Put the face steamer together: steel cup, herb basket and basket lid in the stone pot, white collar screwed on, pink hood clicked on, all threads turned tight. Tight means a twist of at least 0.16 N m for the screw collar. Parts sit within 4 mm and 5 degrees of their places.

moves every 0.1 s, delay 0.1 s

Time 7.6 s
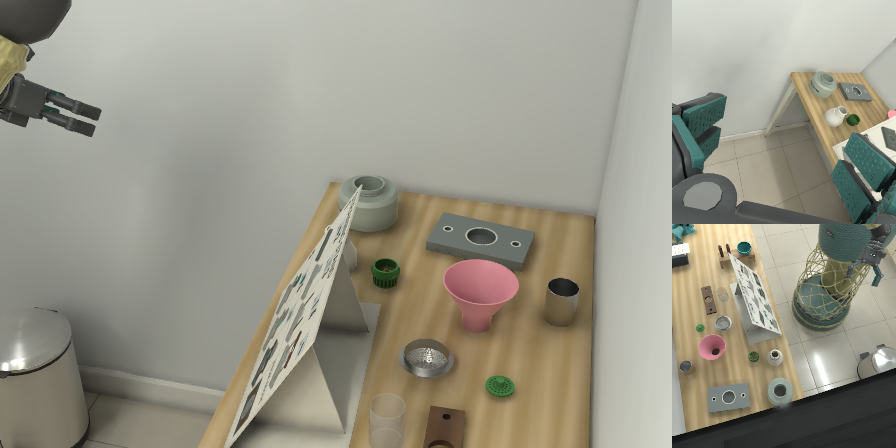C534 R384683605561559553571490430112e410588491

hold
B505500505
B517500518
R502501501 B532501534
R504502503 B545502548
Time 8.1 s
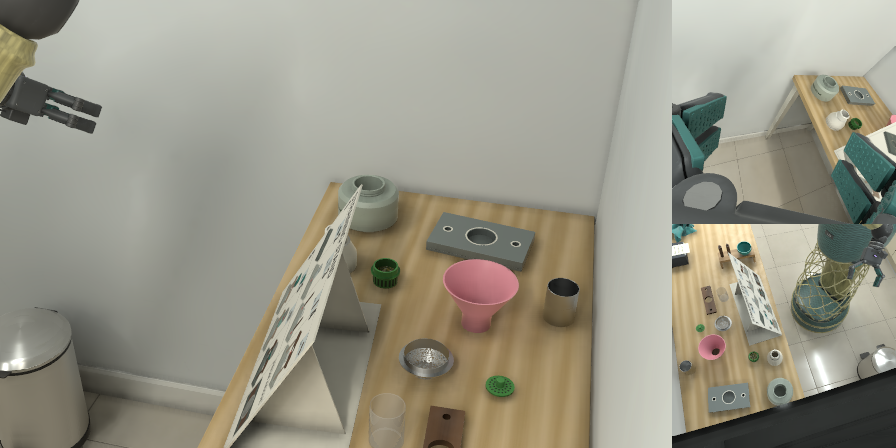C534 R384683608559558556573490432112e413588494

R503502503 B552503555
B553503555
B548502550
B538501539
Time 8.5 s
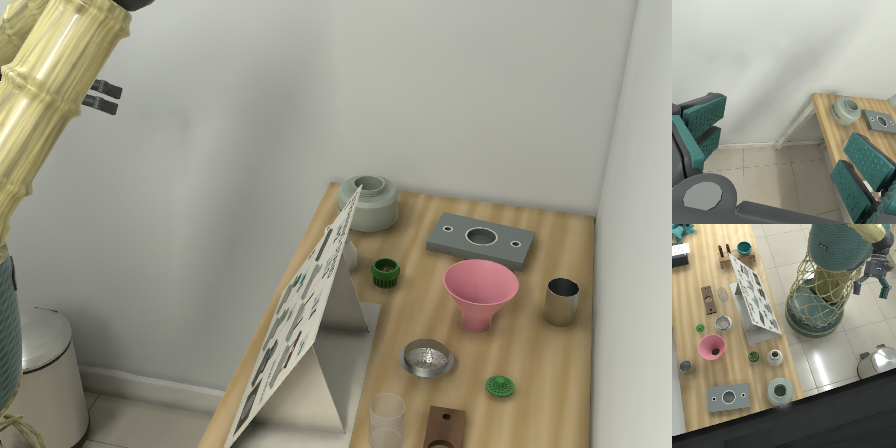C534 R388684628548559565584490447112e437588522

B524501525
hold
R498498498
hold
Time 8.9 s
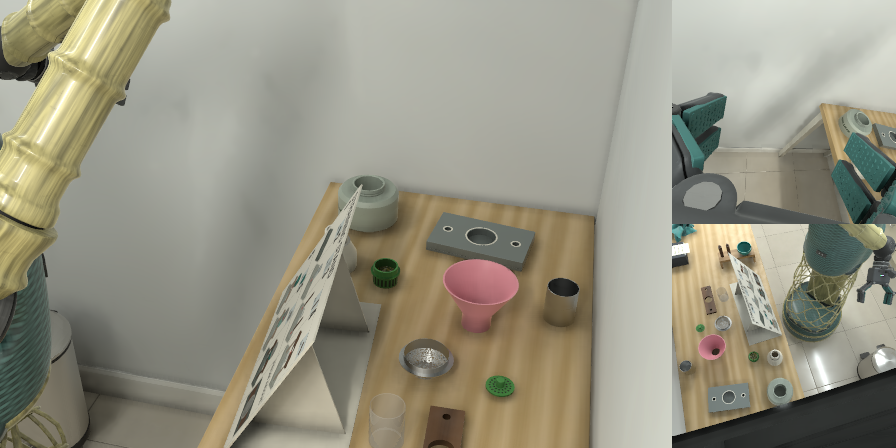C534 R387683633545559567586490450112e442588529

hold
hold
hold
hold
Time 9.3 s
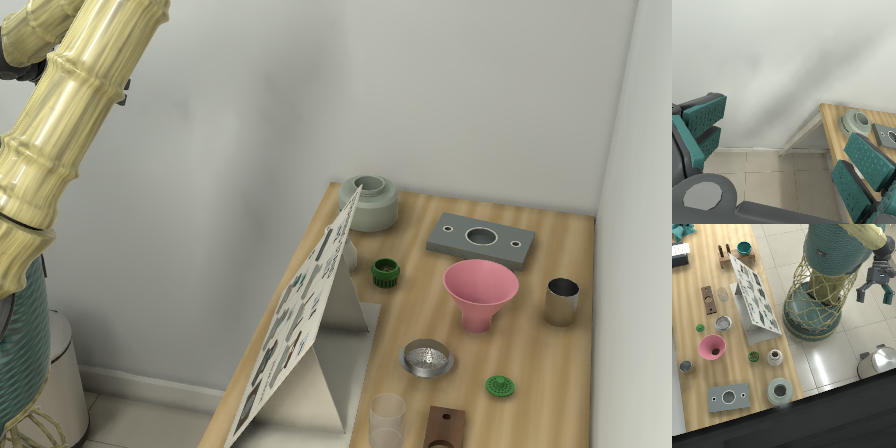C534 R388684633545559567586490450112e442588529

hold
hold
hold
R504500500500500500470
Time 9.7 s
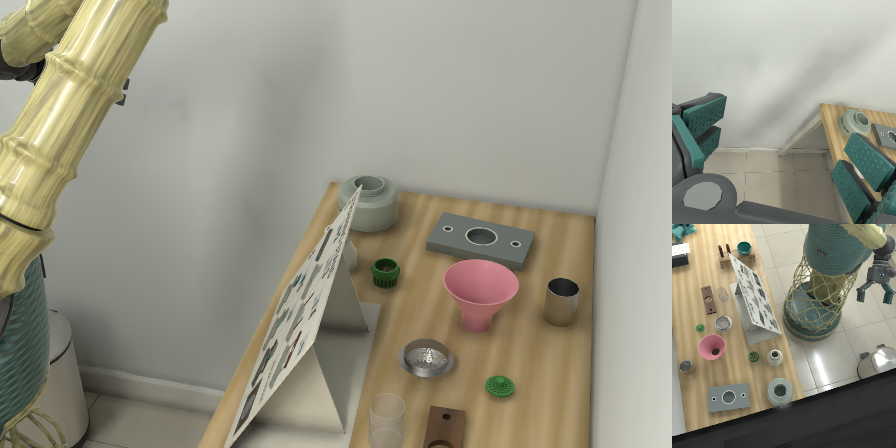C534 R388683633545559567586490450112e442588529

R510500500
R520502500
R529504501
R539506500
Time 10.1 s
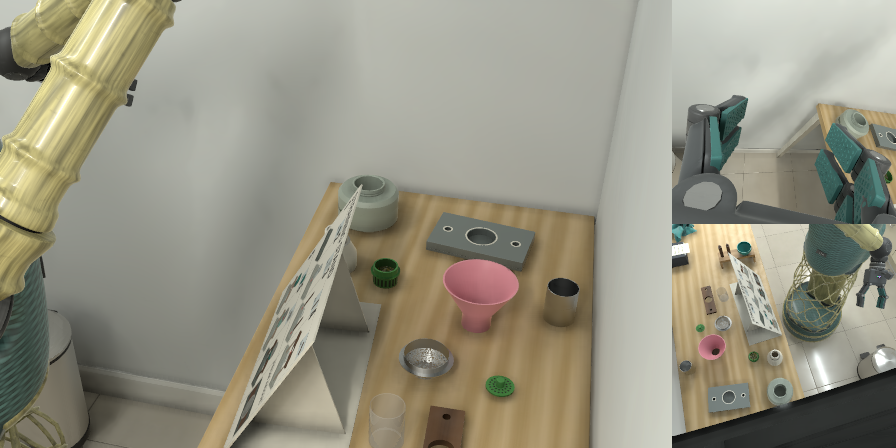C534 R396684633545559567586490450082e448590525

R548508499
R556510498
R561511497500501500500
R562511496500504500500
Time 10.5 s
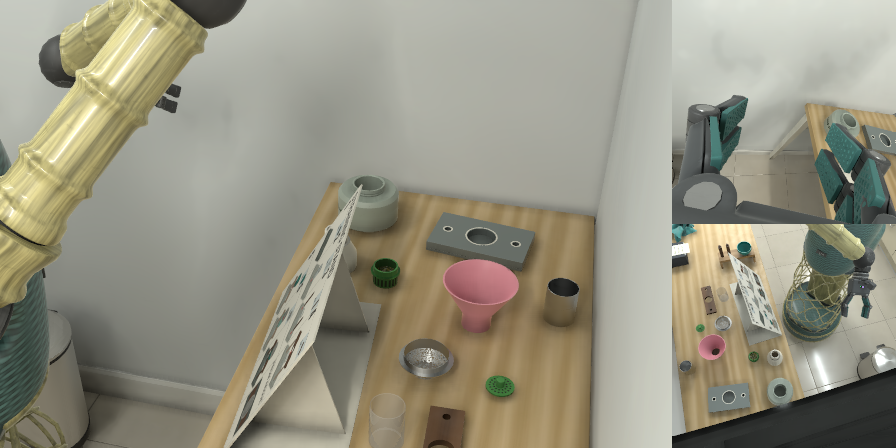C534 R416688633545559567586490450082e458594517

R562512495500507501500
R561512494500510501500
R562512492500512501500
R561512490500515501500
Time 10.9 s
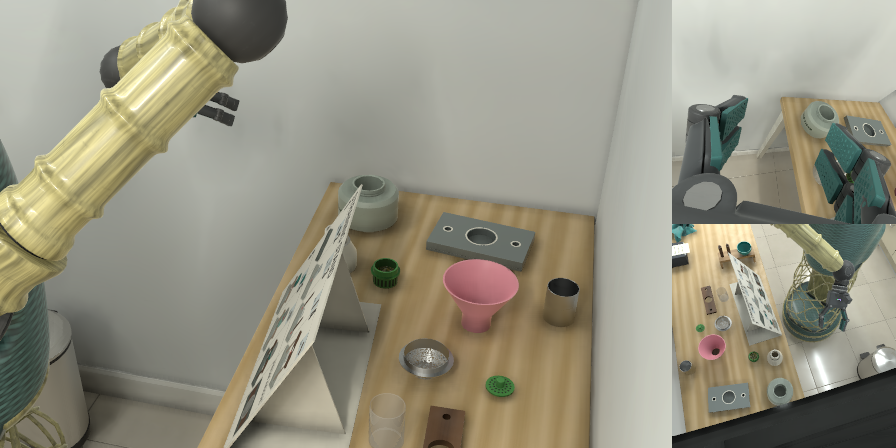C534 R444693631552559561580491441082e470601507

R562512489501518501500
R561511489501519501500e508508495
R560511488501519501500
R560511486501520501500
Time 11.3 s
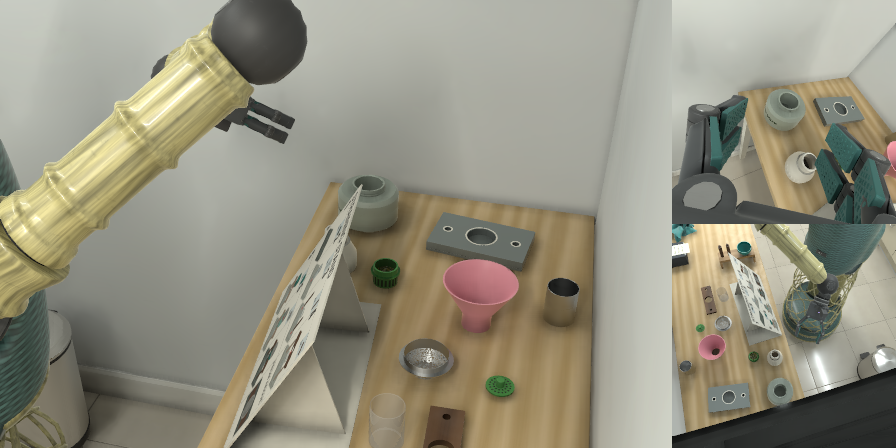C534 R471699626564560547563494422082e476606502

R561512485501520501500
R561511484501520501500
R560511483501520501500
R560511482501520501500
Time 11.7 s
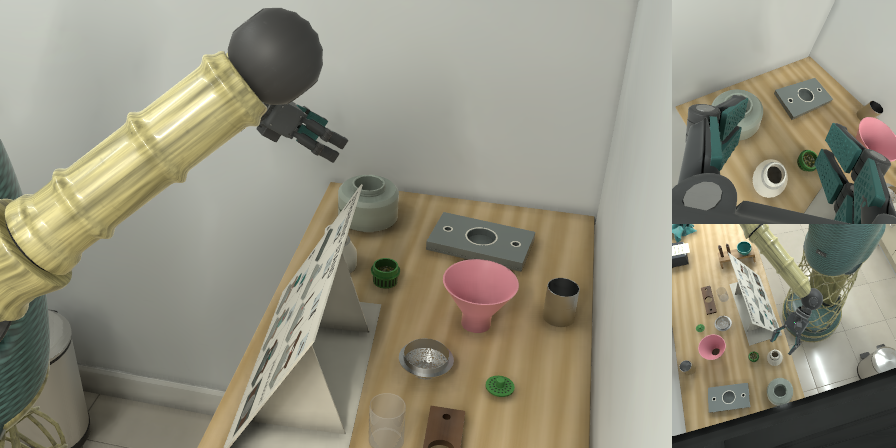C534 R498704619574561527538496407082e481612500

R559511482501519501500
R558512481501519501500
R558511480501519501500
R558512479501517500500
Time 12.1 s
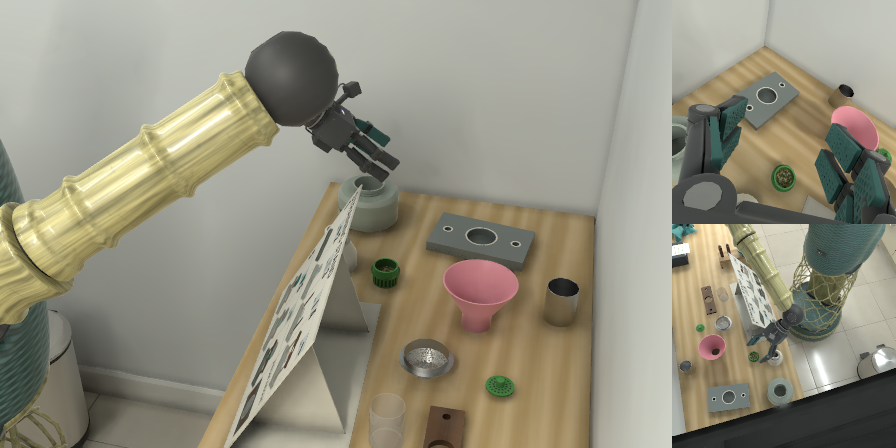C534 R524710611577563506510498400082e485619499

R558512478501515500500
R557512477501512500500
R556512477501508500500
R556513475501505500500
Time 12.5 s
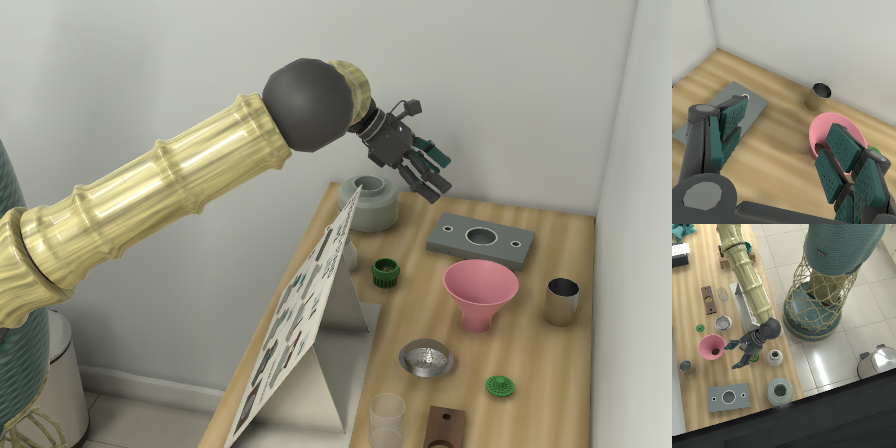C534 R553716600576564491488499401082e492629497

R556514474501503499500
R555514474
R553516474
R552518473
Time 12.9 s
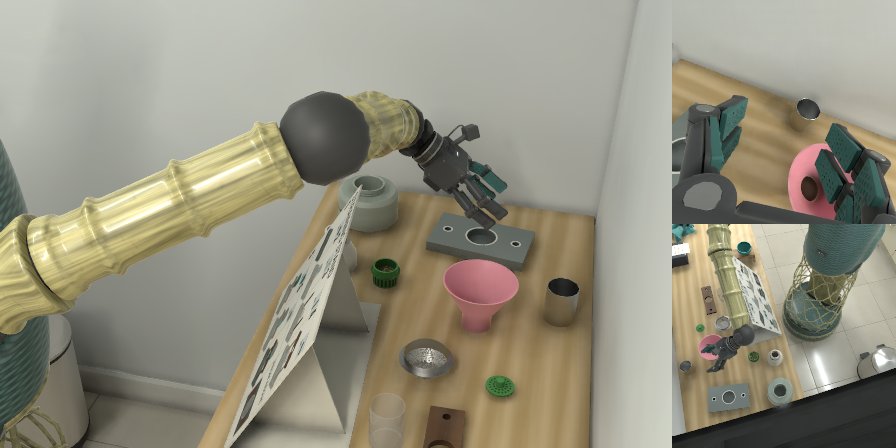C534 R574722589576564488485500401082e495636492

R549522473
R543524476
R537524479
R528522484
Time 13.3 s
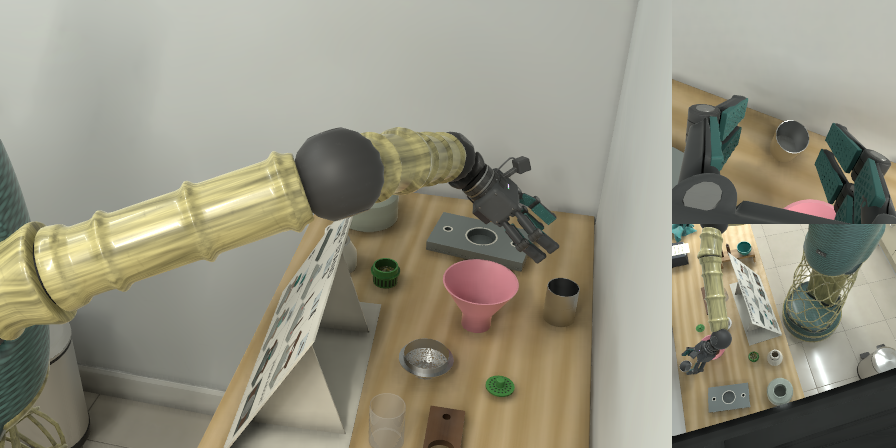C534 R595733578576564488485500401082e500645487

R520519488
R512513493
R506508497
R502503500
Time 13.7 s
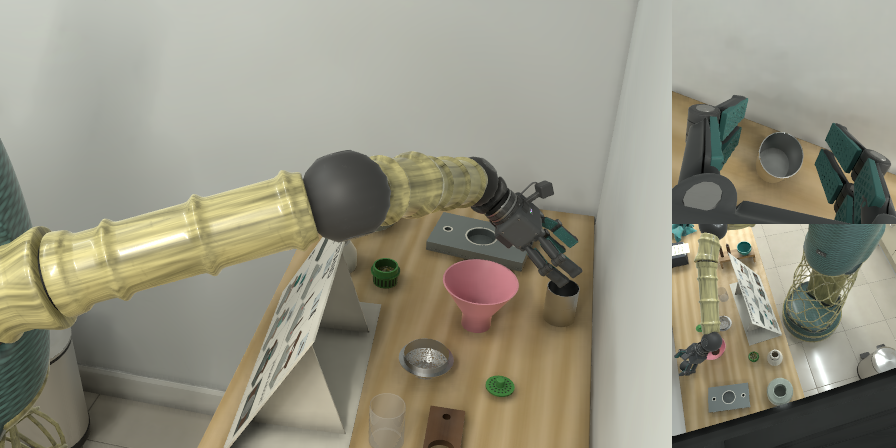C534 R603740572576564489485500401082e502653486

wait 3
R499500500
hold
R499502499
R499505498
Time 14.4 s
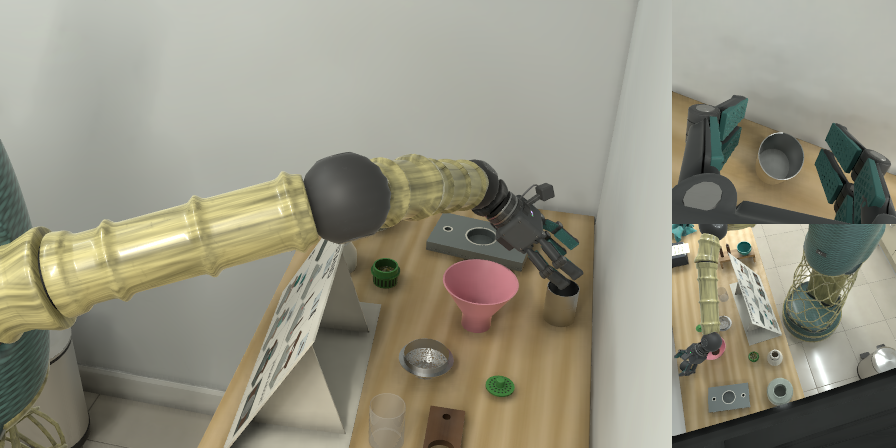C534 R603741572577563489486500401082e502653486

R500510496
R501513496
R502514496
R502513498
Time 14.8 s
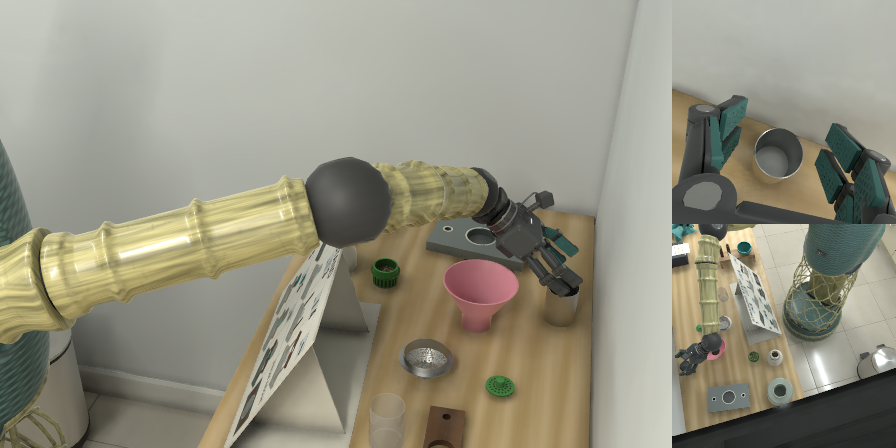C534 R603745571576564489486500401082e503655485

R501509499
R500506500
hold
hold
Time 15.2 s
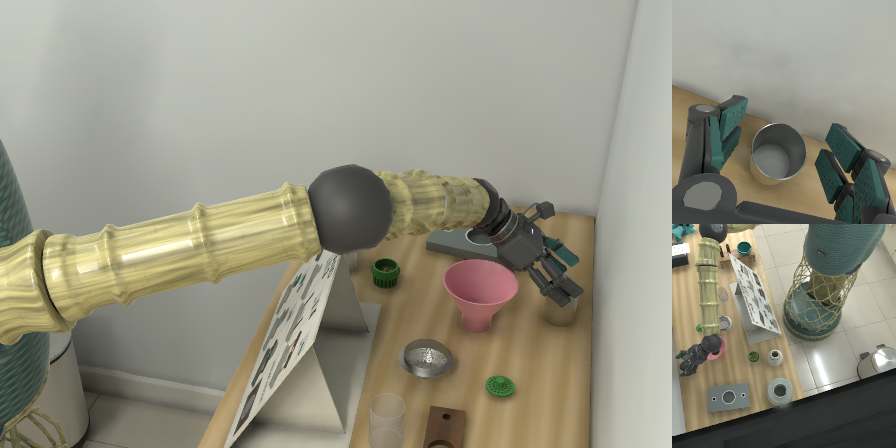C534 R604750570576563489486500401082e503658486

R500499500
hold
R500499500500500500470
hold
hold
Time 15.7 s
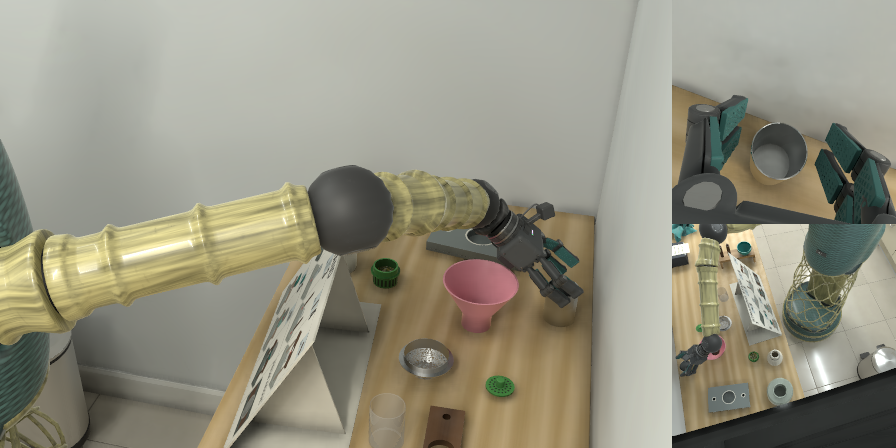C534 R604750570576563489486500401080e503658486

hold
hold
R499498501
R498494502500499500494
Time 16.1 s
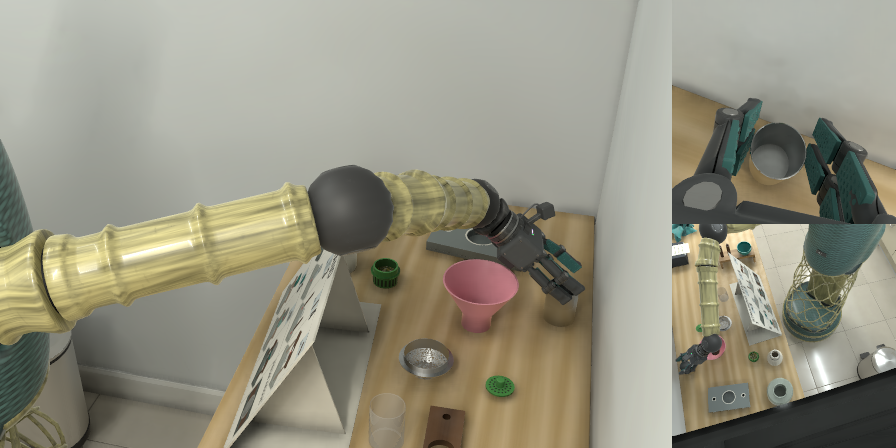C534 R604750570576563489486500401056e503658486

R496488507500498500500
R492483513500496500500
R487478522500493500500
R482474529500491500500
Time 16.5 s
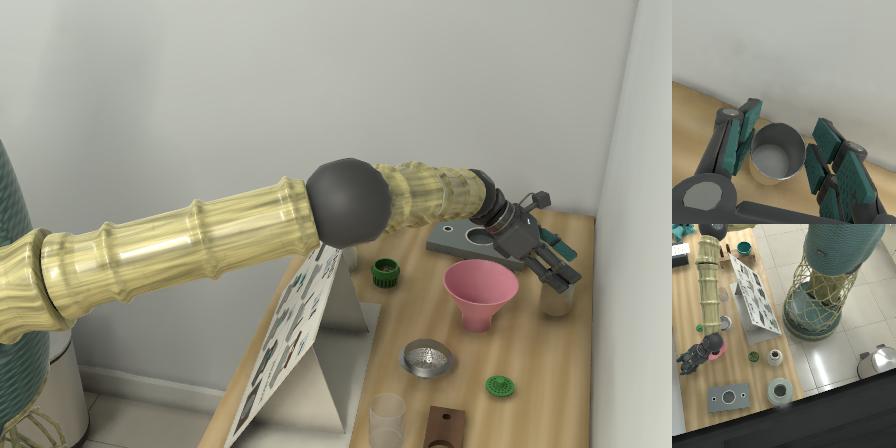C534 R602744574577564493490500400056e502655485

R476471536500489501500
R471471543500487500500
R467474546500486500500
R464477547500486500500
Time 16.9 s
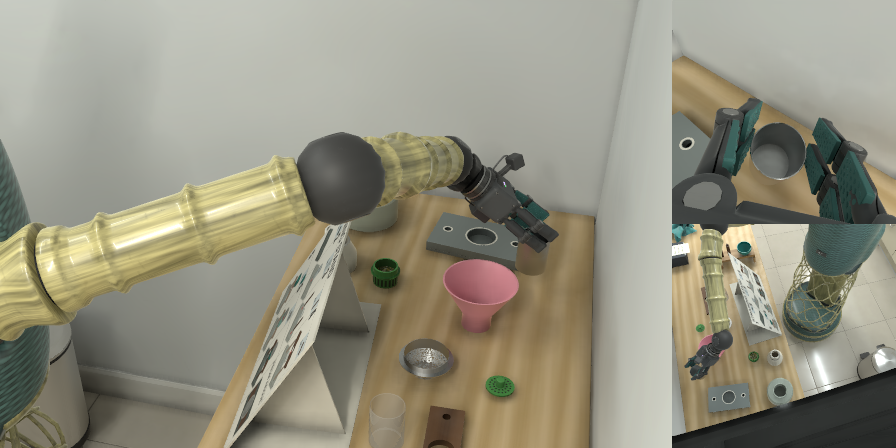C534 R591732591577564506508500400056e500647487

R462479547500485500500
R460482547500485500500
R458484546501485500500
R457487545500485501500
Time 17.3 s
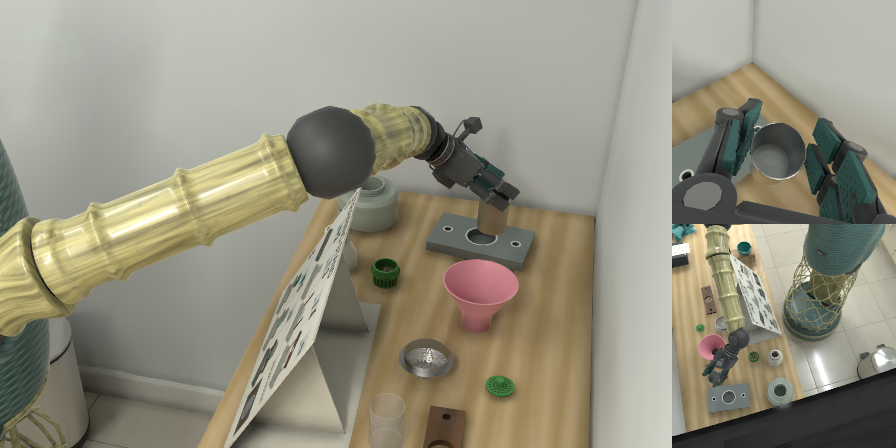C534 R571723614573563525532500405056e497639493

R456489544500485501500
R454491544500486500500
R452495542500486500500
R451497540500485500500
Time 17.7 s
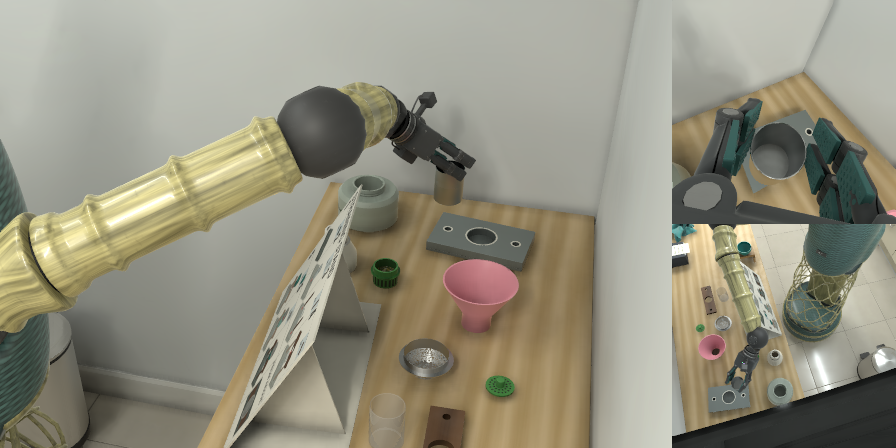C534 R554719630567564538549499413056e494637498

R449500539501485500500
R449503537501486500500
R452506533500488501500
R457508528500490501500
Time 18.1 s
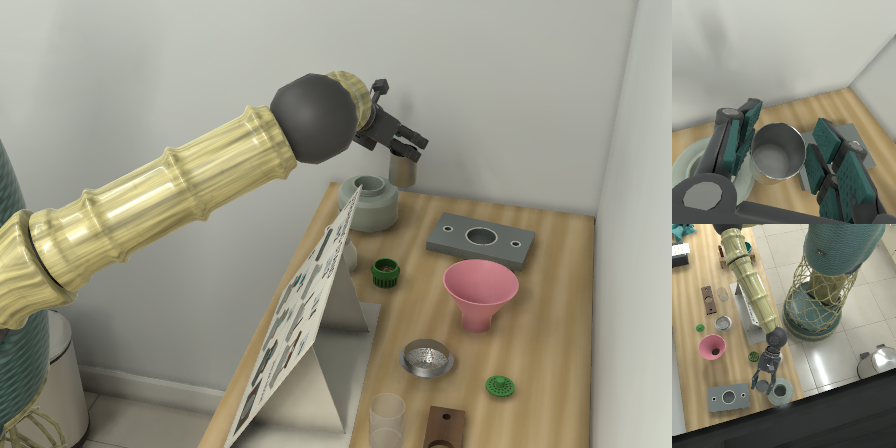C534 R529720649557564552568500427056e491636508

R464508522500492500500
R472507516500494500500
R481505511
R489504506
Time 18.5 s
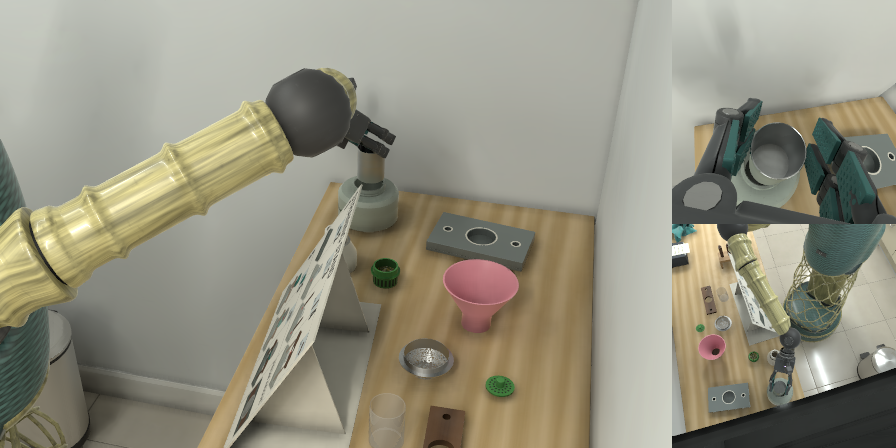C534 R517723656552564557574500433056e490637512

R496502502
hold
hold
hold
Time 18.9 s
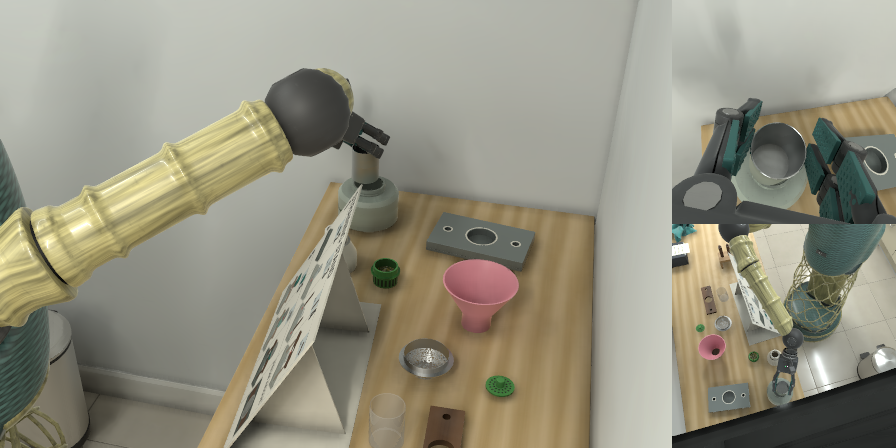C534 R516724657552564557574500433056e489638514

R500500500
R502501500
R503503499
R504506498
R503509499
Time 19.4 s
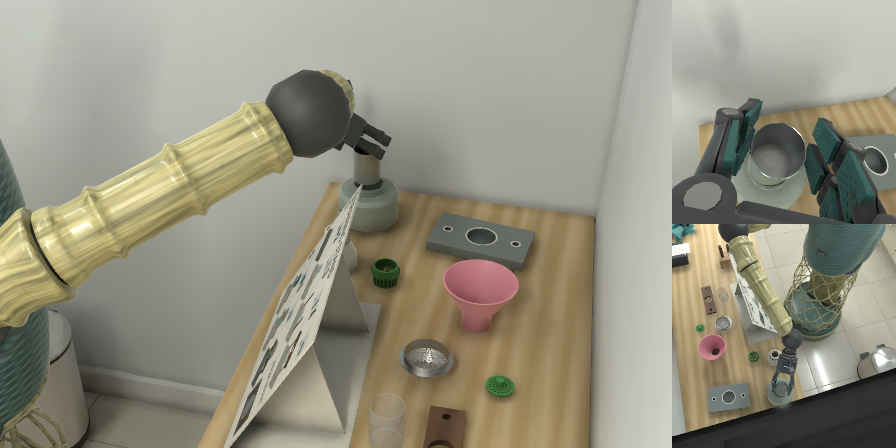C534 R517725657552564557574500433056e490638514

R502513499
R501517500
R500520500
R499522500
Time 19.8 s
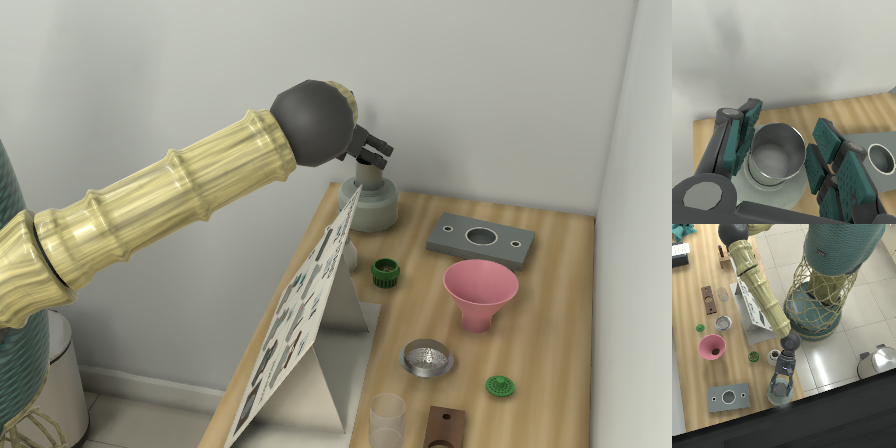C534 R518733656552564557574500433056e491643515

R499522500
R500518500
R500514500
R499508500
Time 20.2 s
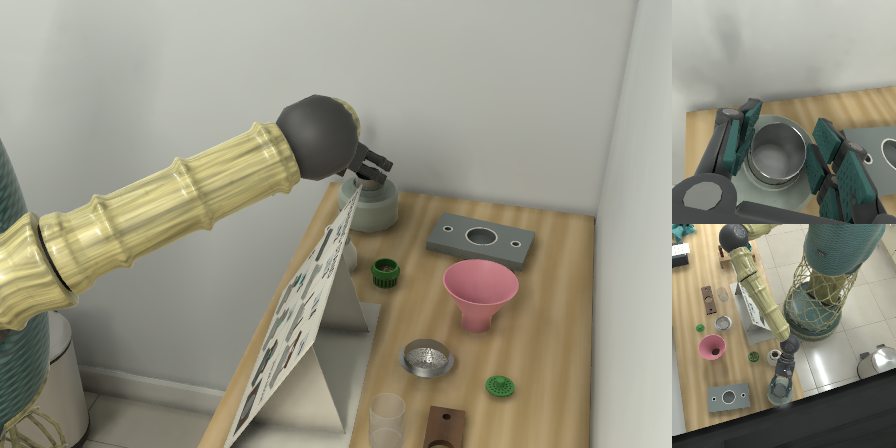C534 R518740656552564557574500433056e492648516

R499503500e499499501
hold
hold
R500500500
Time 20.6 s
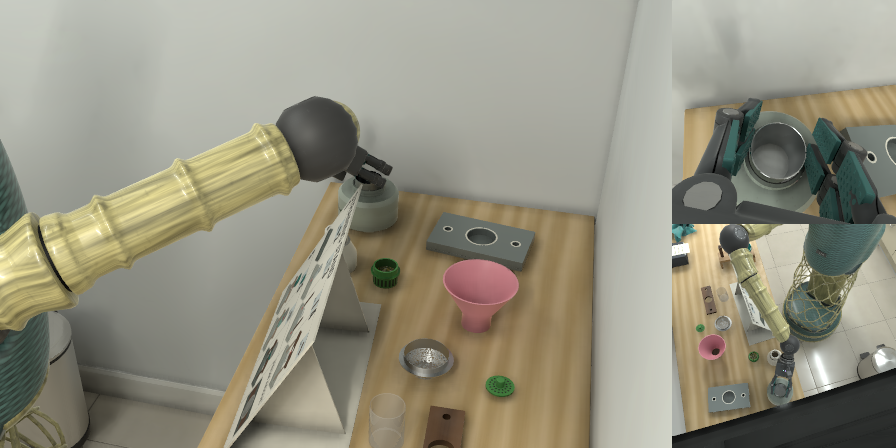C534 R517742656552564557574500433056e492649517

hold
R500500500500500500518
hold
hold
hold
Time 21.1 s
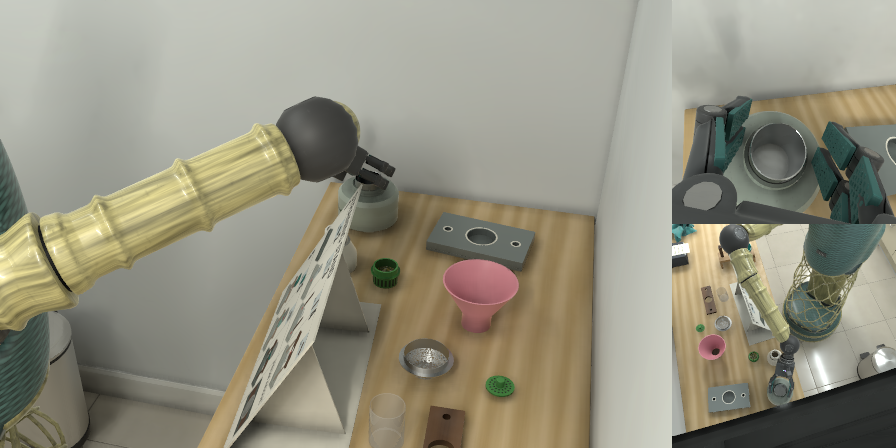C534 R518742656552564557574500433074e492649517

R500499500
R500497500
R500495499
R500491496500503500500
R501488491499507500500
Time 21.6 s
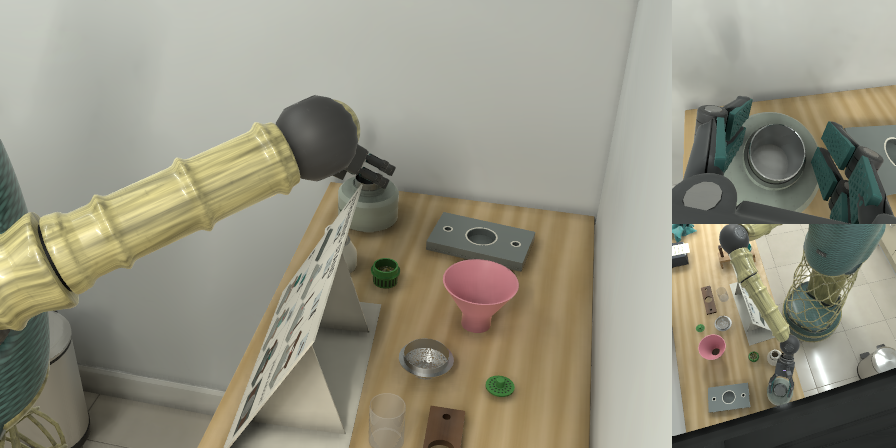C534 R518740656552564557574500432074e492648516

R502487483499511501500
R503488475499516502500
R505490466498521503500
R505495458497526504500
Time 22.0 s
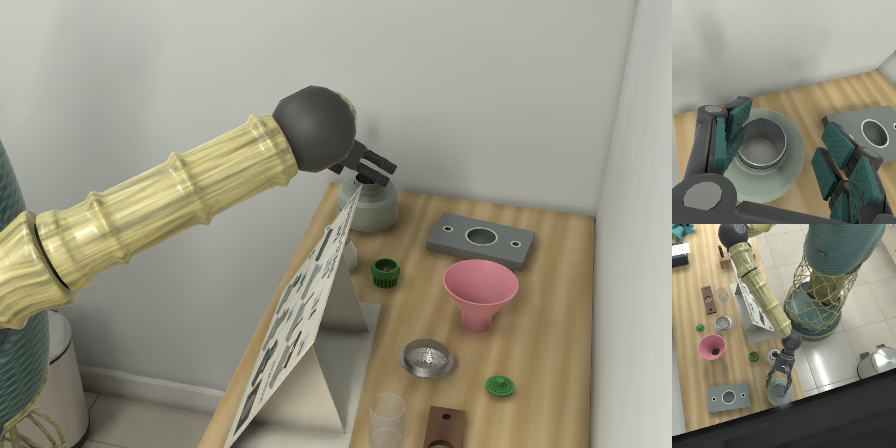C534 R519736649559565547562501422075e491644514

R506502450498530504500
R506507445498532504500
R505513442498531505500
R503516444498528505500
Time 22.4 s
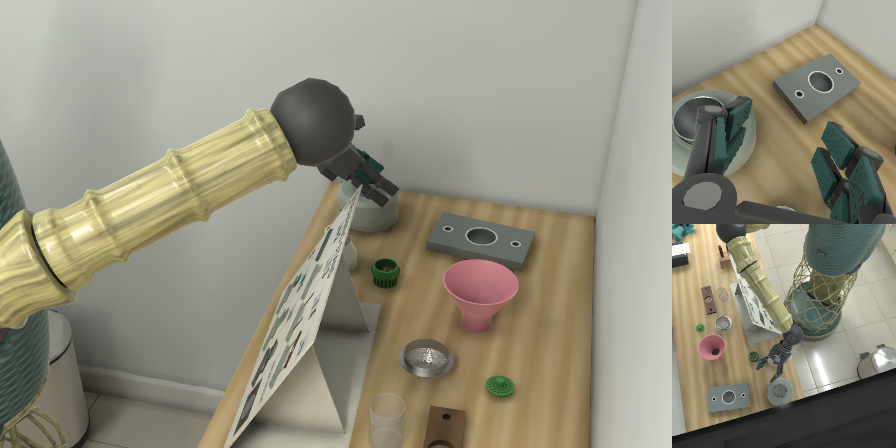C534 R521736628569570519525501403074e492640511

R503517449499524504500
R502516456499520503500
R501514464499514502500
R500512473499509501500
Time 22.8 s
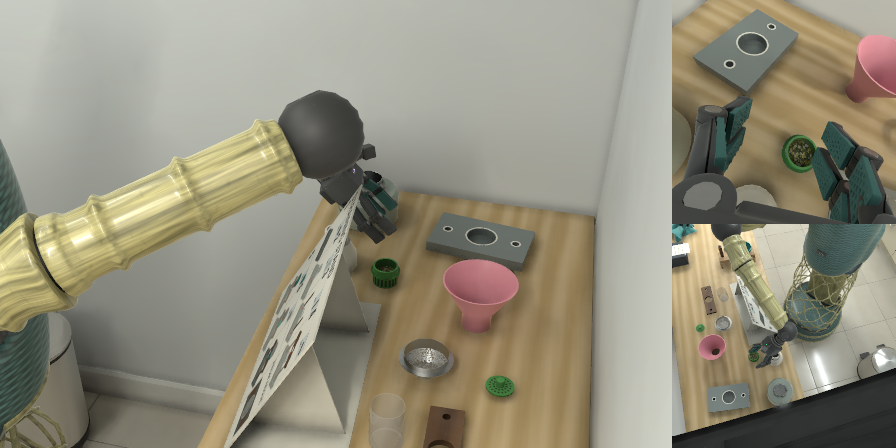C534 R523743605566575492487501401074e495642503

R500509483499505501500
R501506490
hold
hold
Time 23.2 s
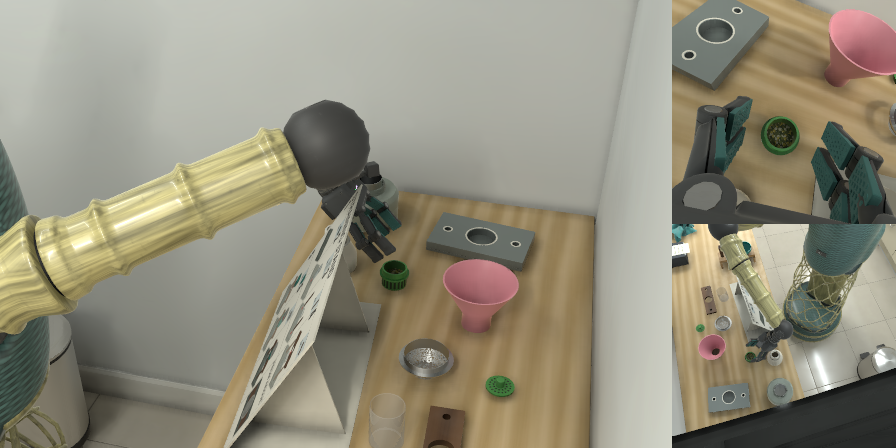C534 R523747598565575488482500402074e496643501

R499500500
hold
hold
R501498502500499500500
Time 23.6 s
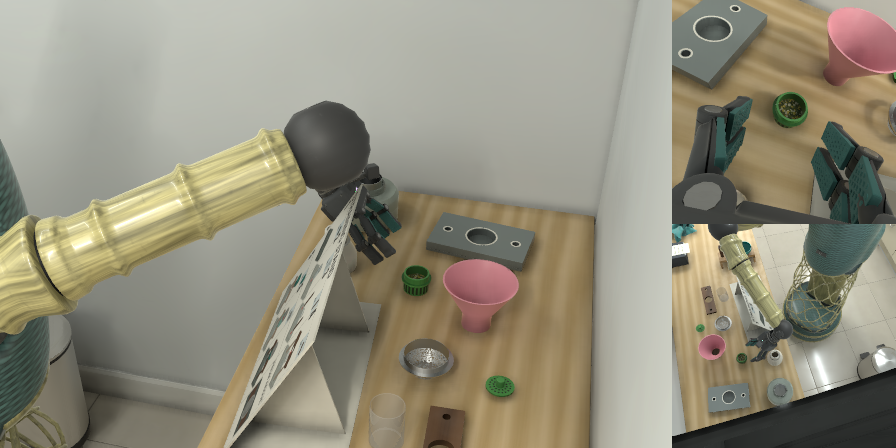C534 R523747598565575488481500402074e496643501

R503495504500497500500
R506491509500494499500
R510487514500489499500
R515482521500483499500
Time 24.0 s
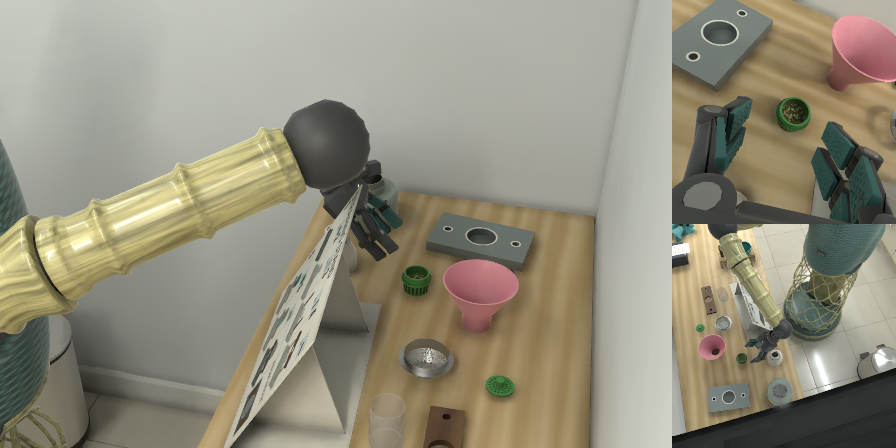C534 R524745600566575491486500401074e496642501

R519477526501478499500
R523472528501473499500
R527468528501469499500
R526469521501467498500
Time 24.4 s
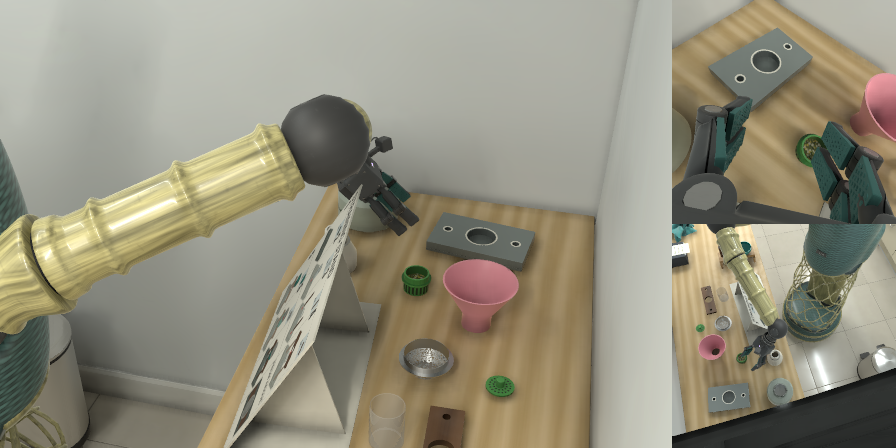C534 R532736610566574512518500402074e496639496

R522474510502465498500
R515483496502465499500
R510491484502466499500
R503502475502468499500
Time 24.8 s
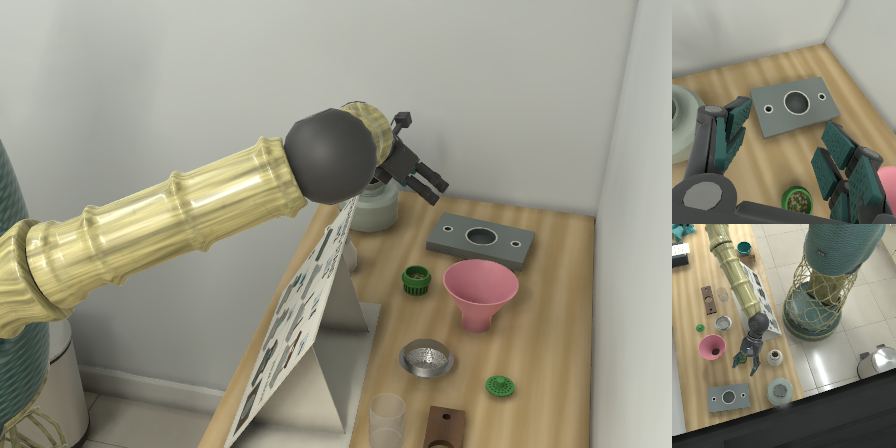C534 R542724614551572547568499426074e498637474

R497511469502470500500e500500452
R493519467502474500500e498499461
R491524470502479500500e502512464
R490529474502484500500e506527467
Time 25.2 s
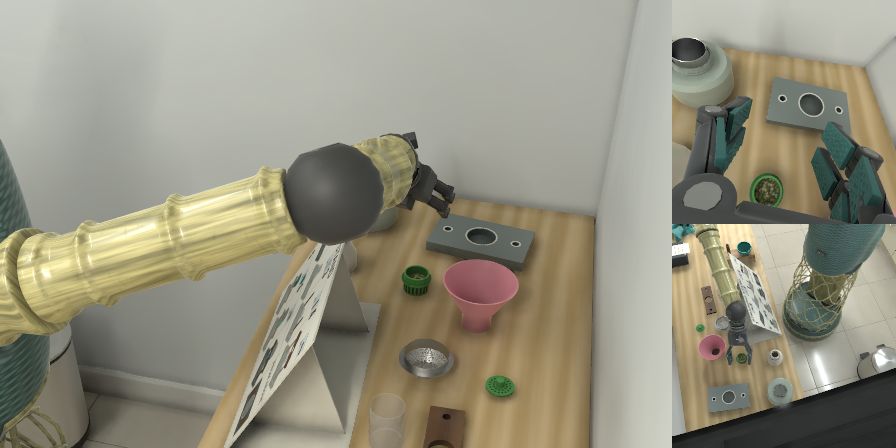C534 R541728603531571564590499457074e498637460

R492530480501487500500
R494527485500491500500
R495522490500495501500
R496518493
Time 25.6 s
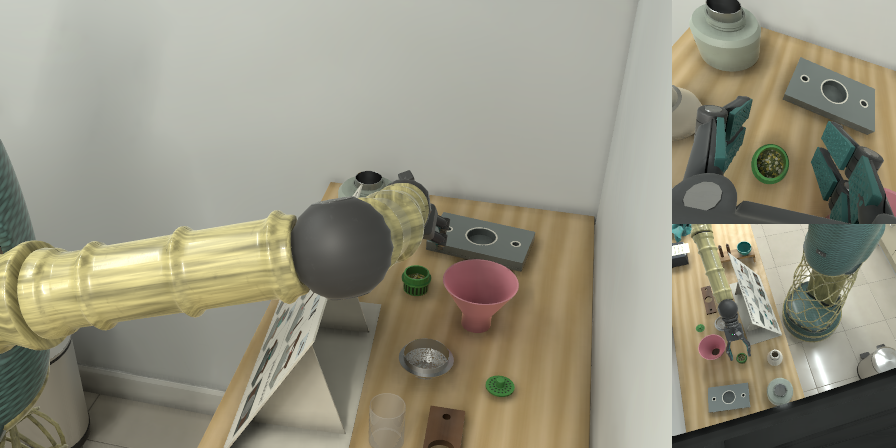C534 R539741594518569570597499475074e500648449

R498513496
R499508498500500500500
R499503500
hold
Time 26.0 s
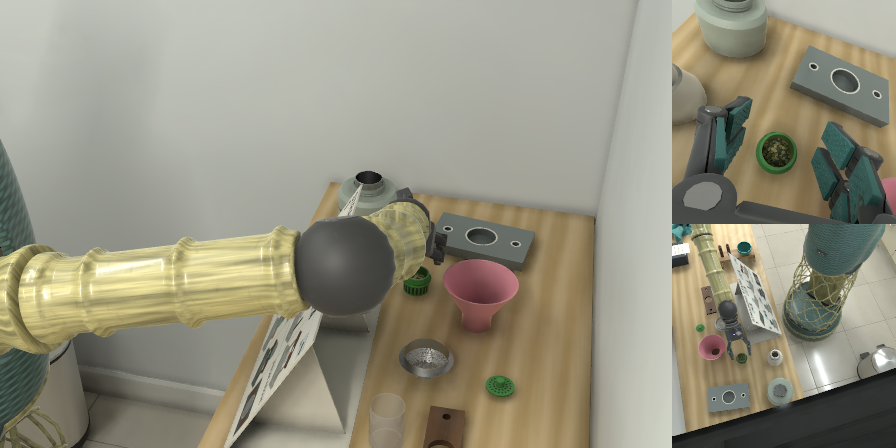C534 R538747591517569570597500477074e501652447

hold
hold
R500501501
R501504501
R501508501
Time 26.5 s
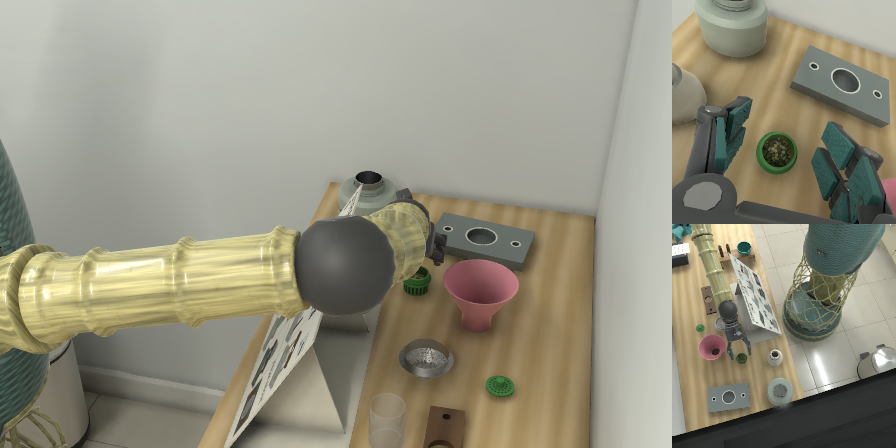C534 R538747592517569570597500477074e501652447

R502511502
R502513503
R502515503
R501513503
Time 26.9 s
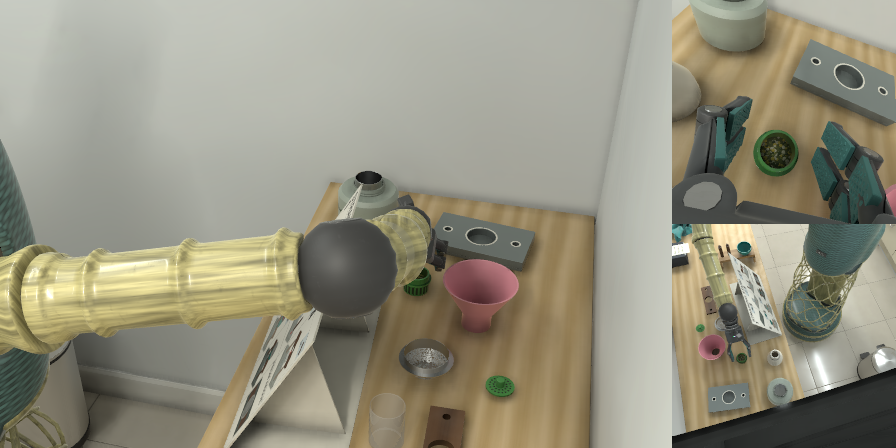C534 R538752592517570570597500477074e502654449

R501509502
R501506501
R500504501
hold
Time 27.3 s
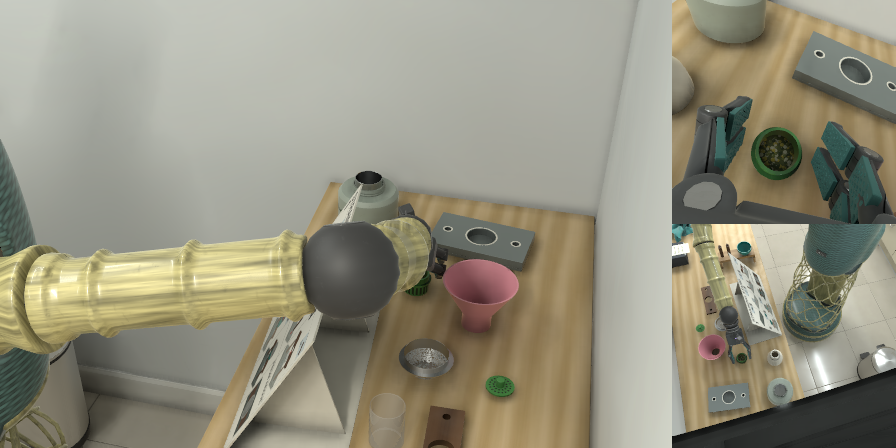C534 R539757593517569570597500477075e503656452

hold
hold
R500500500500500500470
hold
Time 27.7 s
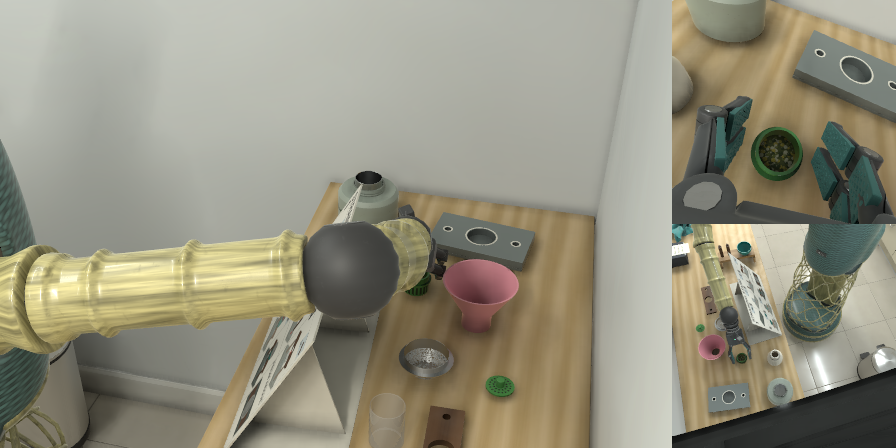C534 R539757593517569570597500477075e503656452

hold
hold
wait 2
R499498501500500500496
R499496501
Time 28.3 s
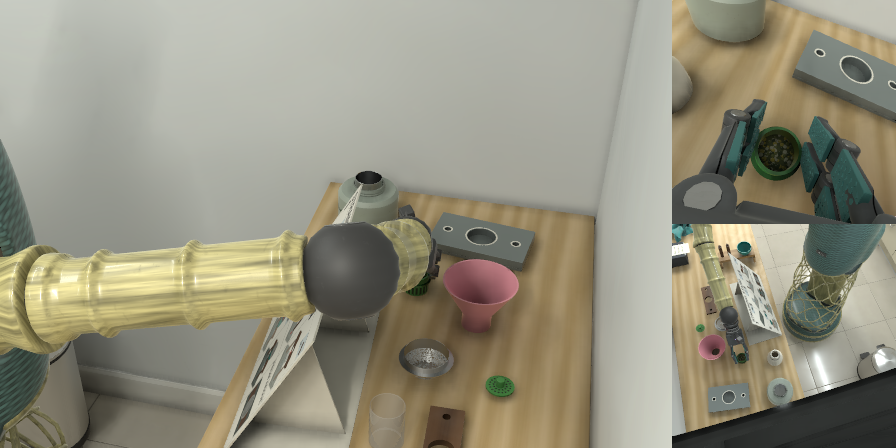C534 R539757593517569570597500477048e503657452

R500491503
R501485506
R502479513
R502474520
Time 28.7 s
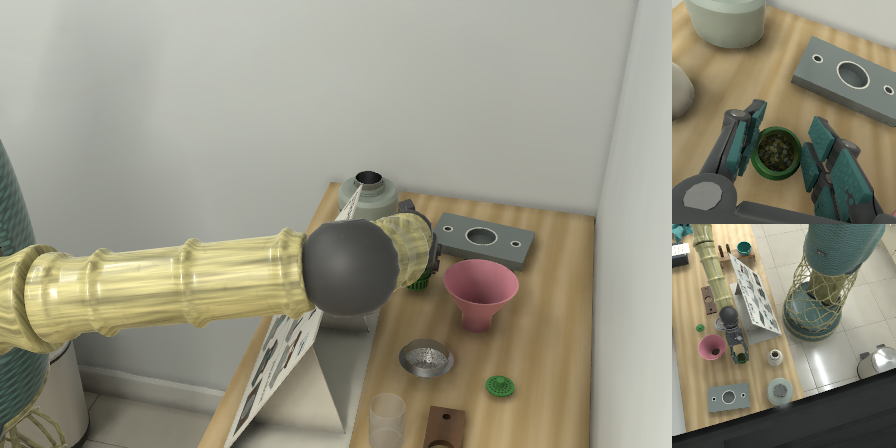C534 R539753595517569570597500477048e503655452

R502470529
R502467536
R499469543500501499500
R496471548500502499500
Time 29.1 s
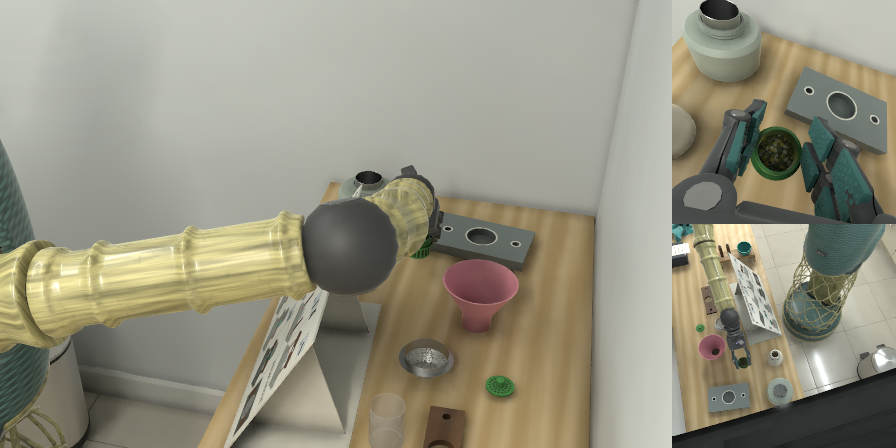C534 R540741606516570570597501477048e503652459

R491475552500503500500
R486478553500503500500
R481484551500503499500
R476489549500504499500
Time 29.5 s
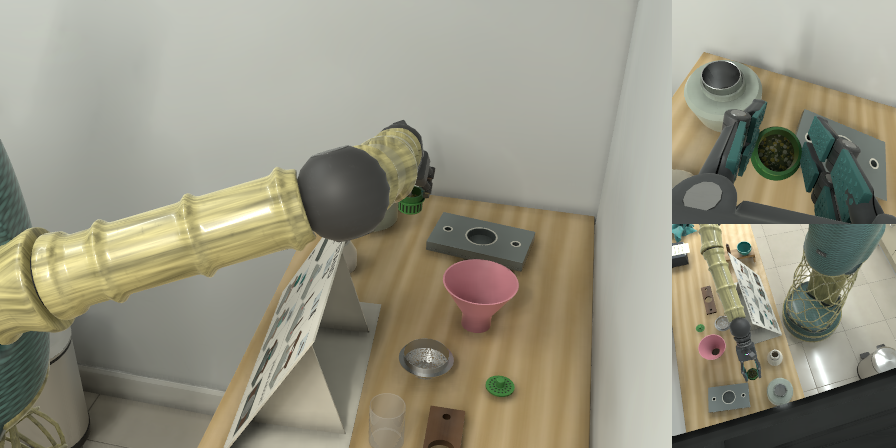C534 R536730628519570569596501473048e501645479

R473493546501504500500
R473496540500503500500
R475500532500502499500
R479501524500502499500e486488530
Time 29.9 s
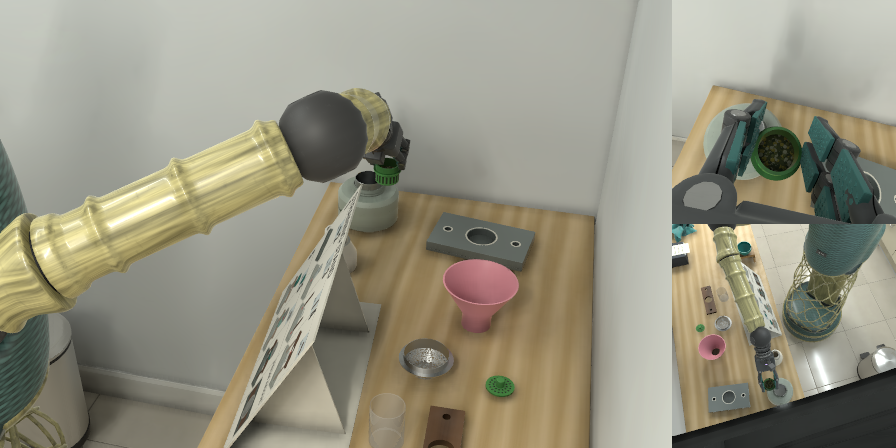C534 R525726648522570568595500469048e494638500

R483502517e490493521
R489502510e495497512
R495501505
hold
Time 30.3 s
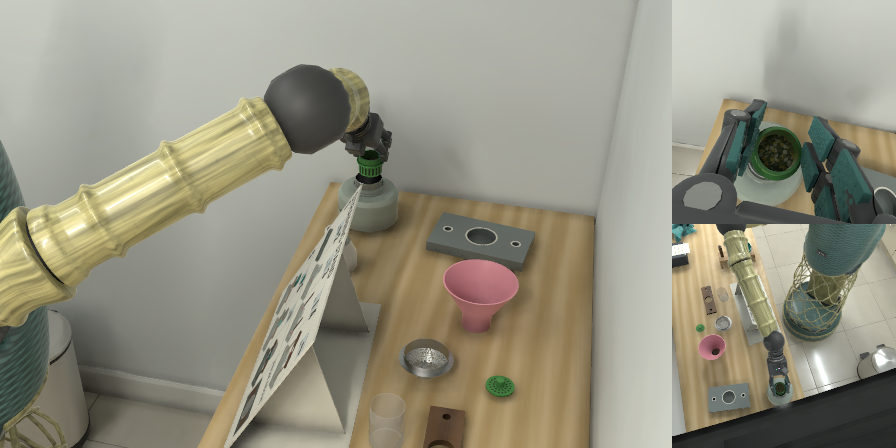C534 R518727656524570568594499467048e490634510

hold
R499500500
hold
hold
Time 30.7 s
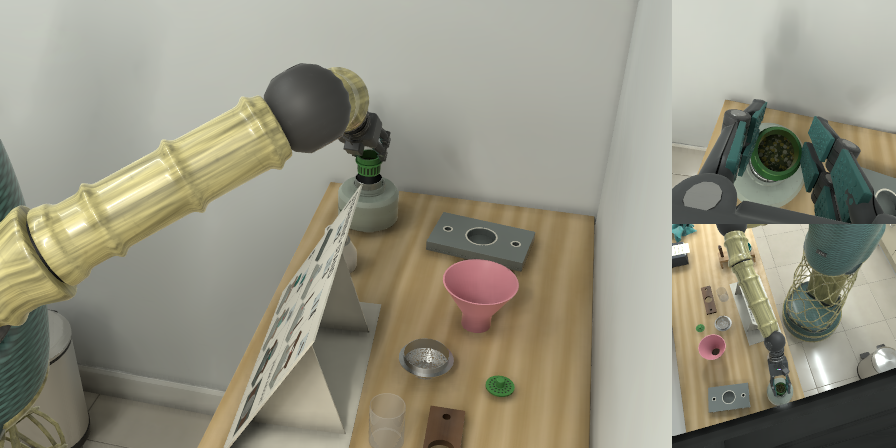C534 R517727657524570568594500467048e490634510

R499501500
R499503500
R499506500
R500508500
R500511500
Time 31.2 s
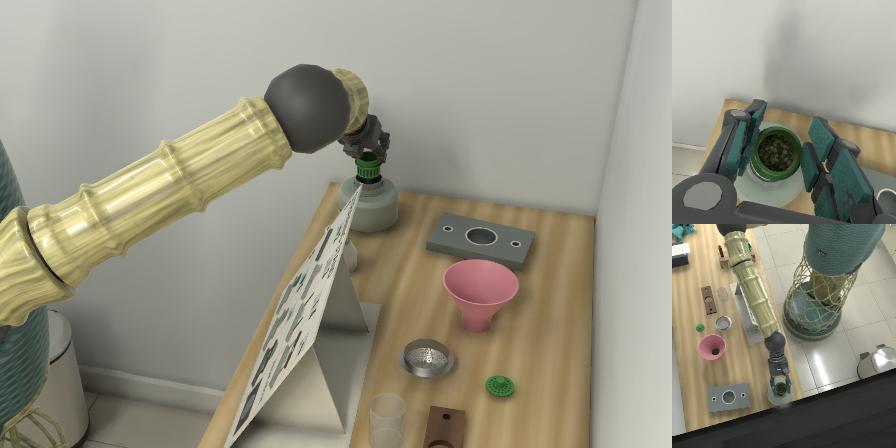C534 R517729657524570568594500467048e490635511

R500512500
R499513500
R500512500
R500510500
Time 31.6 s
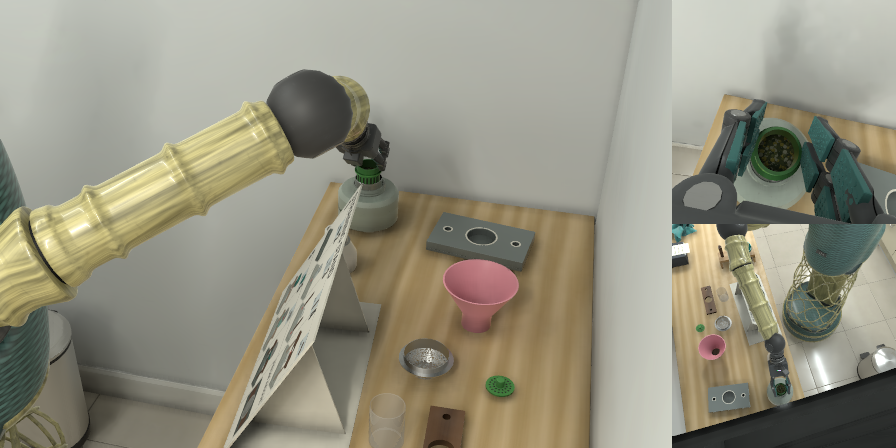C534 R517734657524570568594500467048e490637512

R500507500
hold
R500501500
hold
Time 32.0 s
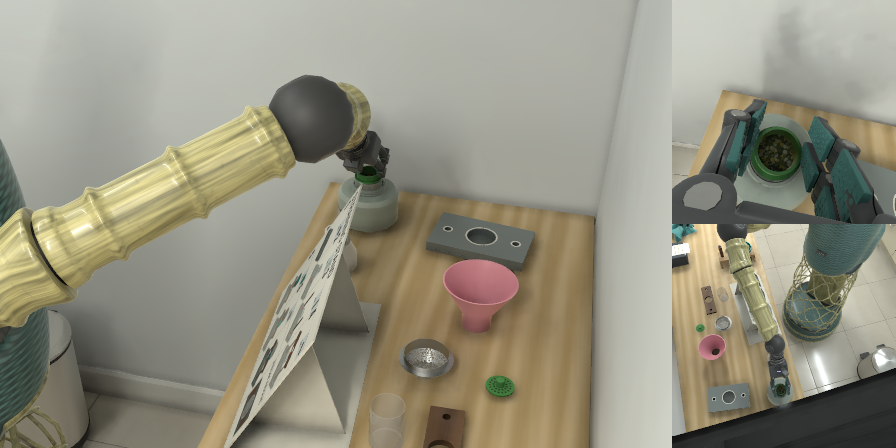C534 R517737657524570568594500467048e491639513

hold
R499500500
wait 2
R500500500500500500512
hold
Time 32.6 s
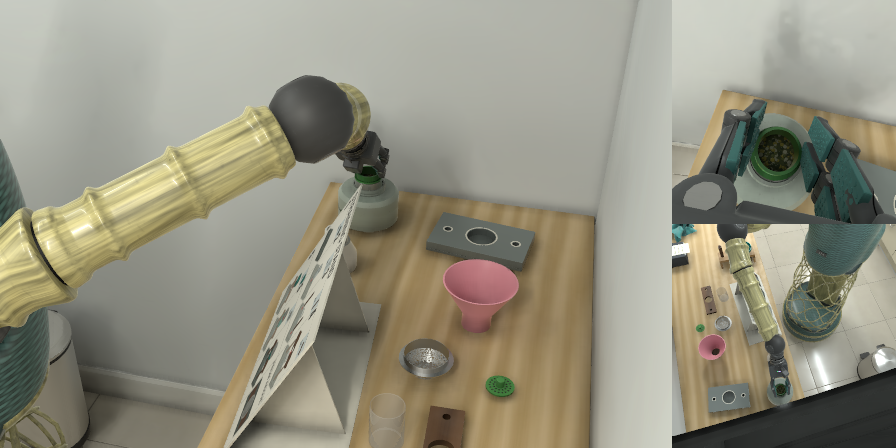C534 R517737657524570568594500467048e491640513

hold
hold
R500498500
R500495500
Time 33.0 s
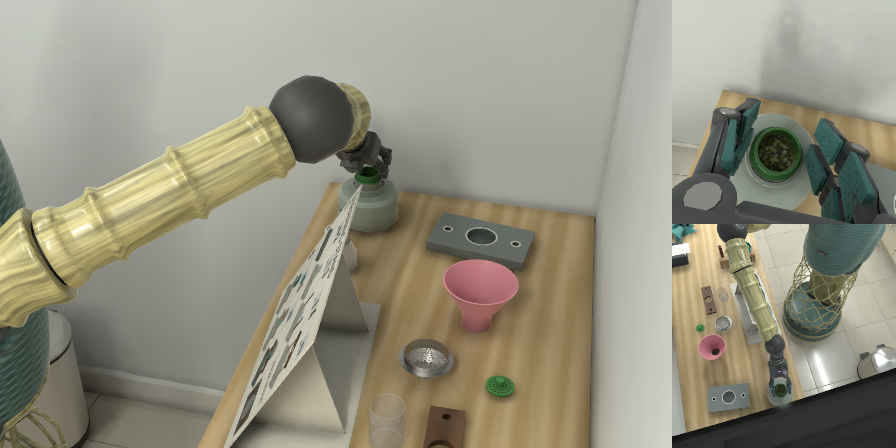C534 R517738657524570568594500467060e491640513

R502492497
R506488492
R512484486
R517481478
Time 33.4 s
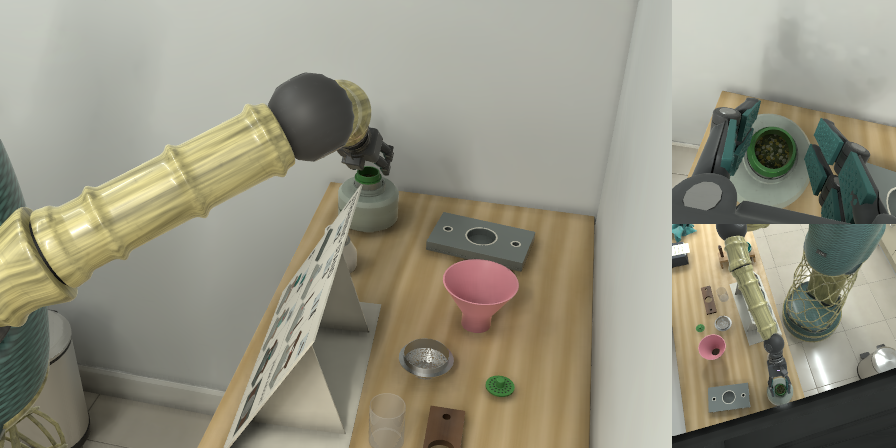C534 R519733655524570568594500467060e491636509

R523481469500502501500
R529483460500504501500
R532486454500506500500
R534490450500510500500
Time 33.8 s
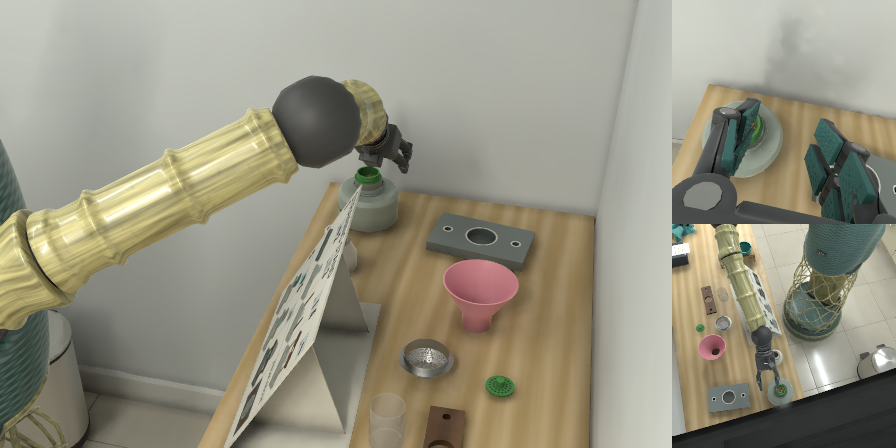C534 R528727642526570567593500464060e493633497

R532494447500514500500
R531496445500517500500
R530498443500520500500
R528499442500522499500
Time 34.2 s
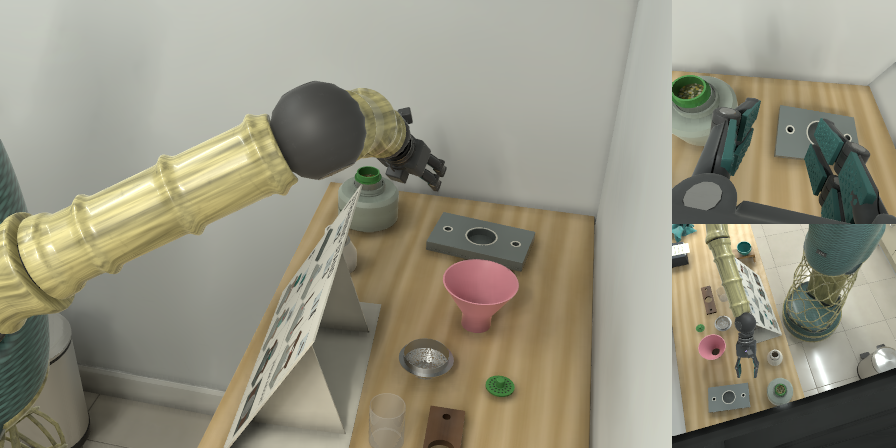C534 R544723616540569560583500444060e494627476

R526501442500522499500
R523503442500522500500
R521505440500523500500
R520506439499523499500
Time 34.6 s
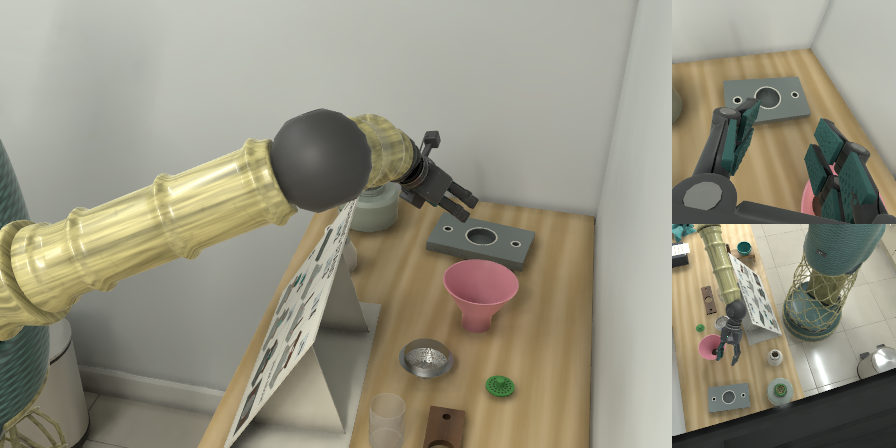C534 R554724594556569547563501423060e495629463

R518508438499523499500
R516510438499523500500
R513513438500521500500
R511516439499518500500
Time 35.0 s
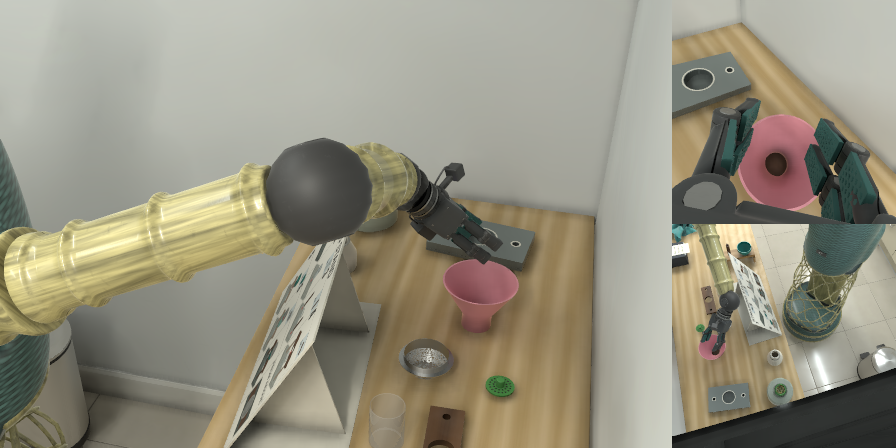C534 R563727567568568525534501406060e494630450

R508520440499515500500
R506523443499512500500
R504527448499508500500
R502530455500504500500
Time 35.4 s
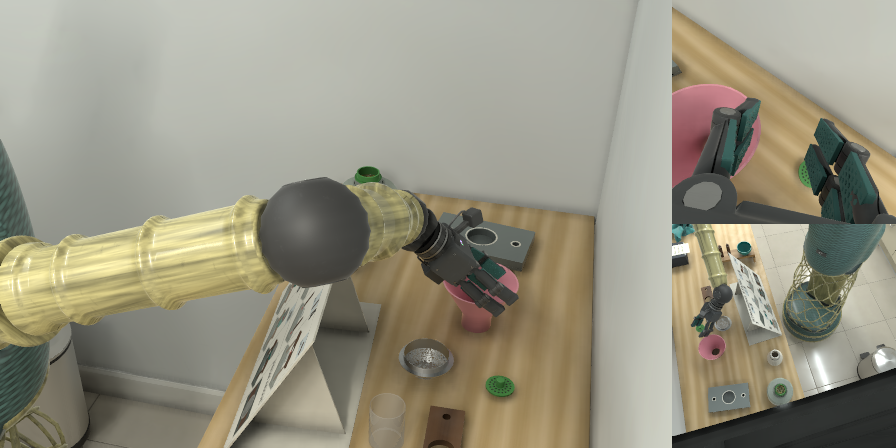C534 R567737538573568508511500401060e493636433

R500529464500502500500
R500525474
R500519484
R499514492
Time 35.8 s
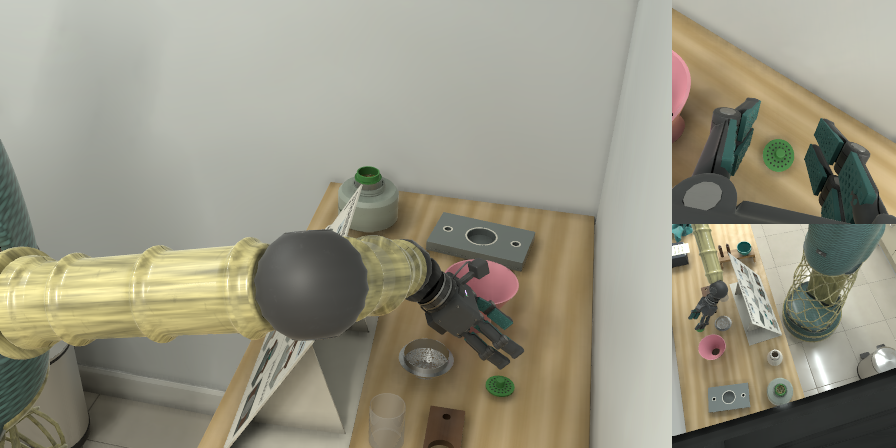C534 R568747524573568507508501400060e493642425

R499508497
hold
hold
R499499500
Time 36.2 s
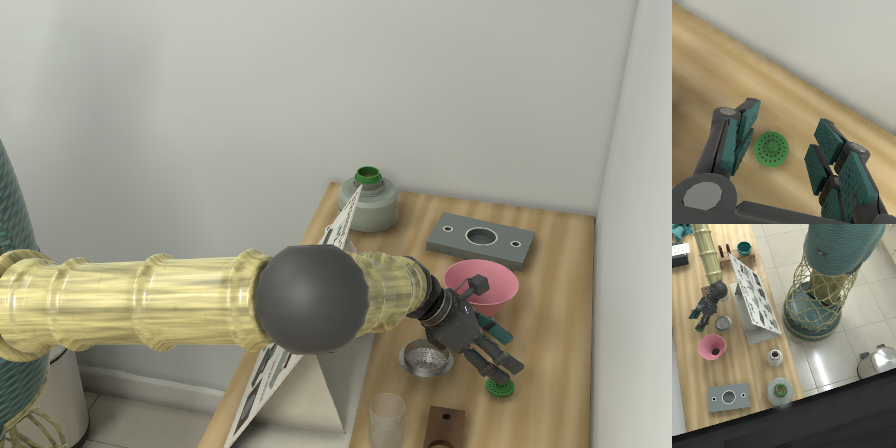C534 R567752522573568506508500400060e493645424

hold
hold
R500502501500500500476
R501504502
R502508502
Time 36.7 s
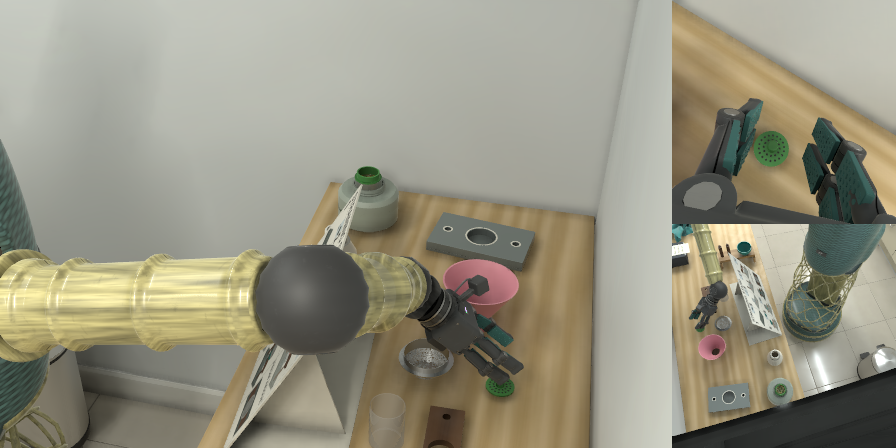C534 R568752522573568506508500400035e493645424

R503511502
R504514503
R504514503
R503513502
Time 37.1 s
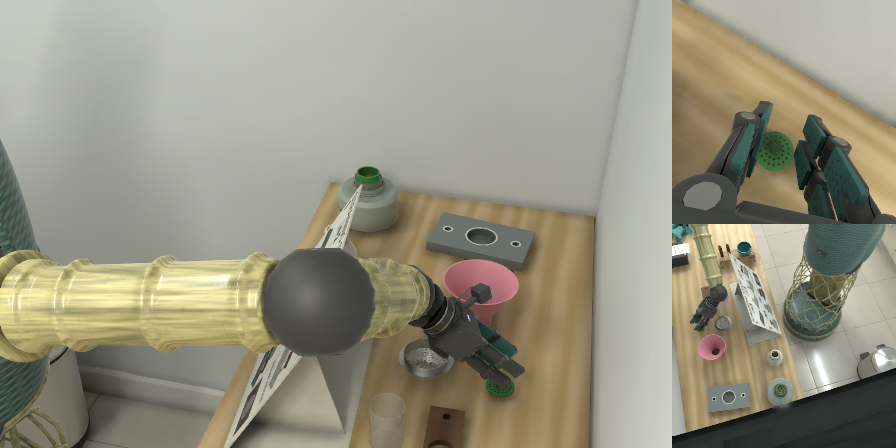C534 R569757523573568506508500400036e495647426

R502510501
R501506500
R500503500
R500501500
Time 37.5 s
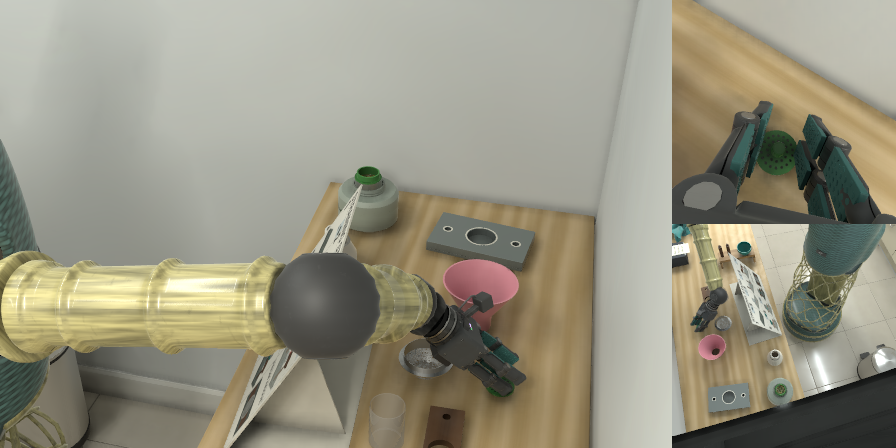C534 R570761523573568506508500400036e496650428

hold
hold
R499500501500500500474
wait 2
R500499500
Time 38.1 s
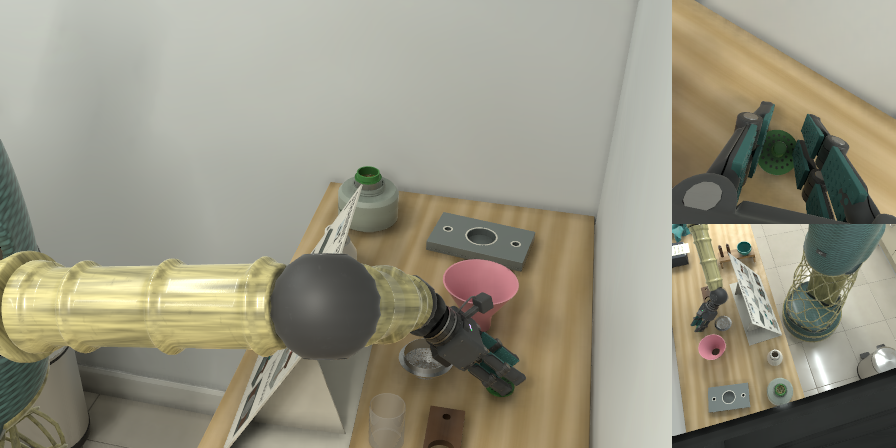C534 R570762523573568506508500400024e496650428

hold
R500497500
R499493501500500500497
R499485504500499500497
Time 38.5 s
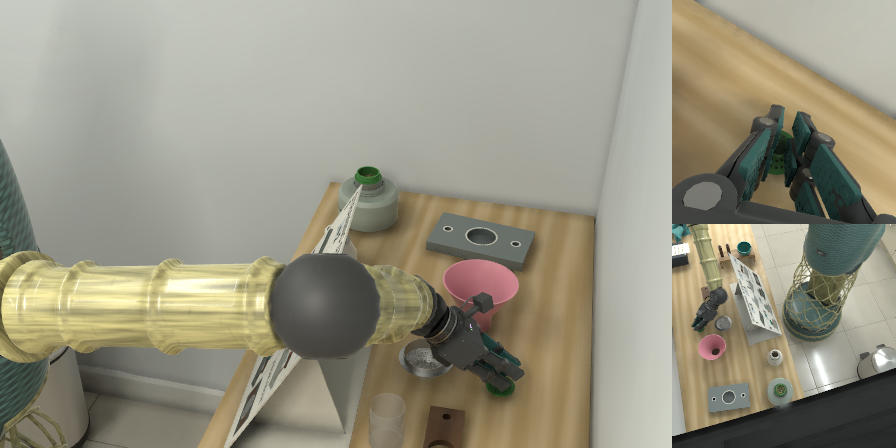C534 R570761523573568506508500400013e496650428

R498478508500498500506
R497470516500496500500
R496464523500492500500
R495460533500489500500
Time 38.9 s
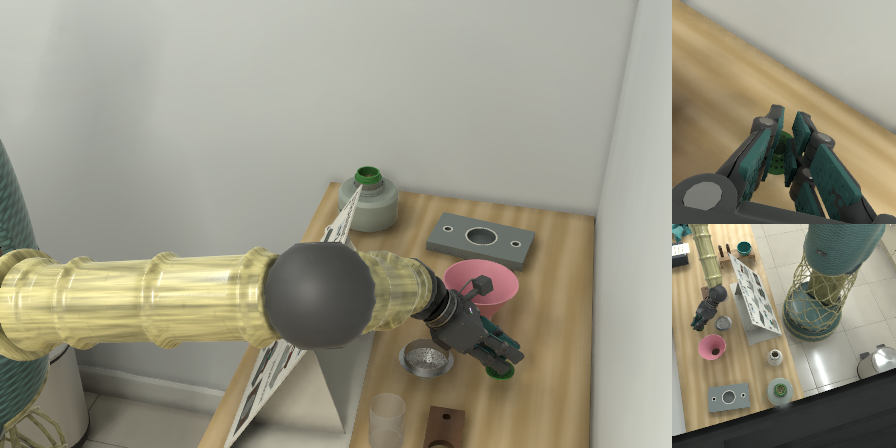C534 R570753526572568509512501401013e495645427

R492460540500486500500
R490463548500483500500
R488467553500481500500
R486472556500480500500
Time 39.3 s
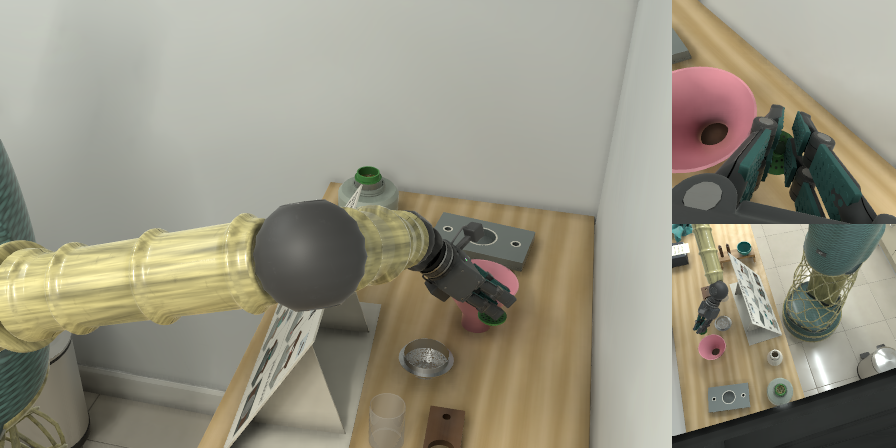C534 R566736543569568523532500405013e492635432

R485476557500480500500
R483480559501480500500
R481483560501480500500e499484535
R479487560500480500500e498483539
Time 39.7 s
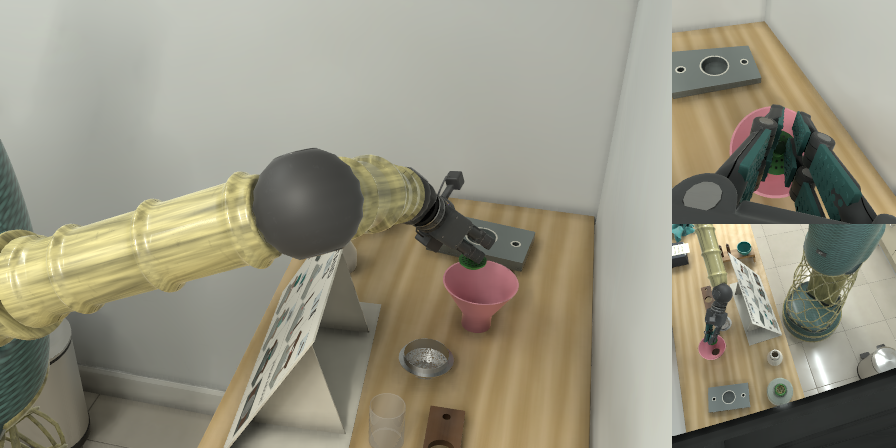C534 R559724571558568545561500421013e492625448

R478490560500481500500e497484543
R477492560501483500500e497486546
R476495559501485500500e496489548
R475497559500488500500e496493549
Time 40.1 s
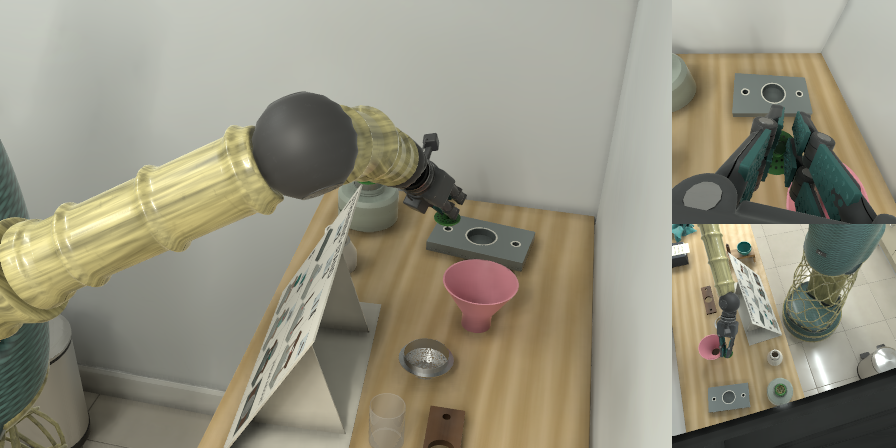C534 R550720594546568557578500438013e490620463

R474499559500491500500e496498549
R473501558500495500500e497503547
R471505556e498508546
R471507555e498512545
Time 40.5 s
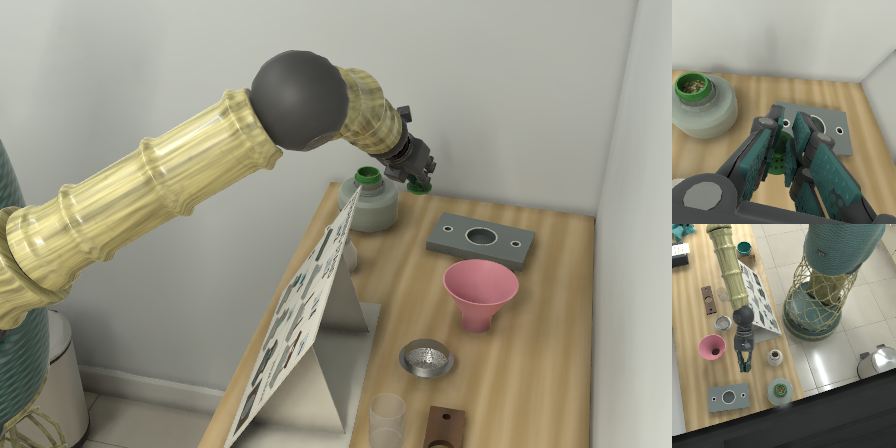C534 R537720623537569563586500449013e488619489

R471509554e497514544
R471511550e496515542
R473512545e495515538
R478511535e496514531
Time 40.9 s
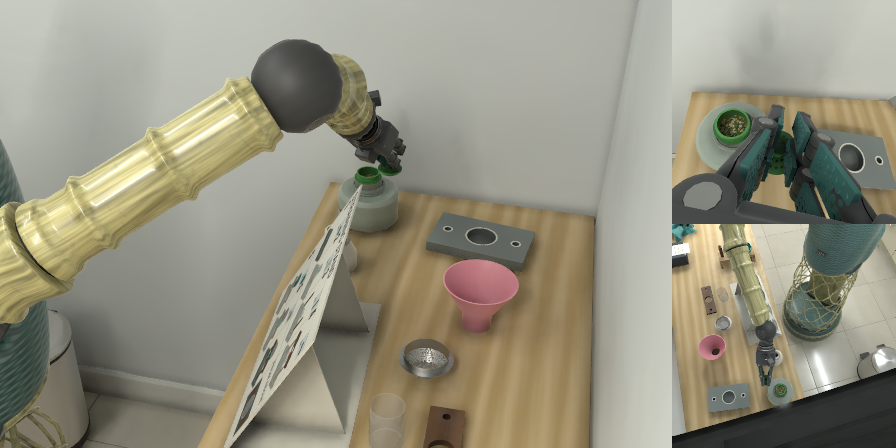C534 R526724643537569563586500449013e486623504

R482509527e497512523
R489507517e498508515
R493505510e499506509
R497502504e500503503
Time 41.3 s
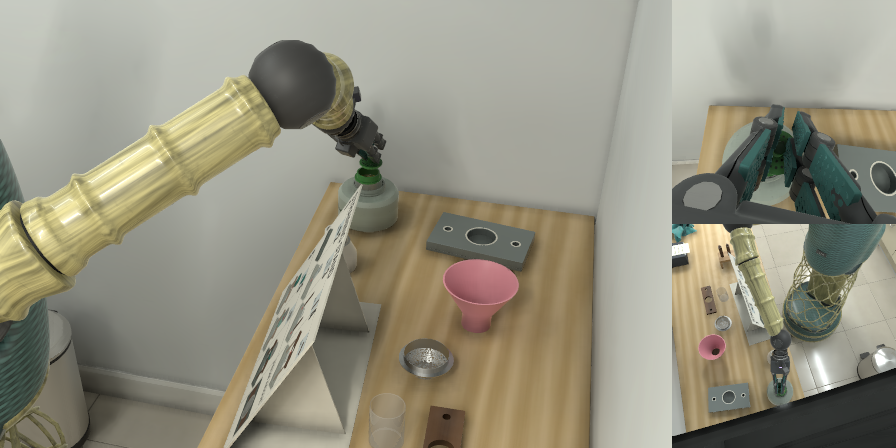C534 R518728656537568563586500449013e485629516

Re500501501
R499499500500499500500
hold
R500500500
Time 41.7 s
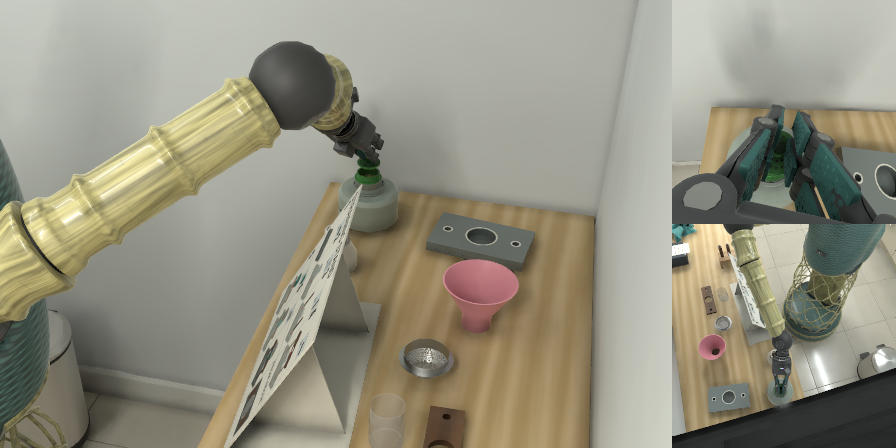C534 R517729657537568563586500450013e485629516

hold
R500501500
R500503500
R500506500
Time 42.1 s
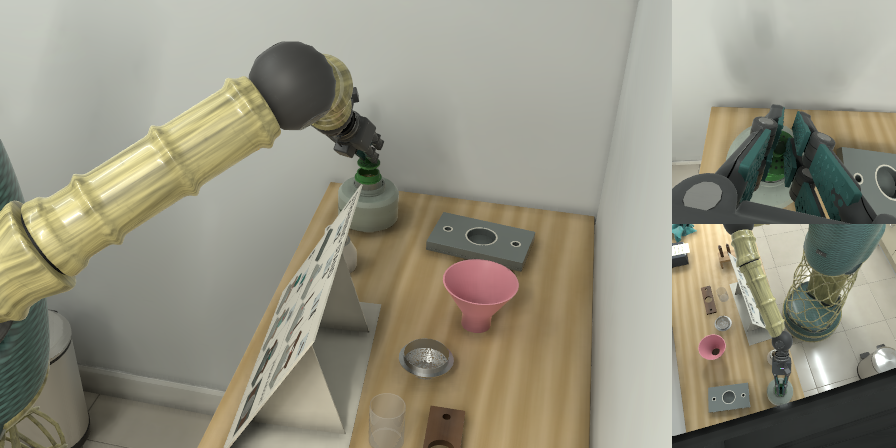C534 R517729657536568563587500450013e485629516

R500508500
R500508500
R500507500
R499505500
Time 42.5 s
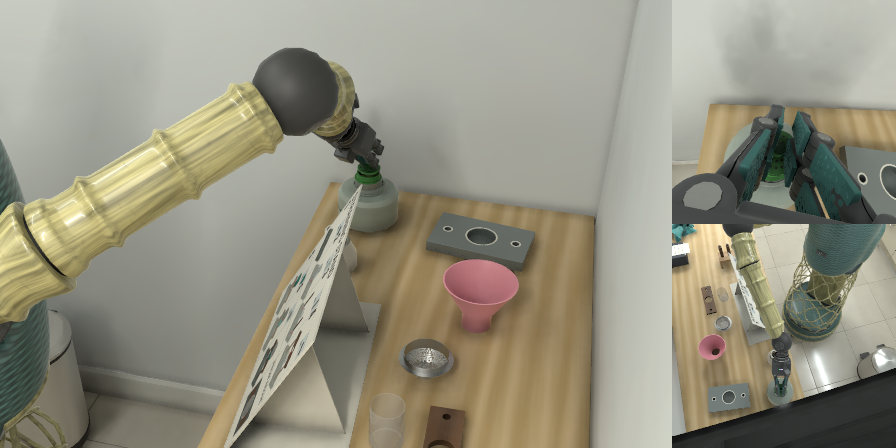C534 R517733657536568563587500450013e486632517

R499504500
hold
hold
hold
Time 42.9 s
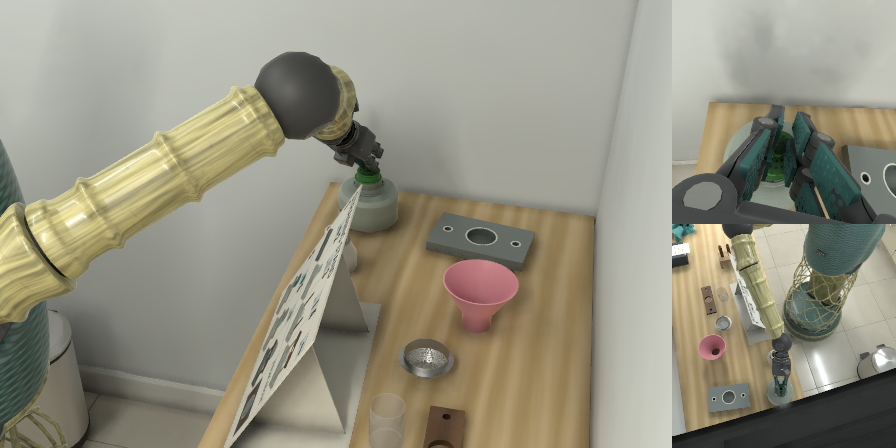C534 R517734657536568563587500450013e486633517

R500499500500500499540
R500499500500500499540
R500500500500500500540
R500500500500500500540
R500500500500500500516
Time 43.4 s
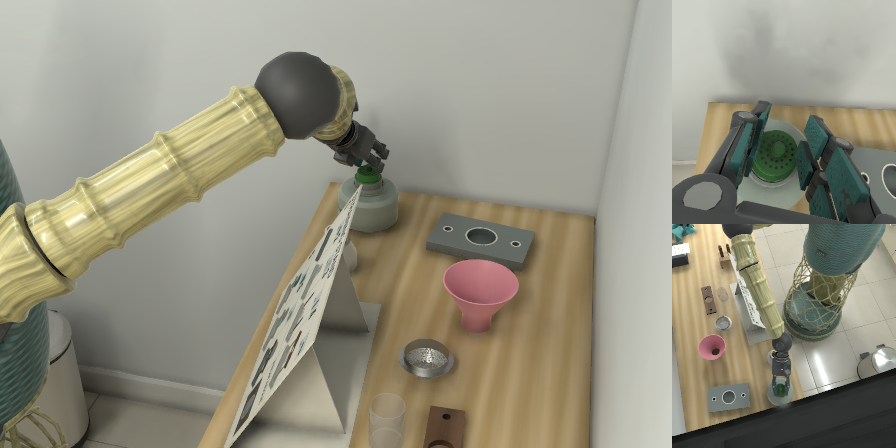C534 R517734657537568563587500450064e486633517

hold
R500498500
R499496499
R498495497498499500500
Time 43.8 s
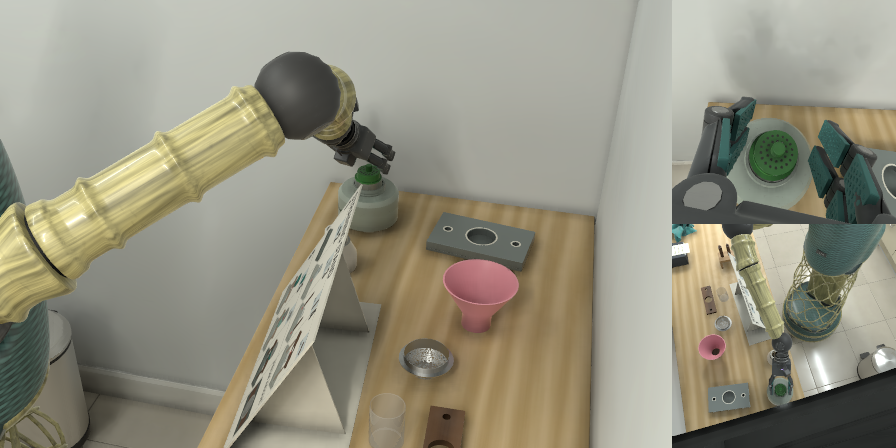C534 R517734657537568563587500450068e486633517

R497495494496498499500
R494495490492496499500
R492497484488493498500
R490500478484490498500
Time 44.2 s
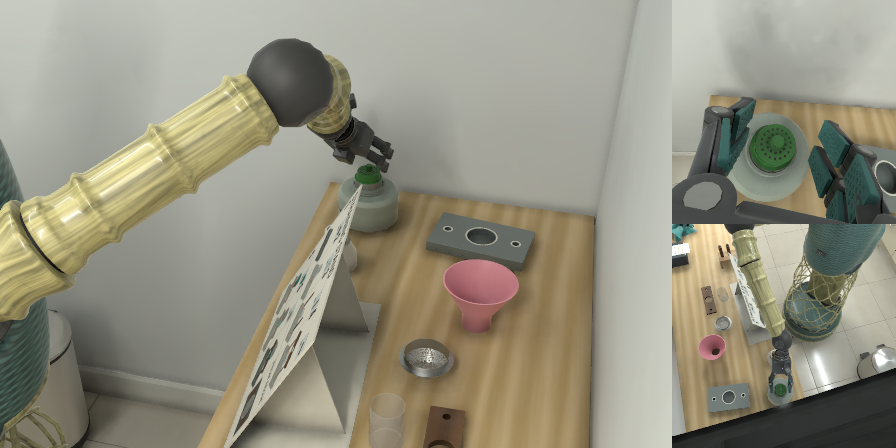C534 R515731653535573559589494454068e481624518

R488506473482488499500
R486509470480486500500
R484512463477482502500e521519475
R482513457474477504500
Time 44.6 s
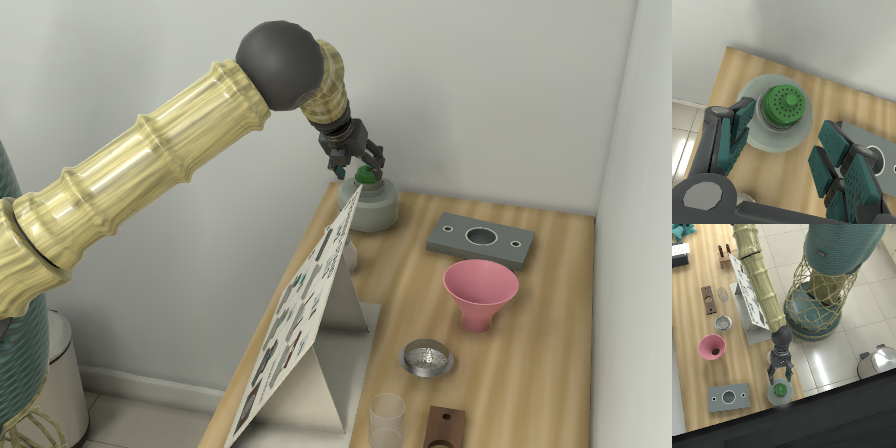C534 R511733643528584546595483472068e482622514

R483513453474475506500
R483512454475475507500
R485509459478478507500
R489507466483482507500
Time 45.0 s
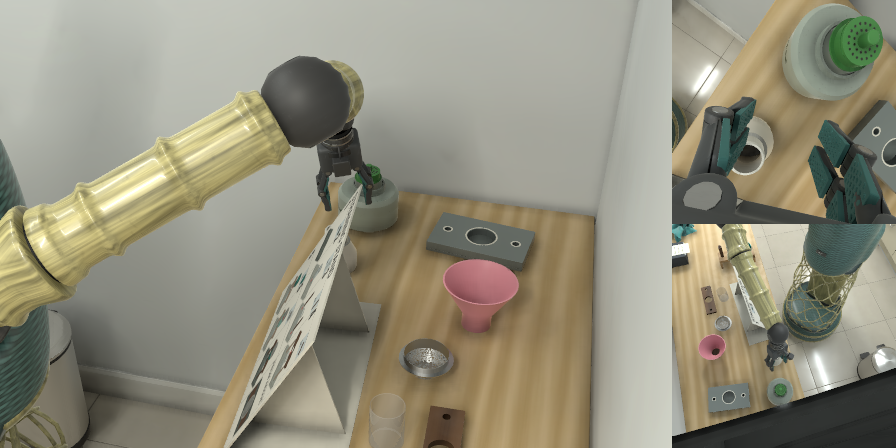C534 R504739623511598518598487513068e490630504

R493504476488487506500
R496503485492492505500
R498501493
R499501498499499501500
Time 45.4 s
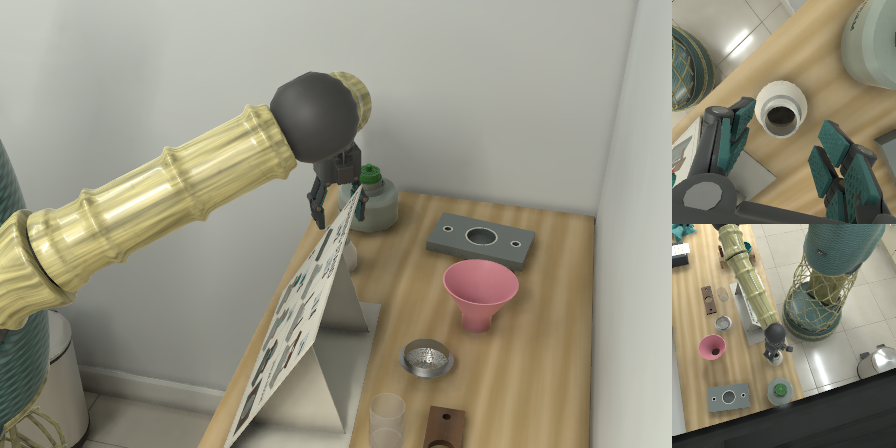C534 R500741612501600501594499534068e492634502

R500500500
hold
hold
hold
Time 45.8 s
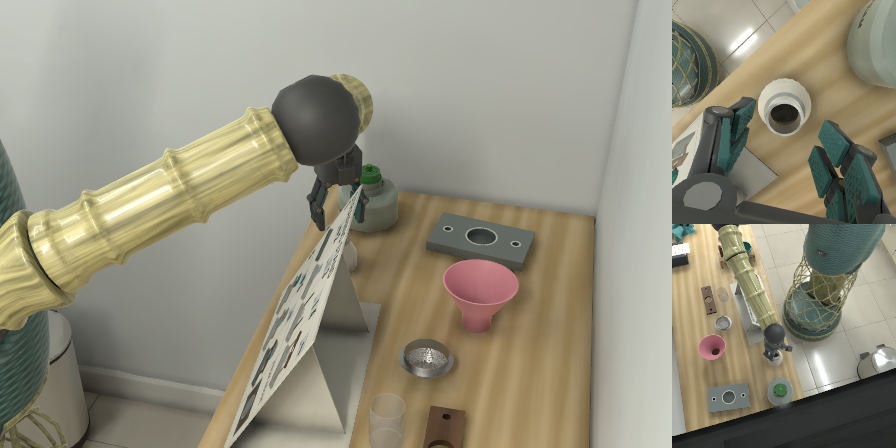C534 R500741612500600500594500535068e492634502

R499502500
R499504501
R499509501
R499512502
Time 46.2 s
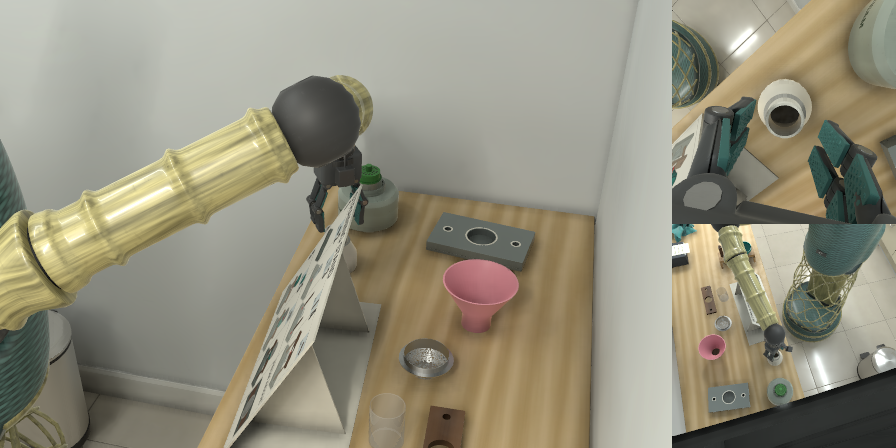C534 R500743612500600500594500535068e493635502

R499515502
R499516501
R499514501
R500510500
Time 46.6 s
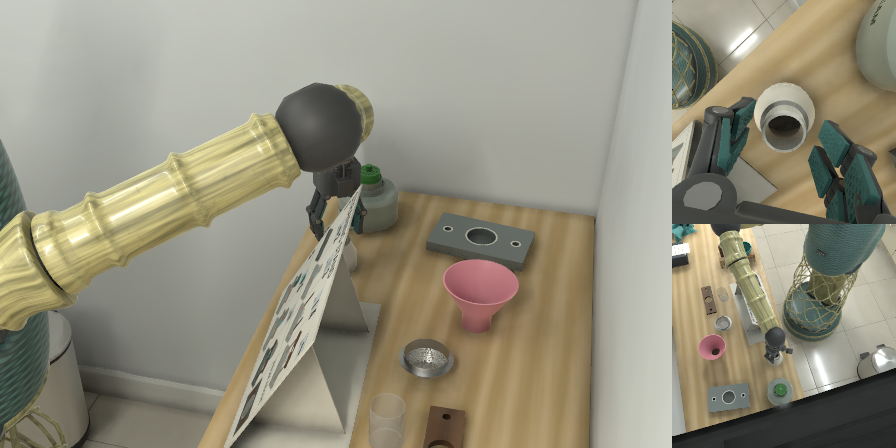C534 R500750613500600500594500535068e493639504

R500506500
R500504500
hold
hold
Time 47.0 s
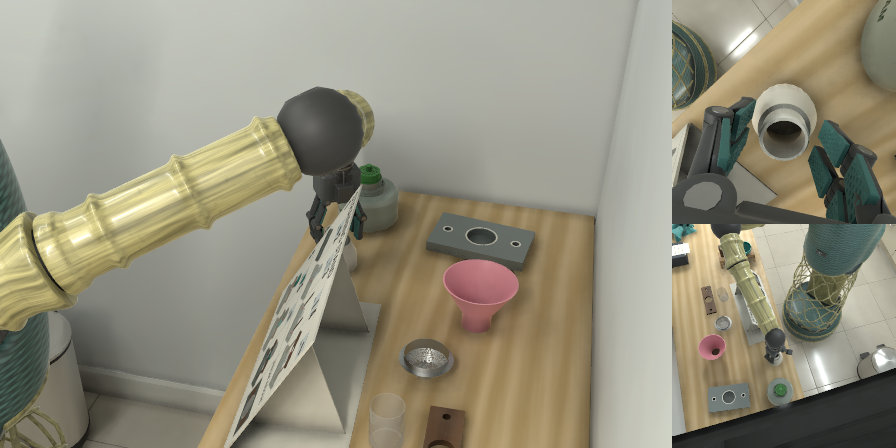C534 R500752613500600500594500535068e494640505

hold
R500499500500500500470
R500500500
hold
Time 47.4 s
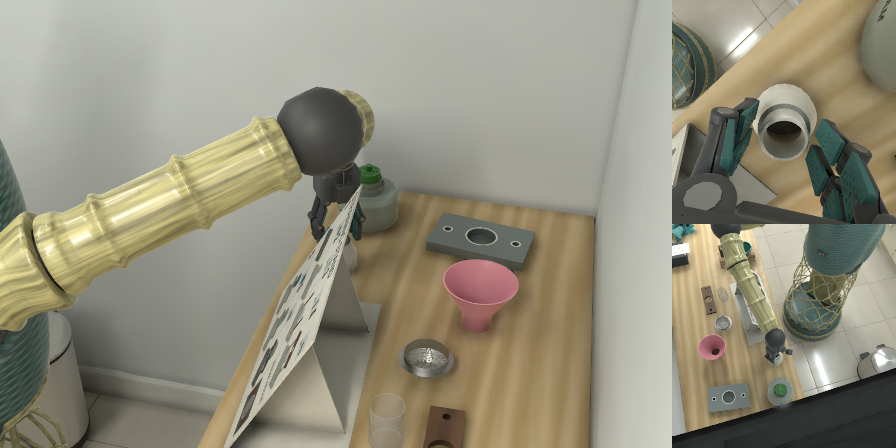C534 R500751613500600500594500535044e494640505

hold
hold
R500500500500500499493
R500499500500500499504
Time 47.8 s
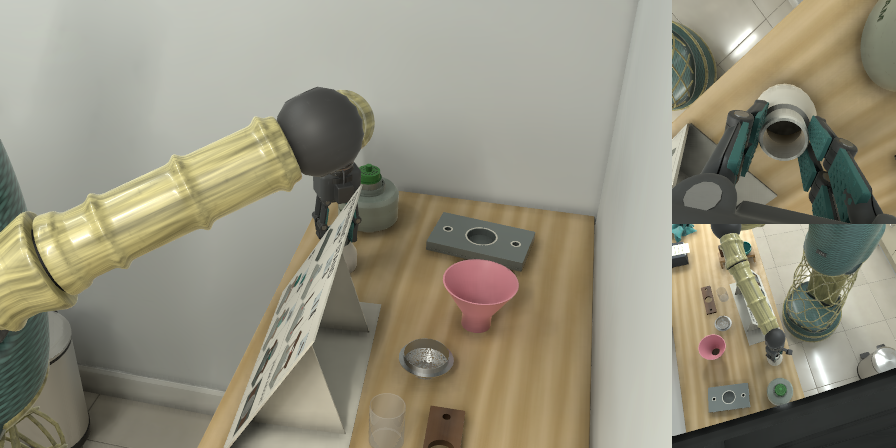C534 R500752613500600500594500535044e494640505

R500496500500499500500
R500491502500495500500
R501484503500490500500
R502476506500484500500
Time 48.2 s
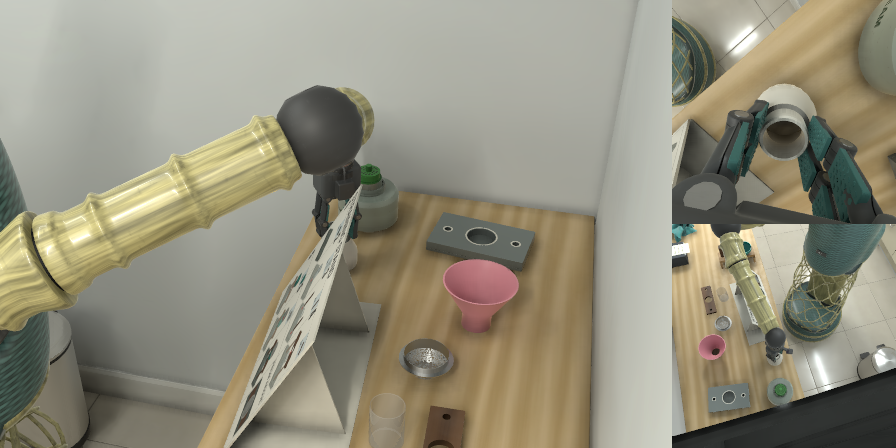C534 R500749613500600501592500540044e494639504

R503469510499476500500
R505465515499468500500
R507462520500461500500e497499507
R509461524500456500500e497502512
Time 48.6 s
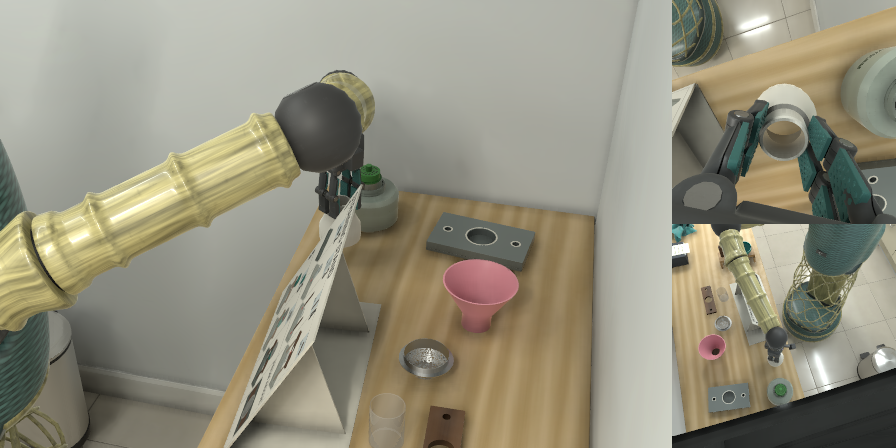C534 R502735618500600500568500573044e493638504

R510463528500454500500e496505517
R512468531500454500500e495508523
R513472534500454500500e493511527
R513476535500455500500e491512531
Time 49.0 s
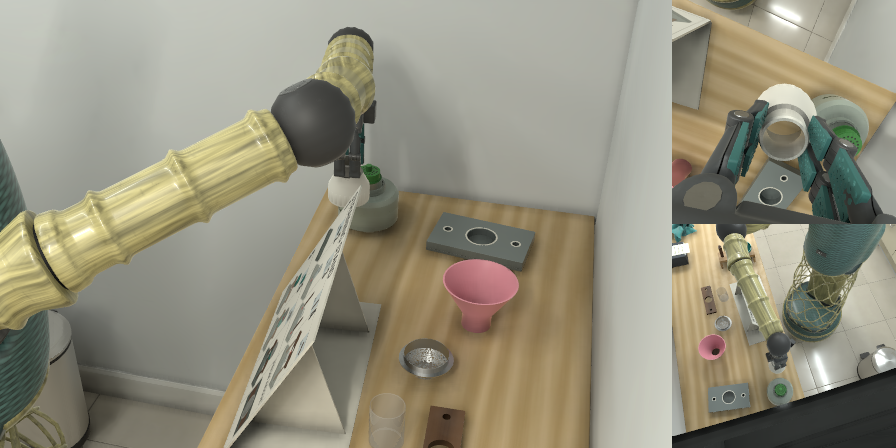C534 R507720631500600500507500600044e491640512

R513483537501455500500e489515536
R514489537501458499500
R513495534500461499500
R511499529500467499500
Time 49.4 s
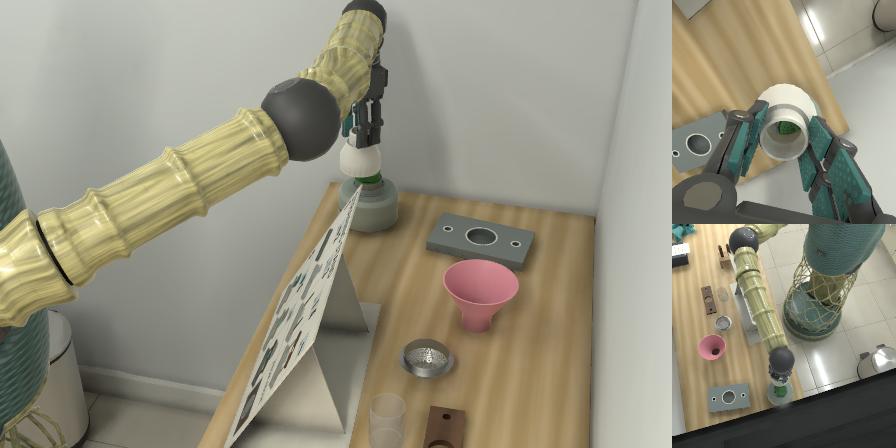C534 R513713646499600500445500584044e487647527

R508502523501474499500
R506503516501481499500
R504504510501488499500
R502503505500494499500
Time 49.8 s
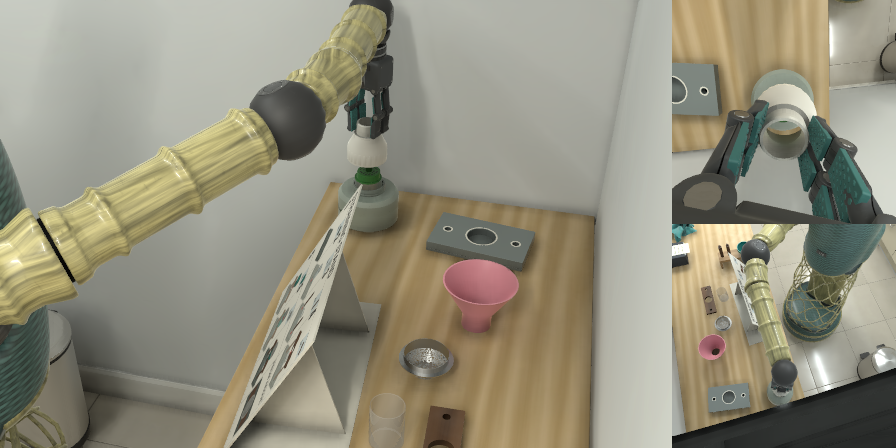C534 R516714655500600500418500558044e481654540

R500501502
hold
hold
hold
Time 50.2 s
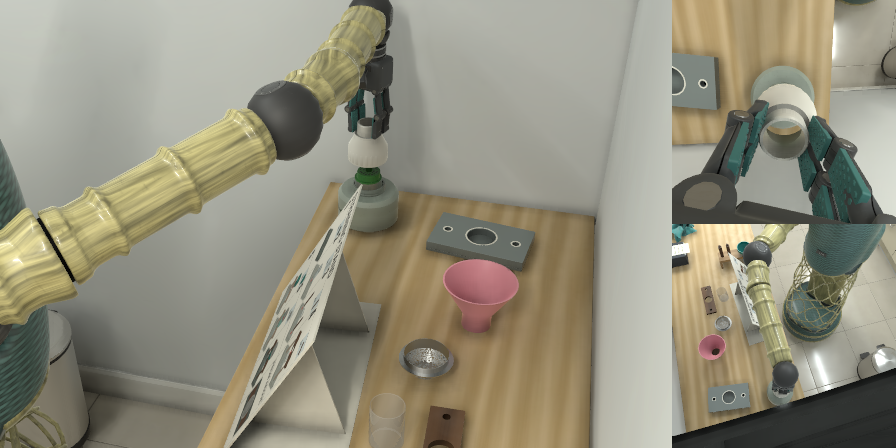C534 R516715656500600500417500556044e480655541

hold
R500501499
R501503499
R501507499
R501512499
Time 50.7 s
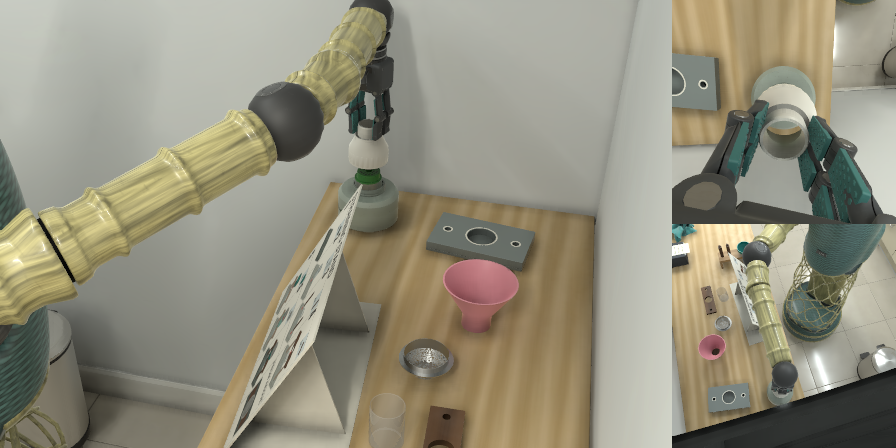C534 R517716656500600500417500556044e481655541

R501517500
R500520500
R499522500
R500520500
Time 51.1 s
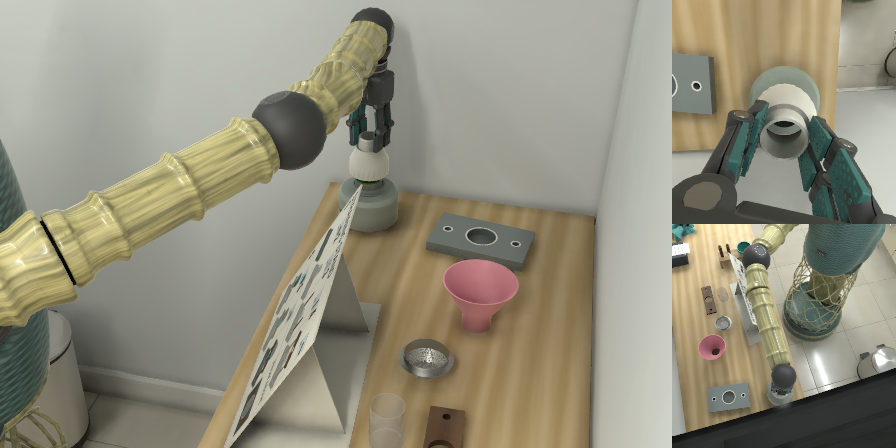C534 R517725655500600500417500556044e482660541

R500516500
R499512500
R499508499
R500503499500501500500
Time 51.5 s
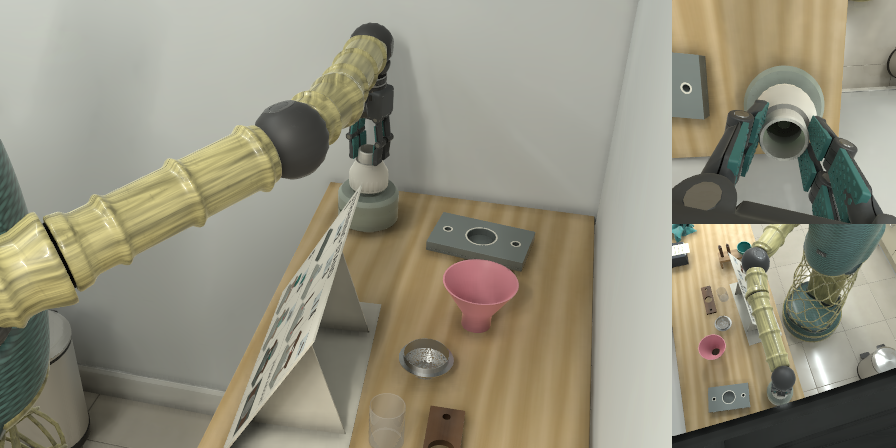C534 R517730655500600500417500556044e482662541

R500502500500510500500
R500502500500522500500
R500502500500536500500
R500502500500547500500
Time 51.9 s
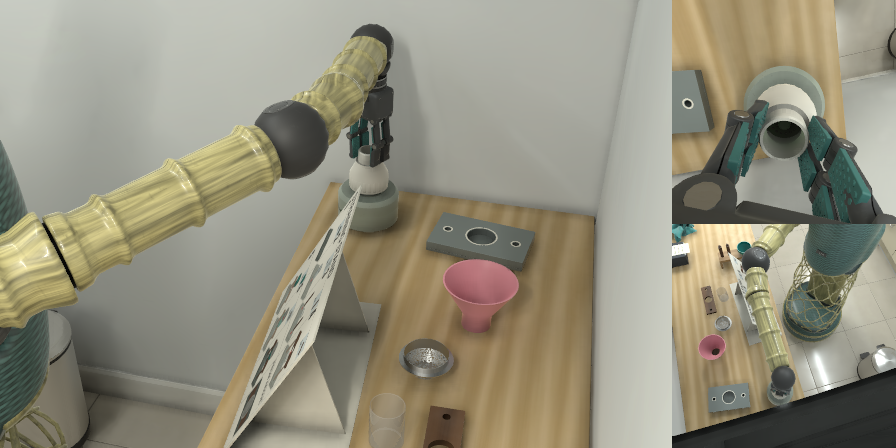C534 R517730655500600500432500573044e482662541

R500502500500551500500e497492501
R500502500500552500500
R500502500500552499500
R500502500500551499500
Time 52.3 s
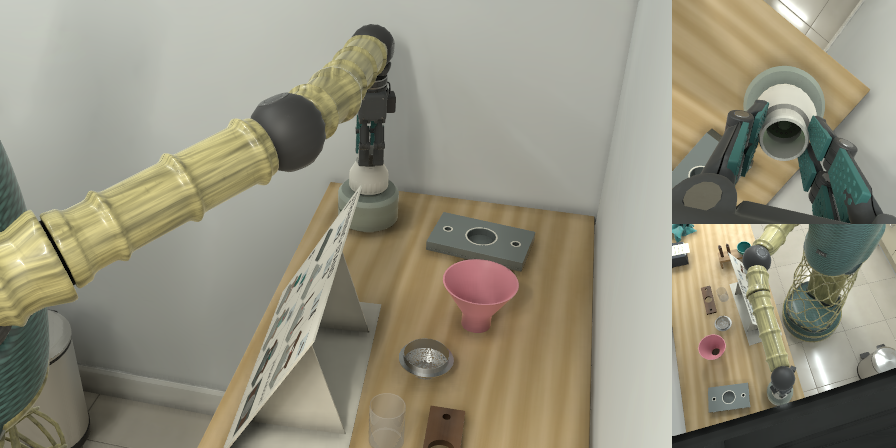C534 R517731655500600500511500599044e481659541

R500502500500551499500
R500502500500552499500
R500502500500552499500
R500502500500552499500
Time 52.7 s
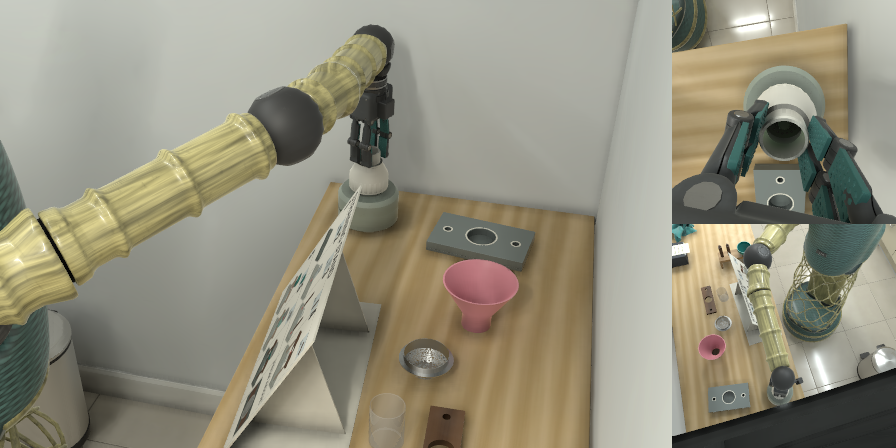C534 R517731655500600500571500571044e480657542

R501502500500552499500e496491503
R501503500500551499500
R501503500500552499500
R501503500500552499500
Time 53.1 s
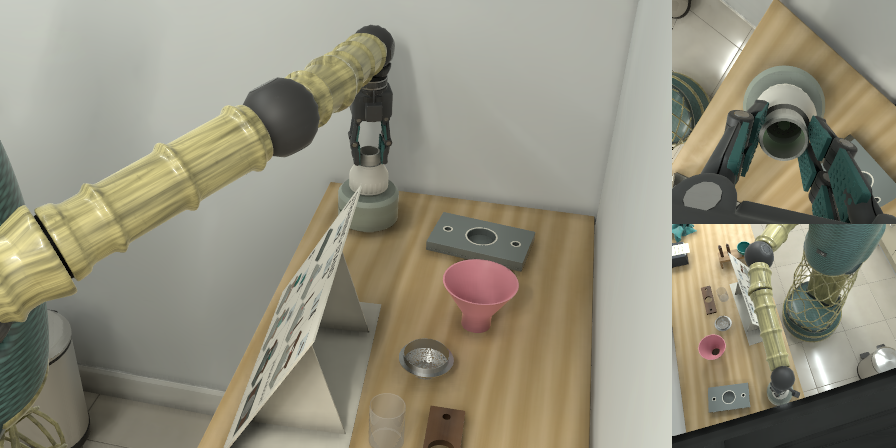C534 R517731655500600500600500502044e479654543

R501503500500552499500
R501503500500552499500e494491506
R501503500499552499500
R501503500499552499500
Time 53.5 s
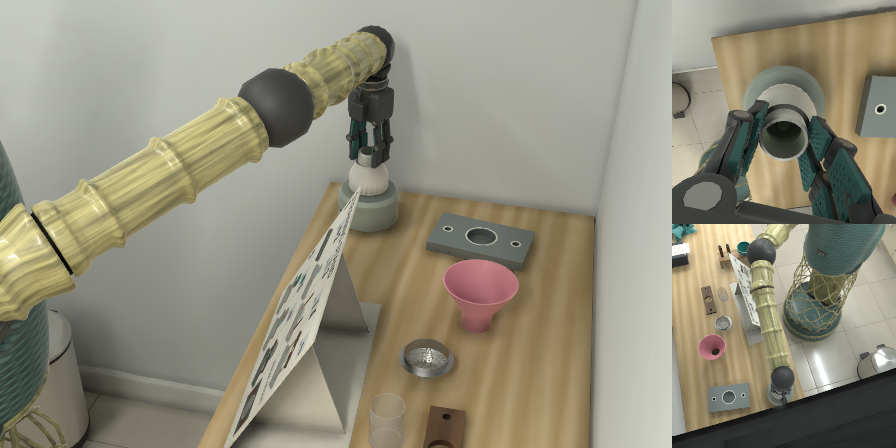C534 R517731655500600501572501431044e477651544

R501503500499552499500
R501503500499551500500
R501503499499551500500e492491507
R502503499499552500500
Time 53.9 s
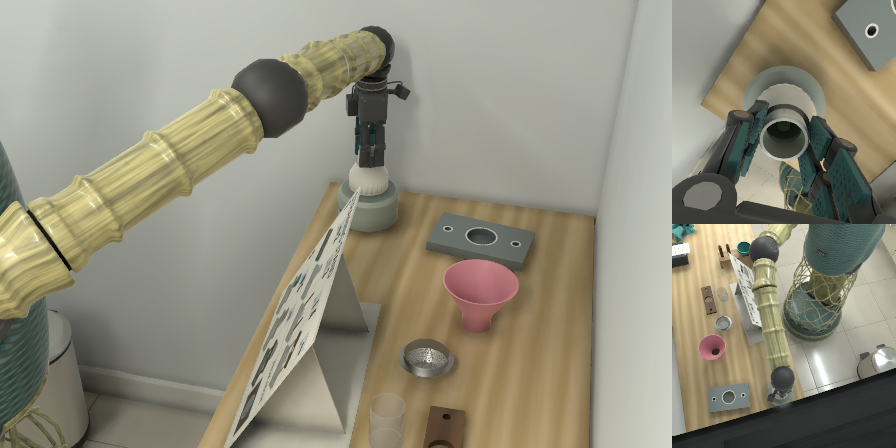C534 R517731655500600501494501400044e474646546

R502503499499552499500
R502503499499552499500
R502503499499552500500
R502503499499552500500
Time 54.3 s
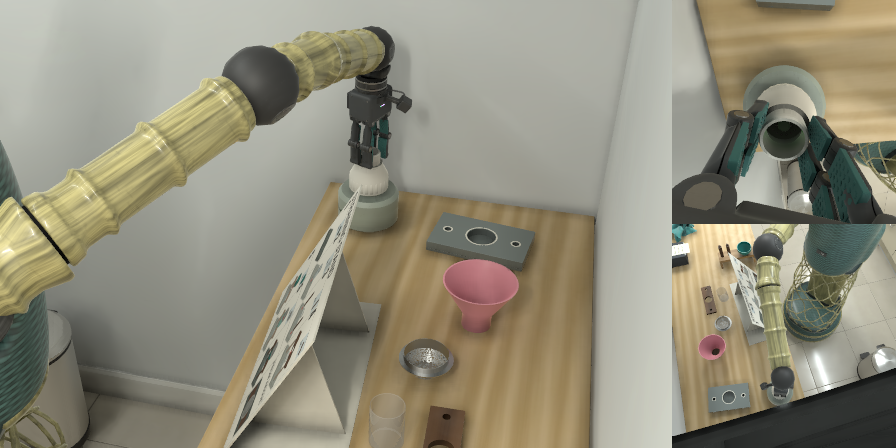C534 R517731656500600501433501426044e471644548

R502503499499552500500
R502503499499550500500
R501503499499541500500
R501503499499530500500e502504500
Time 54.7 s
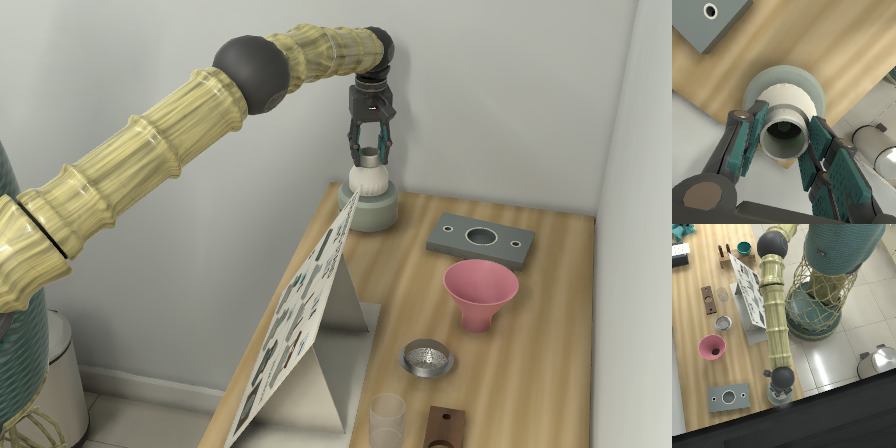C534 R517731656500600501400500491044e468640550

R501502499499516500500
hold
hold
R501502499499500500512
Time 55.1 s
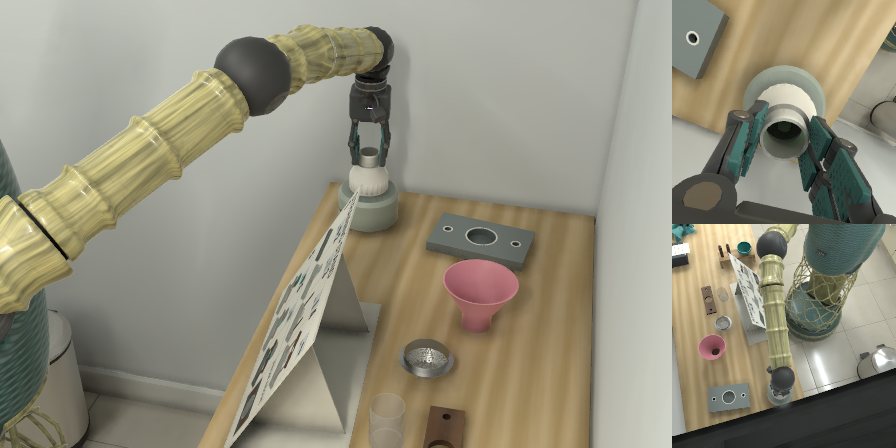C534 R517731656500600501401500511044e468641550

R501501499499499500500
R500501500499490500500
R499499501500478500500
R498498501500463500500e513512491
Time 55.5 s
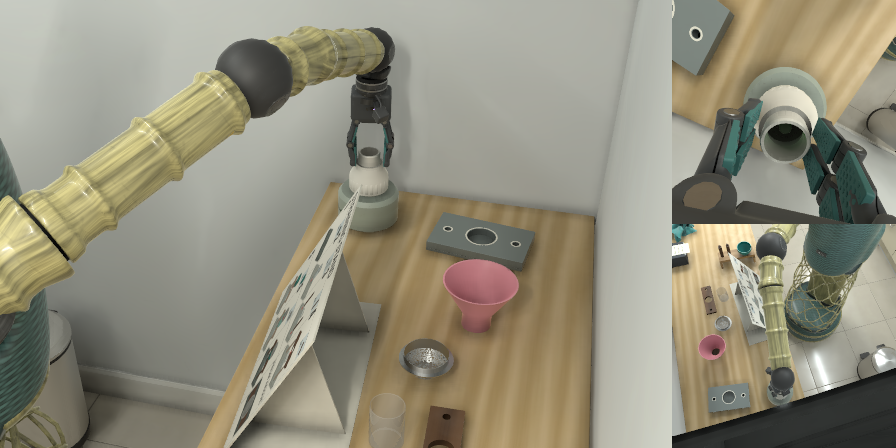C534 R517732656500600500400500501056e469642550

R499498501500452500500
R500500500500447501500
R499500500500446500500
R498500501500447500500
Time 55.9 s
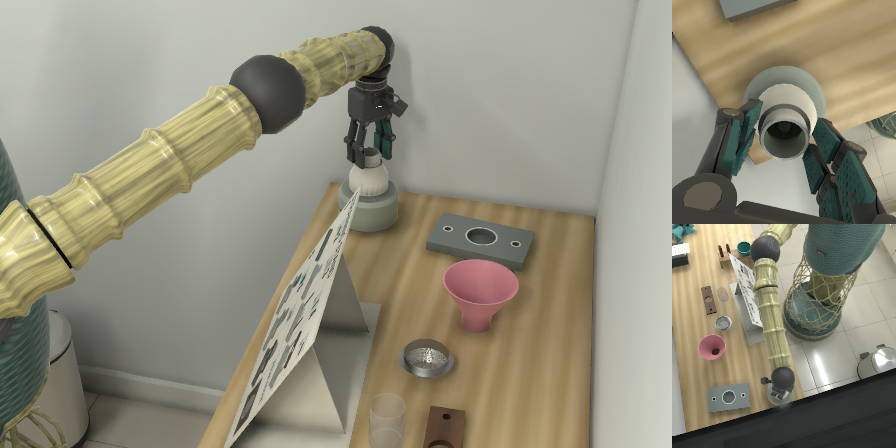C534 R517732656500600500424500435056e474646546

R500499500500447500500
R501500500500446500500
R500500500500447500500
R499500500500447500500
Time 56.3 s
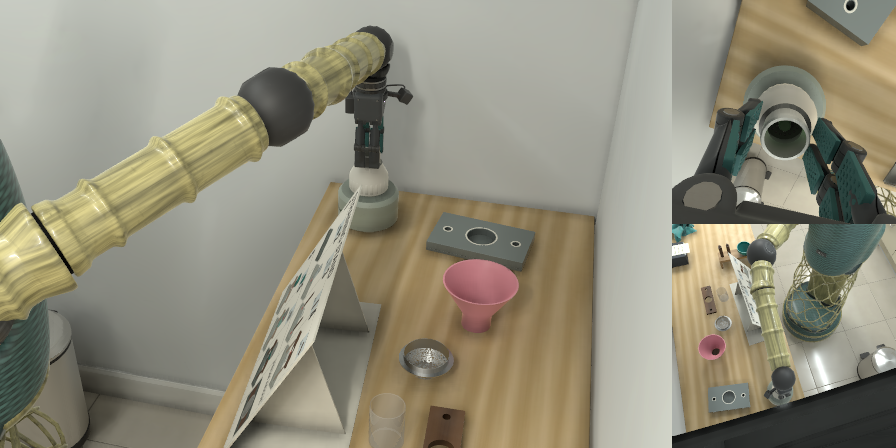C534 R517731656500600500495500400056e477650544

R499500500500447500500
R500500500500447500500
R500500500500449500500
R499500500500449500500e503505500
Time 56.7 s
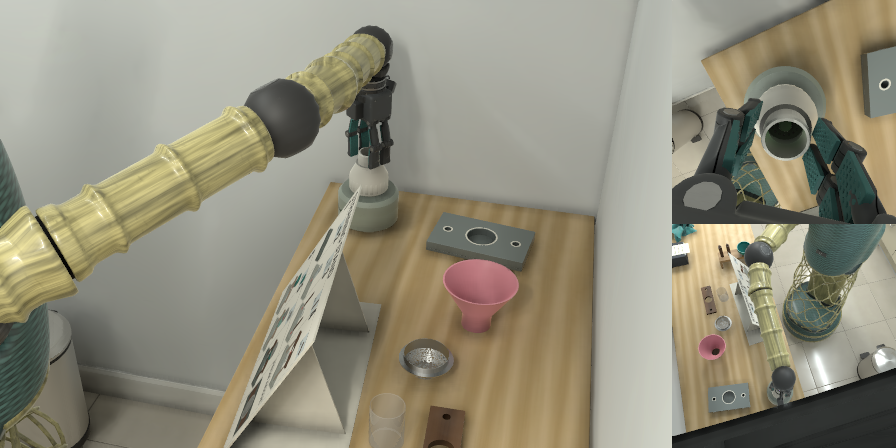C534 R517731656500600500574500433056e479655542

R499500500500449500500
R500500500500449500500
R500500500499450500500
R500500500499450500500
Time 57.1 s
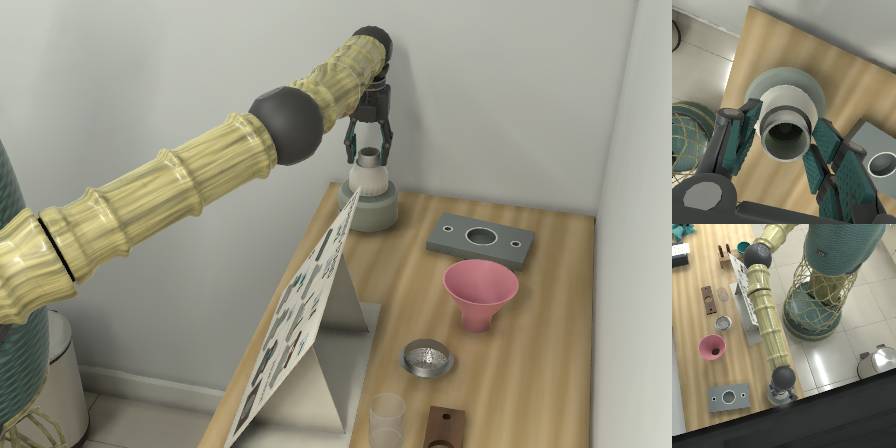C534 R517731656500600500600500503056e481658542

R499500501500449500500
R500500500500449500500
R500499500500449501500
R500500500500455501500
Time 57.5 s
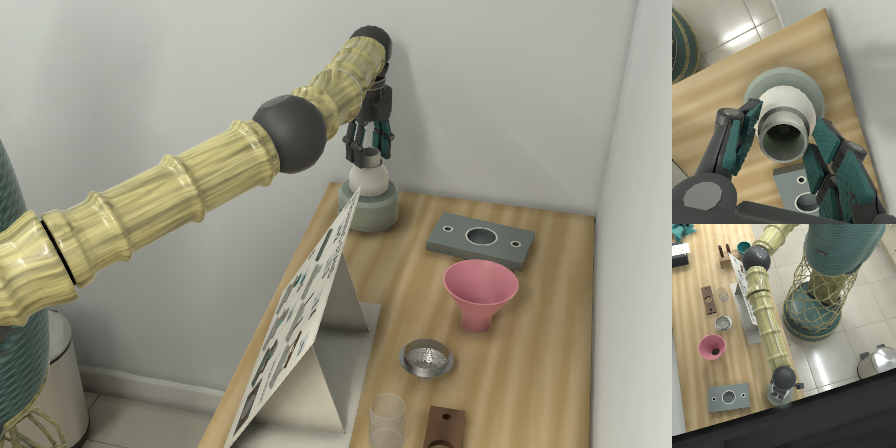C534 R517731656500600500576500565056e481660541

R500500500500465500500
R500500500500478499500
R499499500500490500500
hold
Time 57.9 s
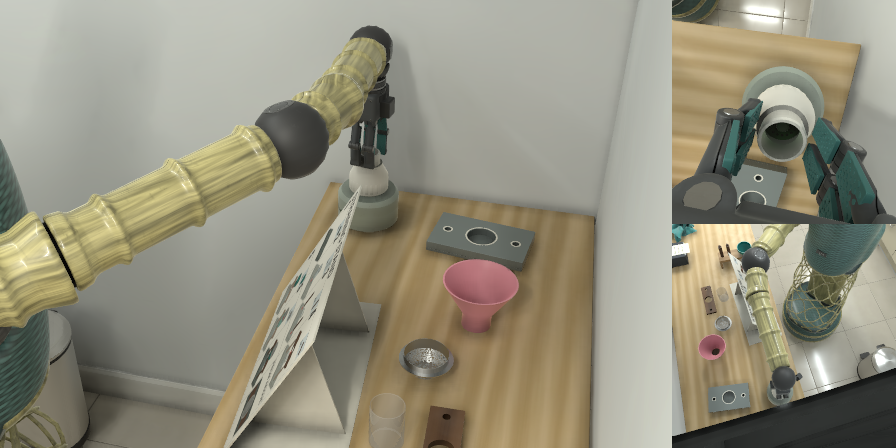C534 R517731656500600500540500592056e482662541

hold
R500500500500501500482
R500500500
hold
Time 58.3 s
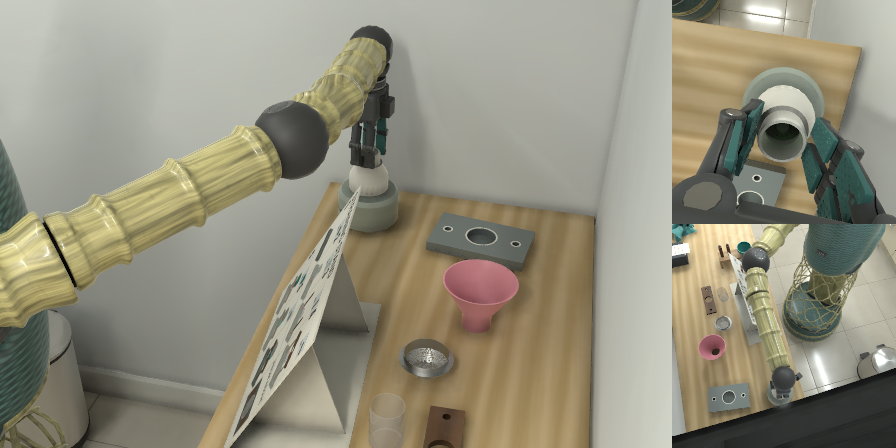C534 R517731656500600500540500592045e482662541

hold
R500500501500501500500
R500500501500510500493
R500500501500522500504e497494501
R500500501500536500500
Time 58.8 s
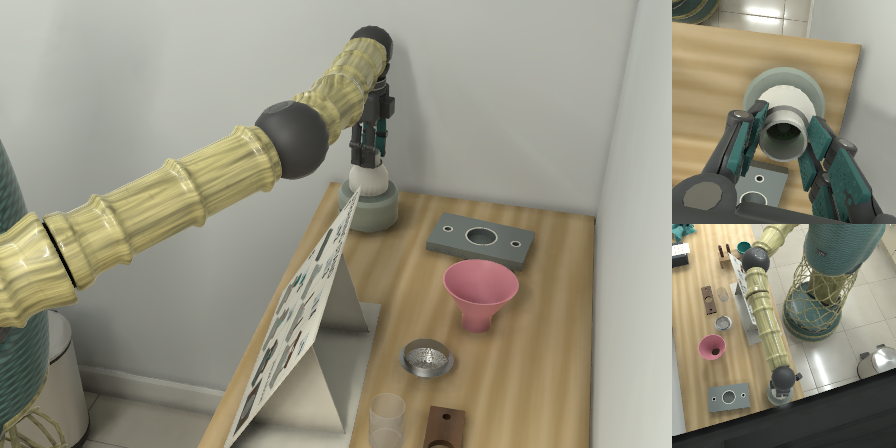C534 R517731656500600500545500589044e482662541

R500500501500546499500
R500501501500551499500
R500501501500553500500
R500501501500553500500
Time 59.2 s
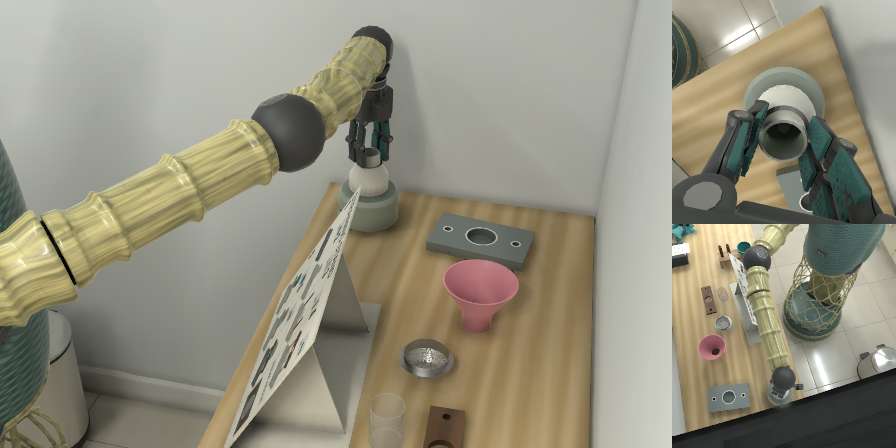C534 R517731656500600500589500545044e481660542

R500501501500553499500
R500501500500553499500
R500501500500553499500
R500501500500553499500
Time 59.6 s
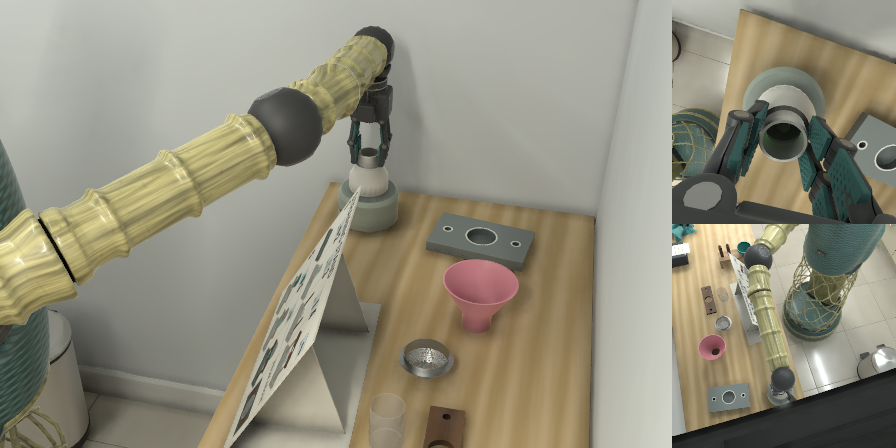C534 R517732656500600500594500467044e480657542

R500501500500553499500e495489503
R500501500500553499500
R499501500499554500500
R499501500499553500500
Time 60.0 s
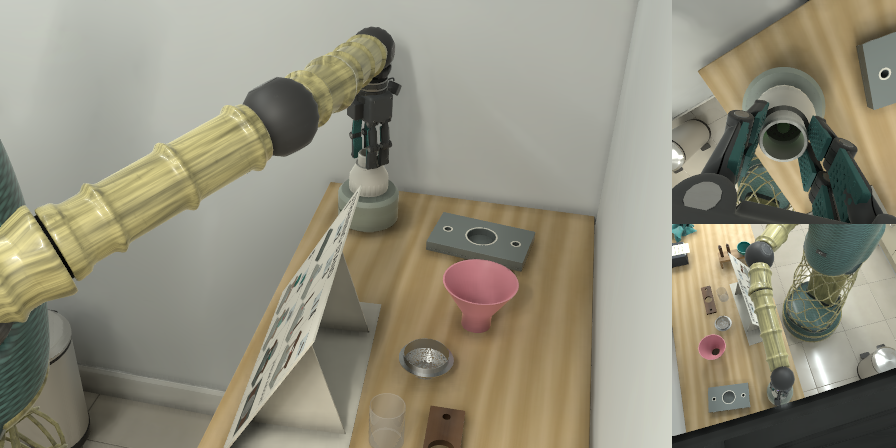C534 R517732656500600501542501409044e478653543

R499501500499553500500
R499501500499553500500
R499501500499553500500
R499501500499554500500
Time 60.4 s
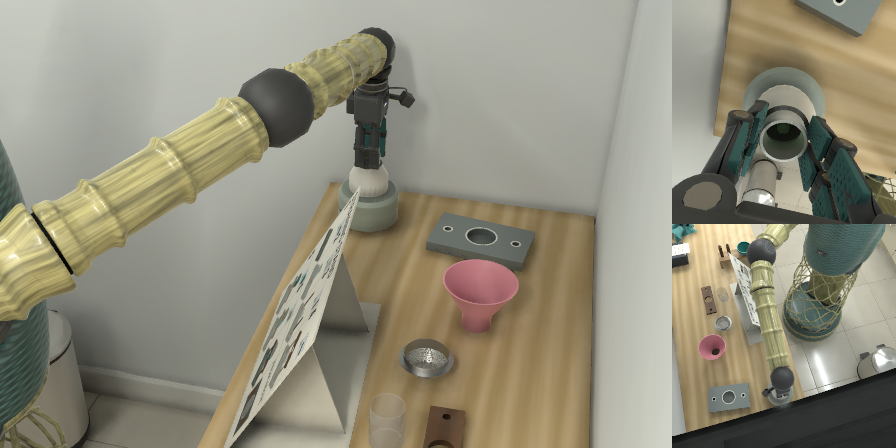C534 R517732655500600501455501411044e476650544

R498501500499554500500e491489506
R498501500499553500500
R498501500499551500500
R498501501500542500500
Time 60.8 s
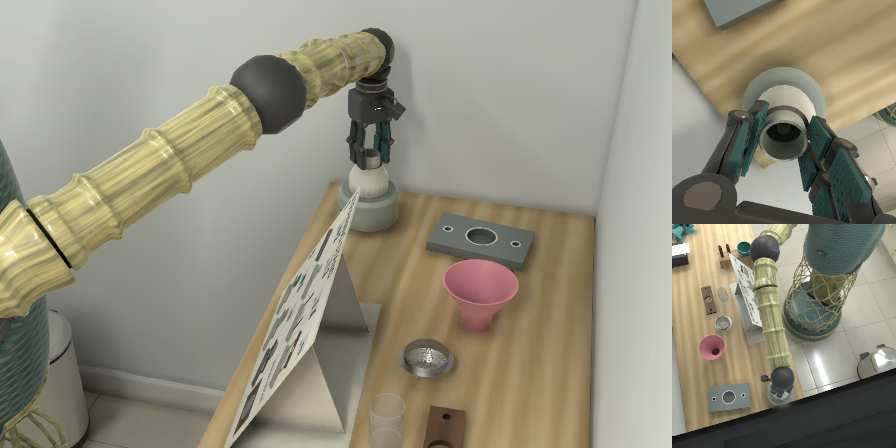C534 R517732655500600500408500461044e474646546

R498501501500531500500
R499501501500517500500
hold
hold
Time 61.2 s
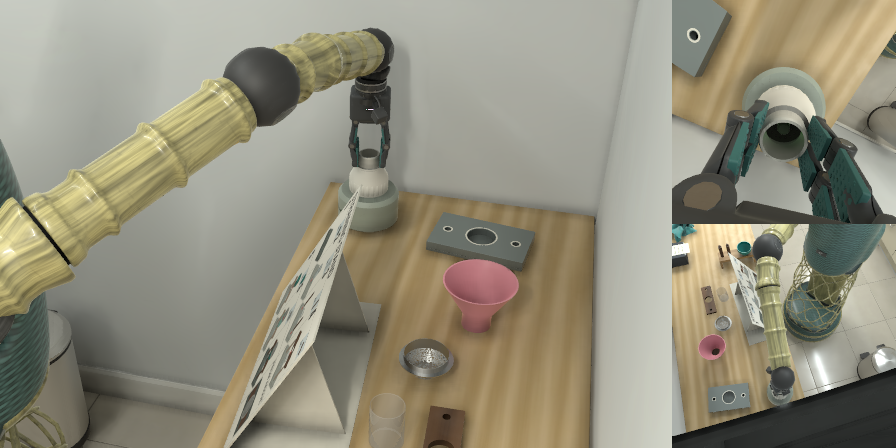C534 R517732655500600500400500509044e472644548

R499500501500500500512
R499500501500498500500
R500499501500489500500
R501499500500478500500
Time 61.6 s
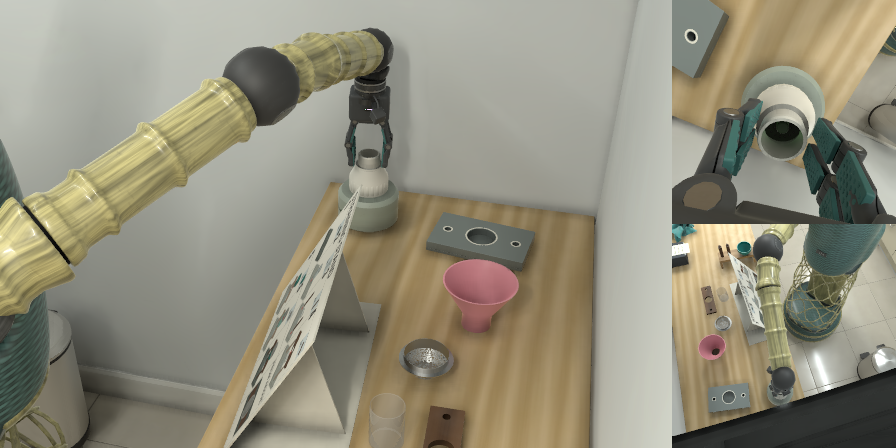C534 R516732656500600500400500508056e471644548

R501499500500464500500
R500499500500453500500
R499499501500448500500
R499499500500447500500
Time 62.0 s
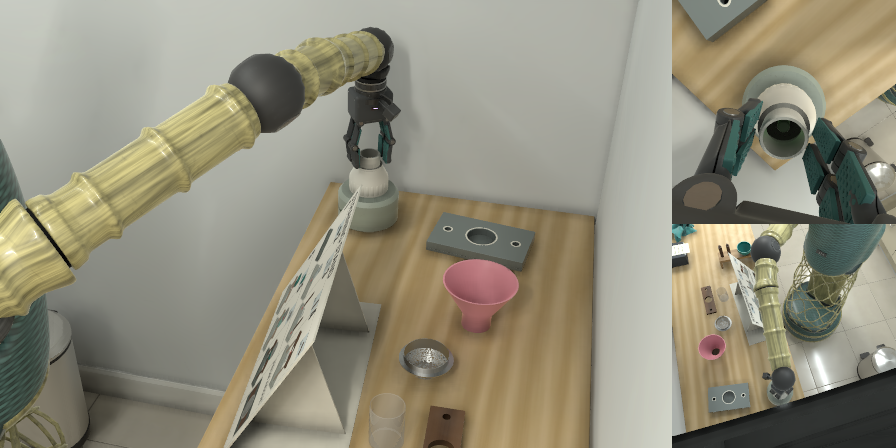C534 R517732656500600500409500459056e474647546

R500500500500448501500e504507497
R500501500500448501500
R499500501500448500500
R500499500500447500500
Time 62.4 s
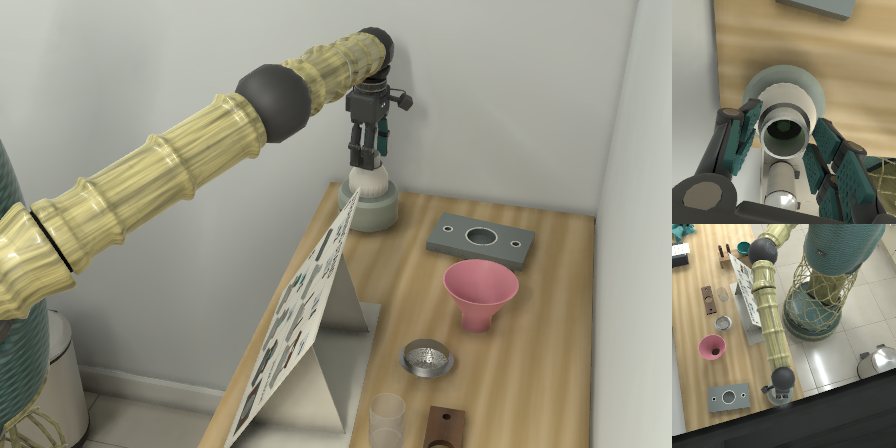C534 R517732656500600500465500406056e476650545

R500500500500448500500
R500500500500448500500
R500500500500448500500
R500500500500449500500
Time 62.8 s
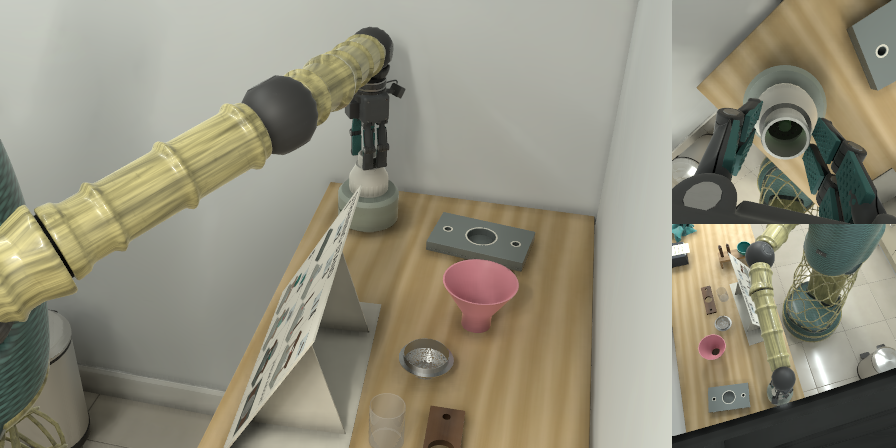C534 R517732656500600500551500414056e479655543

R499500500500459500500
R499500500500471500500
R500500500500485500500
R500500500500495500500
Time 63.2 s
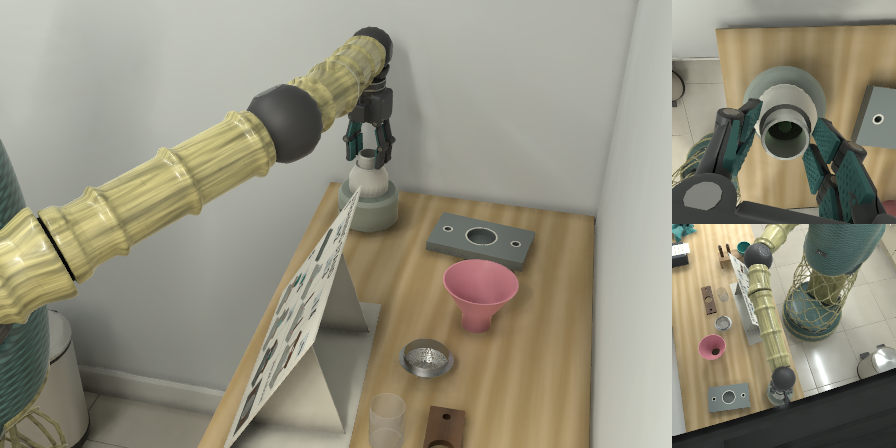C534 R517732656500600500587500451056e480657542

hold
hold
R499499500500500500482
hold
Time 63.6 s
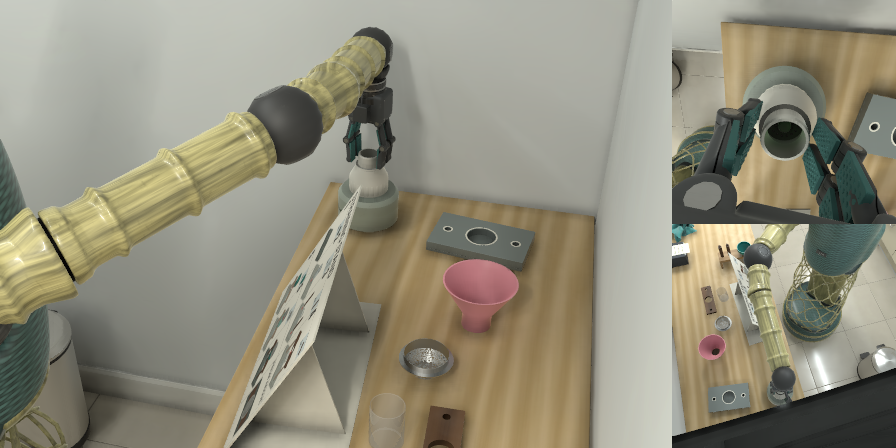C534 R517732656500600500589500455054e480657542

hold
hold
R499500501500506500500
R500500500500516500493
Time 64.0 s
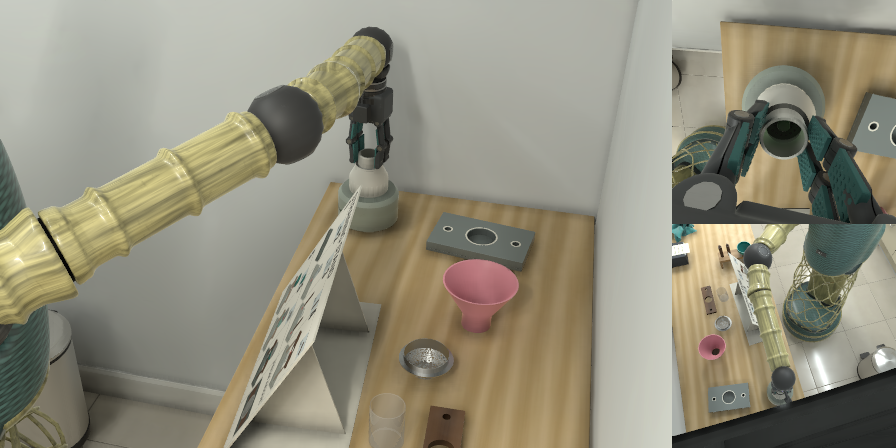C534 R517732655500600500589499454043e480657542

R500500500500529500504
R500501500500541500500e496493502
R500501500501547500500
R500501500500549500500
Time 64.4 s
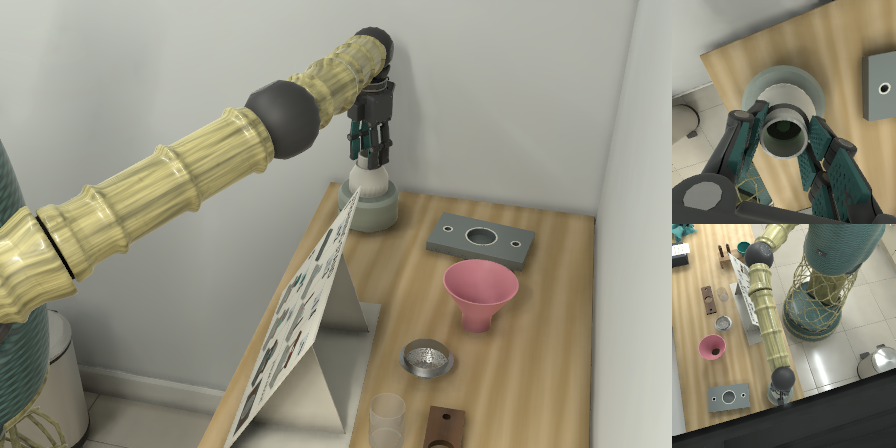C534 R517732655500600500557500418043e479655543

R500501500500549500500
R500501500501549500500
R500501500500549499500
R500501500500549499500e494490502
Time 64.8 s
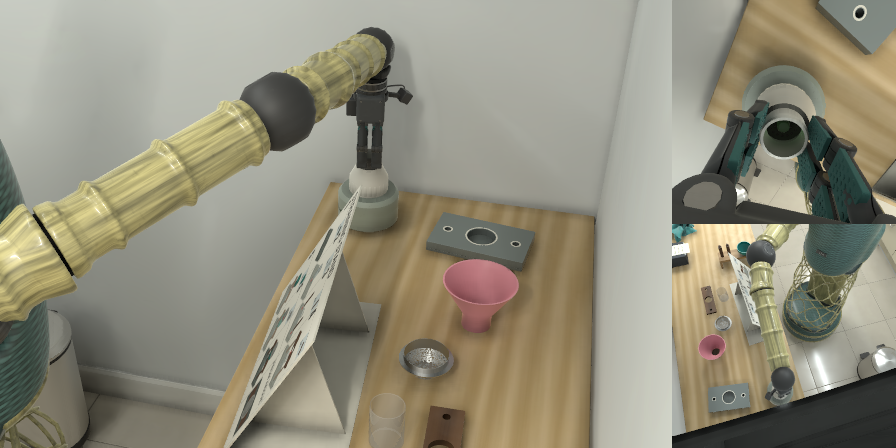C534 R517732655500600500486500401043e477652544

R500501500500549499500
R499501500500549499500
R499501500500546499500
R499501500500541499500
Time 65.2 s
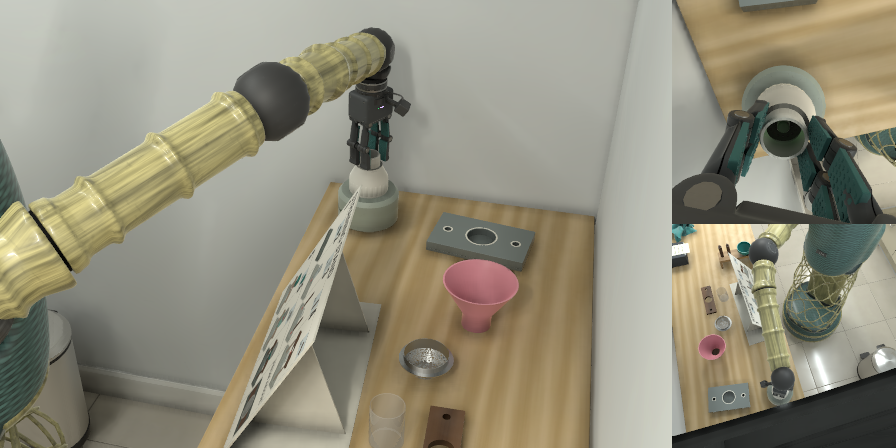C534 R517732655500600500423500436043e475649545

R499501499500533499500
R499501499500523499500
R499501500500515499500
hold
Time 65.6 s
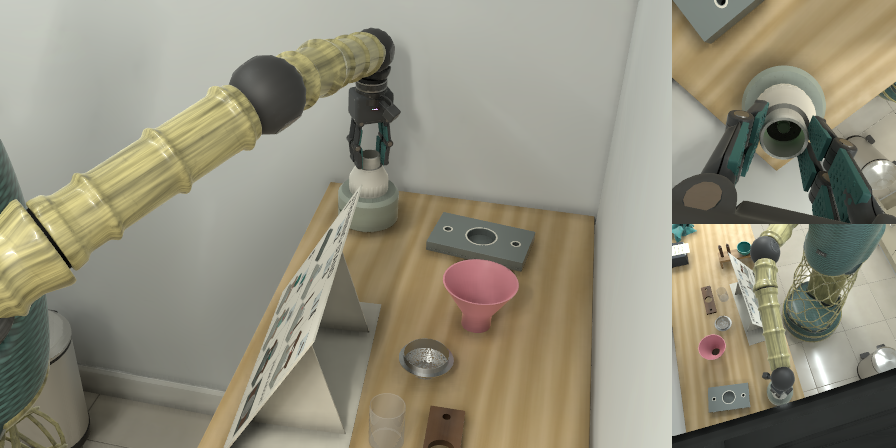C534 R517732655500600500404500472044e474647546

hold
hold
R500500500500500500500
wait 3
R500500500500500500512
R499500500500501500500
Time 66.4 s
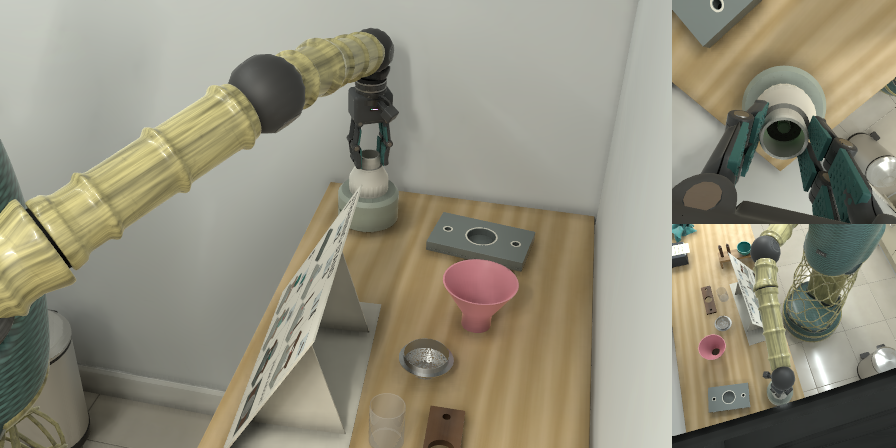C534 R517732656500600500403500475044e473646546

R499500500500502500500
hold
R500499500
R500497500
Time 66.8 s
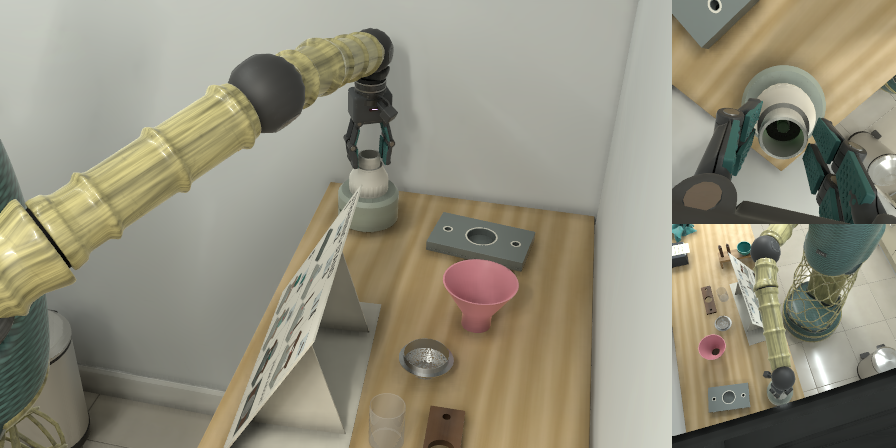C534 R517732656500600500403500477056e473646546

R501494499500499500500
R502490496500496500500
R505488492500491499500
R509489486501485498500
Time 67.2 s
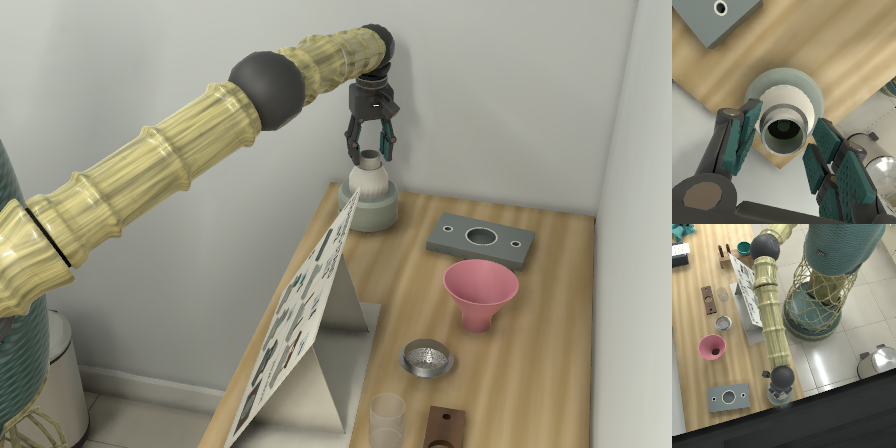C534 R517729654501600500404501473056e474645545

R512491480501478497500
R516492473501470495500
R519496467500464494500
R521502460500459493500
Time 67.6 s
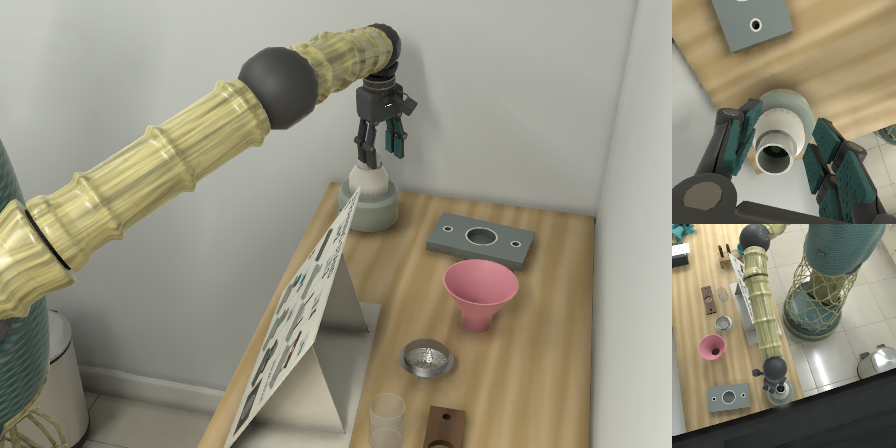C534 R524726645506600503421507439056e479639535

R521506457499455493500
R521508454498454492500
R520509454497454491500
R518508454496454490500
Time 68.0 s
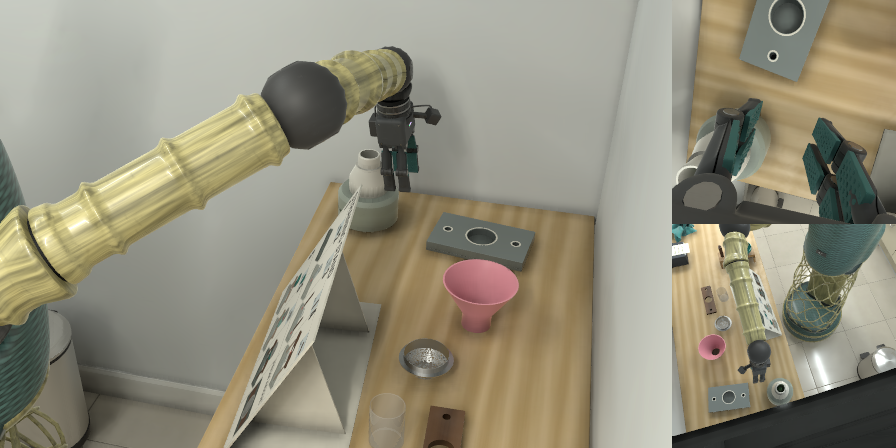C534 R534729623516598509487511402056e490635509

R516507454495455490500
R515507452493455489500e510495450
R513507452492455488500
R511506452492455488500
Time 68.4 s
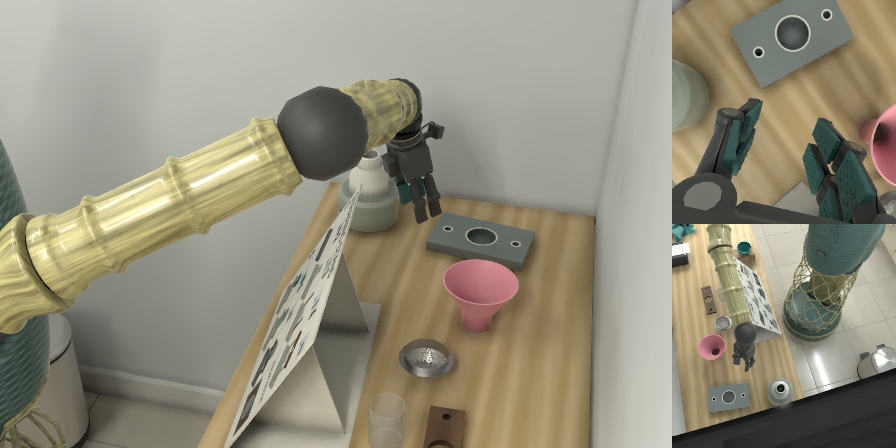C534 R540732605524596514546501411056e495634492

R510506451491456488500
R510505451490457487500
R508505452489457486500
R505505451487457485500
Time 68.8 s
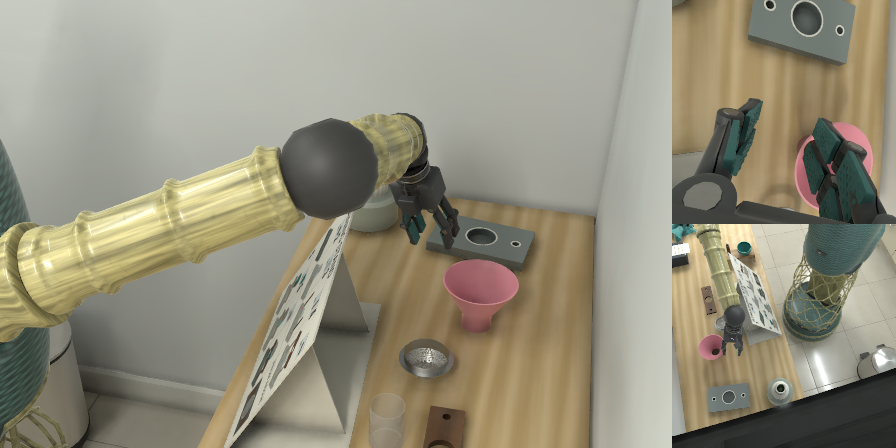C534 R545734584532593520589478459056e497633469

R503504453487460485500
R503503456488463486500
R501504462489468488500
R500503470491475490500
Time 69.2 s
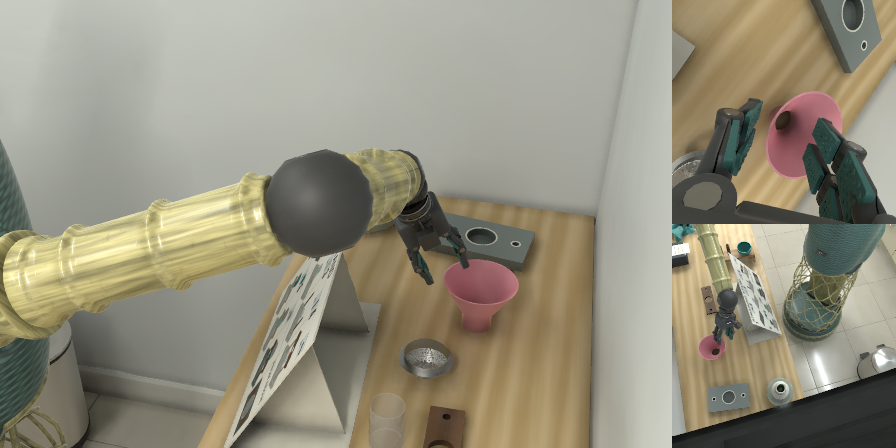C534 R547736564540588525587455519056e495632448

R500502478493481492500
R500501486495488495500
R499501493497493497500
hold
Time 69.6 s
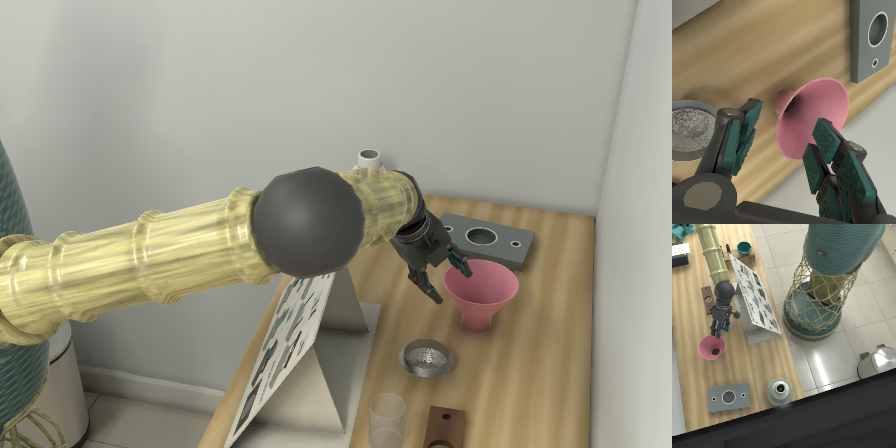C534 R547737555543586527574449545056e492631438

hold
R500500500
hold
R500501500500500500474
R501503501
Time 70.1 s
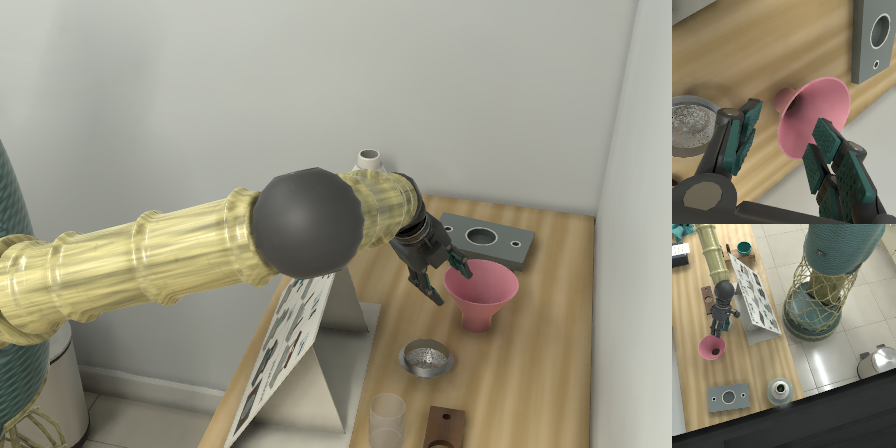C534 R547737555543586527573449546056e492631437

R503507502
R505512503
R507516504
R509517506
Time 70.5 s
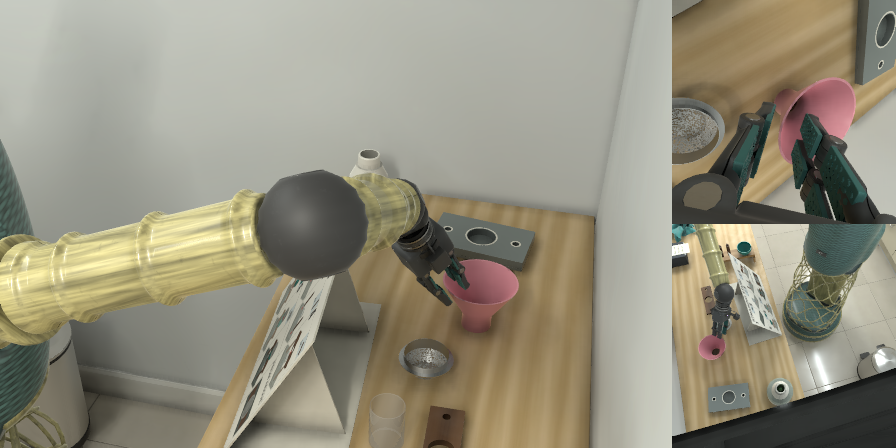C534 R549741556543586527573449546030e493632439

R508517506
R507514504
R505510503
R503506502
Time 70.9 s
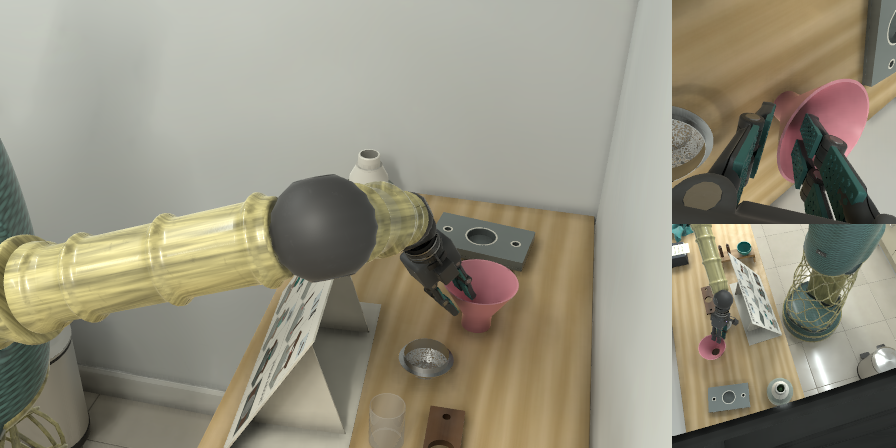C534 R552748558543586527573449546030e496636443

R501503502
R500501501
hold
hold
R500499501500500500470
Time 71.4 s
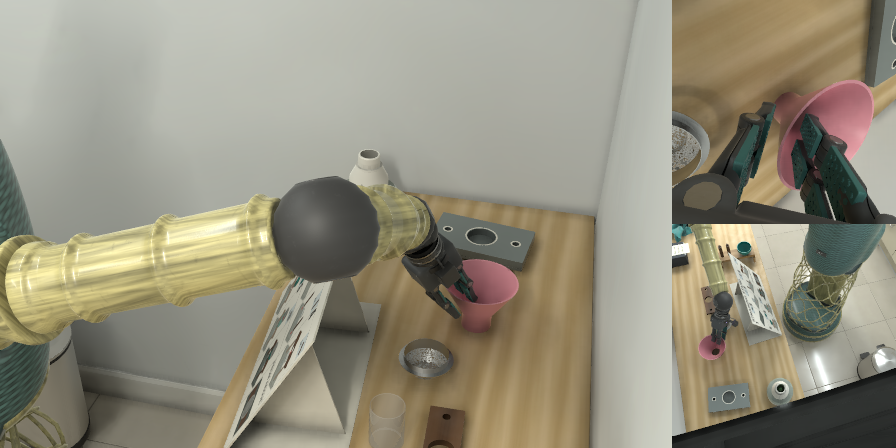C534 R553750558543586527573449546030e496638444

hold
hold
R499500500
R499499500
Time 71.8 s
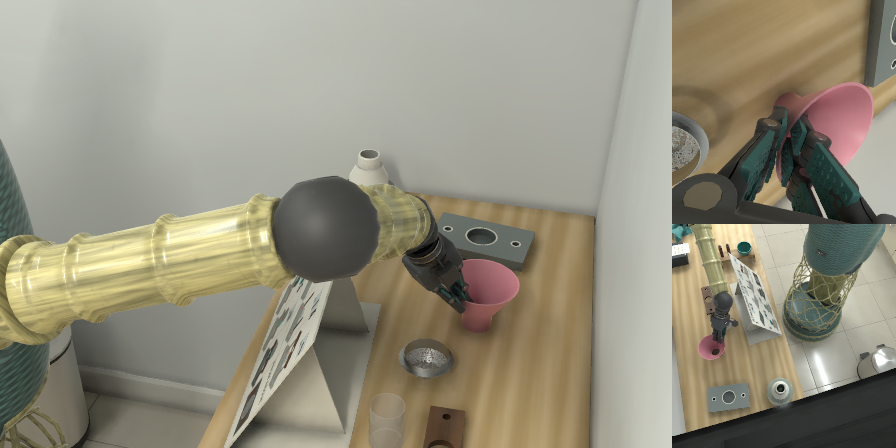C534 R553750558543586527573449546007e496638444

R499497501
R500493503
R500487508
R499481514
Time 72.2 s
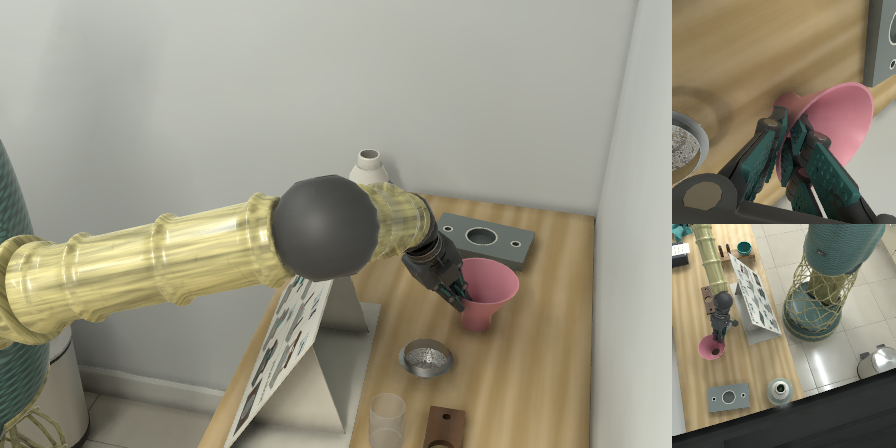C534 R553748559543586527573449546007e496637445

R498476522
R497471530
R495467538
R493466544500499500500
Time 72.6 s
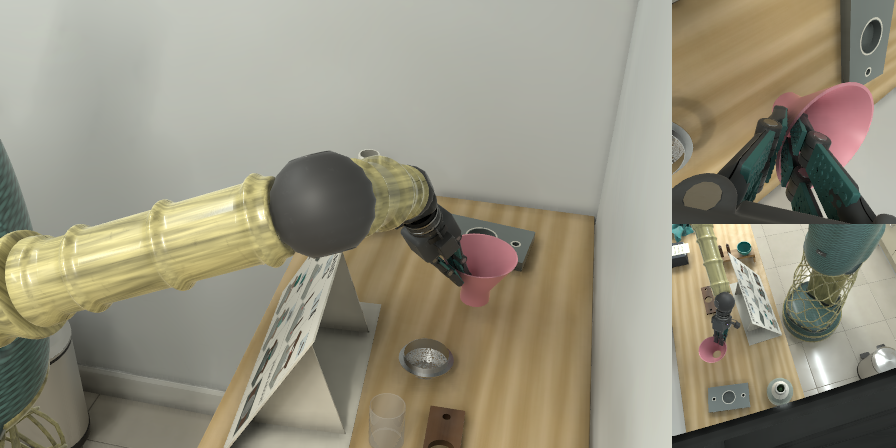C534 R552739568543586527573449546007e495632451

R490467549500497499500
R487470550500495499500
R484471551500493499500
R481473551501492500500
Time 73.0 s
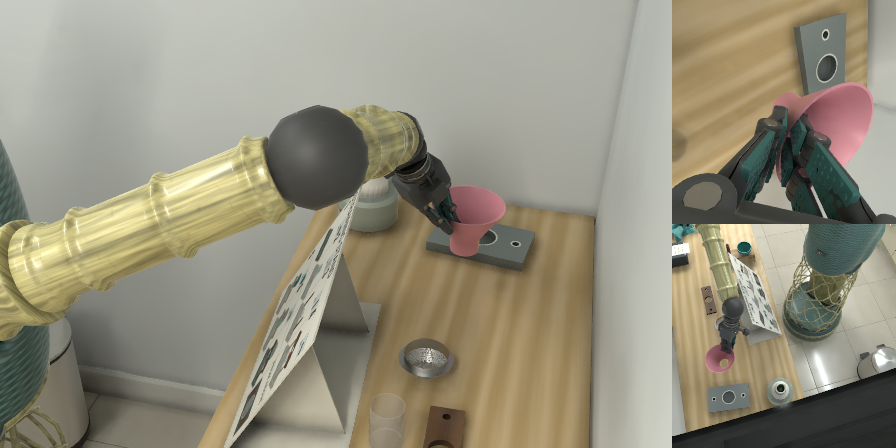C534 R548725588542586528571449549007e494626465

R477476551501491500500
R474478550501490499500
R471480549501489499500
R468482548501489499500
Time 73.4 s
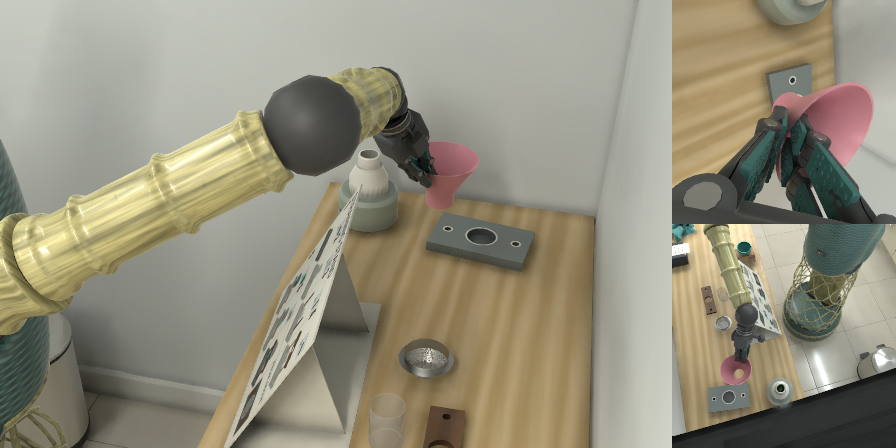C534 R538714610538586534564449558007e492623480

R465485546501489499500
R462489544501490500500
R464493538501491500500
R468496532501492500500
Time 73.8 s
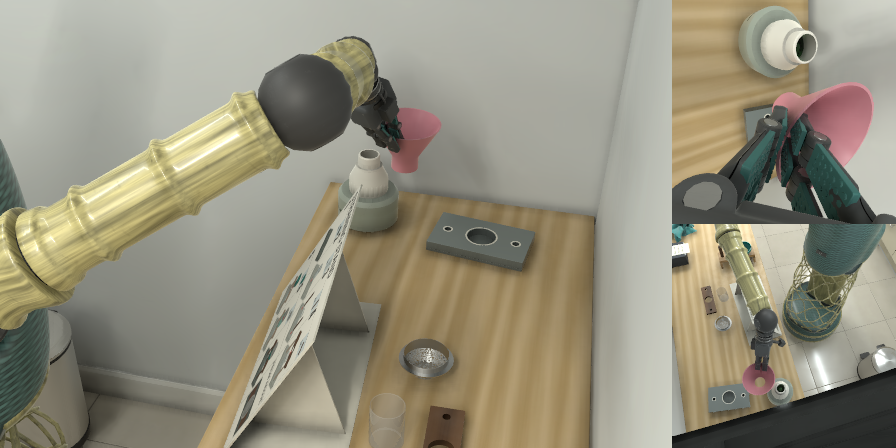C534 R523708630532586540554448567007e489623493

R474498524501493500500
R479500517500495500500
R486501510500497500500
R492501506
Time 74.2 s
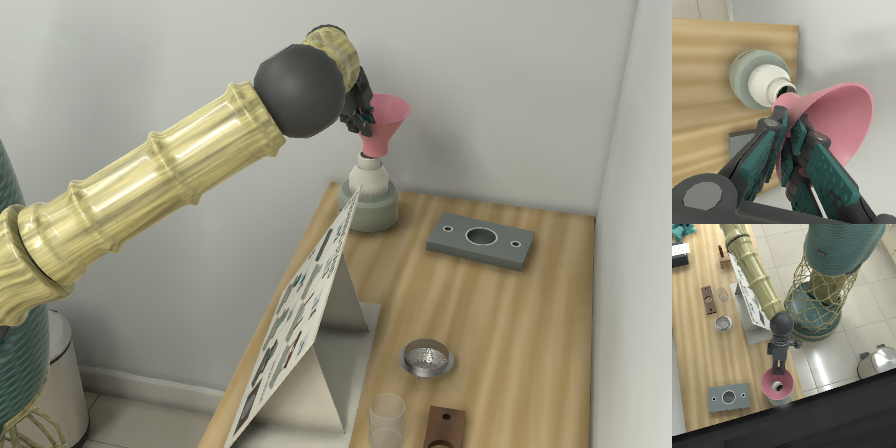C534 R511707641528586543547448572007e488623501

R497500502501499500500
R499500500
hold
hold
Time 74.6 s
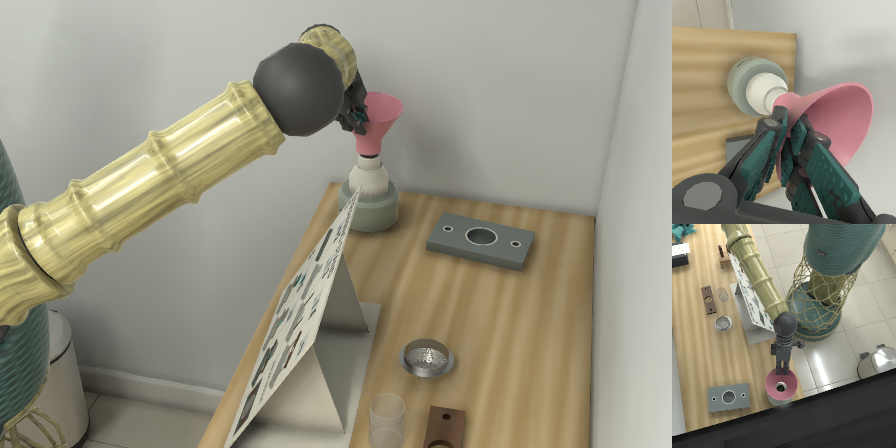C534 R509707643527585545545448572007e487624502

R500501501499500500500
R500502501
R500505501499500499500
R500508500499500499500
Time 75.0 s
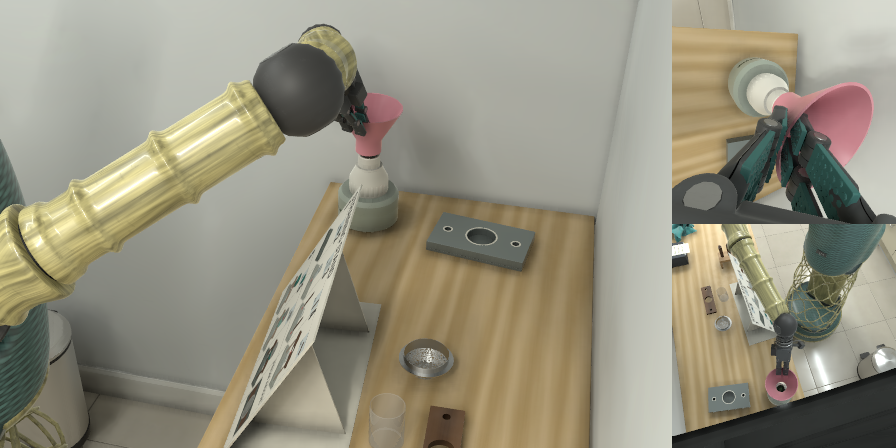C534 R509708643527586544545449573007e487624503

R499511500499500499500
R499513500
R500512500
R500510500
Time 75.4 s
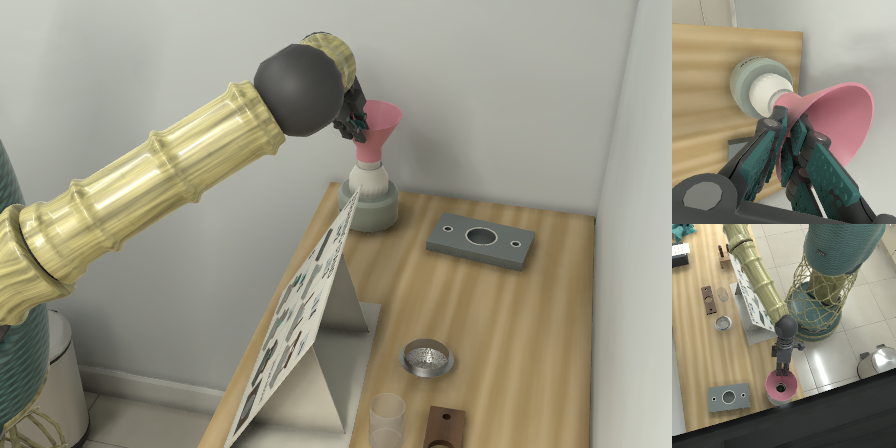C534 R509712643528586543545449573007e487625504

R500506500
hold
hold
R500500500
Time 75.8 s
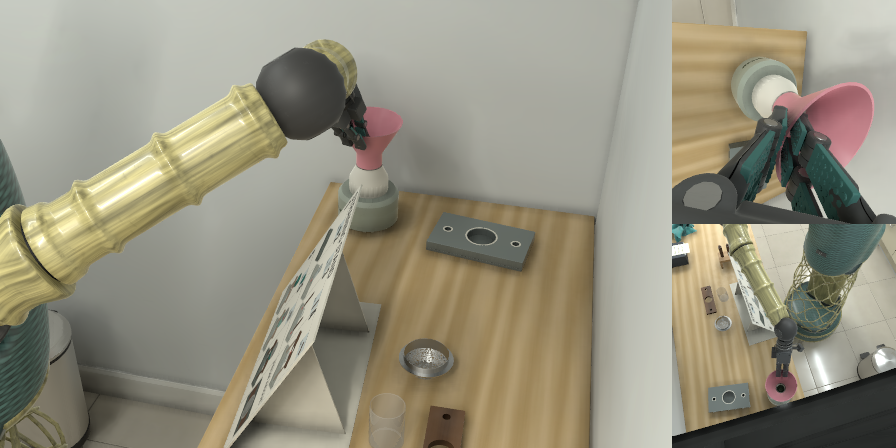C534 R509715643528586543545449573007e488627505

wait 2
R499500500500500500540
R499500500500500500540
R499499500500500500540
R500499500500500500540
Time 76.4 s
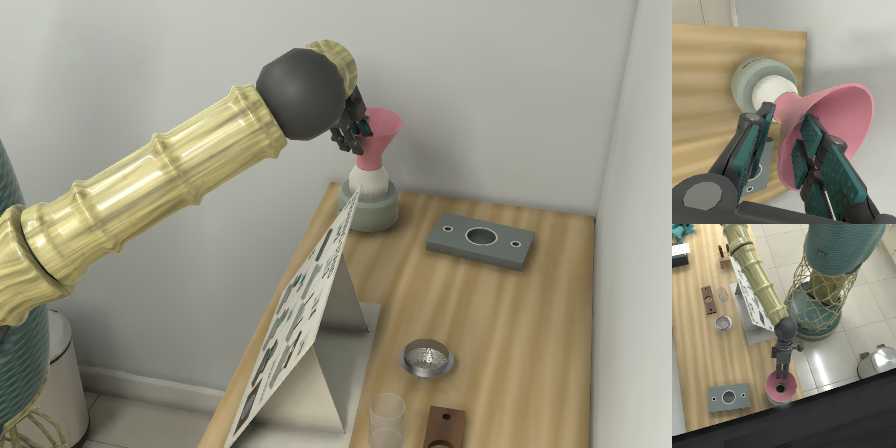C534 R509716643528586543545449573043e488627505

R500500500500500500540
R500500500500500500540
R500500500500500500526
hold
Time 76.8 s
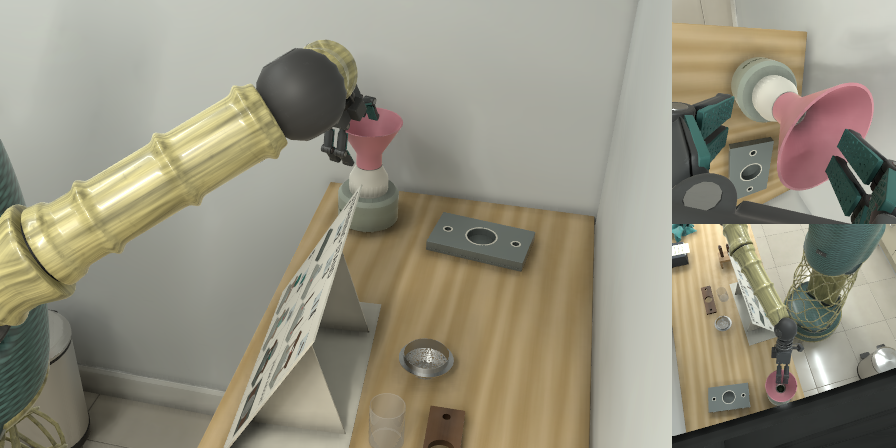C534 R509715643528586543545449573105e488627505

hold
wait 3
R499499500499500500500
R500497501498500501500
R501495503497500502500
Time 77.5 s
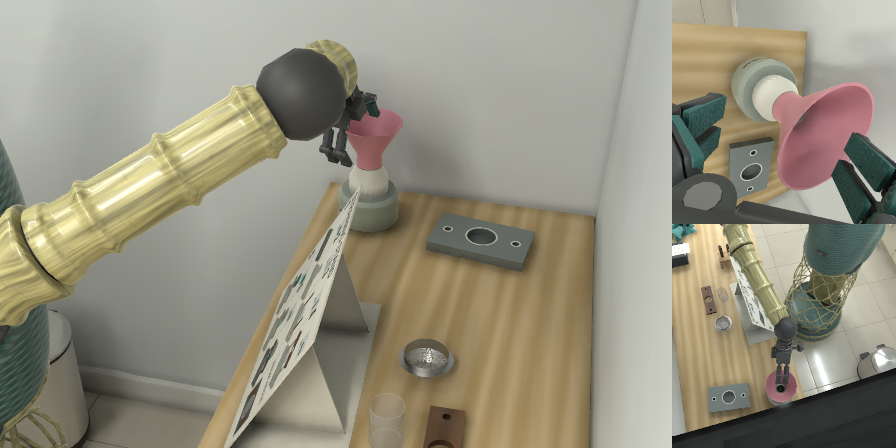C534 R509715643528586542545450574112e488627505

R502493505495501504500
R504490507492501505500
R505488510489501507500
R507487513488501508500
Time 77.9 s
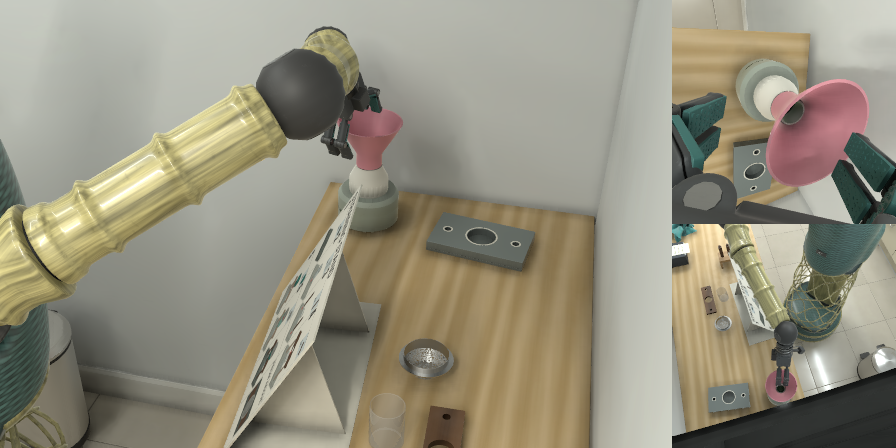C534 R510712645524591535548458577112e487628509

R508489515487501509500
R509492515486501510500
R508496515487501509500
R507500513489501507500
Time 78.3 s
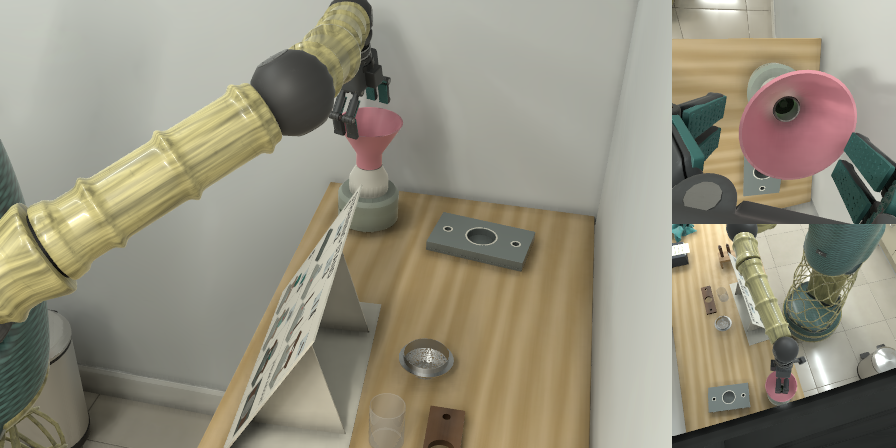C534 R514708651510598516553481582112e484635524

R506502509492501505500
R504503506494500503500
R503504503496500502500
R501503502497500501500
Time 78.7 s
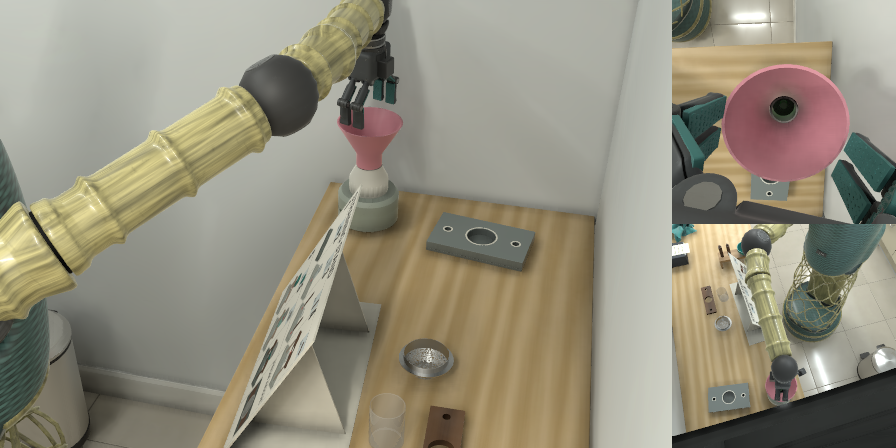C534 R516708655501600503555497583112e478644539

hold
hold
hold
R500502500
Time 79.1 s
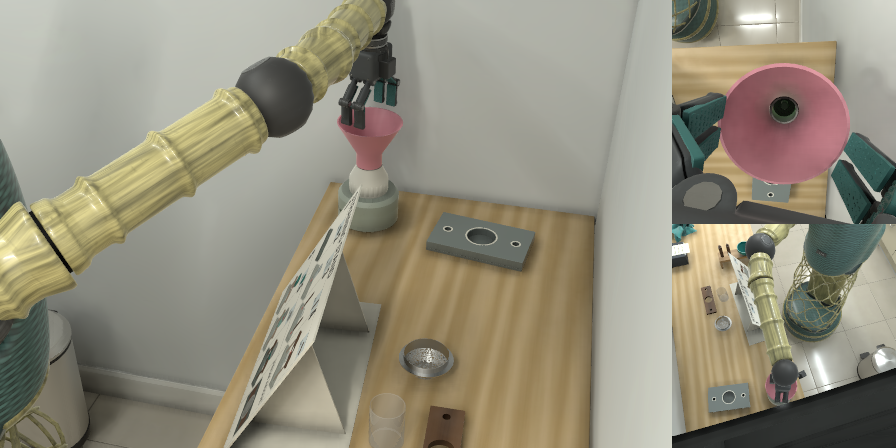C534 R517709655500600500555500584112e477645542

R501505500
R501506500
R500506500
R499507500
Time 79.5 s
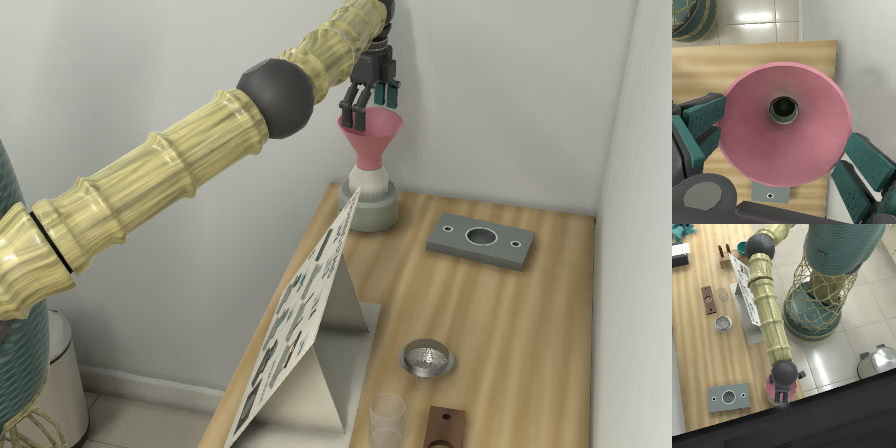C534 R517711655500600500555500584112e477646542

R500507500
R500507500
R500506499
R500509499
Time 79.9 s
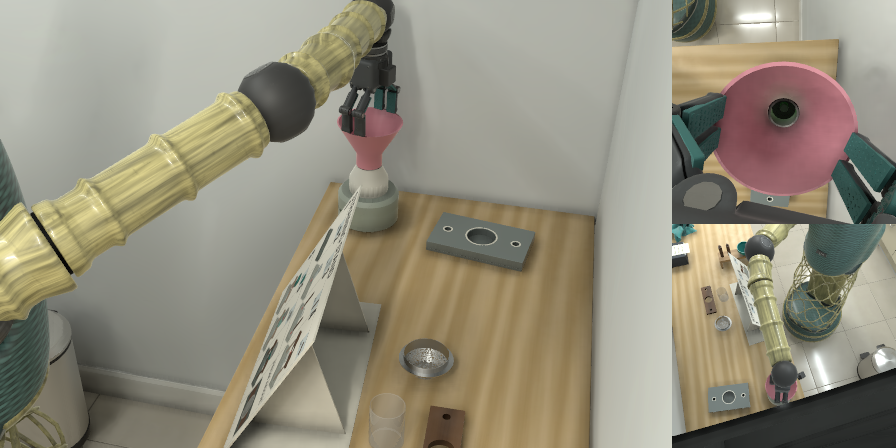C534 R517713655500600500555500584112e477647542

R500512500
R500514500
R500517500
R501520500
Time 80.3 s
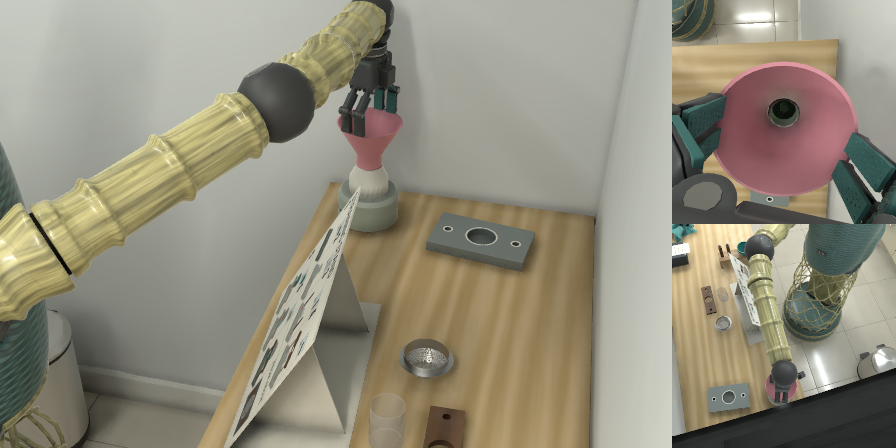C534 R517714655501600501555499583112e478648541

R501521500
R500523500
R500524500
hold
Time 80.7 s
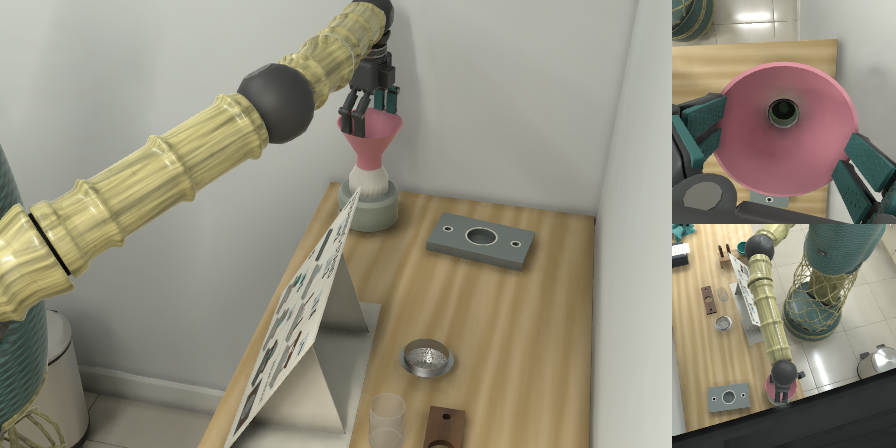C534 R517714655501600501555499583112e478648541

hold
R501511501
R501517500
R500513499500500500500
R500507498501501500500
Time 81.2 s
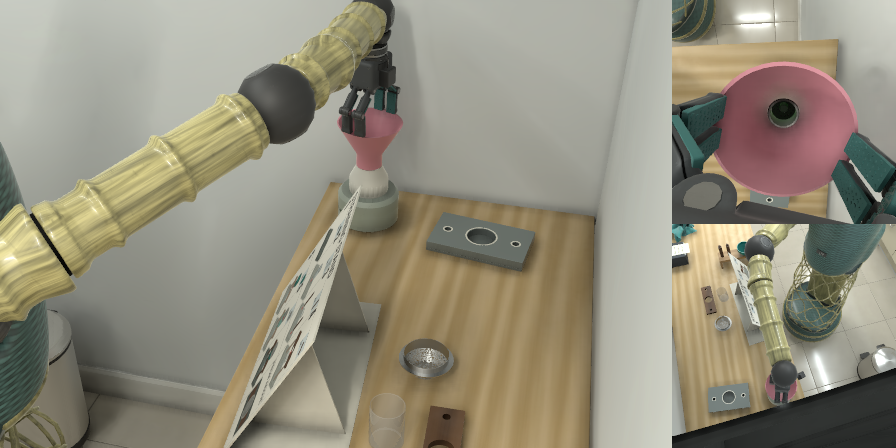C534 R517714655500600501555499583112e478648542

R501497497504501500500
R502487495509502498500
R502478490514502497500
R500473485518503497500
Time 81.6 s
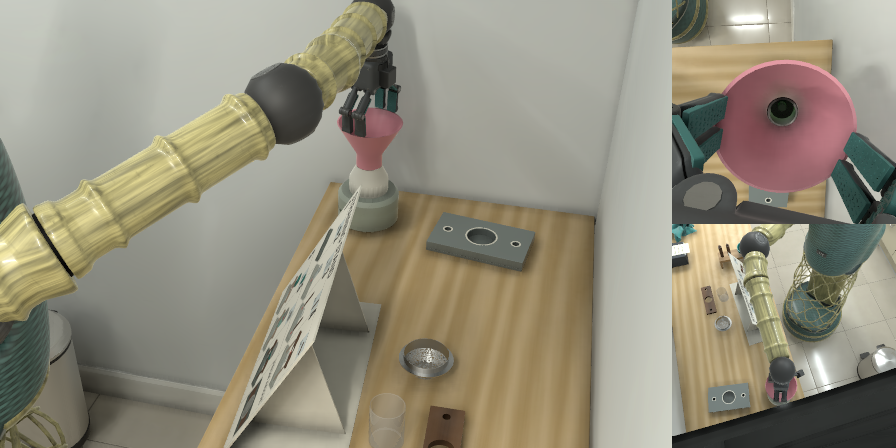C534 R517712655502600507556493582112e481645535

R499474481522504497500
R497477479526503497500
R496479477527503498500
R494481477525503499500e515491431
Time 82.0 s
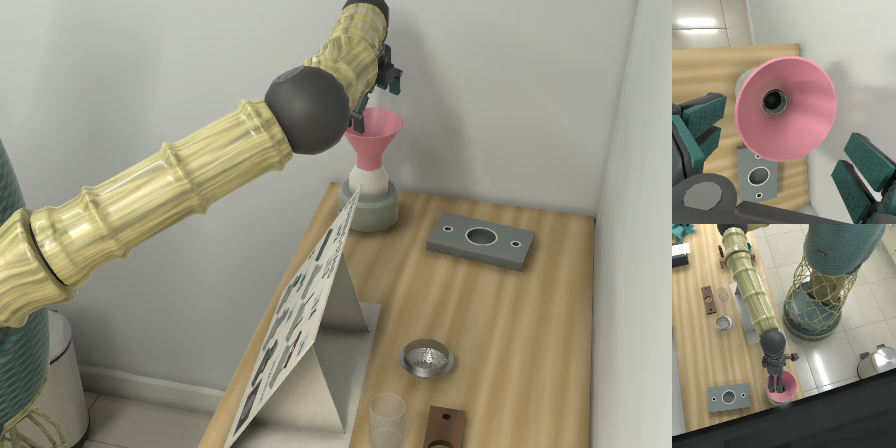C534 R517701647508592537559465573112e491635508

R493485481522502499500
R493489485517502499500
R495493490512501500500
R496495494508500500500
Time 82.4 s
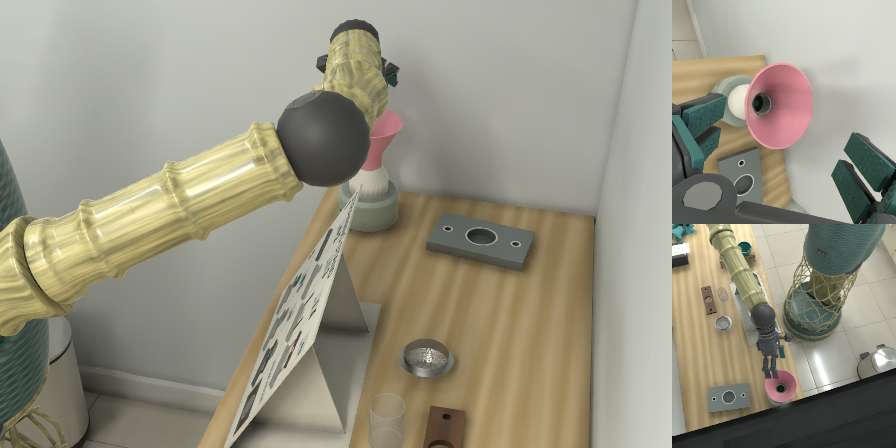C534 R514694639512575564560443556112e495632483

R498498497
hold
hold
hold
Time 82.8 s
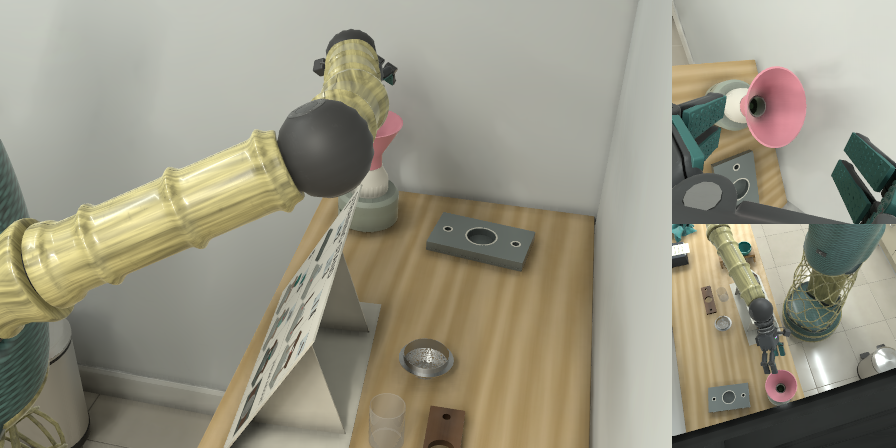C534 R514693637513571570560439551112e496632478

hold
hold
hold
hold
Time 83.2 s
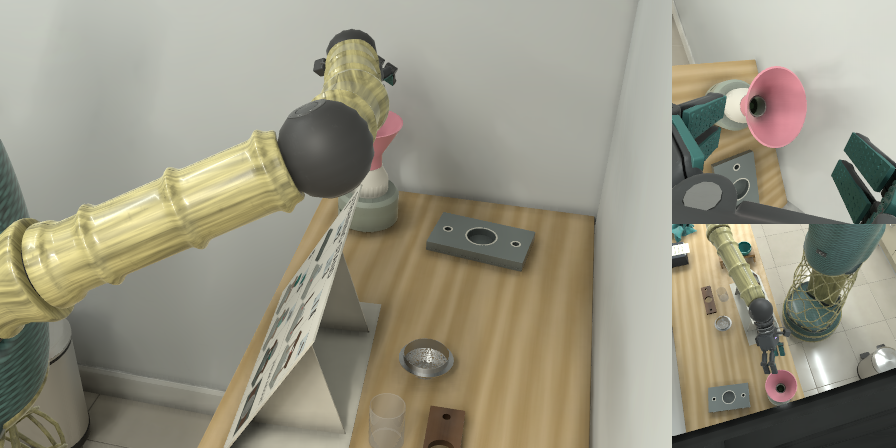C534 R514693637513571570560439551112e496632479

hold
hold
hold
hold
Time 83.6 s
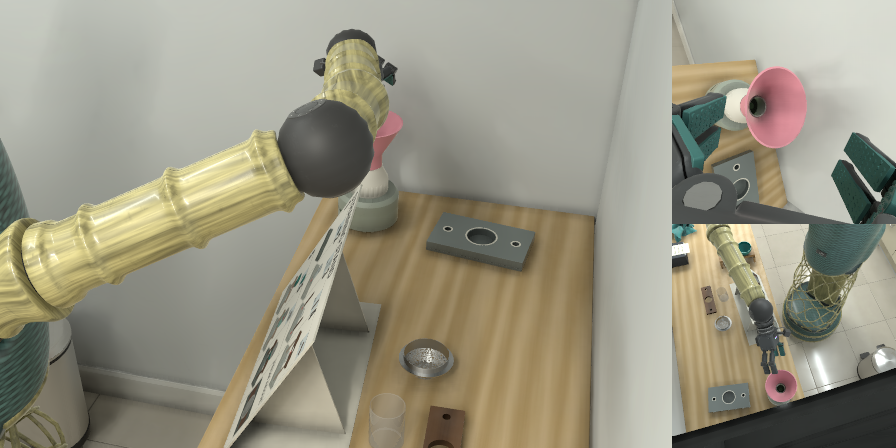C534 R514693637512571570560439551112e496632479

done
